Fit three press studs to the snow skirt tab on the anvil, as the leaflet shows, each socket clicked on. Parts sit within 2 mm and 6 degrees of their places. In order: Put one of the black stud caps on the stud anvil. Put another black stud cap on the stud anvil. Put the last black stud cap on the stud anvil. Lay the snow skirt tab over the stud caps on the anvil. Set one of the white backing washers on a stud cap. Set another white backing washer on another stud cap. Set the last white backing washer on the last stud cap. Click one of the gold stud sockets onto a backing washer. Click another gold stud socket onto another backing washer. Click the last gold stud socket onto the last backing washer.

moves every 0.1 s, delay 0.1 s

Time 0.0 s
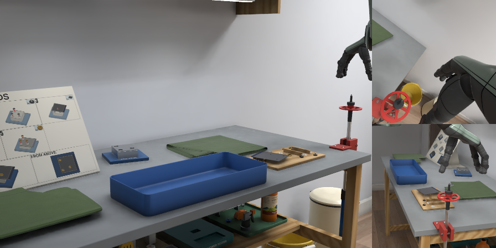C512 R670544706500600500438500578115t519487648i527625649m505626650r484626645e655504610

hold
R501500499
R503500498 B501500501
R503500497 B503500503
R504500496 B505500504
R505500496500501500500 B506500506
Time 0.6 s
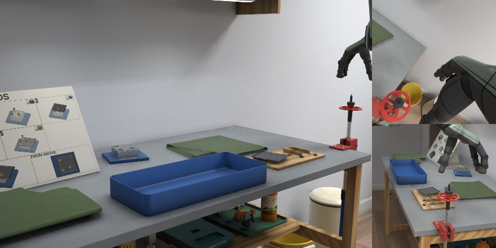C512 R670544706500600500438500578115t519487648i527625649m505626650r484626645e655504610

R508500494 B506500507
R511500492500501500500 B507500508
R515500491500501500500 B509500509
R516499490500502500500 B511500510
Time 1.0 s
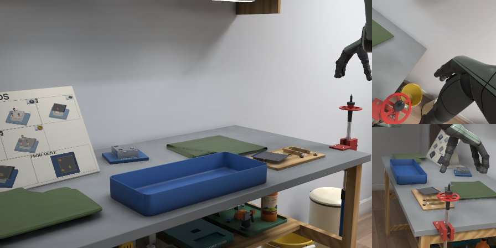C512 R668544706500600500437500578115t519487648i527625649m505626650r484626645e653505611

R517500490 B512500511
R519500489500502500500 B512500512
R521500487499502500500 B513500513
R524500485499502500500 B514500513
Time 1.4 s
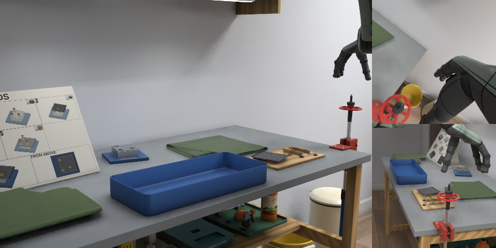C512 R667544707500600500437500578115t519487648i527625649m505626650r484626645e650506613

R526500485500502500500 B515500514
R526500485500503500500 B515500515
R526500485500503499500 B516500516
R527500484500503499500 B516500516
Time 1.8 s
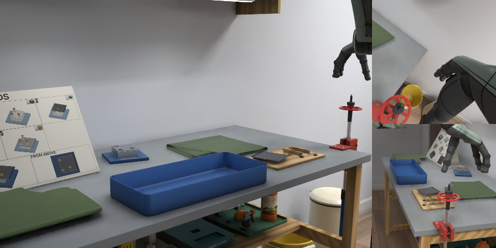C512 R667544707500600500436499577115t519487648i527625649m505626650r484626645e647507615

R529500483500503500500 B516500516
R531500483499503500500 B516500516
R531500483499503500500 B517500516
R530499484500503500500 B517500516
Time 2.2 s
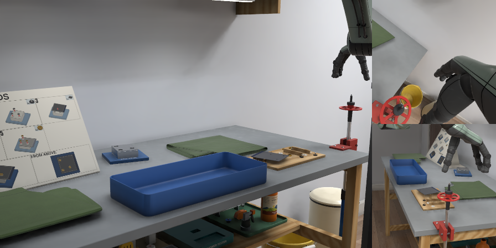C512 R666544707500600500436500577115t519487648i527625649m505626650r484626645e644508618

R529500484500503500500 B517500516
R529500483500503500500 B516500516
R529499483500503499500 B515500516
R529499484500503499500 B515500515
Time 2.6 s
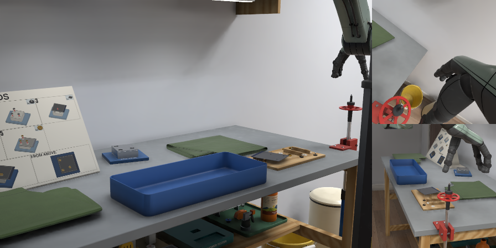C512 R666544707500600500436499577115t519487648i527625649m505626650r484626645e640507620

R528500485499503500500 B515500514
R527500485499503500500 B514500513
R525500486500503500500 B513500513
R524500487500503500500 B512500512
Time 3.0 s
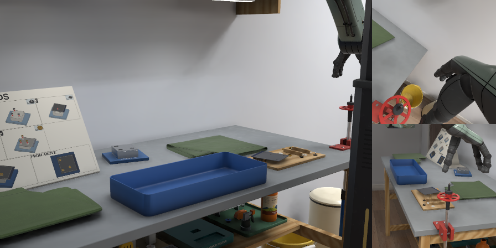C512 R667544707500600500436500577115t519487648i527625649m505626650r484626645e638506622

R523500487 B512500511
R521500488500502500500 B511500510
R519500490500503500500 B509500509
R517499491 B508500508
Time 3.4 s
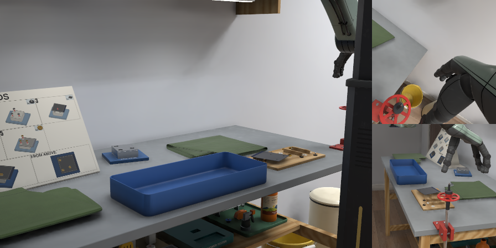C512 R667544707499600500436500577115t519487648i527625649m505626650r484626645e636505623

R516499491500502499500 B507500506
R513500493 B505500505
R511500494500501500500 B504500504
R508499495500501500500
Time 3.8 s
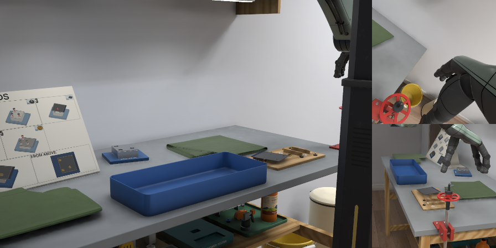C512 R668544707500600500437500578115t519487648i527625649m505626650r484626645e636505624

R506500497500501500500 B502500501
R504500498
R503500499500501500500
R501500499
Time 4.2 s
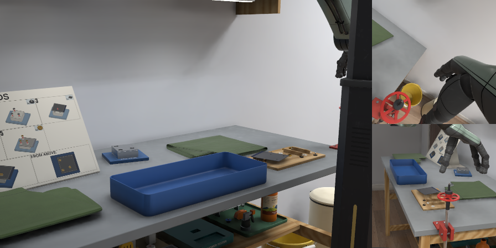C512 R670544706500600500438500578115t519487648i527625649m505626650r484626645e636504623

hold
R501500499
hold
hold
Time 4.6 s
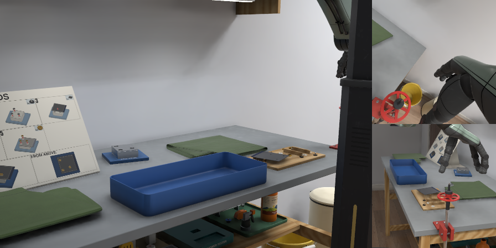C512 R670544706500600500438500579115t519487648i527625649m505626650r484626645e636504623

R499499501
hold
R499500500
R500500499m500499500
Ri498500500m500482500r500490501
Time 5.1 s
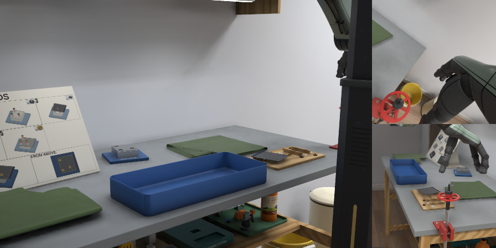C512 R670544706500600500438500579115t519487648i527625649m505626650r484626645e636504623

Ri495500500m500452485r500456495
Ri493500499m502436458r502427464
Rm503449444r503438441
Rm503476457r503470447
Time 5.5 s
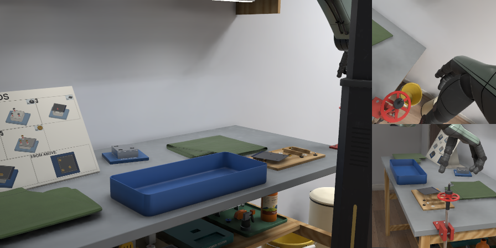C512 R670544706500600500438500579089t519487648i521625649m506565621r484563625e636504623

Rm501494480r501494472
Rm500499494r500500489
Rr500500494
hold
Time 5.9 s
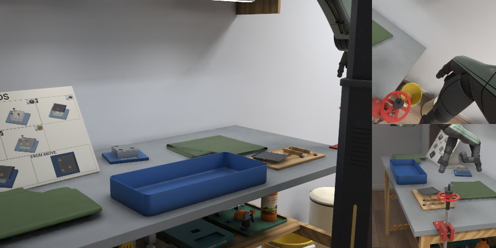C512 R670544706500600500438500579083t520487647i520625648m508552590r486548582e636504623

R498500498t500502501i500492502
R491499488t500505501i500488502
R483499476500499500500t500508501i500486501
R476505465t500511501i500488500
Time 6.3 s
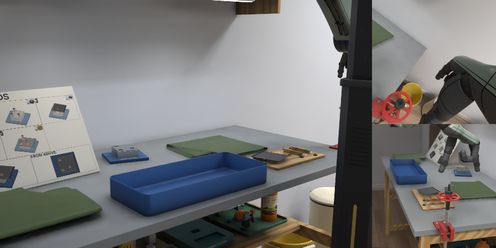C512 R668544703500600500438500578075t520490648i520615650m508552590r487548580e633510619

R472512459500498501500t500510501i500490500
R471519458500497501500t500507499i500490496
R472523460500497501500t500505498i500490490
R472527462500497502500t500507499i501490485
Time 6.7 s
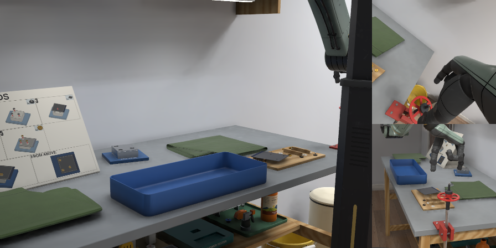C512 R656550685500600501436499577055t520502649i520600648m508552590r487548580e622525605

R473530463500497502500t500508499i502491485
R474533463500497501500t500509495i502491491
R475534464500497501500t501511488i502491496
R477536467500498501500t502512482i501490499
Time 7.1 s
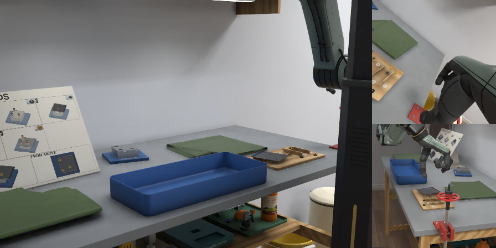C512 R644563669499600502432497574038t520513646i522587631m508552590r487548580e609535590

R479537469500498501500t502510485i501494499
R480538472500497501500t501509492i500495500
R483537476t500509497i500496500
R487532481t500508499
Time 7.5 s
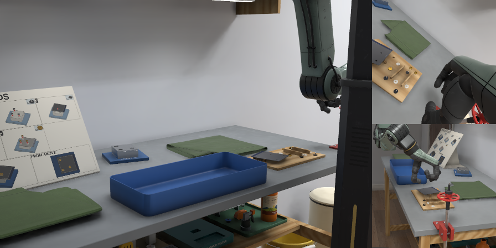C512 R635579656497600503430496571020t522526629i523579630m508552590r487548580e598539579

R491524488t500506500
R496513494t500502500i500499500
Rt500502500
Rt500503500
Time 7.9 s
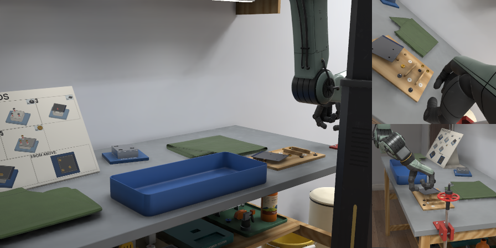C512 R632588651497600503430496571012t522533629i523576631m508552590r487548580e594540575

Rt501500500i500499500
Rt501504498i501495498m500500498r500501498
Rt500501500i500499500m500501500r500501500
R496497500500504500500t500502499i500498499
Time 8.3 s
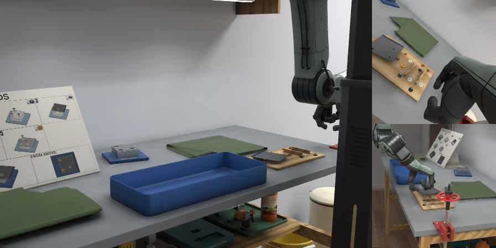C512 R632588651497600503430496571008t523536628i524574630m508552588r486549579e594540575

R491494500500510500500t500500501i500502501m500500501r500500501
R488496500500515500500
R487499499500518500500t500500501
R489503499501518500500
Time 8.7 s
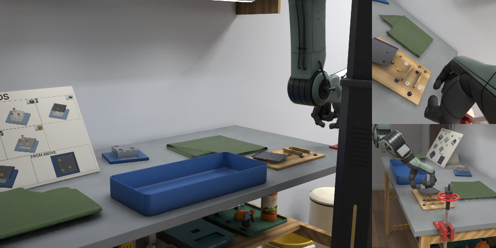C512 R628586652498600503443496582008t523537629i524575631m508552589r487549580e587541569

R491506499501518500500
R493507499500519500500
R495508499500519500500
R496509500501518500500
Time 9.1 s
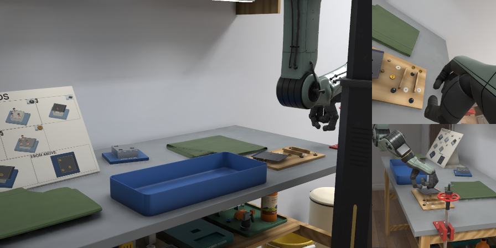C512 R625589651498600503469496595008t523537629i524575631m508552589r487549580e578541561

R496509500501518500500
R497509500500518500500
R498509500500518499500
R498510499500519499500
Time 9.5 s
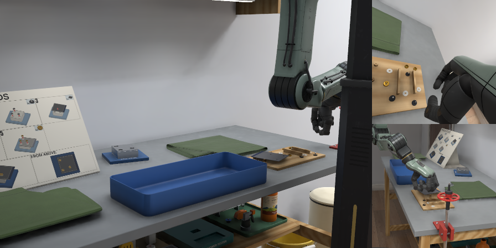C512 R623593651499600504496496600008t523537629i524575631m508552589r487549580e573540554

R498510499500519500500
R498511500501518500500
R498512500501518499500
R498512500500517499500
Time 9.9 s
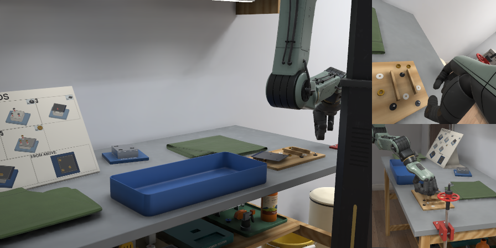C512 R623598651500600504525496597008t523537629i524575631m508552589r487549580e571538547

R498513500500514500500
R498510500500509500500
R499505500
hold
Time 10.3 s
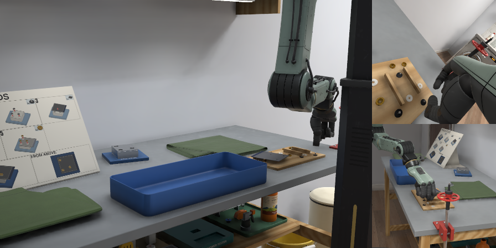C512 R622602651501600504541496591008t523537629i524575631m508552589r487549580e571538545

hold
R499501500
R496507497
R494514493
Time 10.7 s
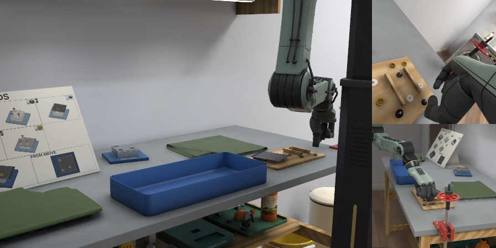C512 R621604651501600504541496591008t523537629i524575631m508552589r487549580e571538544

R496516495
R498516498
R500512500
R500508500
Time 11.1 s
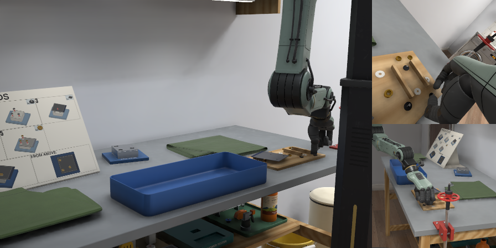C512 R620610649501600504541496591008t523537629i524575631m508552589r487549580e571538543

R500504500
hold
Rt500502500i500498500
Rt500505500i500495500
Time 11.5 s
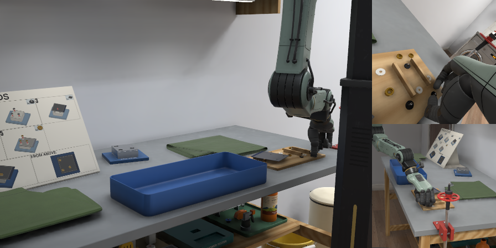C512 R620611649501600504541496591008t523537629i524575631m508552589r487549580e571538544

hold
Ri500495500
Rt500502500i501495500
Rt500502500i501495500
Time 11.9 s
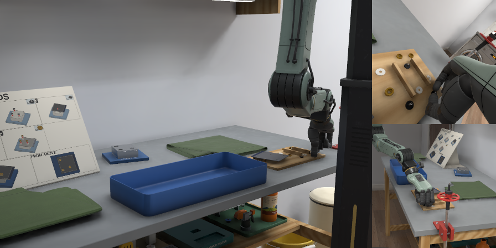C512 R620611649501600504541496591000t523542629i524570631m508552589r487549580e571538544

Rt499499499i500499499
Rt500502498i500497498m500500498r500500498
Rt500504497i500497497m500500496r500500496
hold
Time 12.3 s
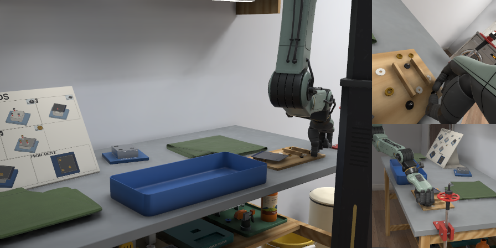C512 R620611649501600504541496591001t522541629i524569631m508552587r487549578e571538544

Rt501505498i501495498m500500496r500500497
Ri501495498m500500496r500500497
Rm500500496r500500497
R500499500m500500496r500500497
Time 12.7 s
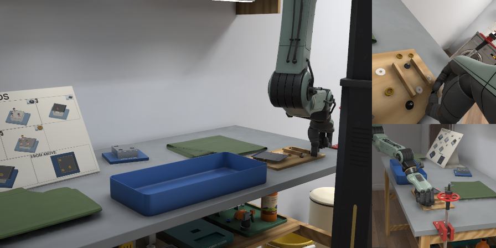C512 R620611649501600504541496591000t523541628i525569631m508552582r487549574e571538544

R500496500t500504499i501496498m500500496r500501497
R500492500r500501497
R500488500t500503499m500501498r500501498
R497486501i500497499m500501500r500501499
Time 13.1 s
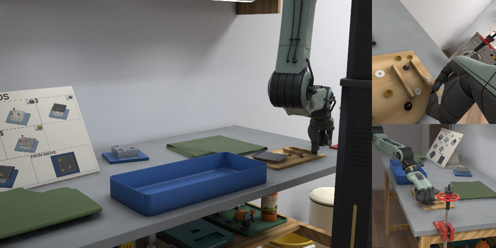C512 R620608649501600504541496591001t523541629i525569631m508553578r487550570e571538543

R485484506500497500500
R471483511500493500500m500500502r500500501
R460482515500490500500
R454481517500488500500
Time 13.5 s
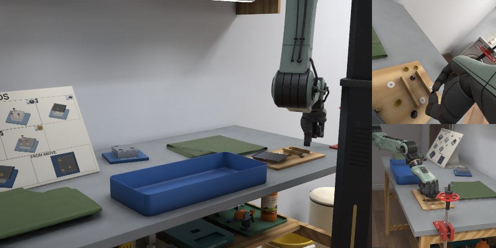C512 R609601654502600504533496594001t523541629i524569631m508553579r487550570e574537540

R451481517500486500500m500500501r500500501
R450481516500485501500
R449483515500485501500
R449484514500484501500
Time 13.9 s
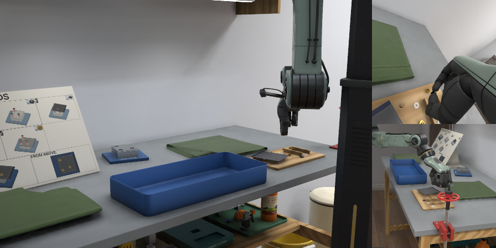C512 R587592660502600504512496599001t523541629i524569631m508553580r487550571e582538542

R448485513500483502500
R448486512500483502500
R447488511500484501500
R447489510500484501500
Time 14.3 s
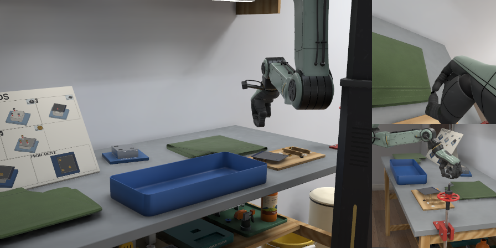C512 R564586665501600504488496599001t523541629i524569631m508553580r487550571e586540549

R446490509500485501500
R446492508500486501500
R445493507500486501500
R445494506499488502500
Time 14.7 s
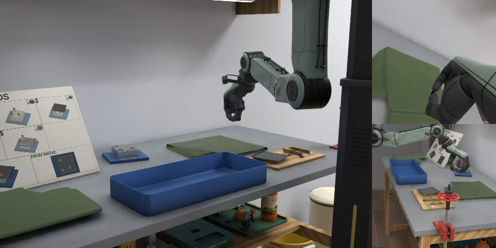C512 R541583669500600504467496594001t523541629i524569631m508553580r487550571e585541560

R445495505500492502500
R445496504500496501500
R445497503500498501500
R444498502
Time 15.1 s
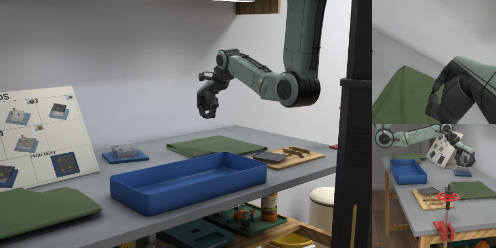C512 R517581670499600504460496591001t523541629i524569631m508553580r487550571e580541571

R444500501
R445501500
R446501499
R446502497
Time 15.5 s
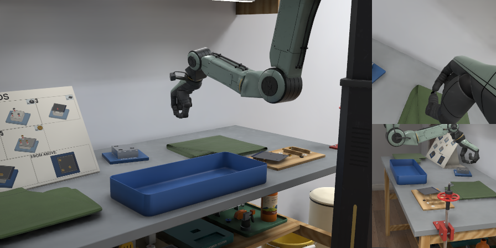C512 R492581670499600504460496591001t523541629i524569631m508553580r487550571e568539581

R446504495
R446505494
R446507492
R448510488
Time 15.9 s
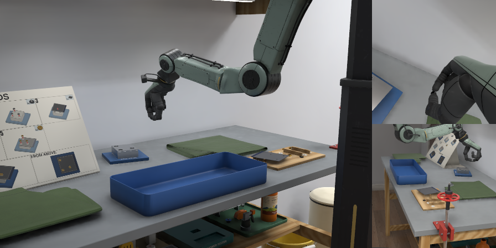C512 R468584668499600504459496591001t523541629i524569631m508553580r487550571e554534588

R450513484
R454515481
R460519477
R468521474
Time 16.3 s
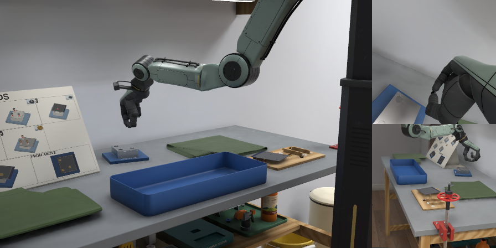C512 R448591659499600504459496591001t523541629i524569631m508553580r487550571e540528590

R480519476
R489514482
R496508490
hold
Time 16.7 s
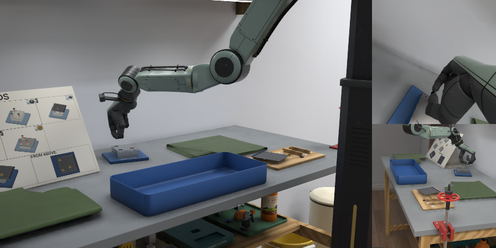C512 R441597651498600504459496591001t523541629i524569631m508553580r487550571e536527588

hold
hold
R501507500t500505498i501494497m500500501r500499501
R501512500t502515493i503485491
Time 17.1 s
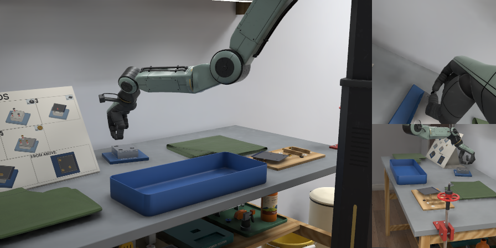C512 R442598651498600504459496591001t523541629i524569631m508553580r487550572e536527588

R501512501t504525485i506476483
R500509501t505531479i507472477m500500498r500501498
R500507500i507471477m500500497r500501497
R500505500t504531479m500500497r500501497
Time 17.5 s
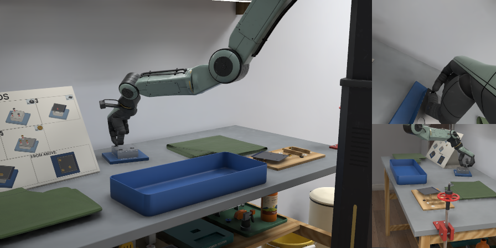C512 R442603652498600504459496591000t523542629i524569631m508553579r487550570e535526588

R500504500m500501497r500501497
R500502500t503524486i505477484r500501499
Rt501509496i502491495m500500501r500500501
Rt500499500i500500499
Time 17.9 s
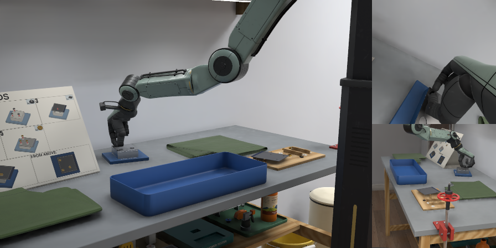C512 R442604652498600504459496591000t523542629i525569631m508554577r486551569e535526588

Ri500501500
Rt500499500
Rt500498500i500502500
R500501500t500496500i499504500
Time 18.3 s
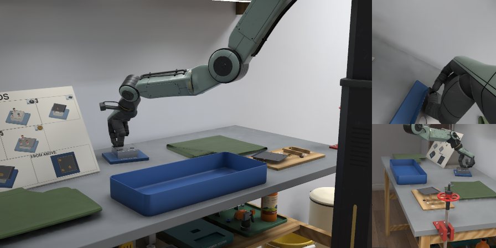C512 R442604651498600504459496591002t523541629i525569631m508553578r487551570e535526588

Rt500493500i499508500m500499503r500499503
Rt499493500i498508500m500499506r500499506
Rt499494500i499506500m500499508r500499506
R500499500i500501500m500500507r500499506
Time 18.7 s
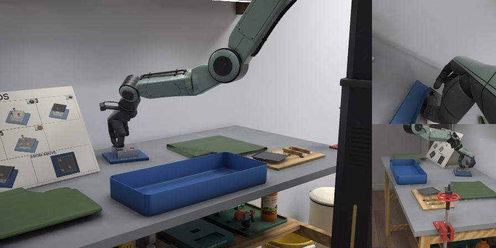C512 R442604652498600504459496591012t523534628i523578631m508552584r487550575e535526588

R500495500i500498500m500500505r500499504
R500490500t499501501r500499503
R500485500t500504500
R500484500
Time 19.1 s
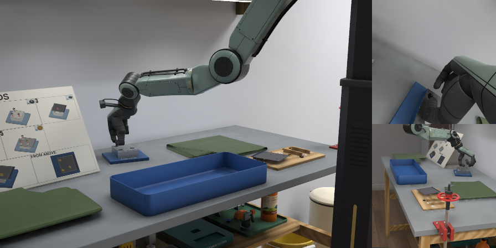C512 R442600652498600504459496591011t522534629i523576631m508552589r487548579e536527588

R500490500
R500497500
Rt500501500
R500500500
R503499500
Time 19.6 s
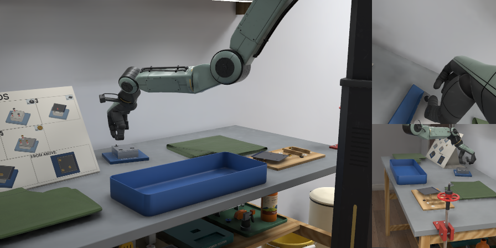C512 R442597652498600504459496591008t522537629i523576631m508552589r487548579e536527588

R514497503500499500500
R527495507500498500500
R540493509500497500500
R549492510500496500500
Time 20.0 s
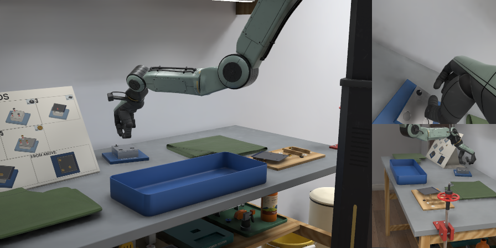C512 R453595654498600504457496590008t522537629i523576631m508552589r487548579e547532586

R553494508499495500500
R554495506500495500500
R555497504500495499500
R555498503500495499500
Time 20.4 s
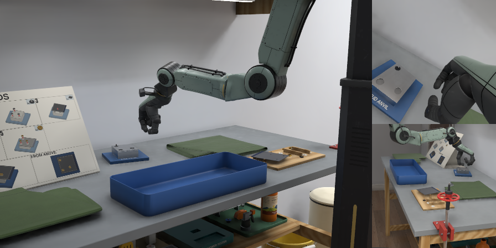C512 R476593657498600504450496586008t522537629i523576631m508552589r487548579e566539579

R554498502500495500500
R554499501500495500500
R554499501500495499500
R554500500500495499500
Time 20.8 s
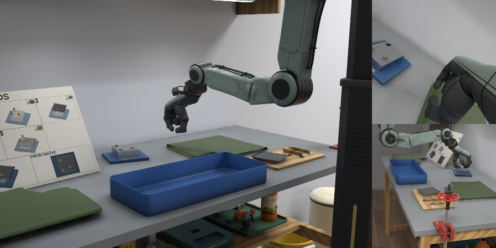C512 R500592657497600504443495582008t522537629i523576631m508552589r487548579e580541569

R554501499500495499500
R555501498500496499500
R555501498
R554502497500499499500
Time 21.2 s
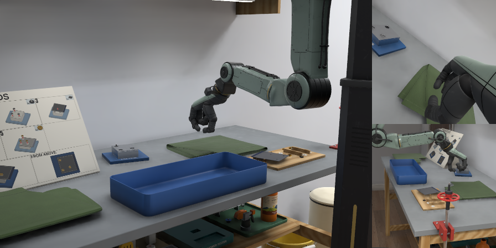C512 R525592657497600503439495579008t522537629i523576631m508552589r487548579e588541557

R553503497
R551503497
R550503496
R550504495
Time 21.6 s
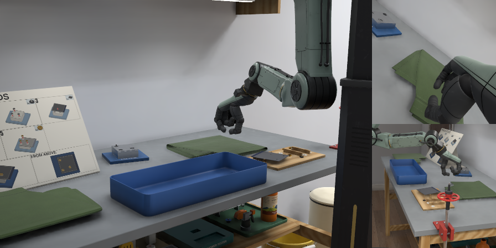C512 R547593655497600504438495578008t522537629i523576631m508552589r487548579e586539547

R548504495
R547505495499500499500
R547506494
R547507493
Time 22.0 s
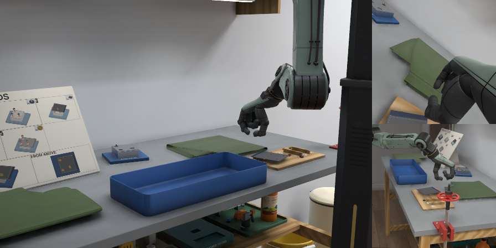C512 R568595652496600504438495578008t522537629i523576631m508552589r487548579e580539545

R547507493
R547507492
R548509490
R547510489
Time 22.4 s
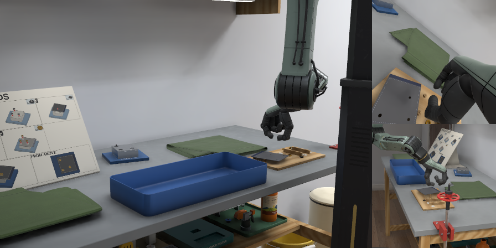C512 R589598648497600504438495578008t522537629i523576631m508552589r487548579e574539549

R544510488
R536509490
R526508492
R514505495
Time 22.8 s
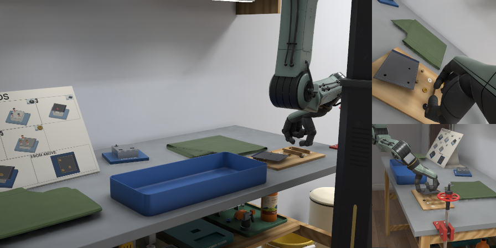C512 R605601644497600504438495578008t522537629i523576631m508552589r487548579e574540555

hold
hold
hold
R500509500500497500500
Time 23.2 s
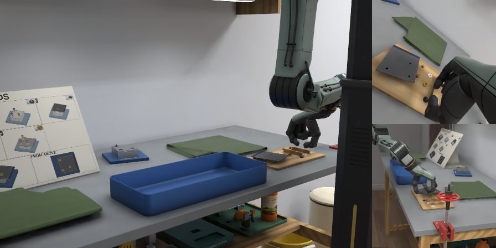C512 R606602643498600503438496578008t522537629i523576631m508552589r487548579e574540556

R500517500500495500500
R500519500
R501516501500499500500
R500512500
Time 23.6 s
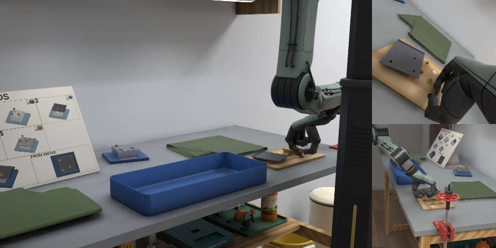C512 R606609643497600503434496575008t522537629i523576631m508552589r487548579e576540558

R500507500
R500504500
R500501500
hold
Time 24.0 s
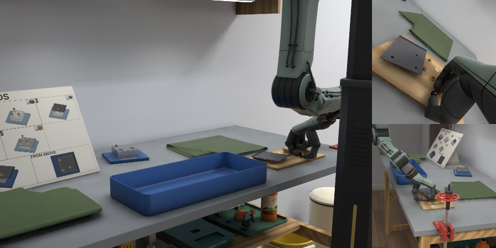C512 R606611643497600503434496575008t522537628i523576631m508552589r487548579e576540558

Rt500502500i500496500
Rt500503500i501495500
Rt500503500i501495500
Ri501495500
Rt500502500i500495500
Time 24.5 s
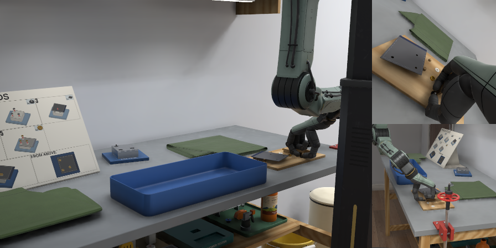C512 R606611643497600503434496575002t522540629i524571631m508552589r487548579e576540558

Rt500503500i500495500
Rt500499500i500498500
Rt500501499i500498499
Rt501504497i501496497m500500497r500500497
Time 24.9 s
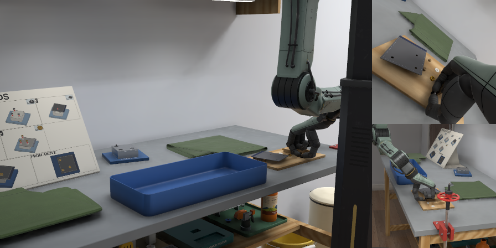C512 R606611643497600503434496575001t522540629i524568631m508552589r487548579e576540558

Rm500500496r500500496
Rt500505498i501495498
Rm500500496r500500497
Rm500500496r500500497
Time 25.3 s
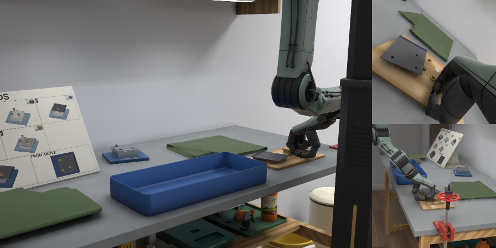C512 R606611643497600503434496575001t522540628i525568631m508552585r487548575e576540558

Rm500500496r500500497
Rm500500496r500501497
R500498500i501496498m500500496r500501497
R500495500t500504499r500501497
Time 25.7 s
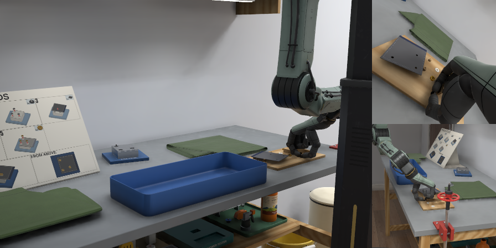C512 R606611643497600503434496575001t522540629i525568631m508552579r487549571e576540558

R500490500m500501498r500501498
R500486500m500501500
R491485502m500501501r500501501
R476487506i500497498m500500502
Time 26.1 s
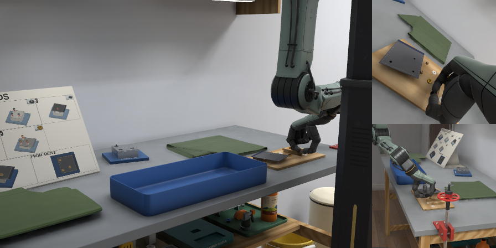C512 R604605644497600503434496575001t522540629i525568631m508553578r487550569e575540556

R462488509
R454488510r500500501
R451488510m500500501
R451490509
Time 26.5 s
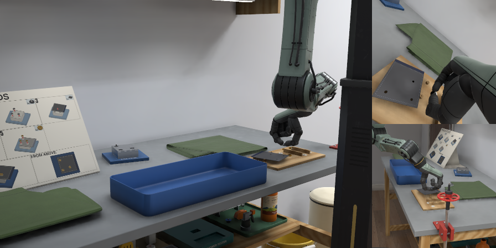C512 R586600648498600502434497575001t522541629i524568631m508553580r487551571e575539549

R452491508t501503498m500500501
R454492507r500499501
R454492506
R454493505
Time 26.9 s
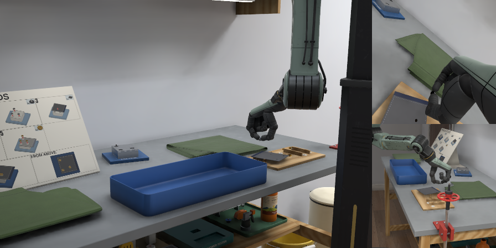C512 R565596651498600502434497575001t523541628i524568631m508553580r487550572e581539545

R454495505
R453495505
R451496505
R450497504
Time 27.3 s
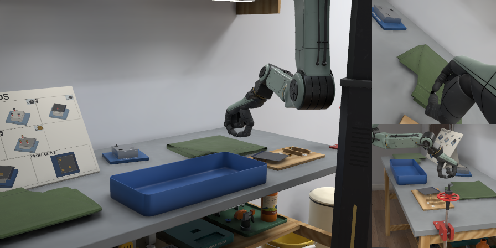C512 R542594653498600503434497575001t523541628i524568631m508553580r487550572e587539548

R448497503
R446498502
R446499501
R446499501
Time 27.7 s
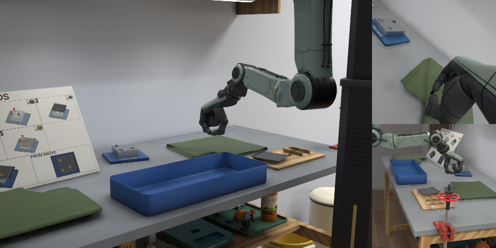C512 R522594654498600503434497575001t523541628i524568631m508553580r487550572e588541557

R446500501
R446501500
R446501499
R446501498t500503499m500500501
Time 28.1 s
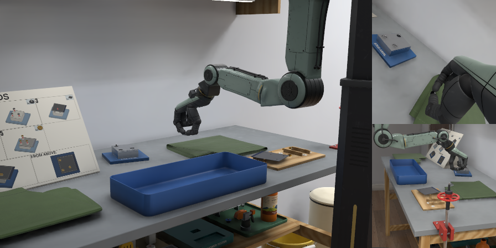C512 R498594654498600503434496575001t523541628i524568631m508553580r487550572e581541569

R446502496
R447504494
R447505493
R450506491
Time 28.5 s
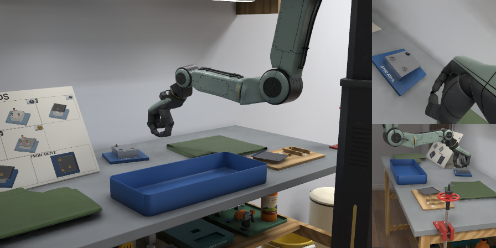C512 R475595651498600503434496575001t523541629i524568631m508553581r487550572e568539578

R455507488
R463508486
R474508487
R485506491
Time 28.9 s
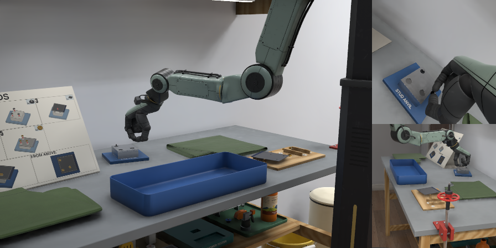C512 R458599646498600503434496575001t523541629i524568631m508553581r487550572e557536581

hold
R500500499
hold
hold
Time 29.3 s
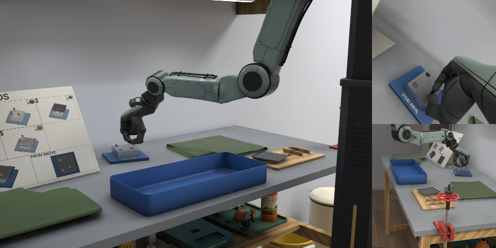C512 R457600645497600503434496575001t523541629i524568631m508553581r487550572e556536581

R500505500t500510496i502490494m500500501r500500501
R500509500t502520489i504480487
R500509500t504530481i507472478m500500498r500501499
R501506500t504531480i507471477m500500497r500501497
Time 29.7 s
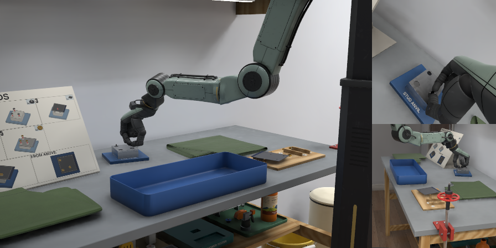C512 R457603645497600503434496575000t523541629i525568631m508553581r487550572e556536581

R500504500t504532479i507470476m500500496
R500503500t503525485i505476483m500500498
Rt501508496i502491495m500500501r500500501
Rt500499500i500500499m500500502r500500502
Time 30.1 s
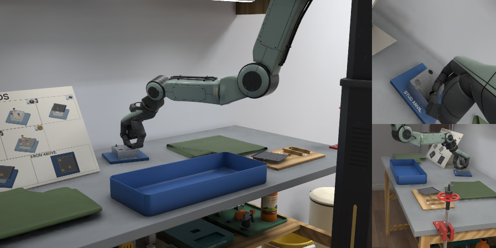C512 R457603645497600503434496575000t522542629i525568632m508553578r487551570e556536581

Rm500500502
Rt500498500i500501500
Ri500502500
Rt500496500i499504501
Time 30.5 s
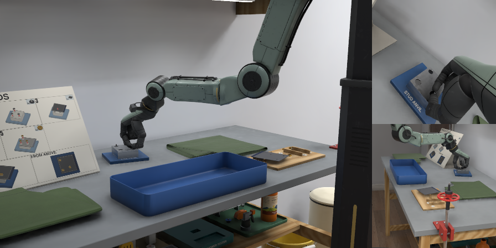C512 R457604645497600503434496575002t522540629i525569631m508553580r487551572e556536581

Rt500493500i499509500m500500503r500499502
Rt500493500i499509500m500500506r500498505
Rt500497500i499507499m500500507r500499506
R500500500m500500505r500499505
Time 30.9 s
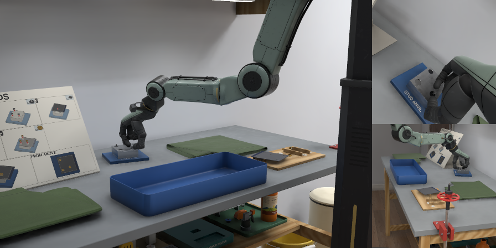C512 R457604645497600503434496575013t522534629i523578631m508553586r487549576e556536581

R500495500t500503500i500499500m500500504r500500504
R500490500t500506498i501493498m500500501r500500501
R500485500t501514494i502486494m500500497r500500497
R500484500t500499500i500500501m500500501r500499500
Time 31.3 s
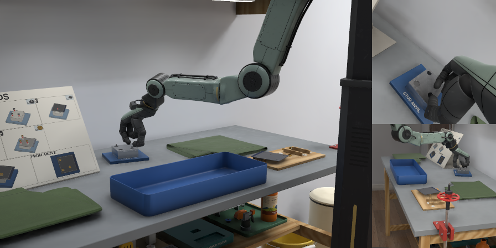C512 R457600645497600503434496575003t523541627i524572628m508553588r487549578e557536581

R500489500t500498501i500500501m500500501r500500501
Rt500494503i499506503m500500502
Rm500500501r500500501
hold
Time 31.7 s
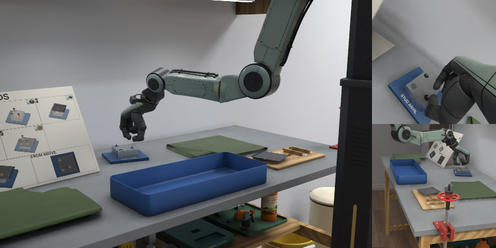C512 R457597645497600503434496575007t523538628i524575630m508552589r487549579e557536581

R502499500
R512496501500499500500
R525493502500498500500
R538491502500495500500
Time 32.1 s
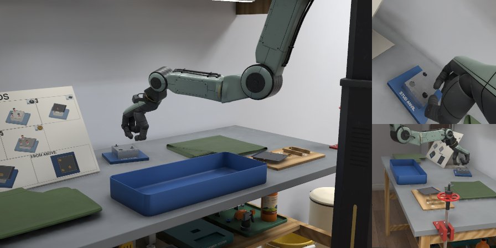C512 R462596645497600503433496574007t523538628i524575630m508552590r487548580e561538579

R546491502500493500500
R551493503500492500500
R551495504500491499500
R551498504500490499500
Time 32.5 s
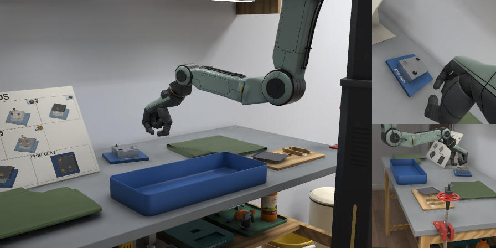C512 R484592646497600503425495566007t523538628i524575630m508552590r487548580e576541572

R551500503499490499500
R552501503499490499500
R552502504500489500500
R552505504500489500500
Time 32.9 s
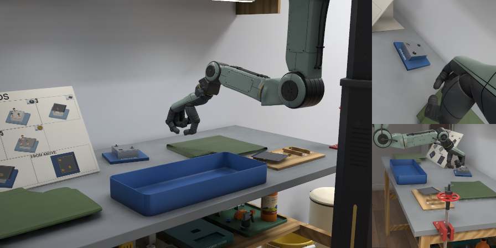C512 R506592648496600502415495552007t523538628i524575630m508552590r487548580e585541563

R550507504500490499500
R550510503500491499500
R549514503500492499500
R545518503499493498500
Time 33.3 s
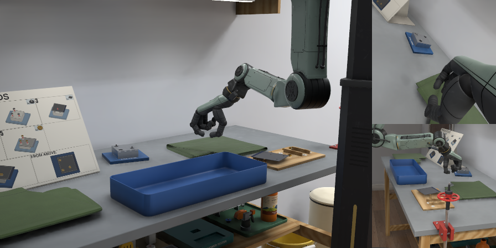C512 R528596649495600502408495540007t523538628i524575630m508552590r487548580e586541558

R538519503499494498500
R528518503
R519515502500499499500
R510508501
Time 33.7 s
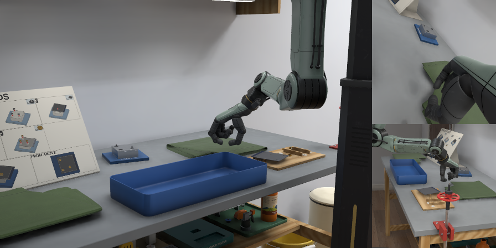C512 R541604650496600502406495535007t523538628i524575630m508552590r487548580e584541558

hold
hold
hold
R510493497500503500500
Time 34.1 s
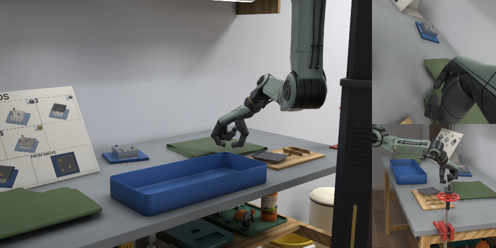C512 R542604650496600502406496535007t523538628i524575630m508552590r487548580e584541558

R522485494500507500500
R530481491500512500500
R534480490500516500500
R535483489499518499500
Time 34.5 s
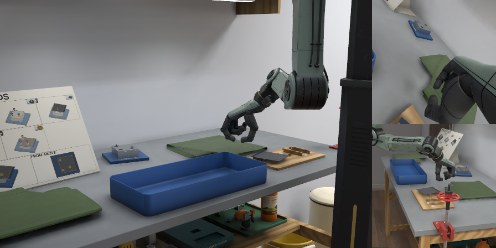C512 R554596647496600503413495550007t523538628i524575630m508552590r487548580e583540549

R533487490499518499500
R532489491500518499500
R531490492500518499500
R531492491500519499500
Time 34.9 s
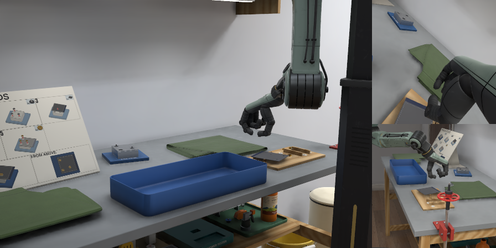C512 R568591643497600503430495571007t523538628i524575630m508552590r487548580e577537539

R531494491500519499500
R530495491499518499500
R530495492499518499500
R531495492500519499500
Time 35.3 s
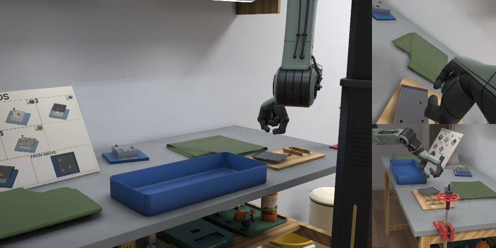C512 R582588639498600504452496588007t523538628i524575630m508552590r487548580e570535533

R531496491500519499500
R532496491500518499500
R533496491499518499500
R534496491499519499500
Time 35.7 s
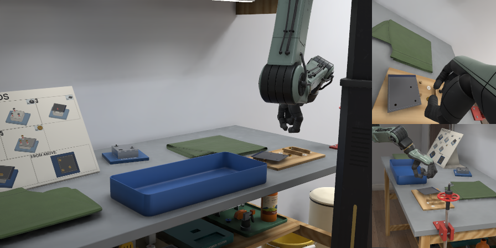C512 R596586635499600504478496598007t523538628i524575630m508552590r487548580e561533532

R536496490500519499500
R539495489500518499500
R540494489500516499500
R535494491499511499500
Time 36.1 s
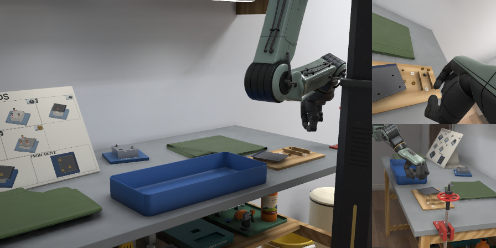C512 R612584630500600505505495600007t523538628i524575630m508552590r487548580e554533538

R527495493499506499500
R516497496
hold
hold
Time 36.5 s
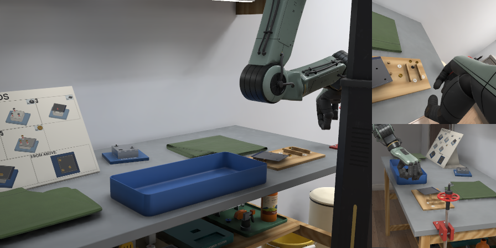C512 R620582629501600504510496599007t523538628i524575630m508552590r487548580e554534543

hold
R495493510500498500500t500501501i500499501
R490488522500496500500t500503500i500499500
R485488533500493500500t500501500i500499500
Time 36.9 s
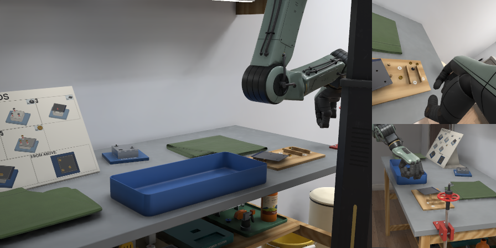C512 R617580633501600504507496600006t523538629i524575631m508552590r487548580e558535542

R482491540500490501500t499500500
R479499544500488501500
R479508544500486500500
R481521539501486500500
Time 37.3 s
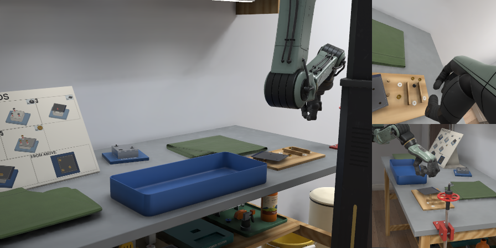C512 R609579651500600503489497599006t522539629i524574630m508552590r487548580e572539548

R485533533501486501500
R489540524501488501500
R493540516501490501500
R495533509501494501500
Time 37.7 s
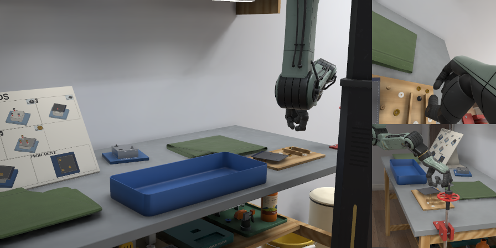C512 R603595663499600503471497596006t522539629i524574630m508552590r487548580e579540557

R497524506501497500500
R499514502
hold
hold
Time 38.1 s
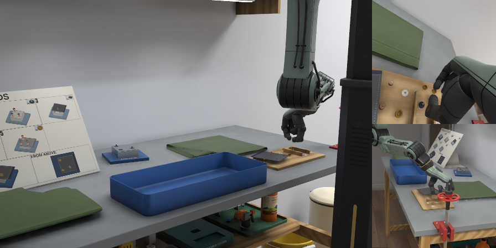C512 R602602664499600503468497595006t522539629i524574630m508552590r487548580e579541558

hold
R500500495501493500500t500498500i500501500
R501500490500486500500
R501500489500484500500
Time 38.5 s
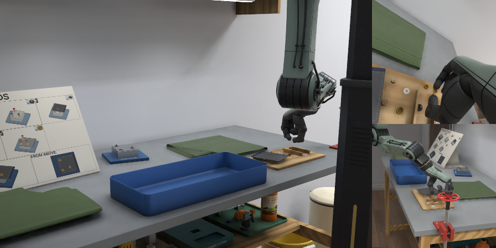C512 R602602662499600504459496591008t522537629i524575630m508552590r487548580e579541559

R501500491500483500500
R501500490500484500500
R501500490499486501500
R500500494499491501500
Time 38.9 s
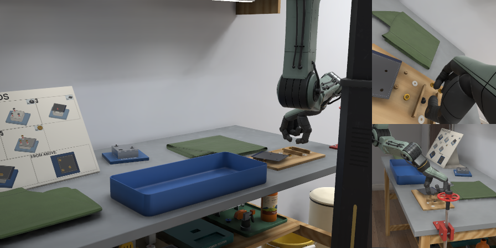C512 R603602658498600504438496579008t522537629i524575630m508552590r487548580e581541562

R501500498
hold
hold
R499509500
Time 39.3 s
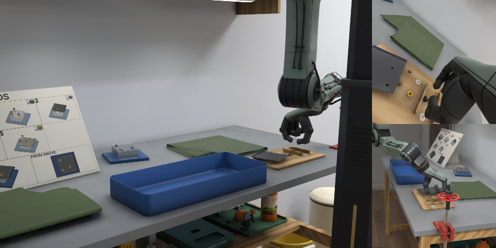C512 R603602657497600503436496577008t522537629i524575630m508552590r487548580e581541563

R499517500
R500519500
R500516500
R500512499
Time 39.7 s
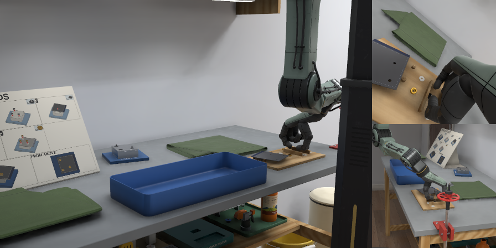C512 R603609657497600503436496577008t522537629i524575630m508552590r487548580e582541564

R500507500
R500504500
R500501500
hold
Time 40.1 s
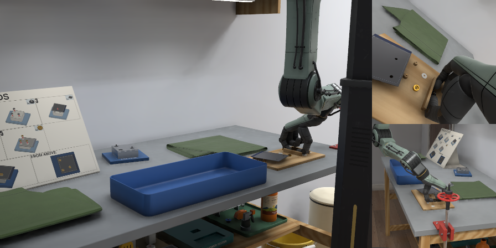C512 R603611657497600503436496577008t522537629i524575630m508552590r487548580e582541564

Rt500504500i500497500
Rt500505500i500495500
hold
Rt500503500i500495500
Ri500495500
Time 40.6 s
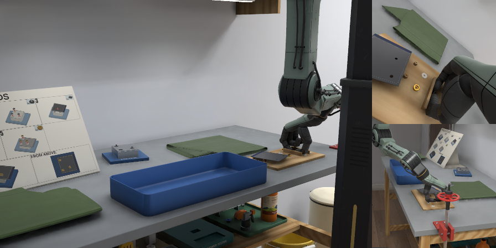C512 R603611657497600503436496577001t522542629i524570631m508552590r487548580e582541564

Rt500502500
Rt500500499i500499499
Rt501502498i501497498m500500497r500501497
Rt501503498m500499496r500500496
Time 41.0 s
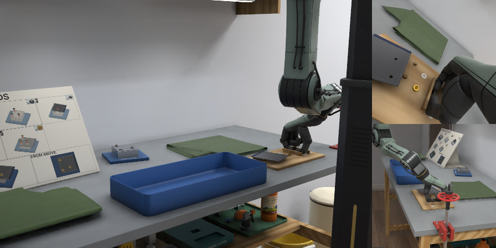C512 R603611657497600503436496577000t522541628i524569631m508553589r487548579e582541564

Rt501505498i501495498
Rm500500496r500500497
Rm500500496r500500497
Rm500500496r500500497
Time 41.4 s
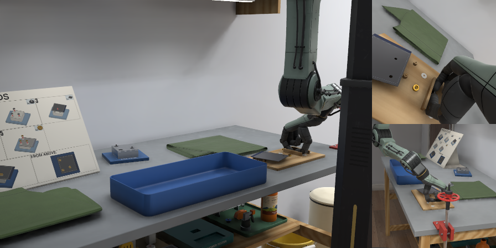C512 R603611657497600503436496577000t522541628i525569631m508552583r487549574e582541564

Rm500500496r500501497
Rm500500496r500501497
R500498500t500504498i500496498m500500496r500501497
R500494500m500501498r500501497
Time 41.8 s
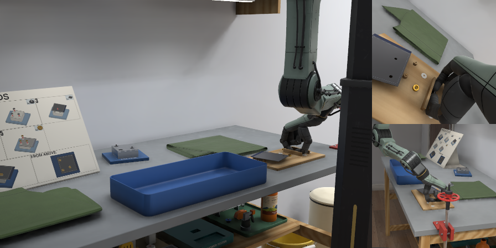C512 R603611657497600503436496577000t522541628i524569631m508552578r487550571e582541564

R500490500t500503499i500497499
R500487500m500501501r500501500
R490486501
R474487503m500500502r500500502
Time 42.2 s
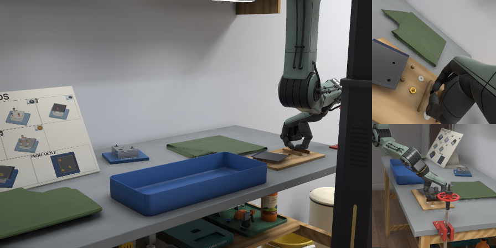C512 R601606657497600503436496577000t522541629i524569631m508553578r487551569e581541562

R459487505
R451487505
R446487504m500500501
R446488504r500500501
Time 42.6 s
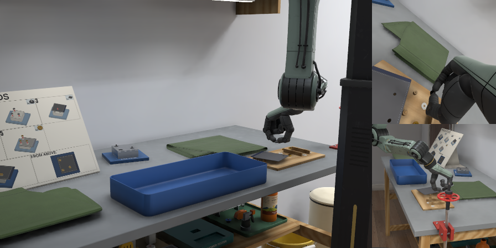C512 R581600659498600503436497577000t522541629i524569631m508553580r487550571e580540556

R446490502
R447491501501499501500
R447493500
R447494500
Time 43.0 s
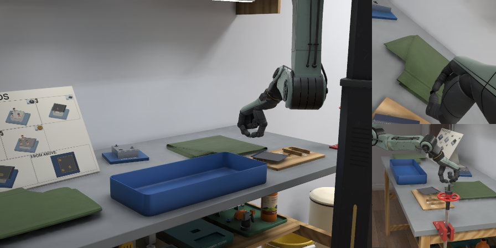C512 R557596660498600503436497577000t522541629i524569631m508553580r487550572e583540552

R447494499
R447495498
R446496497500499501500
R445497497
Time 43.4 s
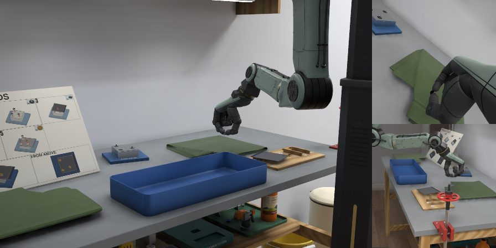C512 R534594659498600503435497576000t522541629i524569631m508553580r487550572e587540556

R444498496
R444499495
R444499494
R445500493
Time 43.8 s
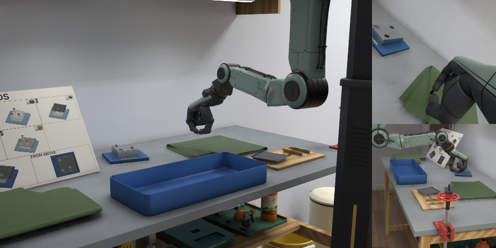C512 R510593657498600503435497576000t522541629i524569631m508553580r487550572e584541565

R445501493500499501500
R444501492
R445502491
R445502490
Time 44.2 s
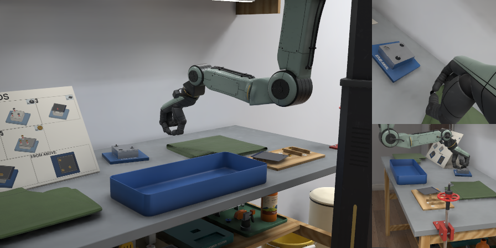C512 R485594653498600503435496576000t522541629i524569631m508553580r487550572e574540574

R446503488
R447504486
R448506484
R452507481500499501500
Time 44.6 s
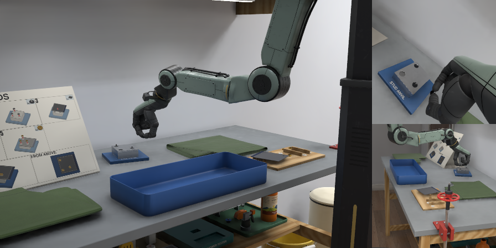C512 R462596647498600503435496576000t522541629i524569631m508553580r487550572e560537580

R460508480
R471508482
R482506487
R492503493
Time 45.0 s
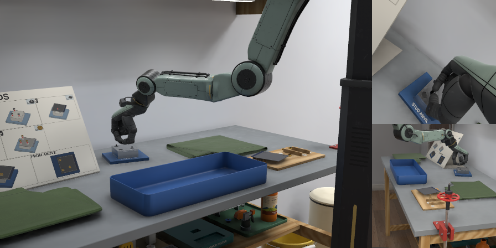C512 R448599639498600503434496575000t522541629i524569631m508553580r487550572e550534581

Rt501502500i501497498m500500501
hold
hold
R501505501t500505498i501495497r500499501
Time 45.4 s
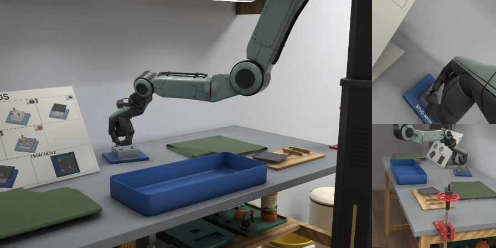C512 R448599639497600503434496575001t523541629i525568631m508553581r487550572e550534581

R501509501t501515492i502486492m500500501
R501509501t503526484i505477484m500500499
R500506500t505531479i507472479m500500497r500501498
R500504500i507472478r500501497
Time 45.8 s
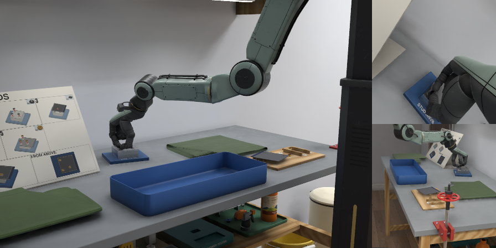C512 R448603639497600503434496575000t522541629i524568631m508553580r487550572e550534581

R500502500t504526484i505477484r500500498
Rt501509496i502492496m500500501r500499501
Rt500499500i500501500m500500502r500499502
Rr500500502
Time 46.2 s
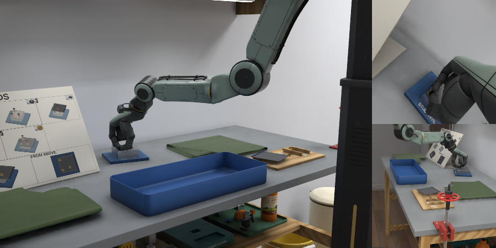C512 R448603639497600503434496575000t522541630i525568631m508553580r487549571e550534581

R500501500t500498500i499502500
hold
Rt500495500i499503500
Rt500493500i499506500m500500503r500499502
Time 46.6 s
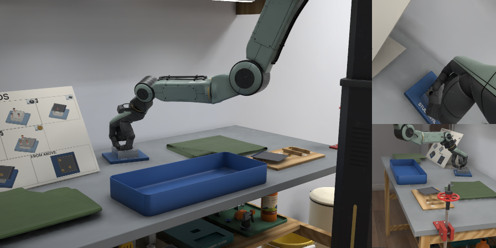C512 R448604639497600503434496575003t522540629i524570631m508553580r487550572e550534581

Rt500493500m500499506r500499505
Rt501495500m500500507r500499506
R500499500
R500495500t501500500m499500504r500500503
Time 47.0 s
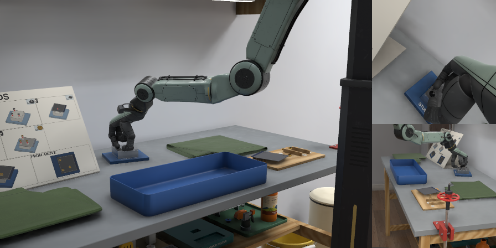C512 R448604639497600503434496575012t522533629i523576631m508553587r487548578e550534581

R500490500t500501499i500499499
R500485500t500506498i501495497m500500499r500500499
R500484500t500503500i500500499m500501500r500500501
R500489500t500502500i500499500r500499500
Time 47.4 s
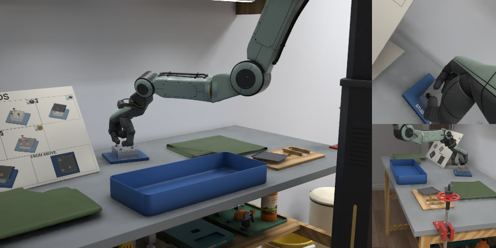C512 R448598639497600503434496575007t523537628i524573629m508552588r487549579e551534581

Rt500500501i500503502r500500501
Rm500500501
hold
R499497500
R500485500
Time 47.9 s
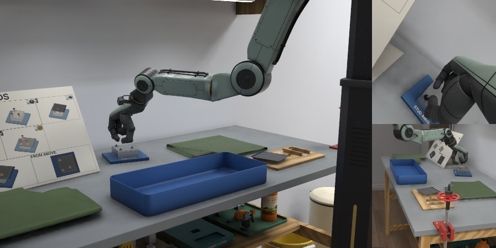C512 R448597639497600503434496575008t523537629i524576631m508553590r487548580e551534581

R500475500
R500481500
hold
hold
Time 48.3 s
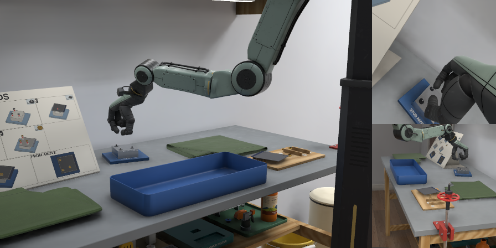C512 R448589639497600503434496575008t523537629i524576631m508553590r487548580e551535581

hold
hold
B494500500
B482500500
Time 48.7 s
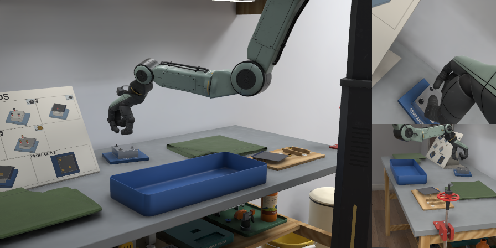C512 R448590639497600503434496575008t523537629i524576631m508553590r487548580e551535580

B470500500
B460500501
B452500501
B447500501
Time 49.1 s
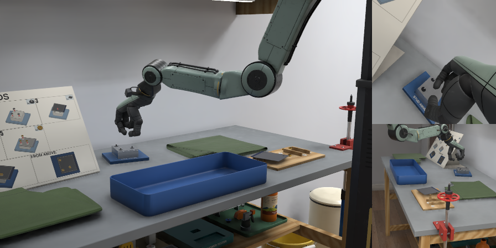C512 R460590630497600503434496575008t523537629i524576631m508553590r487548580e565535571

B446500501
B448500501
B452500500
B458500500
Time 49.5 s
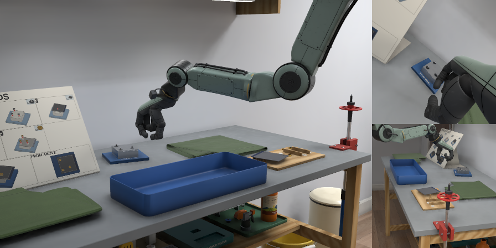C512 R479590617497600503434496575008t523537629i524576631m508553590r487548580e584535558

B468500500
B480500500
B492500500
hold
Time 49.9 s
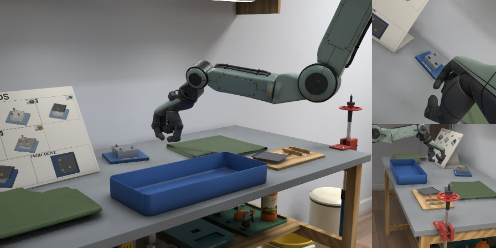C512 R489589610497600503434495575008t523537629i524576631m508553590r487548580e592535552

hold
hold
hold
hold
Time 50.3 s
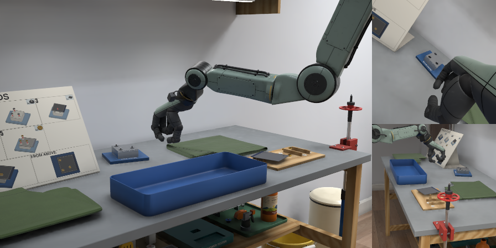C512 R489590610497600503434496575008t523537629i524576631m508553590r487548580e592535553

hold
hold
R511497504500497500500t499498500i499502500
R525492507501493499500t500495500i499505499
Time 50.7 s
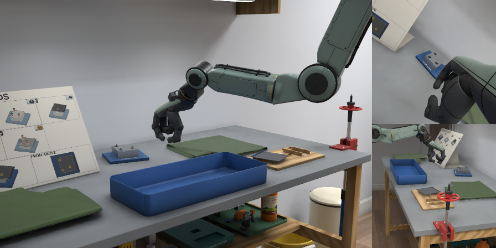C512 R489590610497600503433496574009t523537629i524576631m508553590r487548580e594535552

R532491508501488499500t500491502i499508500
R533492509501484498500t500489502i499510500
R531495509501483498500t499489502i498511502
R528497509501482498500t496490507i497511508
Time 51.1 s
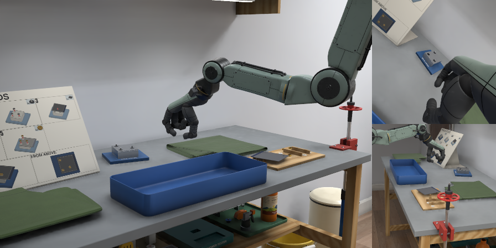C512 R503586614498600505420496560024t522526630i523586631m508553590r487548580e604538551

R527498508502482498500t496490512i497509512
R527497508502483498500t498491514i498510516
R527498507502483498500t503489511i500506510
R525498508502482498500t502489506i500510505
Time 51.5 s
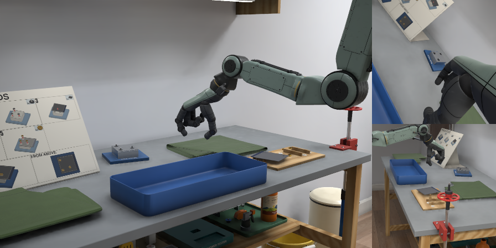C512 R515585618499600507407497536044t519513644i519601647m508553590r487548580e610539551

R524500507502482498500t502490503i501511502
R524500507502482499500t499489501i500512501
R524500507502482499500t499489500i500510500
R524500507502483499500
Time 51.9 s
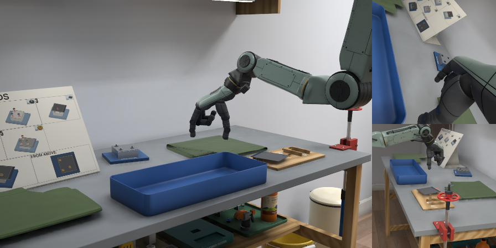C512 R526584621498599511400497509065t520500649i520614650m508553590r487548580e613539552

R524501507502483499500
R524501506502482499500
R524501506502482499500
R524502507502483499500
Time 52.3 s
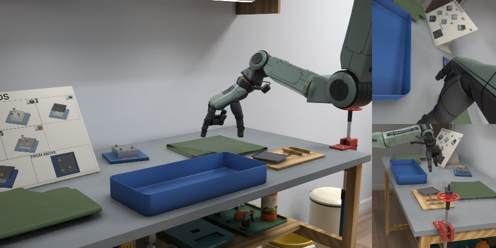C512 R538585624495599514402498479073t520494648i519618650m508553590r487548580e614539555

R524502508503483500500
R525502508503482500500
R526503507502482500500
R526504507502483500500
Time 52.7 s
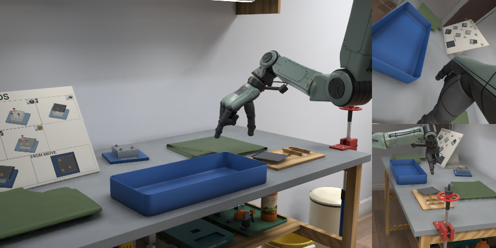C512 R547585627490598516410498456073t520494648i519618650m508553590r487548580e614538559

R526504508502483500500
R527505508502482500500
R529507509502482500500
R530509509502483500500
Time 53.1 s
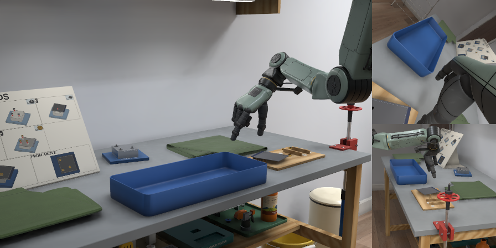C512 R559587631484597516425499434073t520494648i519618650m508553590r487548580e615537565

R532512509501483500500
R532513510501484500500
R526514508501491500500
R519512506501497499500
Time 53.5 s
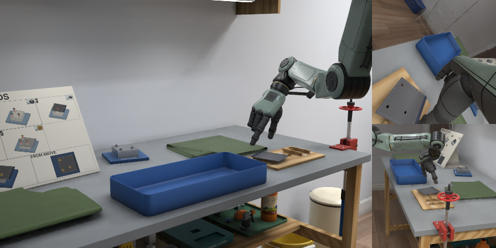C512 R572592635479597514443499418073t520494648i519618650m508553590r487548580e617535571

R510508503
hold
hold
hold
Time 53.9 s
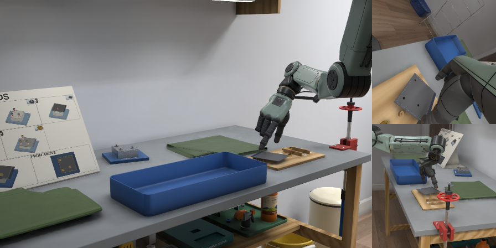C512 R576595636479597514444500417073t520494648i519618650m508553590r487548580e618535572

R500510499
R500519498
R500521498
R500518500
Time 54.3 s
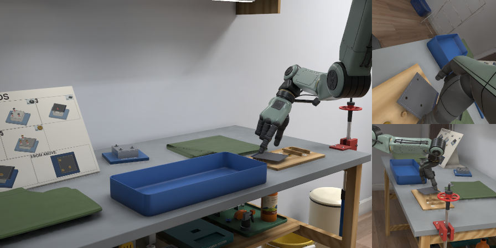C512 R576600635480597514444500417073t520494648i519618650m508553590r487548580e617535572

R500514500
R501509500
R500505500
R500501500
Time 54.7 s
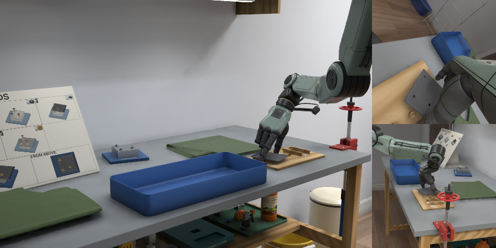C512 R576606635480597514444500417073t520494648i519618650m508553590r487548580e617535573

hold
Rt500503500i500498500
Rt500506500i500494500
Rt500509500i500491500
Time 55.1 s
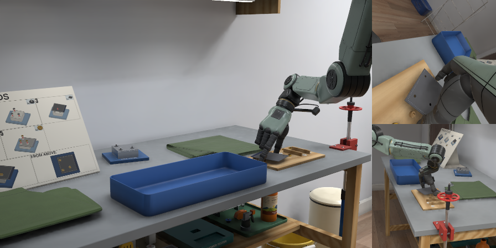C512 R576606635480597514444500417068t520497649i519615650m508553590r487548580e617535572

Rt499510500i500490500
Rt499506500i500495500
Rt500502500i501498500
Rt501506501i501494501m500500498r500500498
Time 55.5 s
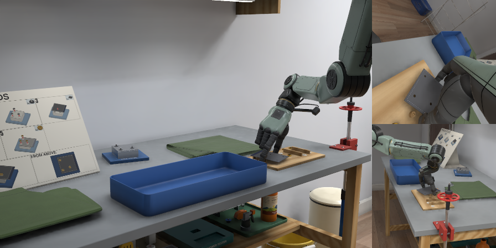C512 R576606635480597514444500417060t519502648i519610650m508553590r487548580e617535572

Rt501510501i501490501m500499496r500500496
hold
Ri500489501m500500496r500500496
Rm500500496r500500497
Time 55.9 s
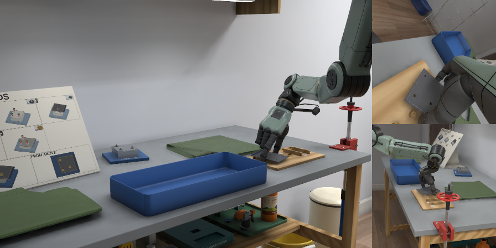C512 R576606635480597514444500417058t520503649i519609650m508552585r487549576e617535572

Ri500490501m500500496r500500497
Rt500510500m500500496r500501497
hold
R500497500m500500496r500501497
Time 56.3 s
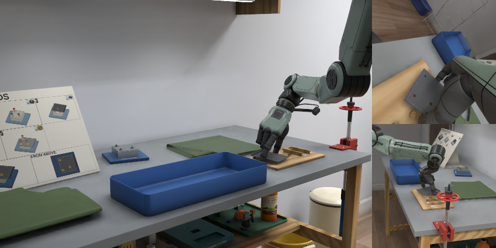C512 R576606635480597514444500417058t520503649i519609650m508552580r487549572e617535572

R500494500
R500489500m500501497r500501497
R498484500500501500500
R488481498500505500500
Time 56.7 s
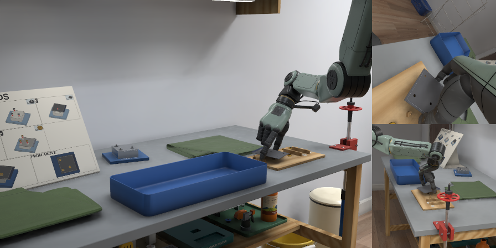C512 R576601635480597515444501417059t520503649i519609650m508553577r487550568e618535572

R478481495500510500500m500501499r500501499
R474483494500515499500
R474485494500518500500
R475488494500518500500
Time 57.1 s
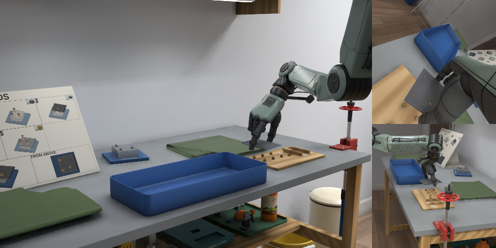C512 R565594633484597518428501431059t520503649i519609650m508554576r487551568e617537565

R476490495500518500500
R477491496500519501500
R477493496500519501500
R477494496500519501500
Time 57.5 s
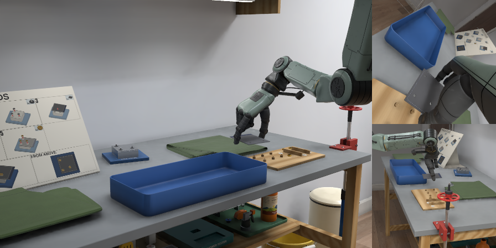C512 R555590632491597522411502454059t520503649i519609650m508554576r487551568e617539558

R478495495500519501500
R479496496500519500500
R479497496500519500500
R479496496500518501500
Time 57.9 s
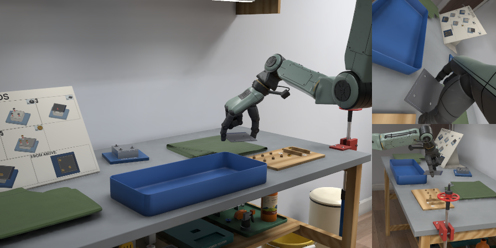C512 R546588630498597523402502482059t520503649i519609650m508554576r487551568e617540552

R479497496500518501500
R479498496500519500500
R479499496500519500500
R479499496500519501500
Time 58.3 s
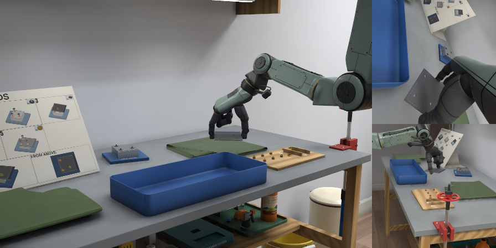C512 R537587628504597522401502511059t520503649i519609650m508554576r487551568e616540549

R479499496500518501500
R479500496500518501500
R478500496500519501500
R478500497500519501500
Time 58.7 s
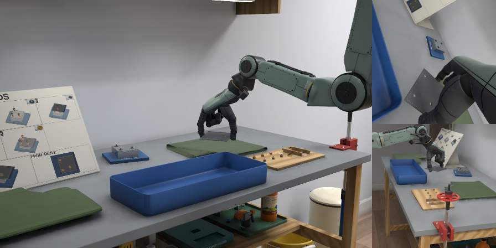C512 R528587626509598520408501539059t520503649i519609650m508554576r487551568e613540548

R478501497499519500500
R478501496499519500500
R477501496500519501500
R477502496500518501500
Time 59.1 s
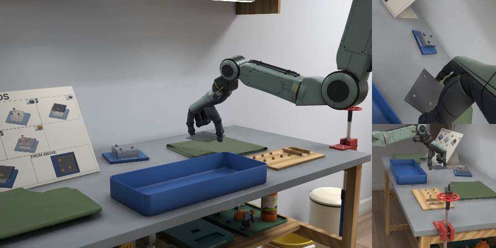C512 R518587625514598515423501564059t520503649i519609650m508554576r487551568e606538551

R476502496500518501500
R474503496500519500500
R473504495500519500500
R472506495500519501500
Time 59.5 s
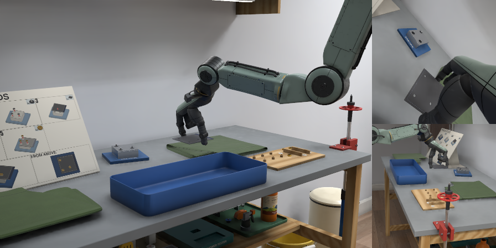C512 R507589623518598510444501583059t520503649i519609650m508554576r487551568e594535554

R471508495499517501500
R473508495499511501500
R479508496500505500500
R489506498
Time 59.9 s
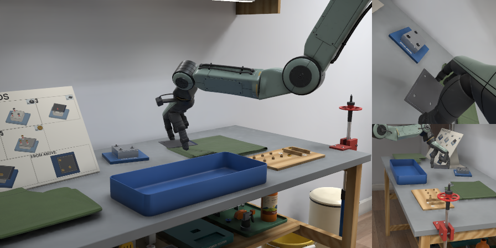C512 R496593620519598507460502592059t520503649i519609650m508554576r487551568e580529557

hold
R500499500500500501500
hold
hold
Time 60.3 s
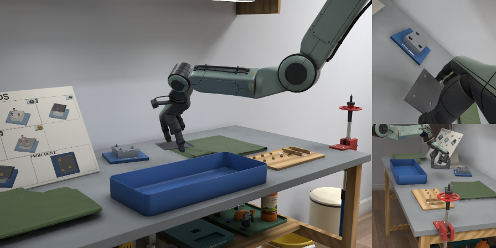C512 R495593620518598507460501592059t520503649i519609650m508554576r487551568e579529557

B506500500
B518500500
R499501501 B530500500
B540500499
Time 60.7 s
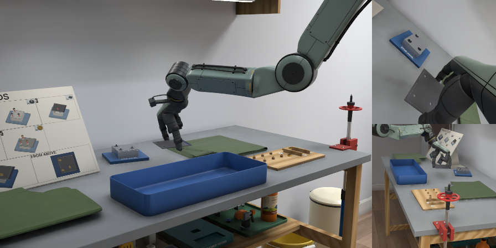C512 R490592624518598507460501592059t520503649i519609650m508554576r487551568e574529561

B548500499
B553500499
B554500499
B553500499
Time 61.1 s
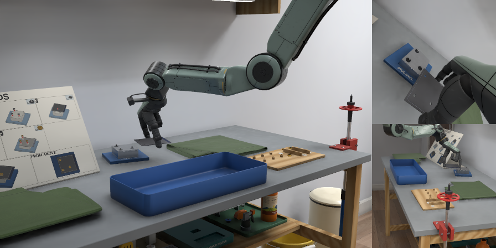C512 R471593637518598507460501592059t520503649i519609650m508554576r487551568e555529573

B550500499
B543500500
B533500500
B521500500
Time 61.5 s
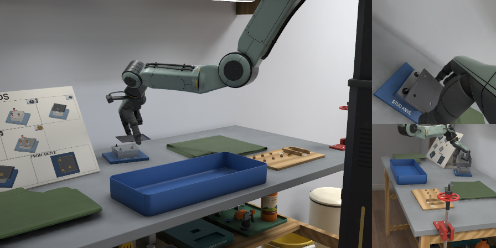C512 R455594649519598506460502592059t520503649i519609650m508554576r487551568e539529584

B509500500
hold
hold
hold
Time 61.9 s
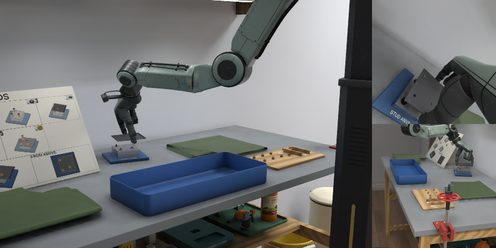C512 R454593649518598507460501592059t520503649i519609650m508554576r487551568e538529586

hold
hold
hold
hold
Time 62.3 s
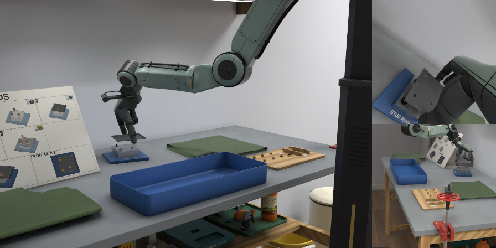C512 R453593649518598506460501592059t520503649i519609650m508554576r487551568e538529586

R502506497
R502512495
R501510497500499500500
hold
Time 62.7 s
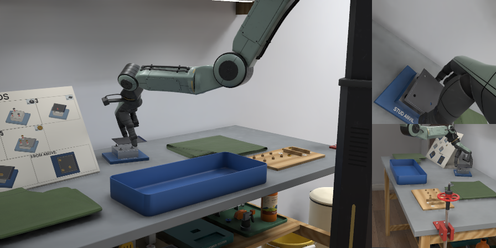C512 R454597648518598507460501592059t520503649i519609650m508554576r487551568e538529585

hold
hold
hold
R500504499499500501500
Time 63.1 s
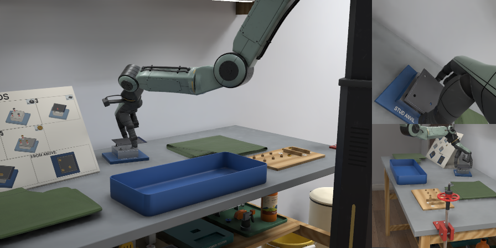C512 R454596648518598507459501591059t520503649i519609650m508554576r487551568e539529585

R500509499499501502500
R500509500
R500506500500500501500
R500504500
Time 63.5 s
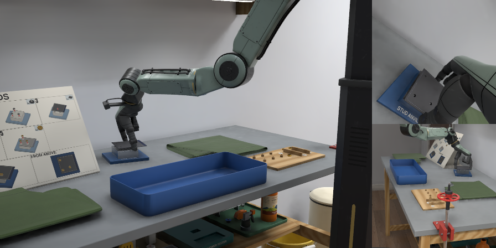C512 R454600648516598506460501592059t520503649i519609650m508554576r487551568e539529585

R500504500
hold
hold
R500500500
hold
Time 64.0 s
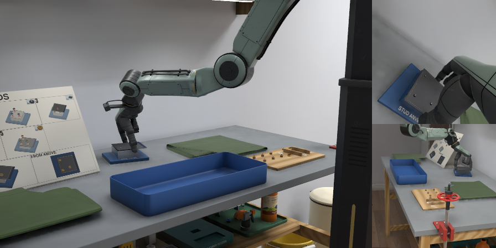C512 R454601648516599506460501592059t520503649i519609650m508554576r487551568e539529585

hold
R500501500
R500502500t500507501i501493501
Rt500502500i500498500
Rt500499500i500501500
hold
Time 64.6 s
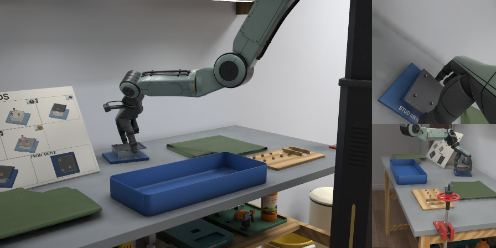C512 R454602648516599506460501592061t520502649i519610650m508554576r487551568e539529585

Ri500501500
Rt500499500
Rt500497500i500503500
Rt500492500i500507500m500499504r500499503
Rm500500507r500497507
Rt500496500m500500507r500497508
Rm500500507r500498507
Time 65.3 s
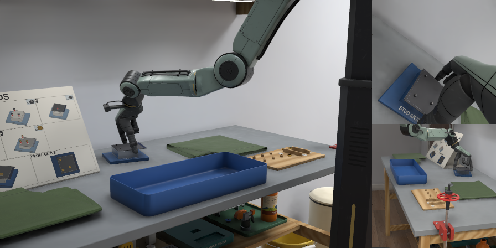C512 R454602648516599506460501592073t519494648i519618650m508554581r487549572e539529585

Rm500499506r500500505
Rm500499505
Rm500499503r500500502
hold
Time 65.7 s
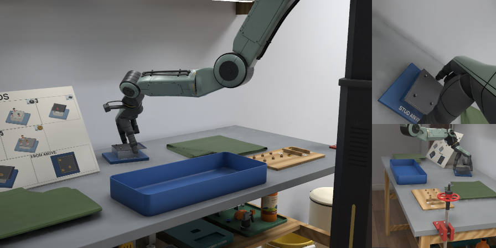C512 R454602648516599506460501592073t519494648i519618650m508552589r487548579e539529585

R500499500m500500501r500500501
R500493500
R502485501t500502500i500498500
R511478505t500506500i500495500
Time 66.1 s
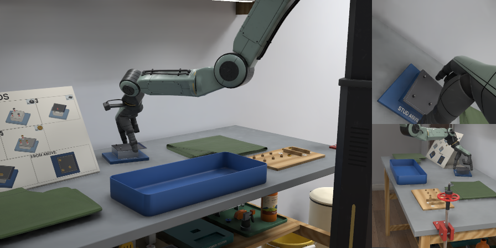C512 R454598648516599506460501592072t519494649i519618650m508552590r487548580e539530585

R523474511t500509500i501492500
R534472514500501501500t500510500i501490500
R540472515500502501500t500511500i500490500
R544475514500503501500t500510497i500490495
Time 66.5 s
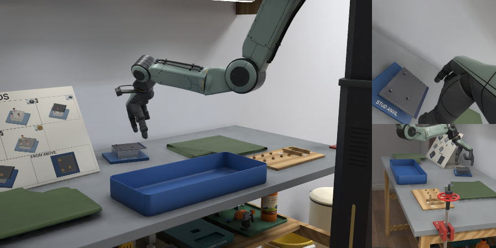C512 R467586654514599506461500592054t520506649i520606650m508552590r487548580e550534583

R546478513500503501500t500510491i500489490
R549483511499503501500t501511484i501490485
R551486510499503501500t502509483i502491485
R552489509500503502500t502506489i502491491
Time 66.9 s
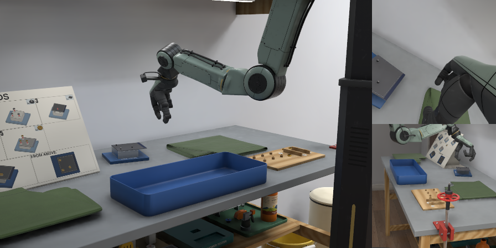C512 R488578659512599504465500594032t521521634i521591634m508552590r487548580e564538580

R552492507500503502500t501506495i502491496
R552495506500503501500t500508499i501490500
R552497505500503501500t500509500i501495500
R553499504500503501500t500507500i500495500
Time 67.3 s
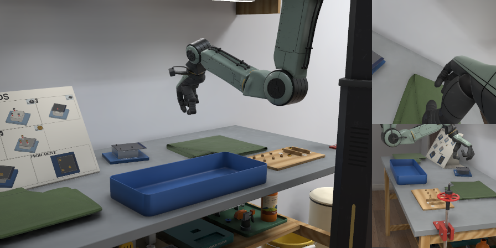C512 R511575661508600504469499595018t522529629i523580631m508552590r487548580e577541572

R553501504500503502500t500506500i500496500
R553504503500504502500t500499499i500498499
R553505502501504501500t501498499i501496499m500500498r500500498
R552507501501503501500t500498500i500498500m500500501r500500501
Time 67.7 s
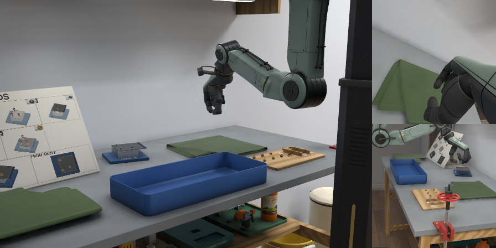C512 R535576663505600504474498597014t522532628i523577630m508552589r487548579e586541560

R551510500500503501500t500503500i500499500m500500501r500500501
R551512498500503501500t500504500m500500501r500500501
R551514497500503501500t500502500
R549517496501503501500t500501499i500497499m500500499r500500499
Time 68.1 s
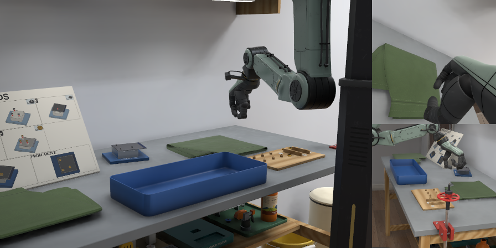C512 R557581662502600503478497598010t522535628i524576630m508552590r487548580e587539549

R547520496501503501500t500501500i500499500m500500499
R545523494500503501500
R544526493500502501500t500503499i500498499m500500499r500500499
R540528491500502500500t500501500i500501500m500500501r500500501
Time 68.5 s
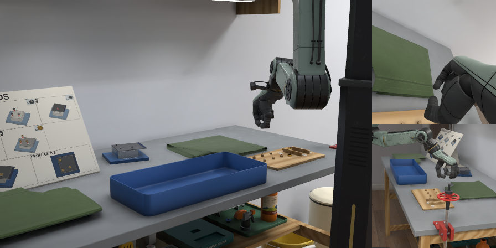C512 R577591660499600504482496598008t522536628i524574630m508552589r487548579e580538543

R535527491500502500500r500500501
R527523493
R519517494
R510509497
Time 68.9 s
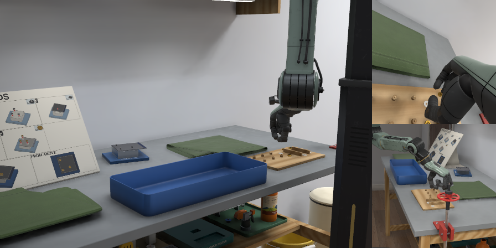C512 R590601656498600504483496599008t522537628i524576630m508552590r487548580e575538543

hold
R500500500
hold
R500501500
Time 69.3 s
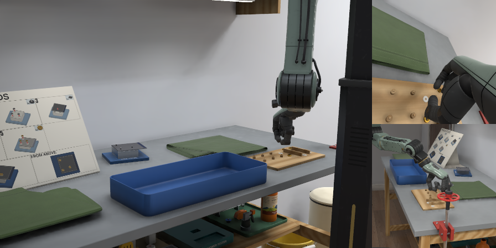C512 R590602656499600504483496599008t522537628i524576630m508552590r487548580e575538543

R500508501
R500516501
R500518501
R500516500
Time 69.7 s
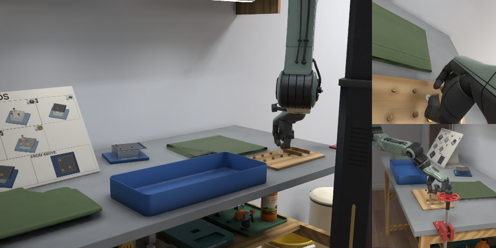C512 R590608656499600504483496599008t522537628i524576630m508552590r487548580e576538544

R500512500
R500508500
R500504500
hold
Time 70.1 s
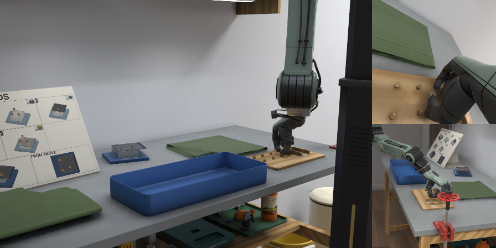C512 R590611656499600504483496599008t522537628i524576630m508552590r487548580e576538545

hold
Rt500502501i500497501
Rt500504501i500496501
Ri500495500
Rt500503500i501495500
Rt500503500i501495500
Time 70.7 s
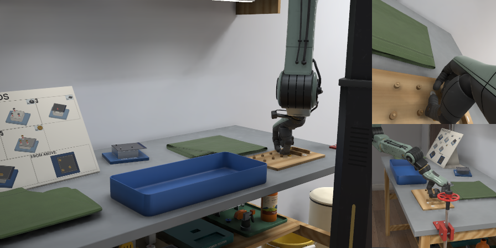C512 R590611656499600504483496599002t522540629i524571631m508552590r487548580e576538545

Ri501495500
Rt500499499i500499499r500500499
Rt500502498i500497498m500500497r500500497
Rm500499496r500500496
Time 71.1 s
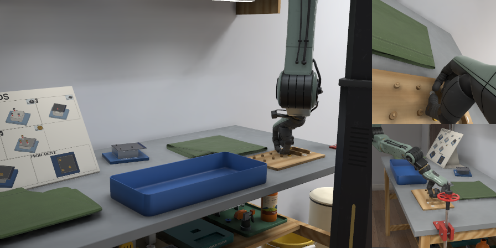C512 R590611656499600504483496599001t522540629i525569631m508552590r487548579e576538545

Rt501504499i501496499
Rm500500496r500500496
Rm500500496
Ri500496498m500500496r500500497
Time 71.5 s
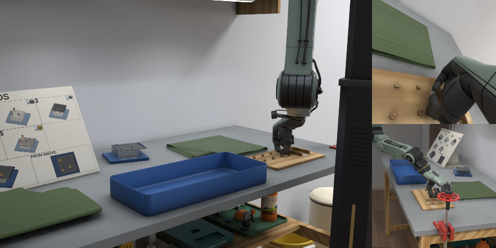C512 R591611656499600504483496599001t522540629i525569631m508552584r487548574e576538545

R499499500m500500496r500501497
R499496499t500503499i500497499
R500491500t500502499m500501498r500502498
R501486500m500501500r500501500
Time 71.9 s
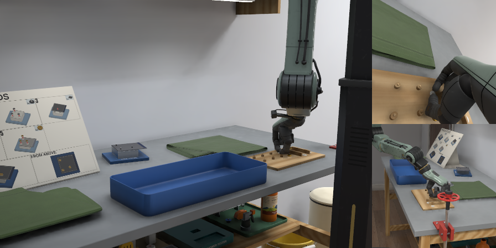C512 R590610656499600504483496599001t522540629i524569631m508552580r487549571e576538544

R493485503m500501502r500500501
R477487509
R463489514500499500500
R457489515
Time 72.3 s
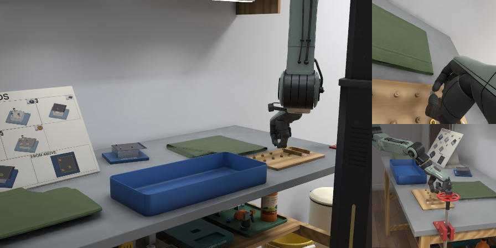C512 R584604659499600504483496599002t522540629i524569631m508553581r487550572e579538544

R455489514
R453489514500498501500
R450489514
R448490513500498501500
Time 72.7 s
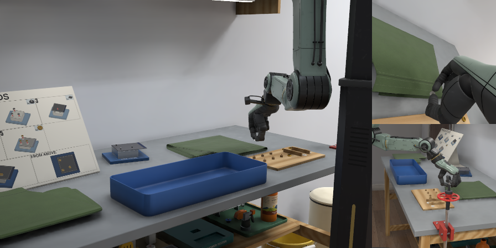C512 R564599665500600504481496598002t522540629i524569631m508553581r487550572e585540550

R447491512
R446492510501498501500
R446492508500498501500
R446493507500498501500
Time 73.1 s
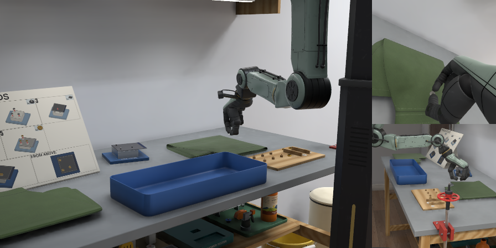C512 R540596670500600504479496598002t522540629i524569631m508553581r487550572e585541562

R445494507500498501500
R445496505500498500500
R445496503500497500500
R445497501
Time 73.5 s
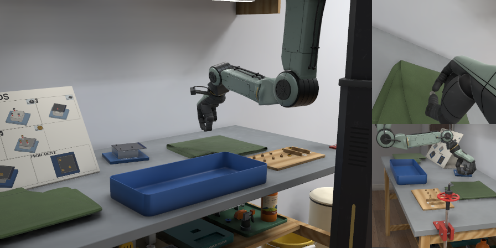C512 R516593673500600504476496597002t522540629i524569631m508553581r487550572e577541574

R444498500500498501500
R444499499500498501500
R445500498500498501500
R445500496500498501500
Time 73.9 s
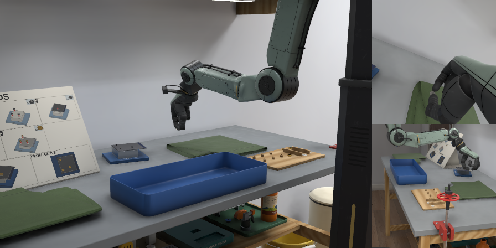C512 R491593672500600504474496596002t522540629i524569631m508553581r487550572e564538583

R445500494500498501500
R446501492500498501500
R447502489500498501500
R448504484500498501500
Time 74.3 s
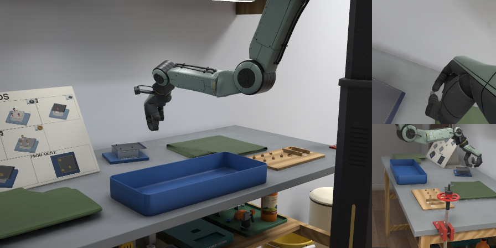C512 R467593669499600504471496596002t522540629i524569631m508553581r487550572e548532590

R450506480500498500500
R458508473
R466508469
R479508471
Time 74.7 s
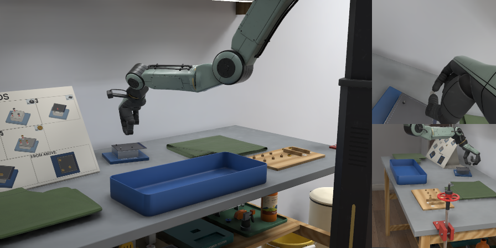C512 R446596659500600504469496595002t522540629i524569631m508553581r487550572e535526590

R490507477
R497504487
R500501496
hold
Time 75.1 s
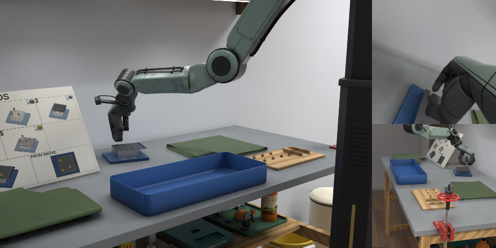C512 R442599651499600505469495595002t522540629i524568631m508553581r487550572e534526587

hold
R500503500
R501507500
R501507500
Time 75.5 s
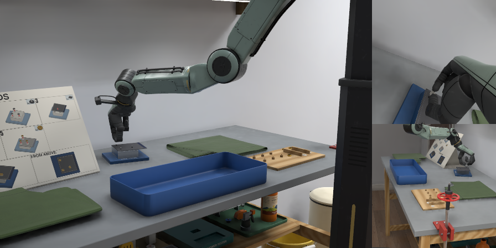C512 R442600651499600504469496595002t522540629i524568631m508553581r487550572e534526588

R500506500
R499505500
R500504500
hold
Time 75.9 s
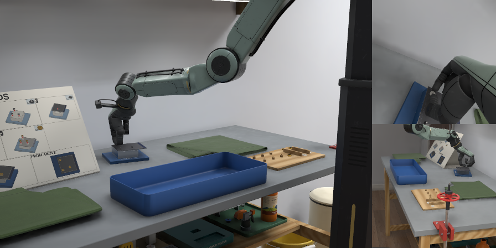C512 R442602651499600504469496595002t522540629i524568631m508553581r487550572e533526588

hold
Ri500498499r500500501
Rt500501500i500499500
Rt500499500i500501500r500500499
Rr500500499
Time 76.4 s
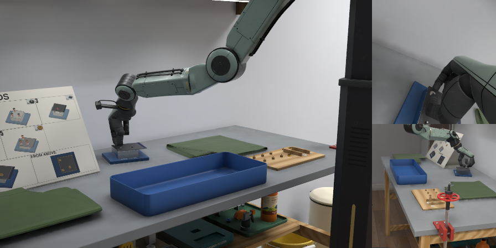C512 R442603651499600504469496595002t522540629i524569631m508553581r487550572e533526588

Rt500498500i500502500
Rt500496500i499506500m500500503r500499503
Ri499506500r500499506
Rt500498500m500501504r500499506
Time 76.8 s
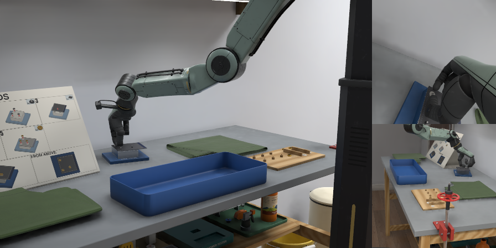C512 R442603651499600504469496595008t522536629i524574631m508553584r487549575e533526588

Rt500501500m500500503r500500505
Rt500501500m500500503
Ri500500499
R500495500m500500502
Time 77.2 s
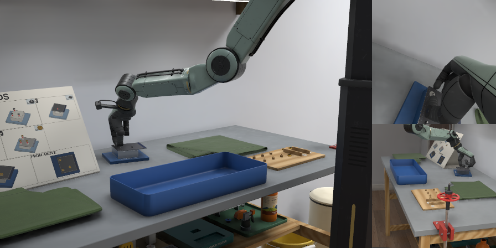C512 R442603651499600504469496595009t522537629i523576631m508553587r487549579e533526588

R500489500
R500484500m500499502
R500483500
R500489500
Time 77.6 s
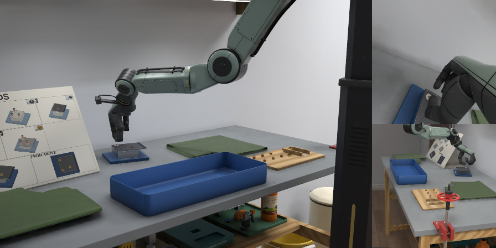C512 R442596651499600504469495595008t522537629i524576630m508552589r487549579e535527587

hold
hold
R500500500
hold
R507497502
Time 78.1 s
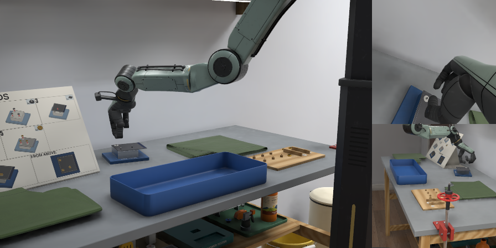C512 R442595651499600504469496595008t522537629i524576630m508552590r487549579e535527587

R518493506
R531490510500499500500
R542488512
R549488511
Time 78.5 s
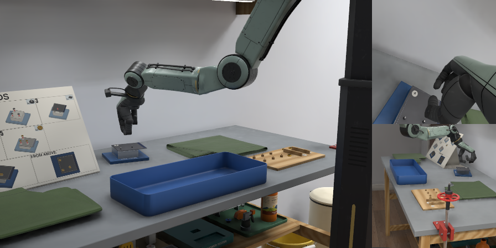C512 R455591655499600504468495595008t522537629i524576630m508552590r487549579e546532585

R551489510500499500500
R552491509
R553494507
R552495506
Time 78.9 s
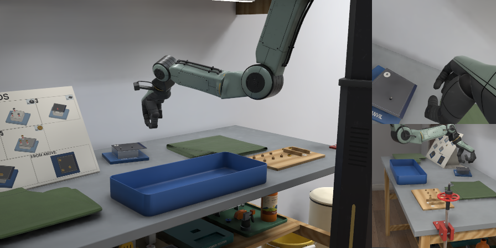C512 R477587659498600504467495594008t522537629i524576630m508552590r487549579e563538580

R552496505500499499500
R553497504
R553498504500499500500
R553499503500499500500
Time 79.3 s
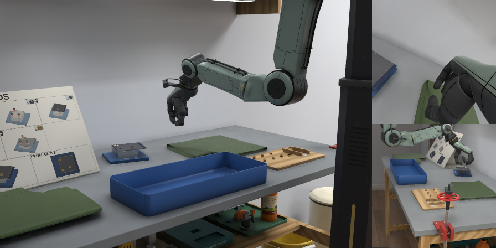C512 R501586661498600504466495594008t522537629i524576630m508552590r487549579e577541571

R552500502500499499500
R552500501500499499500
R553501500
R553502500500499499500
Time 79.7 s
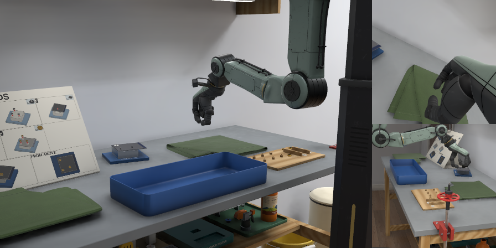C512 R524586661498600504464496593008t522537629i524576630m508552590r487549579e586541560

R552502500
R551503499500499499500
R551504499
R550504498
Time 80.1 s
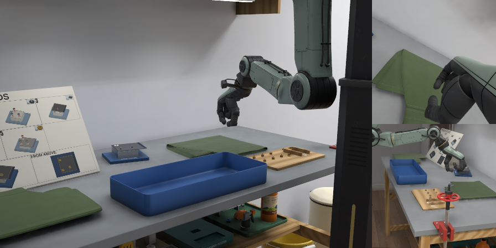C512 R547587661498600504462496593008t522537629i524576630m508552590r487549579e587540550

R547505497500499499500
R545506497
R545507497
R545507496500499499500
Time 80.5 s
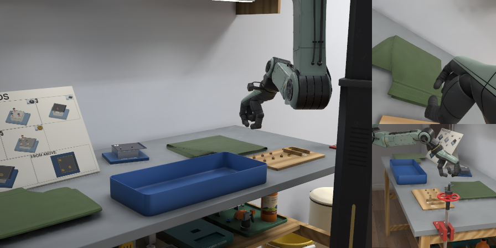C512 R567589659498600504461495592008t522537629i524576630m508552590r487549579e582539545

R545509495
R546510495
R547512493
R547513492499499499500
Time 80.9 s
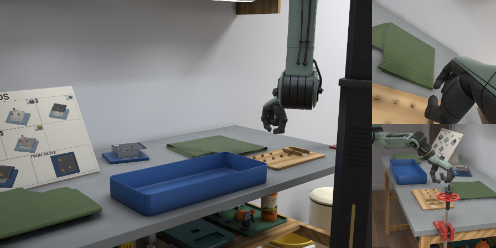C512 R588593657498600505460495592008t522537629i524576630m508552590r487549579e576539548

R545515491
R543516490
R536515491
R526513492
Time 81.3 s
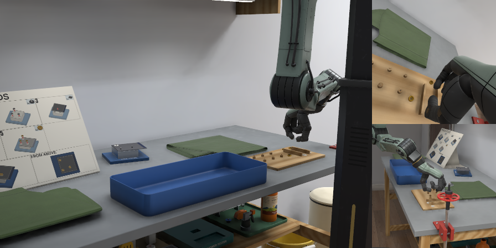C512 R606600652497600504460495591008t522537629i524576630m508552590r487549579e574540555

R516509495
R507503498
hold
R500500500
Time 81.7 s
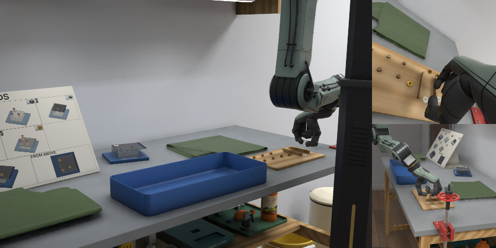C512 R611602651498600504459496591008t522537629i524576630m508552590r487549579e575540557

hold
R500505500
R500513499
R500517499
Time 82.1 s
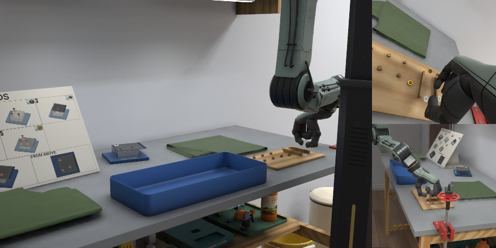C512 R611605651498600503459496591008t522537629i524576630m508552590r487549579e575540557

R500517500
R500514500
R500510500
R500505500
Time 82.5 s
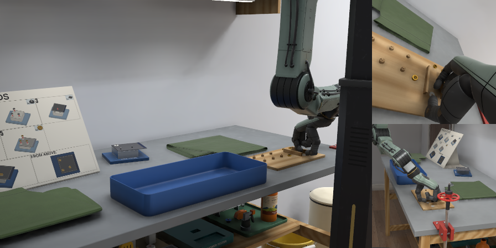C512 R611611651498600503459496591008t522537629i524576630m508552590r487549579e575540557

R500502500
Rt500501500i500499500
Rt500504500i500495500
hold
Ri500495500
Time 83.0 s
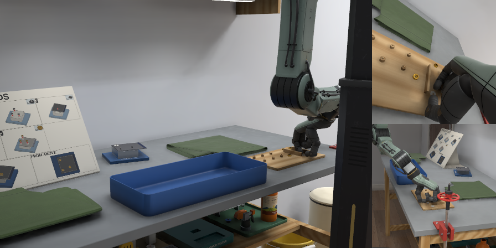C512 R611611651498600504460496591003t522540628i524572630m508552590r487549579e575540557

Rt500502500i500495500
Rt500502500
Rt500498500i500499500
Rt500501499i500498499m500500498r500500499
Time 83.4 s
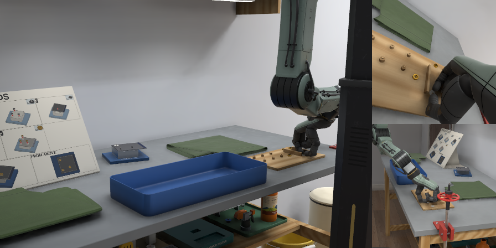C512 R611611651498600504460496591001t522541629i524569631m508552590r487549579e575540557

Rt501502498m500499496r500500496
Rt501504499i501497499
Rm500500496r500500496
Rm500500496r500500497
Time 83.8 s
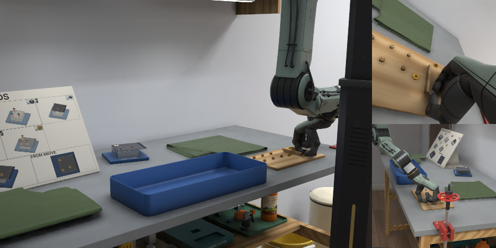C512 R611611651498600504460496591001t523541628i525569630m508551585r487549575e575540557

Ri500496499m500500496r500500497
Rt500503499m500500496r500501497
R500497500i500497499r500501497
R500493500m500501498r500501498
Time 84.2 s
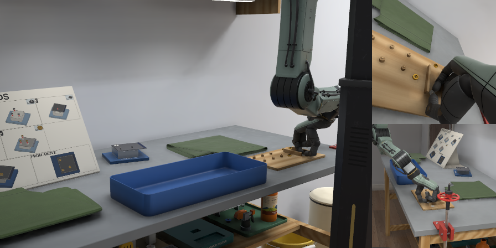C512 R611611651498600504460496591001t522540629i524569631m508552580r487550571e575540557

R500488500t500502499i500498499
R498485500m500501501r500500501
R486482505r500500502
R473479511m500500502
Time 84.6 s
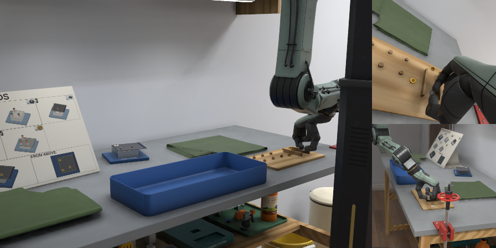C512 R608604652498600504460496591001t522540629i524569631m508553580r487550571e575540556

R463477514
R457476515
R455475515
R454476514
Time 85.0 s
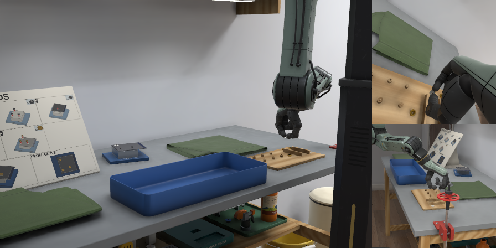C512 R590594658499600503460497591001t522540629i524569631m508553581r487550572e576540551

R453478513
R452480512
R451481511
R451482510
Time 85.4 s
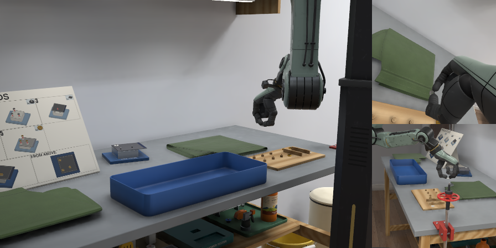C512 R569585664499600503460497591001t522540629i524569631m508553581r487550572e582540551

R450484509
R449486508
R448488506
R448489505
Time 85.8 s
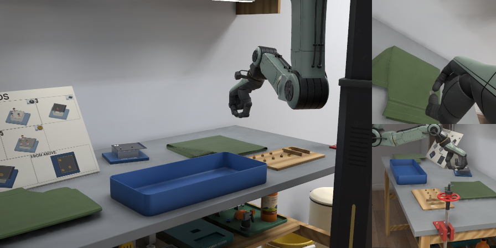C512 R547578667499600503460497591001t522540629i524569631m508553581r487550572e585541558

R448492504
R447493502
R447495501
R447497500
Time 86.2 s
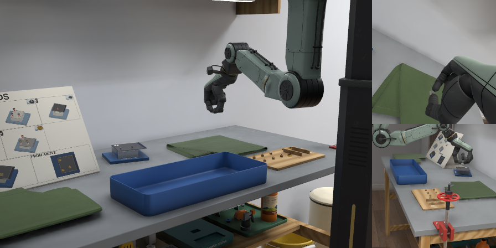C512 R524575668499600504460496591001t522540629i524569631m508553581r487550572e582541568

R447499498
R447500497
R447502496
R447504494
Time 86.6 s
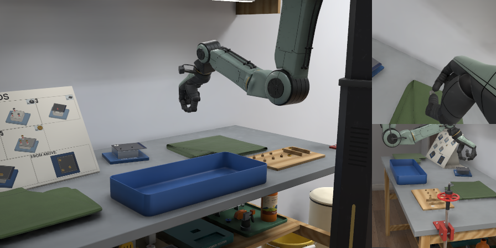C512 R500575667499600504460496591001t522540629i524569631m508553581r487550572e573540577

R448507492
R450509490
R451512486
R453516483
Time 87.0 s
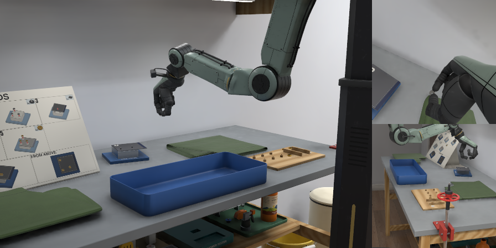C512 R477580662499600503460496591001t522540629i524569631m508553581r487550572e561537583

R458522479
R463526475
R471528473
R479528474
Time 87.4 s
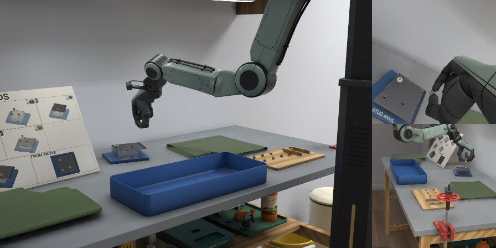C512 R461591652499600504460496591001t522540629i524569631m508553581r487550572e553535582

R488524478
R494518483
R498510491
hold
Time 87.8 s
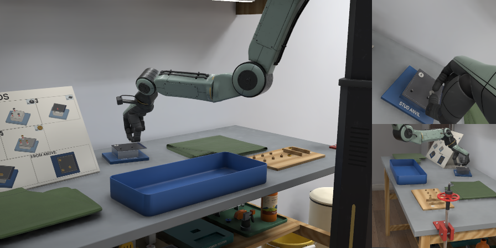C512 R457599644499600504460496591001t522540629i524569631m508553582r487550572e552535580

hold
hold
hold
R501504500
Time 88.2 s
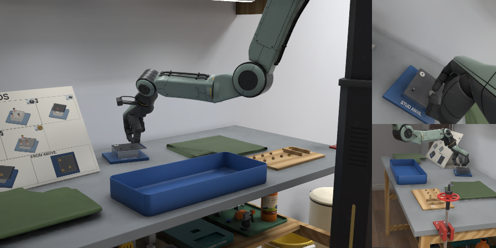C512 R457599645498600504460496591001t522540629i524569631m508553582r487550572e552535580

R502508501
R501508501
R500506500
R500504500
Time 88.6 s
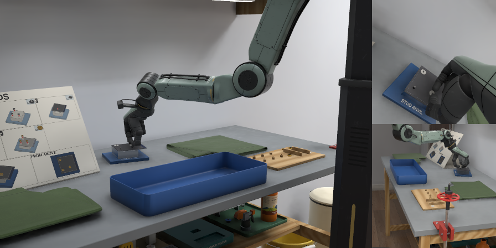C512 R457602645499600503460496591001t522540629i524569631m508553582r487550572e552535581

R500504500
hold
hold
hold
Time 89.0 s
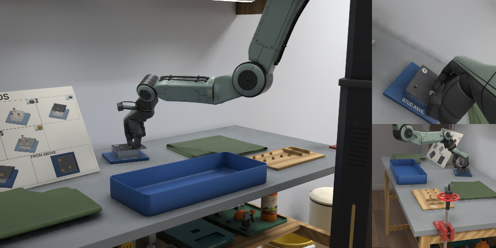C512 R457603645498600504460496591001t522540629i524569631m508553582r487550572e552535581

Rt500501500i500499499
Rt501500500i500499500
Rt500499500i500501500
hold
Rt500498500i500502500
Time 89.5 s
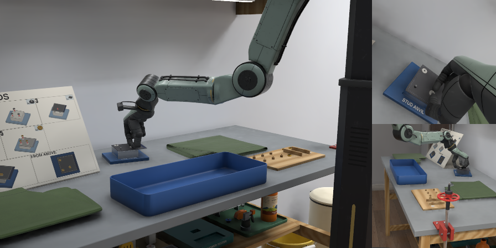C512 R457603645498600504460496591002t523540629i524569631m508553582r487550572e552535581

Rt500495500i499506500m500500503r500499504
Rt500497500i499506500m500500506r500499505
Rt500499500m500500506r500499505
Rm500500503r500499503
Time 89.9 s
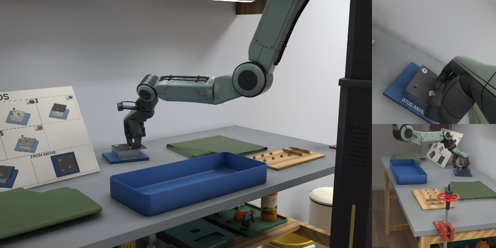C512 R457603645498600504460496591008t522536629i524575631m508552586r487549577e552535581

Rm500500502r500500502
R500497500m500500502
R500492500r500500501
R500487500
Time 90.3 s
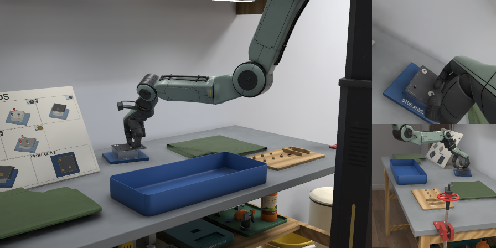C512 R457601645499600504460496591008t522537629i523576631m508552589r487549579e552535580

R500482500
R500485500
R500493500
hold
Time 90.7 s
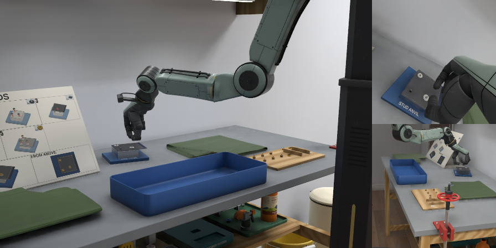C512 R457596645498600504460496591008t522537629i523576631m508552589r487548579e553535580

R500500500
hold
R506498503
R518496509
R532494514500499500500
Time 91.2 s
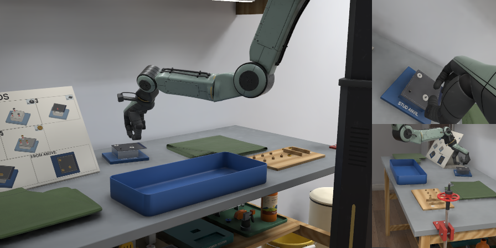C512 R459595646499600504460496591008t522537629i523576631m508552589r487548579e555536580

R543493517
R548493517500498500500
R550495516
R551496515500498500500
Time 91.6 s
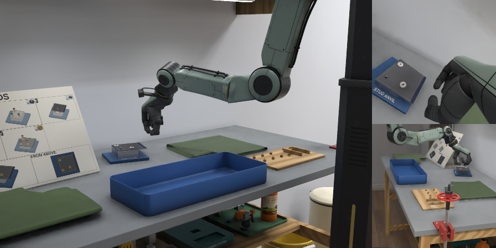C512 R478592653498600503457496590008t522537629i523576631m508552589r487548579e569540576

R552497513
R552498511500498500500
R552498510
R553499510501498499500
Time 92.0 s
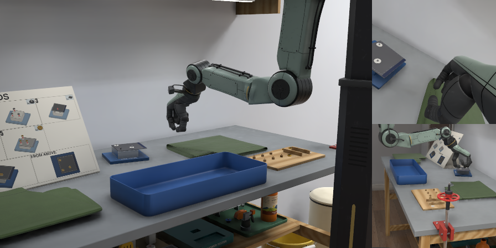C512 R501591658497600503455496589008t522537629i523576631m508552589r487548579e581541568

R553500509501498499500
R552500507500498499500
R552500507500498499500
R552501506500498499500
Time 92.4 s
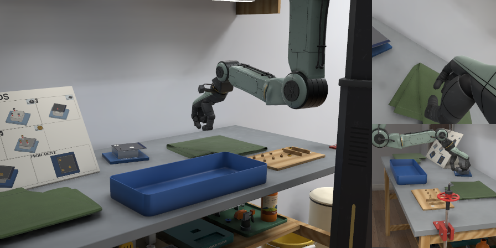C512 R525590662497600503452496587008t522537629i523576631m508552589r487548579e586541560

R552502505500498499500
R551502505500498499500
R550502504500498499500
R550503503500498499500
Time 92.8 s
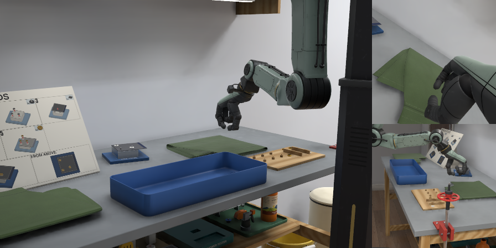C512 R547591664497600503449496586008t522537629i523576631m508552589r487548579e584540554

R551504503500498499500
R551505502500498499500
R552505501500498499500
R553506500499498499500
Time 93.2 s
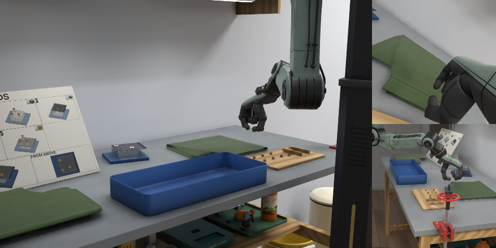C512 R570593665497600504446495584008t522537629i523576631m508552589r487548579e581540556

R553507499499498499500
R553509498499498499500
R553510496
R551511494499499498500
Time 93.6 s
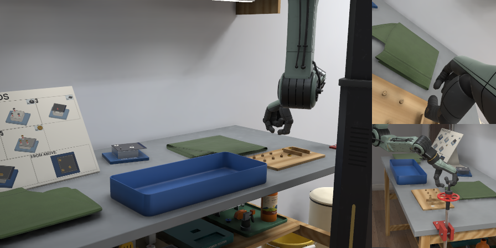C512 R593596665496600504443495582008t522537629i523576631m508552589r487548579e581541563

R547512493499498498500
R541512492
R531511492
R521508495
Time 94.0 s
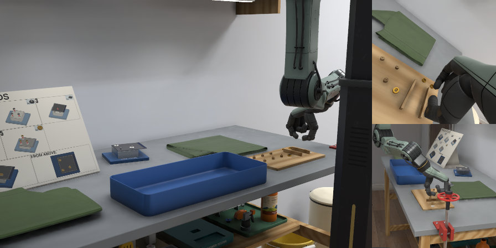C512 R613601661497600504442495581008t522537629i523576631m508552589r487548579e585541569

R510504497
hold
hold
R500500500500500500500
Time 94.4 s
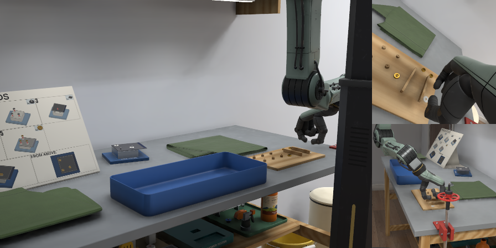C512 R617602660498600503442496581008t522537629i523576631m508552589r487548579e586541570

hold
R500502501
R500510501
R501517500
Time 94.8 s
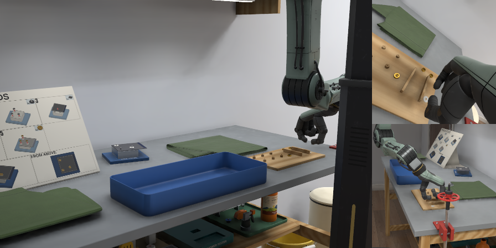C512 R617603660497600503442496581008t522537629i523576631m508552589r487548579e586541570

R501518500
R500515500
R499511499
R500507499
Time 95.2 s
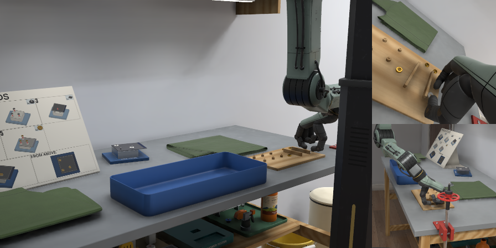C512 R617610660497600503442496581008t522537629i523576631m508552589r487548579e587541571

R500503500
hold
Rt499501500i500497500
Rt500504500i501495500
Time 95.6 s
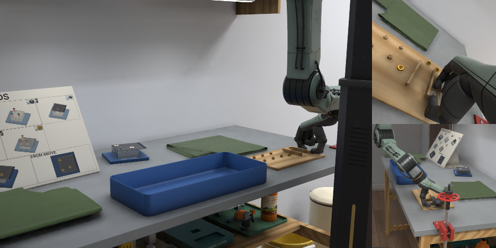C512 R617611660497600503442496581008t523537628i524575631m508552589r487548579e587541571

hold
Ri501495500
Rt500502500i500495500
Rt500502500i500495500
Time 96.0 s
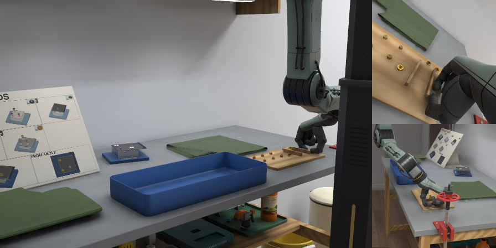C512 R617611660497600503442496581001t522541629i525569631m508552589r487548579e587541571

Rt500499500i500499500
Rt500502498i500498498m500500497r500500498
R500502499m500499496r500500496
Rt501504499i501496499
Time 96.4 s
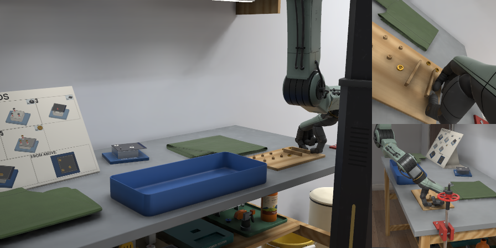C512 R617611660497600503442496581001t522540628i524569630m508552587r487548578e587541571

Rm500500496r500500496
Rm500500496r500500497
Rm500500496r500500497
R500500499m500500496r500501497
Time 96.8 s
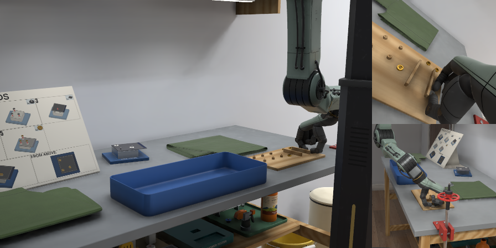C512 R617611660497600503442496581001t523540629i525569631m508552582r487548573e587541571

R500497499t500503499
R499492499m500501498r500501498
R499487500t500502499i500498499m500501500r500501500
R495484501m500501502r500500501
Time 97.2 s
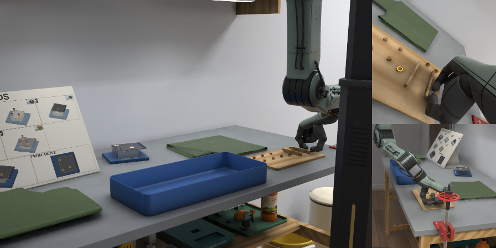C512 R617608660497600503442496581001t523540629i525568631m508553579r487550571e586541571

R482482503
R467481504r500500501
R457480504
R452479504
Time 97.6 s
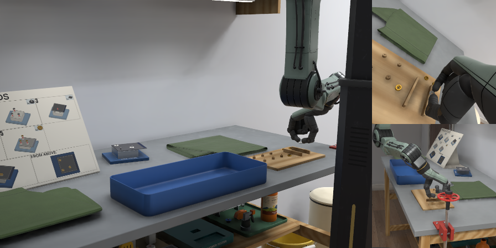C512 R604600662498600503442496581002t523540629i524568631m508553581r487550572e582541565

R450479503
R449481502
R448483501
R448485501
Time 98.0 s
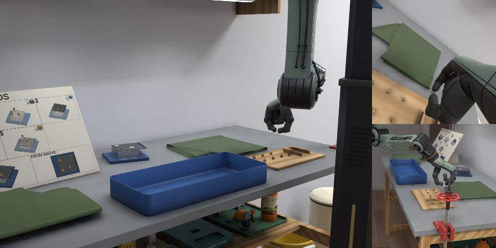C512 R582591663498600503442497581002t523540629i524568631m508553581r487550572e580541557

R448487500
R448488499
R448490498
R448492498
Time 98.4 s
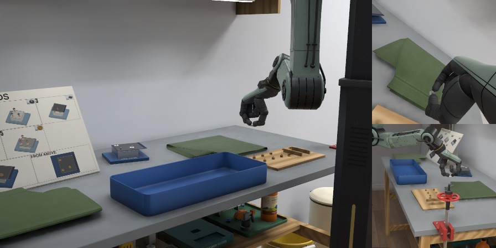C512 R559586662498600503442497581002t523540629i524568631m508553581r487550572e583540553

R449493497
R449494497
R447496496
R446497495
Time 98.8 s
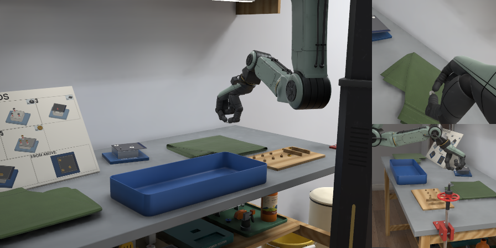C512 R536583660498600503442496581002t523540629i524568631m508553581r487550572e586540556

R446498495
R446499494
R446500493
R446501493
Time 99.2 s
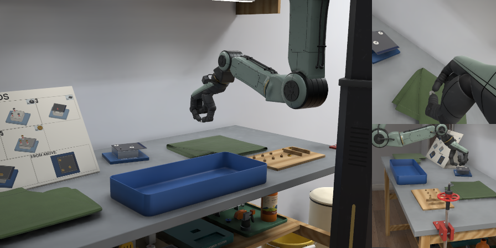C512 R512583658498600503442496581002t523540629i524568631m508553581r487550572e584541565

R446502492
R447503491
R447505491
R447506490
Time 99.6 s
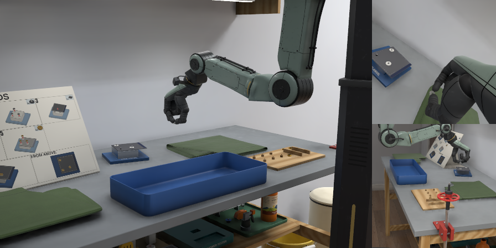C512 R489584654498600503442496581002t523540629i524568631m508553581r487550572e575540573

R448507488
R449509486
R450513485
R452516483
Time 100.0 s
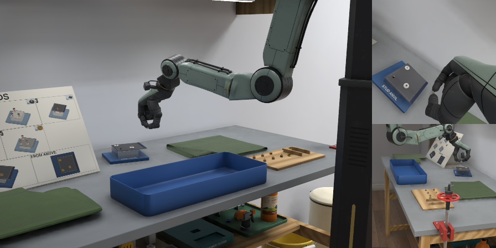C512 R466588648498600503442496581002t523540629i524568631m508553581r487550572e562538579

R457518482
R464520482
R474518484
R483515488
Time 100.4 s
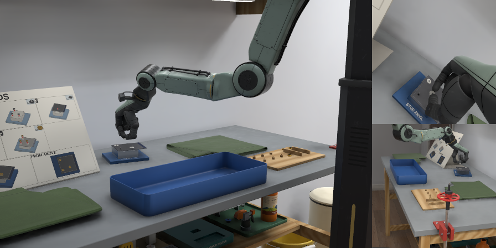C512 R450596640498600503442496581002t523540629i524568631m508553581r487550572e550535581

R493508494
R498502498
hold
hold
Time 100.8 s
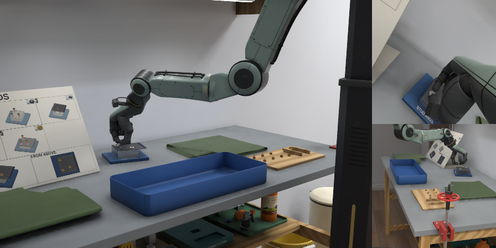C512 R447599638498600503442496581002t523540629i524568631m508553581r487550572e549534581

R501504501
R501507501
R501507501
R501506501
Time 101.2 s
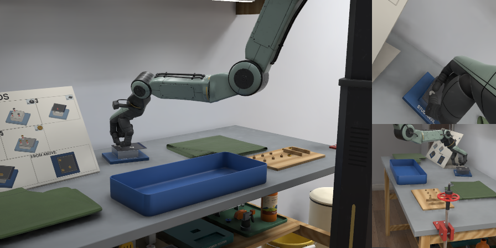C512 R448601639498600503442496581002t523540629i524568631m508553581r487550572e549534581

R500505500
R500504500
hold
hold
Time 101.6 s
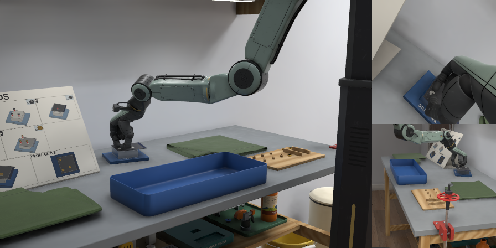C512 R448603639497600503442496581002t523540629i524568631m508553581r487550572e549534581

hold
Rt500501499i500499499
Rt500499500i500499500
Ri500501500
Rt500499500
Rt500498500i500504500m500500501r500500501
Rt500495500i499507500m500499504r500499504
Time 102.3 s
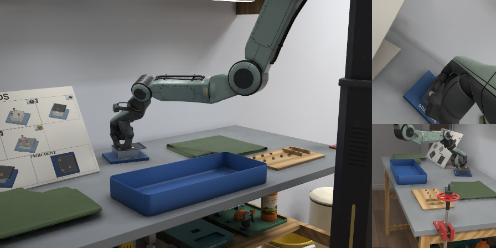C512 R448603639497600503442496581003t522539629i524569631m508553581r487550572e549534581

Rt500497500m500499506r500499505
Rt500499500m500500506r500499505
Rt500501500r500499504
Ri500500499
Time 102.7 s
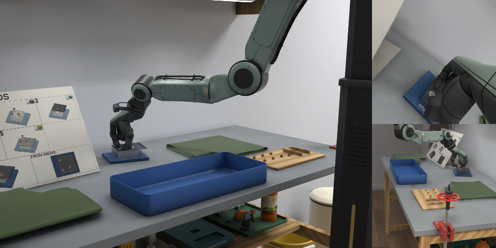C512 R448603639497600503442496581009t522536629i523576631m508552588r487549578e549534581

R500497500m499500501r500500501
R500492499
R500487499
R500483500
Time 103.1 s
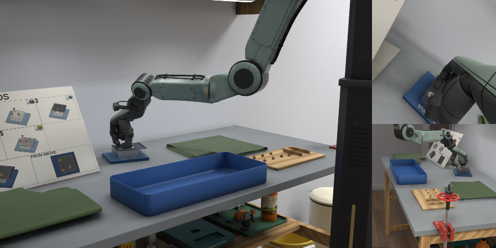C512 R448600638497600503442496581008t522537629i524576630m508553589r487548579e549534581

R500485501
hold
R500499500
hold
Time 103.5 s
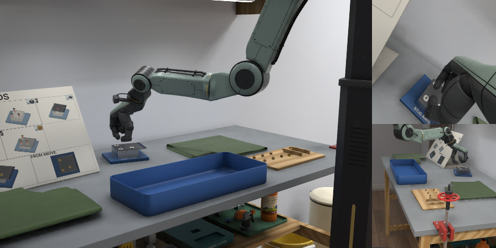C512 R448596639497600503442496581008t522537629i524576630m508553589r487548579e550534581

hold
R509496511
R520493522
R532492529
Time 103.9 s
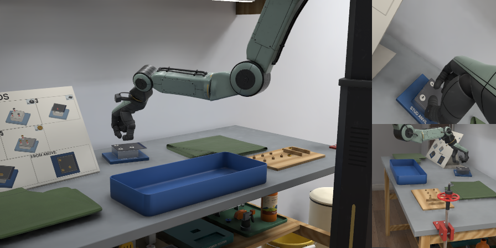C512 R452594643497600503442496581008t522537629i524576630m508553589r487548579e552535581

R541492530
R547493527
R551495522
R553497518
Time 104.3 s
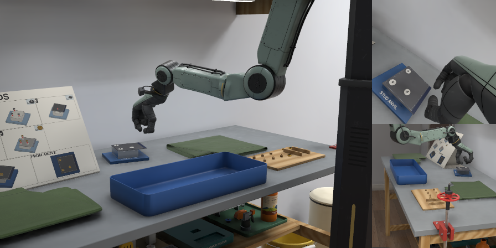C512 R472591655497600503442496581008t522537629i524576630m508553589r487548579e564538580

R553498515
R554499512
R554500510
R554500507
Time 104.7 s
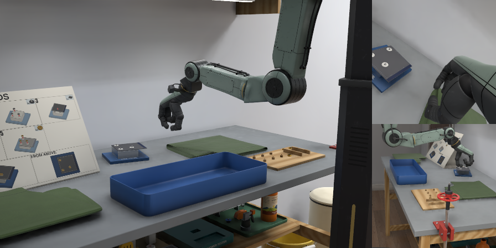C512 R496590661497600503442496581008t522537629i524576630m508553589r487548579e576541573

R555501505
R555502504500502499500
R555502503500504499500
R555503501500506499500
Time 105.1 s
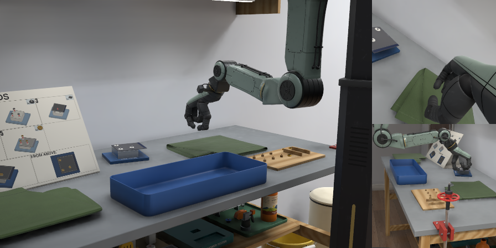C512 R520591663497600503444496583008t522537629i524576630m508553589r487548579e584541563

R555504500500507499500
R555504498500508499500
R555504496500508499500
R555506495500508499500
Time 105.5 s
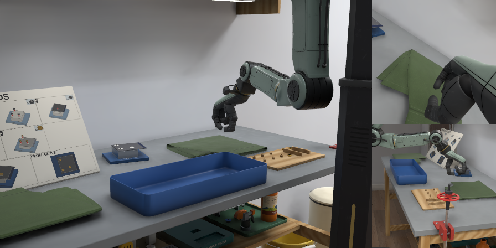C512 R545592662497600504453495588008t522537629i524576630m508553589r487548579e586540552

R554507493500509499500
R553508491500509499500
R552508490500508499500
R550509488500507498500
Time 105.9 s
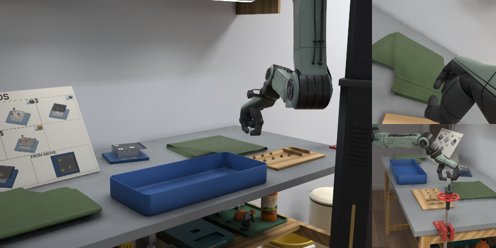C512 R568595658497600504465495593008t522537629i524576630m508553589r487548579e582538543

R548510486499506498500
R546510485499506499500
R544510484500505499500
R537509485
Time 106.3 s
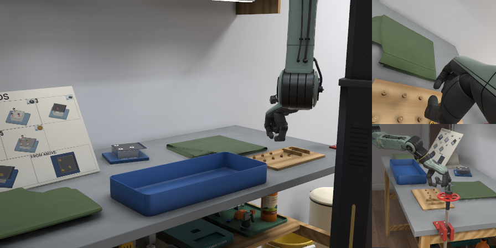C512 R588599651498600505473495596008t522537629i524576630m508553589r487548579e573537540

R528508487499501499500
R517506492
hold
hold
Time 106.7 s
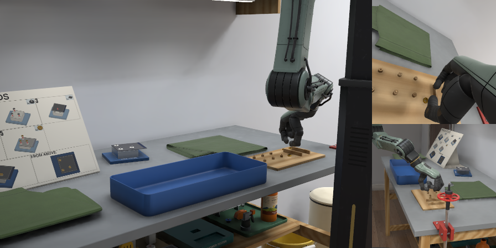C512 R596601648498600504473495596008t522537629i524576630m508553589r487548579e569537542

R500500500
hold
R500505500
R501514499
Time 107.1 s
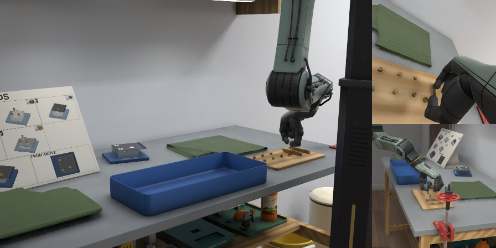C512 R596602647499600504473496596008t522537629i524576630m508553589r487548579e569537542

R501518499
R500517500
R500513500
R500509500
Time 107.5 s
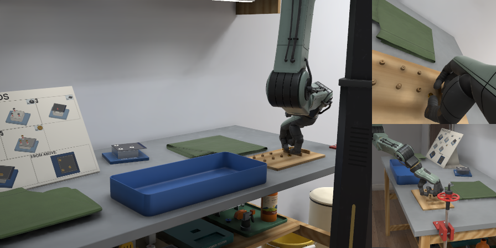C512 R597609647498600504473496596008t522537629i524576630m508553589r487548579e570537543

R500505500
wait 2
Rt500501500i500498500
Rt500504500i501496500
Ri501496500
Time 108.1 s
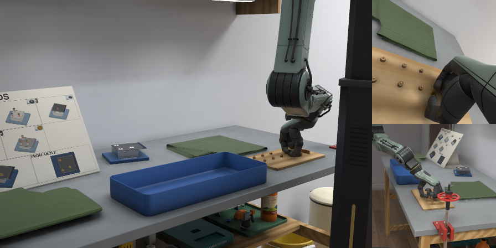C512 R597611647499600504473496596007t522537629i524575630m508553589r487548579e570538543

Ri501495500
Rt500503500i500495500
Ri500495500
Rt500503500i500495500
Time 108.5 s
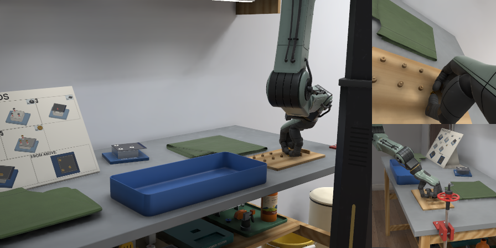C512 R597611647499600504473496596000t522541629i525569631m507553589r487548579e570538543

Rt500500499i500499499
R500501500t500502498i500497498m500500499r500500499
Rt501505497i501496497m501500496r500500496
Ri501495497
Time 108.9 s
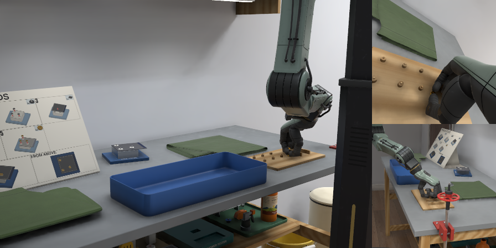C512 R597611647499600504473496596000t522541629i524568631m508553588r487548579e570538543

Rt501506497i501494497m500500496r500500496
Rm500500496r500500497
Rm500500496r500500497
Rm500500496r500501497
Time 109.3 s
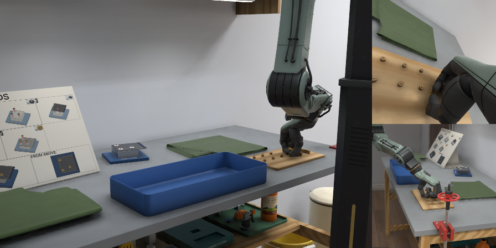C512 R597611647499600504473496596000t522541629i524568630m508553583r487548574e570538543

R500499500t500506498m500500496r500501497
R500496500t500505498i501495498r500501497
R500492500i501496498m500500497r500501497
R500488500t501504498m500501498
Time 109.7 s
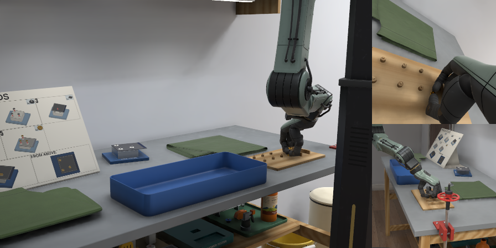C512 R597610647499600504473496596000t522541629i525568631m508553578r487550570e570537543

R497485503r500502499
R487483511m500501500r500501500
R476483519i500497499m500500501
R468485522m500500502r500500501
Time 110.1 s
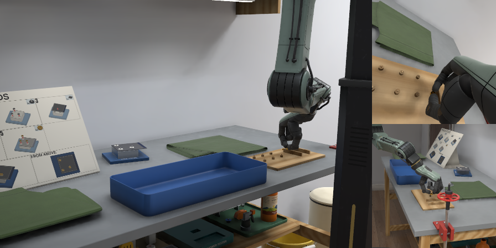C512 R593603650499600504473496596001t522541629i525568631m508554577r487551569e573538542

R463487521t500503499r500499501
R459488518r500499501
R457489515
R455491513m500500501r500500501
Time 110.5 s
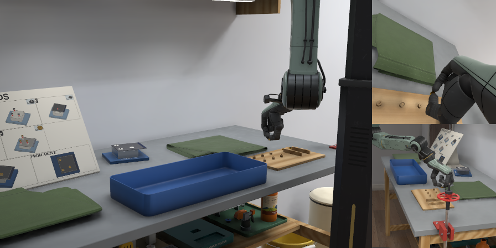C512 R576597659499600503473497596001t522541629i524568631m508554578r487550570e581539544

R454492511
R453493510
R451495509
R449496508
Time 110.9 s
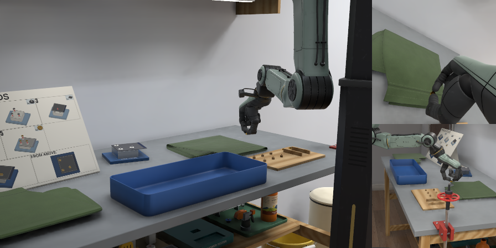C512 R555594664499600504474496596001t522541629i524568631m508554579r487550570e586540551

R448496506
R448496506
R448497505
R448498504
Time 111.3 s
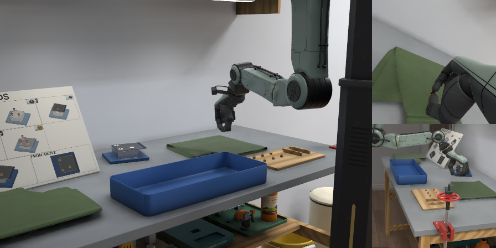C512 R532592667499600504474496596001t522541629i524568631m508554579r487550570e585541562

R448499503
R448499502
R448499502
R448499502
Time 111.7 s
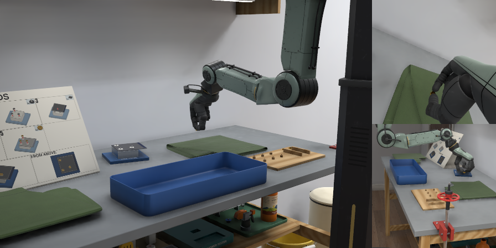C512 R509592668499600504474496596001t522541629i524568631m508554579r487550570e576541574

R448499501
R448500500
R448500500
R448500499
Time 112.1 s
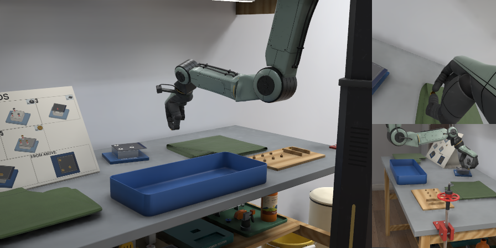C512 R486592668499600504474496596001t522541629i524568631m508554579r487550570e562538583

R448501498
R448501496
R448501494
R448502492
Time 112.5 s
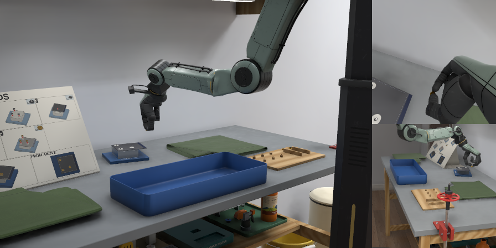C512 R463592667499600504474496596001t522541629i524568631m508554579r487550570e545531590

R450504489
R457506482
R470508473
R485509470
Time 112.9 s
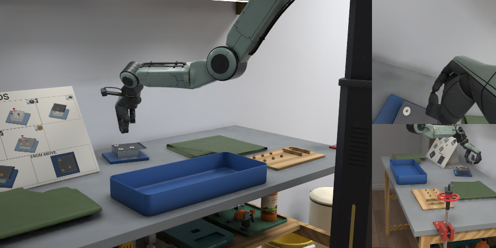C512 R443595661499600504474496596001t522541629i524568631m508554579r487550570e531523591

R500508475
R507506484
R505503493
hold
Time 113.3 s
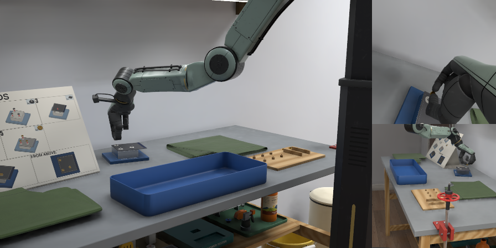C512 R442598651499600504473496596001t522541629i524568631m508554579r487550570e533526587

R500500500
hold
hold
R500503500
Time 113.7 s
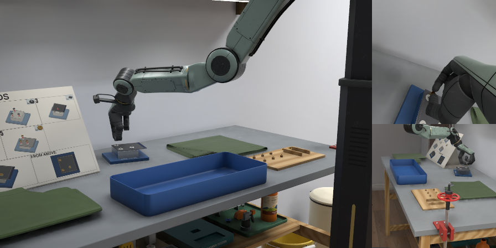C512 R442598651499600504473496596001t522541629i524568631m508554579r487550570e533526587

R500508500
R500508500
R500506500
R500506500
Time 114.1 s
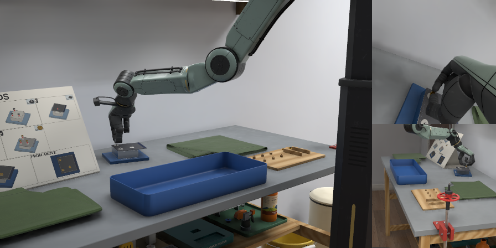C512 R442600651499600504473496596001t522541629i524568631m508554579r487550570e532525588

R501505500
hold
R501502500
hold
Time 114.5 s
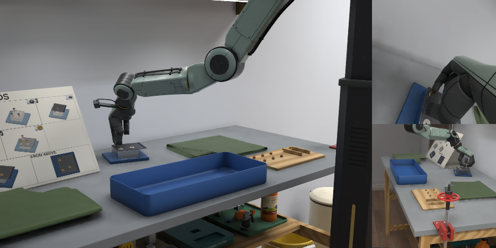C512 R442602651499600504473496596001t522541629i524568631m508554579r487550570e532525588

hold
R500505500t501506498i501494497m500499501r500500501
R500509499t502516492i503485491m500499502r500499502
R501512499t504526485i506476483m500500501r500500501
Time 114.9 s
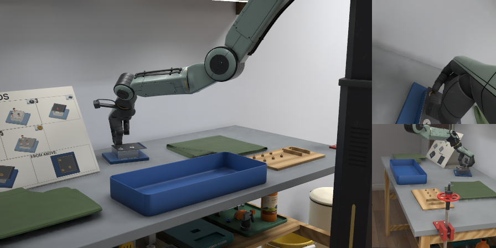C512 R442602651498600504473496596000t522541629i524568631m508553580r487550571e532525588

R502515499t505531481i506471478m500501498r500501498
R502518499t506531480
R502521499m500500497r500501497
R502520499m500500497
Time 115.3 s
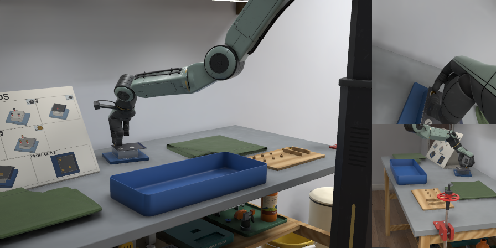C512 R442603651497600505473495596000t520542628i525569630m508554579r487551570e531524588

hold
R502515499
R502510499
R502506500
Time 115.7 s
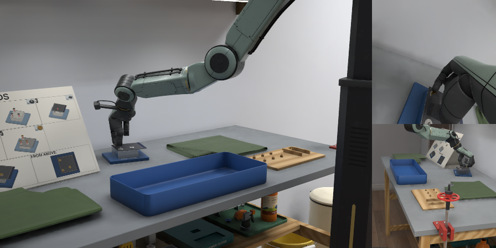C512 R442603651497600504473495596000t520542628i525569630m508554576r487551568e532525588

R502503500
R502502500
hold
hold
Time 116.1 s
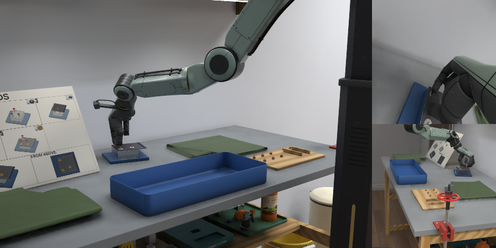C512 R442602651498600504473496596000t520542628i525569631m508554576r487551568e532525588

Rt505527483i505474481r500500499
Rt502512494i502488493
Rt500499500i499500500r500500501
Ri500501500r500500501
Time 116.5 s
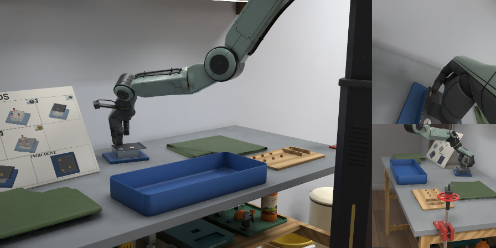C512 R442602651498600504473496596000t520542629i525569631m508554576r487551568e532525588

R501502500t500499500
R501502500t500498500i500502500
Rt500497500i500503500
Rt501493500i499508500m500499503r500499502
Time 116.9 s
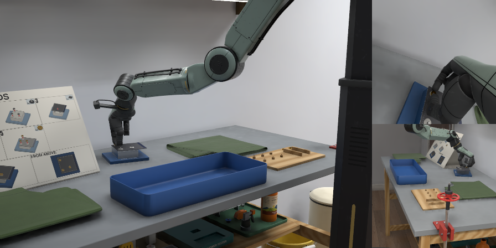C512 R442603651499600504473496596002t520541628i525570631m508554576r487551569e532525588

Rm500499507r500498506
Rt501498501i499503500m500498509r500497508
Rm500499508r500499507
Rt501502500m500500506r500499505
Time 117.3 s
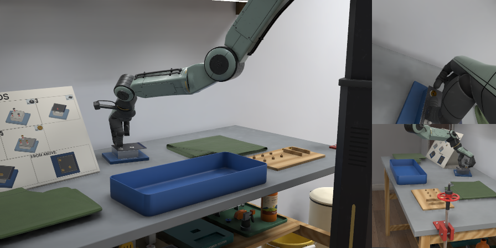C512 R442603651499600504473496596010t521536629i524577631m508552584r487549575e532525588

R500499500m500501504r500500503
R500498500
R500497500
R500496500
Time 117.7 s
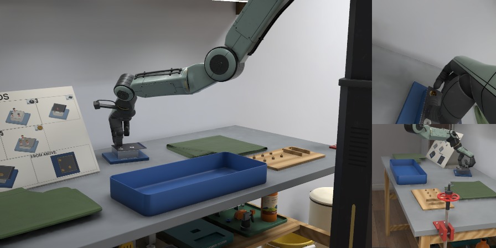C512 R442602651499600504473496596008t522537628i524576631m508552589r487548579e532525588

R500495501
R500492501
R500489500
R500486499
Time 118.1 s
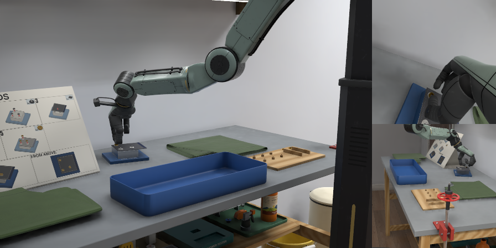C512 R442599651499600504473496596008t522537628i524576631m508552589r487549579e533526588

R500485499
R500490500
R500496500
hold
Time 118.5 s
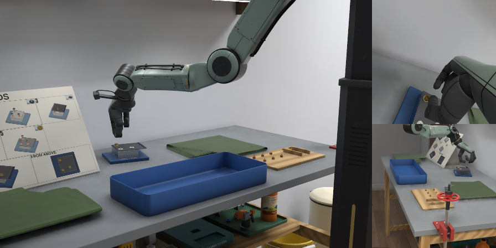C512 R442594651499600504473496596008t522537628i524576631m508552589r487549579e534526587

hold
R514498502
R530495504
R544494505500499500500
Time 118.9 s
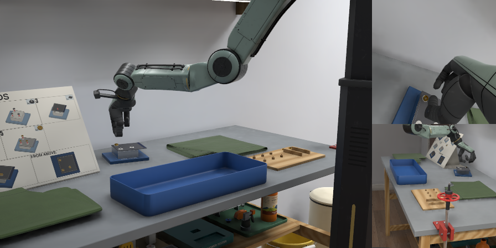C512 R446594652499600504473496596008t522537628i524576631m508552589r487549579e540529586

R551493506500498500500
R555494506
R555495507500498499500
R555497507500498499500
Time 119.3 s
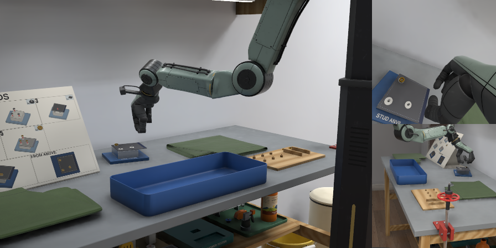C512 R468590654498600504471496596008t522537628i524576631m508552589r487549579e559537580

R555498506500498500500
R555498506500498500500
R555498507500498499500
R555499507500498499500
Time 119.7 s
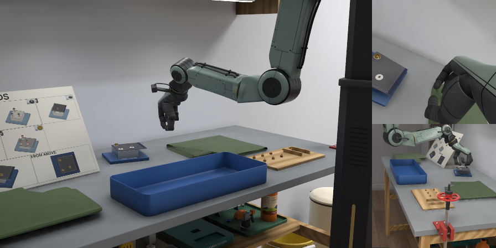C512 R492589657498600504468496595008t522537628i524576631m508552589r487549579e576541572

R555500506500498499500
R554501506500497499500
R554501507
R555501507501498500500
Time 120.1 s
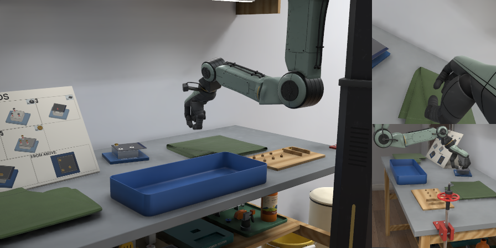C512 R517589660498600503464496593008t522537628i524576631m508552589r487549579e586541562

R554502506501498500500
R552503506500498499500
R550503506500498499500
R549504506500498499500
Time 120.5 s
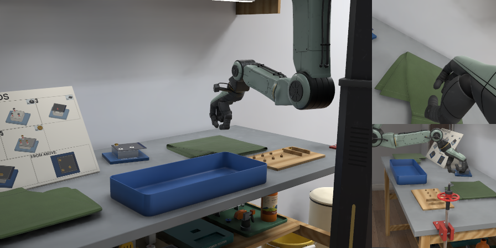C512 R540590663497600504461496592008t522537628i524576631m508552589r487549579e587540553

R550505506500498499500
R549505506500498499500
R549506506500498499500
R550508507500498499500
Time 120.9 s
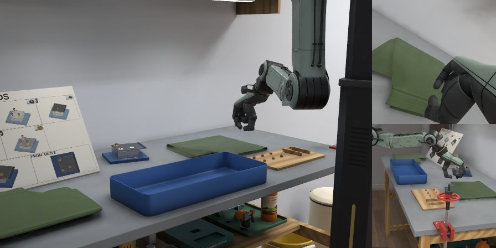C512 R562592665497600504458495590008t522537628i524576631m508552589r487549579e582540552

R552510507
R551512506500499498500
R548514506500498498500
R541514505
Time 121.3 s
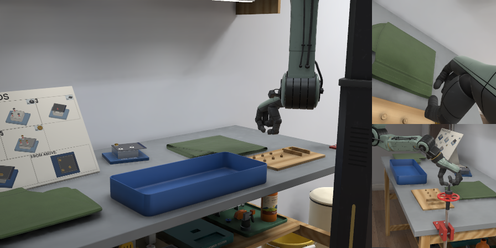C512 R584596668497600504455495589008t522537628i524576631m508552589r487549579e580541559

R531512504
R519509502
R508504501
hold
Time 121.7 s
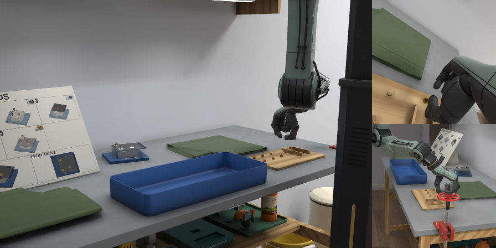C512 R596601669498600504455495589008t522537628i524576631m508552589r487549579e581541564

hold
hold
hold
R500509500500497500500
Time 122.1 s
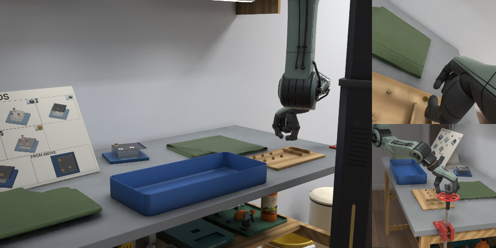C512 R596601669498600504455496589008t522537628i524576631m508552589r487549579e581541564

R499517500500495500500
R499518501
R500515501500499500500
R500512500
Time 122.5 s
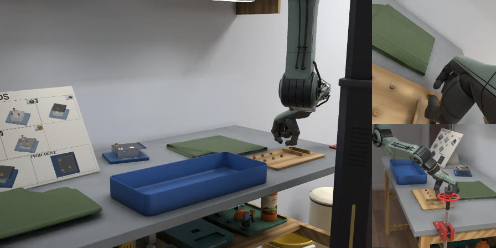C512 R596608670498600504451496587008t522537628i524576631m508552589r487549579e582541566

R500508500
hold
R500501499
Ri500498499
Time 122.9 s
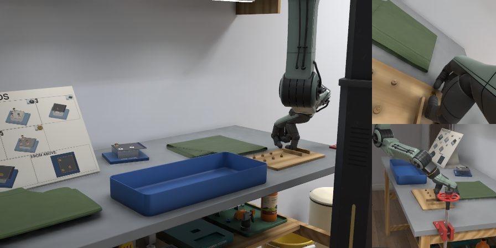C512 R596611670498600504450496587008t522537628i524576631m508552589r487549579e582541566

Rt500504500i501494499
Ri501495500
Ri501495500
Ri500495500
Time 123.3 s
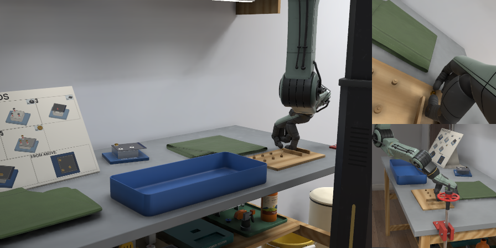C512 R596611669498600504451496587003t522540628i524571631m508552589r487549579e582541566

Rt500502500i500495500
Rt500503500i500495500
Rt500500499i500499499
Rt501503498i501497498m500500498r500500498
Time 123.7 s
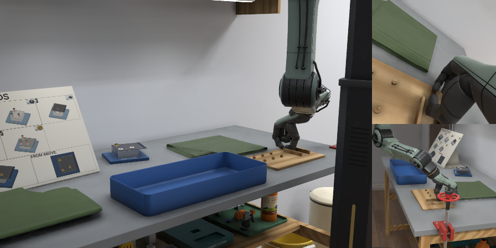C512 R596610670498600504451496587000t522541629i524567632m508552589r487549579e582541566

Rt501505497i501495496m500500496r500500496
hold
Rt500507497i501494497m500500496r500500496
Rm500500496r500500497
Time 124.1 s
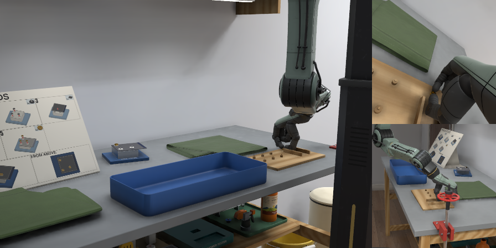C512 R596611669498600504451496587000t523540628i525567630m508552585r487549576e582541566

Rm500500496r500500497
Rm500500496r500501497
R500499500
R500496500t501505498i501495497m500500496r500501497
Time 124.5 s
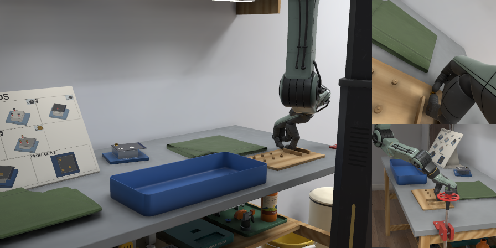C512 R596611669498600504451496587000t522541628i524568631m508553580r487549572e582541566

R500492500i501495498r500501497
R500488500t501504498i501496498m500501498
R497485500r500501499
R484484497t500504499
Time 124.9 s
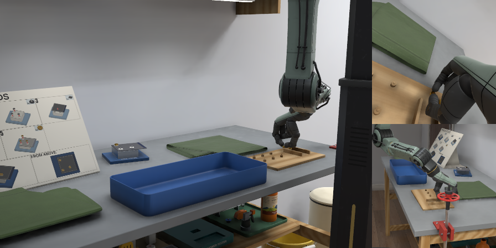C512 R596607669498600504451496587001t522541629i525567631m508553577r487550568e582541565

R469484494m500500501r500500501
R457484492m500500502
R451484491
R449486491r500500501
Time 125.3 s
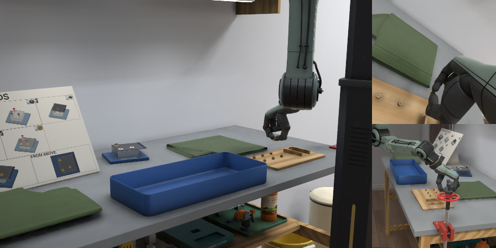C512 R581599667499600503451496587001t522541629i525567631m508553578r487551569e580540556

R449488491m500500501
R449490491i500497498
R450492491r500500501
R450493492
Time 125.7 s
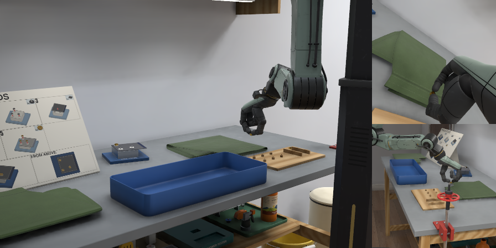C512 R559594663499600504451496587001t522541629i524567631m508553579r487551570e584540551

R449495491
R449496491
R450497491
R449498491
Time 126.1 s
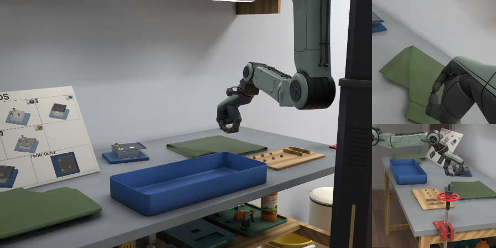C512 R537592659499600504451496587001t522541629i524568631m508553579r487551571e588540554

R447499491
R447500491
R447501491
R447501491
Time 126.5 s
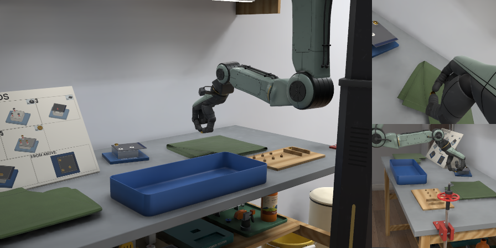C512 R513592655499600504451496587001t522541629i524568631m508553579r487551571e586541563

R447501491
R447502491
R447503490
R447504490
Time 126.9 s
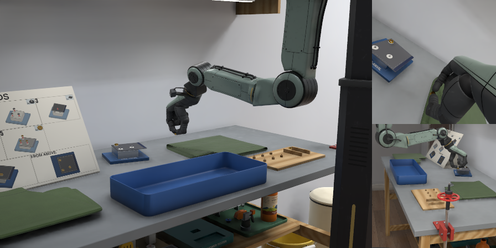C512 R490593651499600504451496587001t522541629i524568631m508553579r487551571e575541572

R448505491
R450507492
R454508492
R463507493
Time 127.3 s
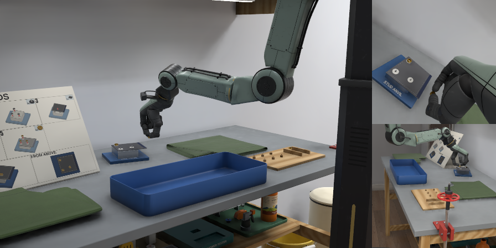C512 R467595647499600504451496587001t522541629i524568631m508553579r487551571e560538579

R473506495
R484504497
hold
hold
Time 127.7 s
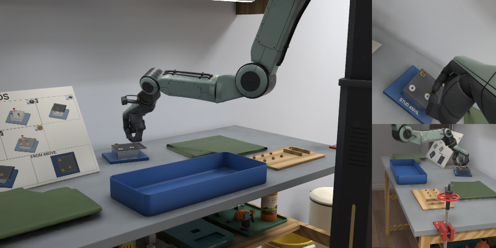C512 R457598645499600504451496587001t522541629i524568631m508553579r487551571e554536580

R501500500
hold
R500502500
R500505500
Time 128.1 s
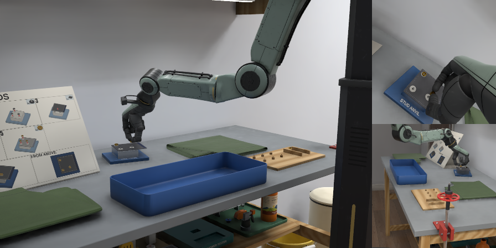C512 R457598645498600504451496587001t522541629i524568631m508553579r487551571e554536580

R500507500
R500507500
R500506500
R500505500
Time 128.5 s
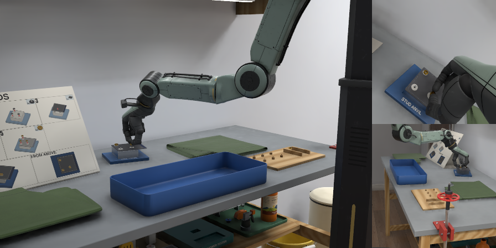C512 R457601645498600504450496587001t522541629i524568631m508553579r487551571e554536581

R500504500
R500503500
hold
hold
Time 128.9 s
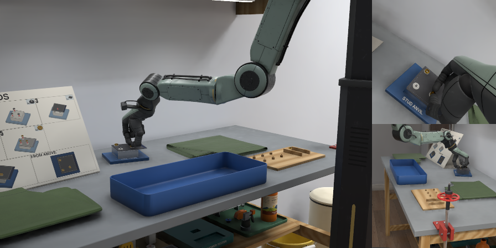C512 R457602645498600504451496587001t522541629i524568631m508553579r487551571e553536581

hold
hold
R501505500t501506497i501494498m500499501r500499501
R501509499t502516492i503485492m500499502
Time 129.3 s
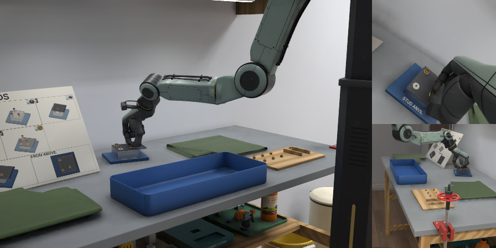C512 R457602645498600504451496587001t522541629i524568631m508553579r487551571e553536581

R501512499t504526484i505476484m500500501
R501516499t505531480i507471479m500501498r500501498
R501519499i506471478
R502522498m500500497r500501497
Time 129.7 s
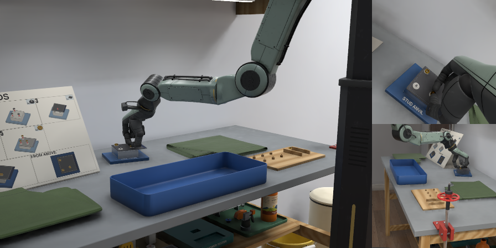C512 R457602645497600504451494587001t522541628i525568630m508553579r487550570e553535581

Ri507471479m500500497
hold
R501516499
R501511499
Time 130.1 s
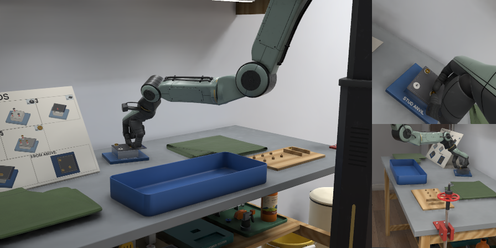C512 R457603645496600505451494587001t522541627i525568630m508554576r487551568e553536581

R501507500
R501503500r500501499
R501503500
hold
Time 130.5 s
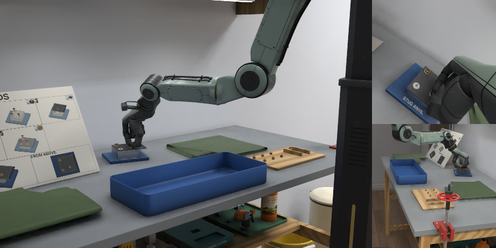C512 R457602645498600504451496587000t522542628i524568631m508553576r487552568e554536581

hold
R501503500t502517491i503483490
Rt500499500i500499500
Ri499501500
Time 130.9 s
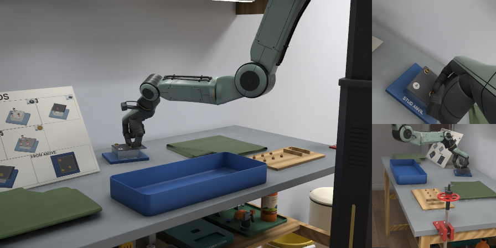C512 R457602645498600504451495587000t522541629i526568631m508553576r487552567e554536581

Rt500499500
Rt500499500i499502500
Rt500498500i500502500
Rt500494500i499506500m500500501r500500501
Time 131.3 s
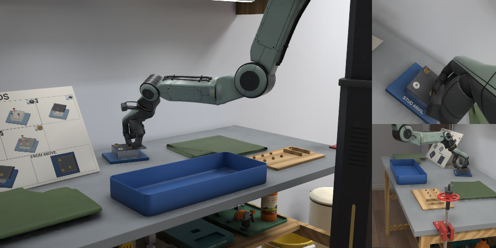C512 R457603645498600504451496587002t521540628i524569631m508554576r487552567e554536581

Rt501493500i499508499m500499506r500498505
Rt500497500i499506499m500500507r500499506
Rt501501500i500502500m500500507r500499506
Rm499500507r500499506
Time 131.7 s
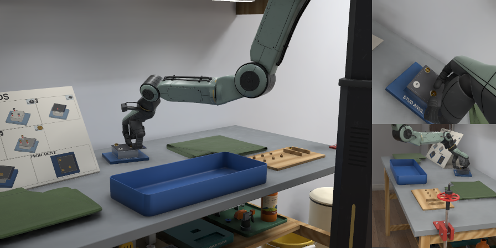C512 R457603645498600504451496587011t522535628i523577630m508553582r487550572e554536581

R500499500m499499506r500498505
R500498500i500499500r500498504
R500497500m500500502
R499496500r500500502
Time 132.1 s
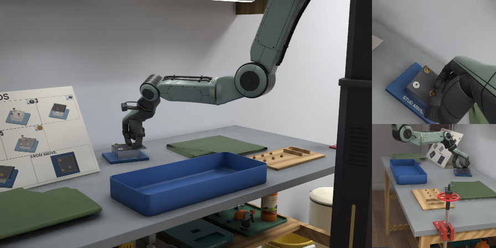C512 R457602645498600504451496587009t523536628i524576631m508552588r487548579e554536581

R499495500
R500493500
R501490500
R500487500
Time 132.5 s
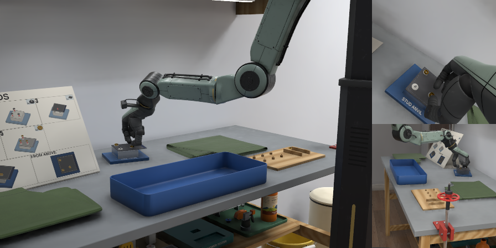C512 R457600645498600504450496587009t523537628i524576631m508552589r487548580e554536580

R500486500
R500488500
hold
hold
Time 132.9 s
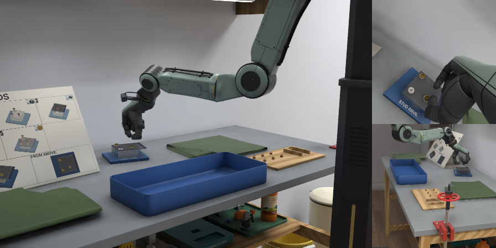C512 R457594645498600504450496587009t523537628i524576631m508552589r487548580e554536580

hold
R500500500
R507498501
R520496504500501500500
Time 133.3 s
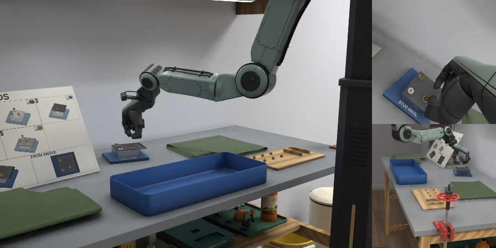C512 R458594645498600504451496587009t523537628i524576631m508552589r487548580e555536580

R534495507500504500500
R545493509500508500500
R550493510500511500500
R551494510500512500500
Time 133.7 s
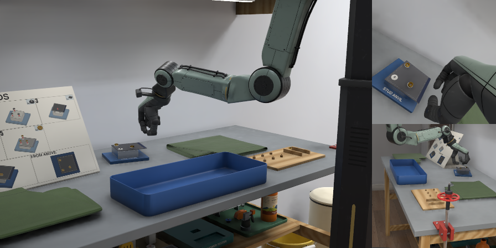C512 R476591648498600504460496592009t523537628i524576631m508552589r487548580e567539576

R552496510500513500500
R552497510500514499500
R553497510500515499500
R553498511500516499500
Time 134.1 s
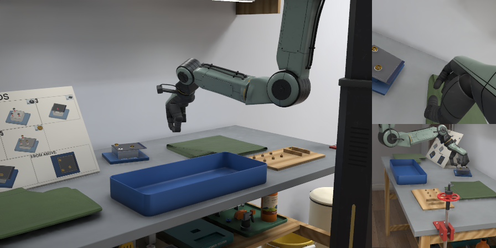C512 R499589653498600504480496598009t523537628i524576631m508552589r487548580e578541569

R552499511500516499500
R552500511500517499500
R552500510500517499500
R553501510501517499500
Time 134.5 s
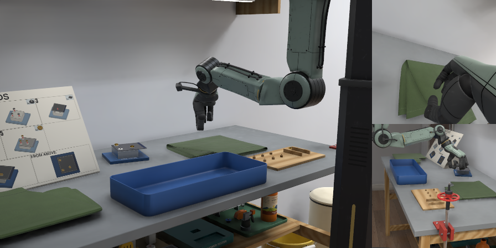C512 R522589657499600503504497600009t523537628i524576631m508552589r487548580e585541563

R553501511501517499500
R552501511500517499500
R552502511500517499500
R553503511500517499500
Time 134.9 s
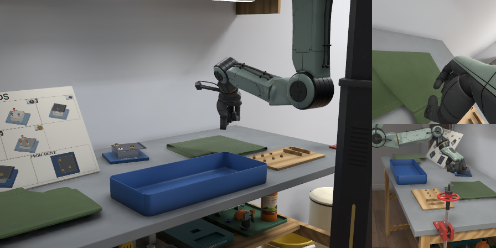C512 R545590662500600503529497596009t523537628i524576631m508552589r487548580e588540558

R553504511500517498500
R552505511501516498500
R552506511501515499500
R552507511500515499500
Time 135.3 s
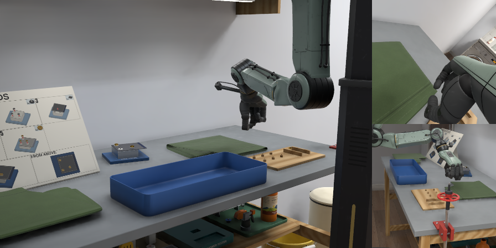C512 R568592666501600503551497586009t523537628i524576631m508552589r487548580e587540556

R552508511500514499500
R552510511501513499500
R550512510501511498500
R546514509500509498500
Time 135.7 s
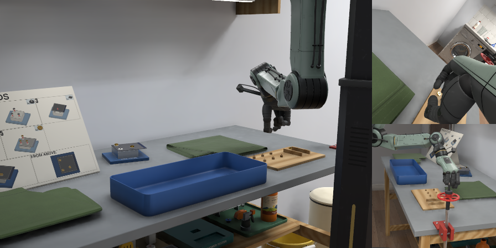C512 R590596671502600503566497575009t523537628i524576631m508552589r487548580e584541558

R538513509500506499500
R528512507
R517509504
R508504502
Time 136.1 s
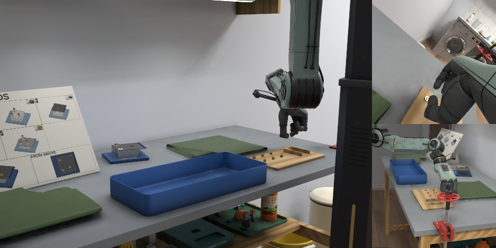C512 R603601673502600502570497571009t523537628i524576631m508552589r487548580e582541561

hold
hold
hold
R500509499500503500500
R500517498500505500500
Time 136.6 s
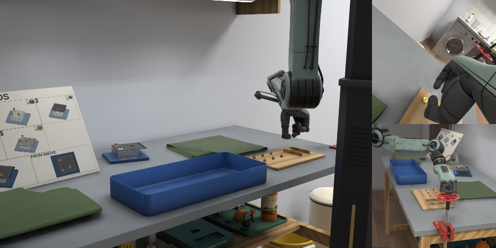C512 R604602674503600503571496571009t523537628i524576631m508552589r487548580e582541561

R499518499500504500500
R499515500
R500512500
R500508500
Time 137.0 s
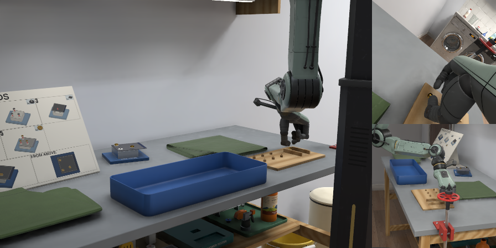C512 R604609673503600502574497567009t523537628i524576631m508552589r487548580e583541563

R500503500
R500501500
Rt500501500i500498500
Rt500504500i501495500
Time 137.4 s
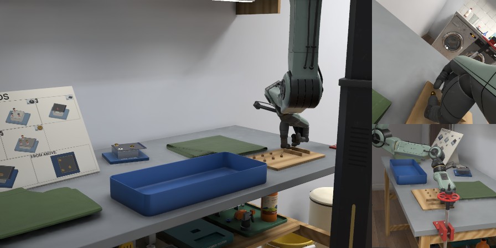C512 R604611673503600502574496567008t523537628i524576631m508552589r487548580e583541563

hold
Ri501495500
Ri500495500
Rt499502500i500495500
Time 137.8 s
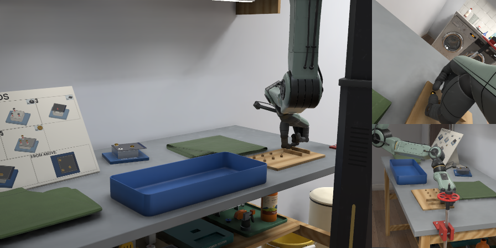C512 R604611673503600502574496567001t523541628i525569631m508552589r487548580e583541563

Rt499503500i500495500
Rt500499500i500499499
Rt501502499i501497498m500500499r500500499
Rt501504498i501496497m500500496r500500496
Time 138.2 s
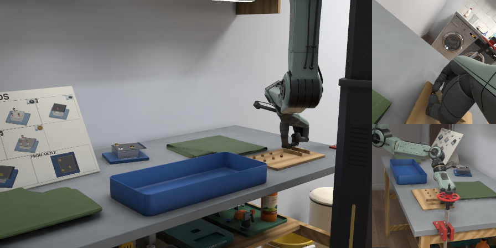C512 R604611673503600502574496567000t522540629i525567631m508552589r487548580e583541563

Rt501506497i501495497
Rm500500496r500500496
Rt501507497i501494497m500500496r500500497
Rt501506498i501495498m500500496r500500497
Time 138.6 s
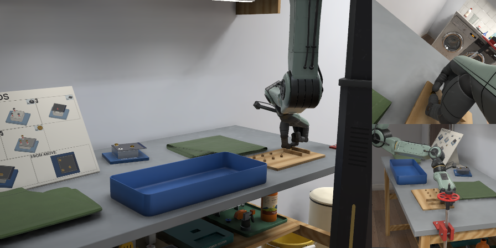C512 R604611673503600502574496567000t522541629i525567630m508552584r487549575e583541563

Rt500504499i500497499m500500496r500500497
Rt500503499m500500497r500501497
R500496500t500502499m500501499
R500492500m500500501r500501500
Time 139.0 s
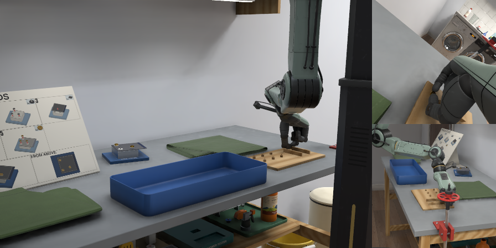C512 R604610673503600502574496567000t522541629i524567631m508553580r487549571e583541563

R500488500
R497485499m500500502r500500501
R485485496500499500500
R470486494500498500500
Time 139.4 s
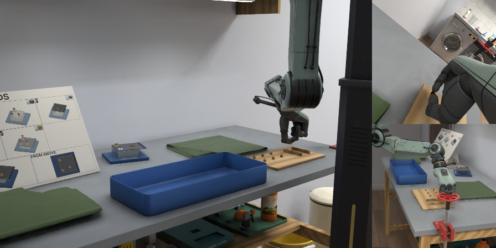C512 R601604672503600503573496568000t522540629i525567631m508553582r487550572e583541561

R459486491500496500500
R453486490500494500500
R450487489500492500500
R450488489500491500500
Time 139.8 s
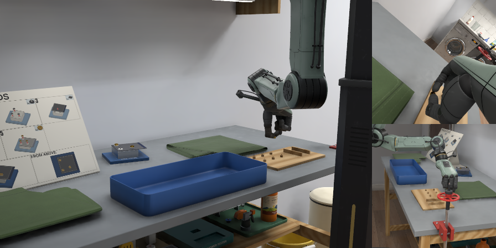C512 R581598668504600504568495574001t522540629i525567631m508553582r487550572e585541558

R450490489499491501500t501504498
R450491489499491501500m500500499
R449493489499490501500r500500499
R448494489499490501500
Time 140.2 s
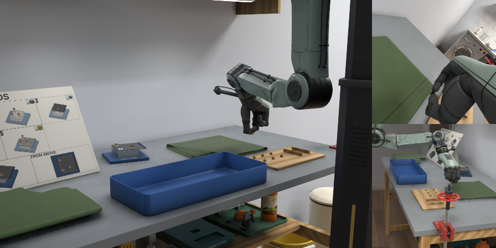C512 R559594663504600504557495582000t523541629i524567631m508553581r487550572e587541559

R449495489499490501500m500500499r500501499
R449496489500489501500
R448498489500489502500
R448498489499489501500
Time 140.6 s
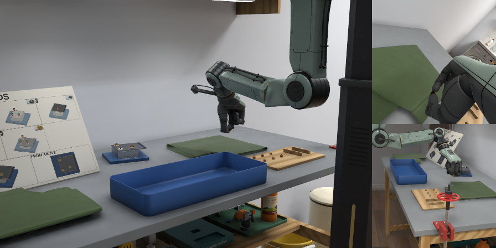C512 R537592658503600505543495590000t523541629i524567631m508553580r487550571e585541563

R448499489499489501500
R448499489499489501500
R448500489499489501500
R448500489499489501500
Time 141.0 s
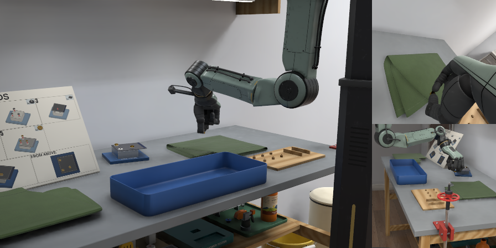C512 R514592653502600504528495596000t523541629i524567631m508553580r487550571e578541569

R448501489499489501500
R449501489500490501500
R449502489500490501500
R448502489499490501500
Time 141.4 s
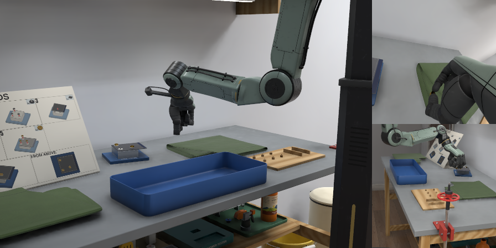C512 R492592648501600505513495599000t523541629i524567631m508553580r487550571e568540574

R448503489499491501500
R449504489500491501500
R450505489500491501500
R450505489500492501500
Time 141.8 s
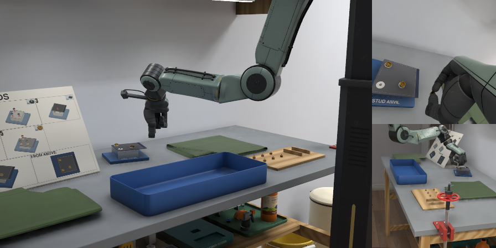C512 R469594643500600504499496600000t523541629i524567631m508553580r487550571e554536578

R453506490500494501500
R458507491500496501500
R467507493
R477505495
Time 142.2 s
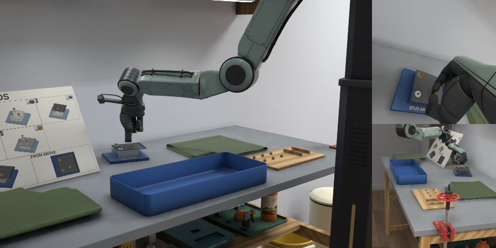C512 R451597639500600505493495600000t523541629i524567631m508553580r487550571e539530580

R488503497
hold
hold
hold
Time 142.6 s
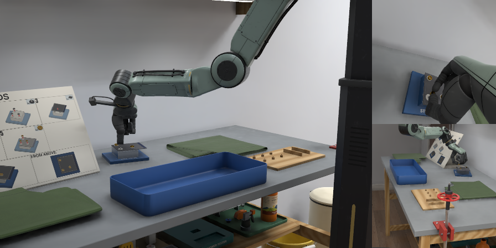C512 R448598638499600505493495600000t523541629i524567631m508553580r487550571e536529580

R500504500
R500507500
R500508500
R500506501
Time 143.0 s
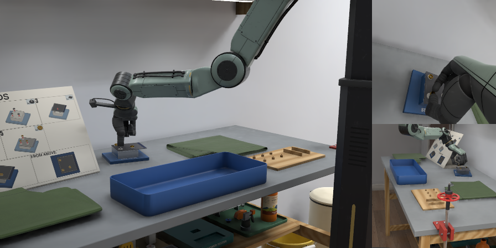C512 R448600638499600504493496600000t523541629i524567631m508553580r487550571e536528581

R500505500
R501505500
R500503500
hold
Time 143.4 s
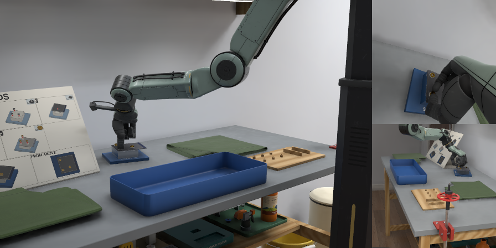C512 R448602638499600505493495600000t523541628i524567631m508553580r487550571e535528581

hold
R501505500
R501509499t501511495i502490495m500500501r500499501
R501512499t502522488i504481488
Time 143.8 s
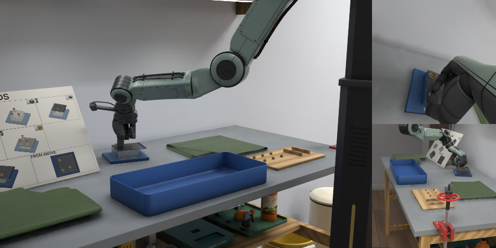C512 R448602638499600505493495600001t522540628i525567630m508553580r487550571e535528581

R501515499499500499500t504529483i506474483m500500499r500500499
R501518498t505527485m500501498
R501521498t506528484m500501497r500501498
Ri506474482r500501498
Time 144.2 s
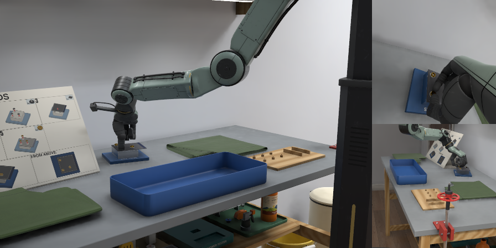C512 R448603638498600505493495600001t520541627i525568630m508554579r487550570e534528581

Rt506529484i506473482
R501515499
R501511499
R501506499t506530482i506472480m500500499
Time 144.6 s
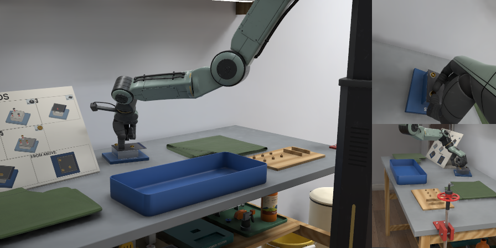C512 R448603638498600504493496600001t520541628i525568630m508554578r487551569e535528581

R501503499
R501503499t507531480i507471479m500500499r500500499
hold
Rt507531479i507471477m500500499
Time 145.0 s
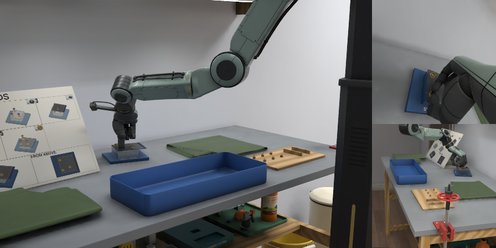C512 R448602638499600504493496600000t520542629i524568631m508554577r487551568e535528581

hold
hold
hold
R501503500t505523486i505478485
Rt501507497i501493497
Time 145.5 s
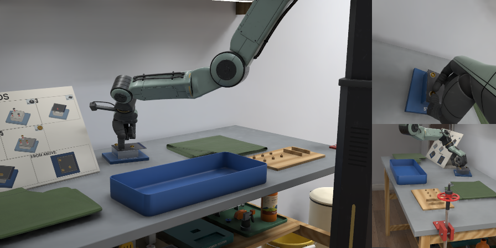C512 R448602638499600504493496600000t520542629i524568631m508554576r487551568e535528581

Rt500499500i500501500
hold
Rt500499500
Rt500498500i500502500
Rt500495500i499504500
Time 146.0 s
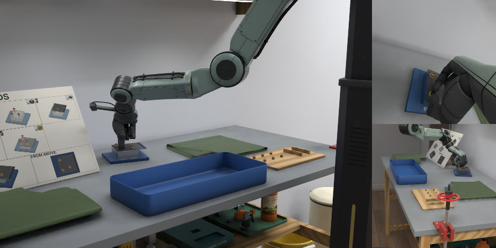C512 R448602638499600504493496600001t520541628i525568631m508554576r487551568e535528581

Rt501492500i499509500m500499505r500499504
Rt501495500i499507500m500498508r500498507
Rt502500500i500503500m500498509r500497508
Rm500500507r500499507
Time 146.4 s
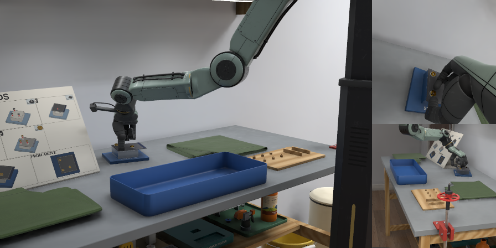C512 R448603638500600504493496600011t521534628i523577631m508552582r487549573e535528581

R500499500i500499500m500501505r500500505
R499498500t500501500m500501504
R500498500
R500497500
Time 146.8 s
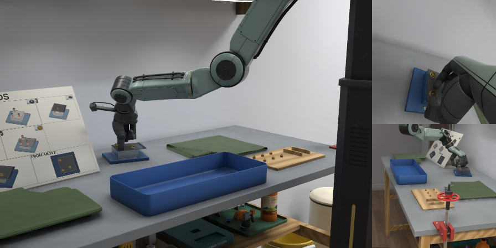C512 R448602638500600504493496600009t522536628i524576631m508552589r487549579e535528581

R500496500
R500494501
R500491501
R502487500t500497500i500503500
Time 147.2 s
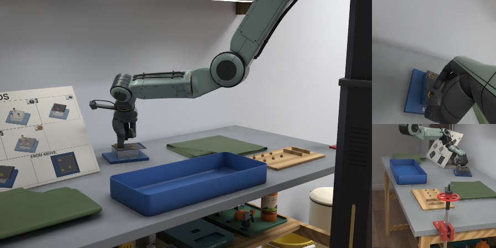C512 R448600638499600504493496600009t522537629i524576631m508553589r487549579e536528581

R506478498t500494500i499506500
R511471497t500490502i499509500
R520468496t500489502i499510500
R529469495t499489504i498510504
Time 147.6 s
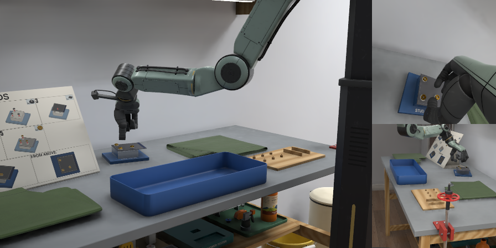C512 R452590637499600504493496600020t522529630i523583631m508553590r487549579e542532579

R533473495t497490508i497511509
R532477495t496490513i498507512
R527483495t499492514i499506514
R520488496t501495510
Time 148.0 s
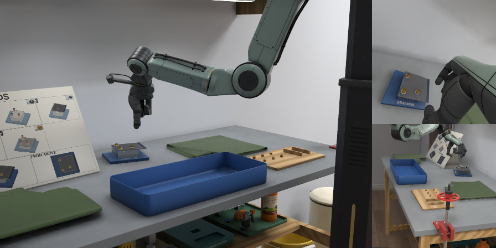C512 R465578635499600504493496600040t519515641i520596642m508553590r487549579e554536576

R511494498i500504505
Rt502500501
Rt502498501
Rt501498500
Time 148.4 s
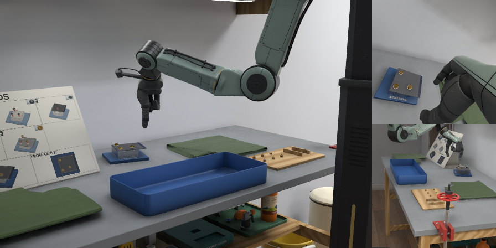C512 R469576634499600504493496600045t521513648i520601650m508553590r487549579e556537575

Rt498498500
Rt498500500
hold
hold
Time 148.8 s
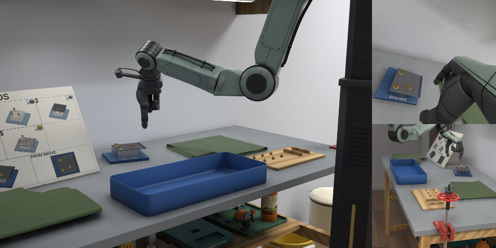C512 R469576634499600504493496600047t520510649i520601650m508553590r487549579e556537575

hold
hold
hold
hold
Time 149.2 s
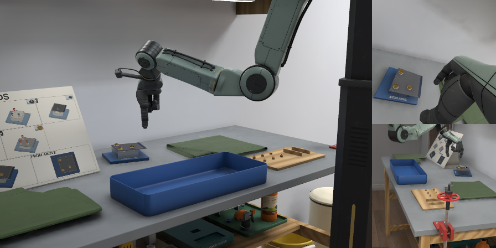C512 R469576634500600504493496600047t520511649i520601650m508553590r487549579e556537575

hold
hold
hold
hold
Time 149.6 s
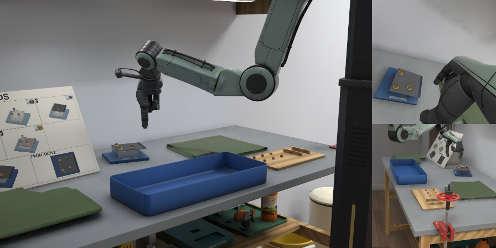C512 R469576634500600504493496600047t520511649i520601650m508553590r487549579e556537575

done
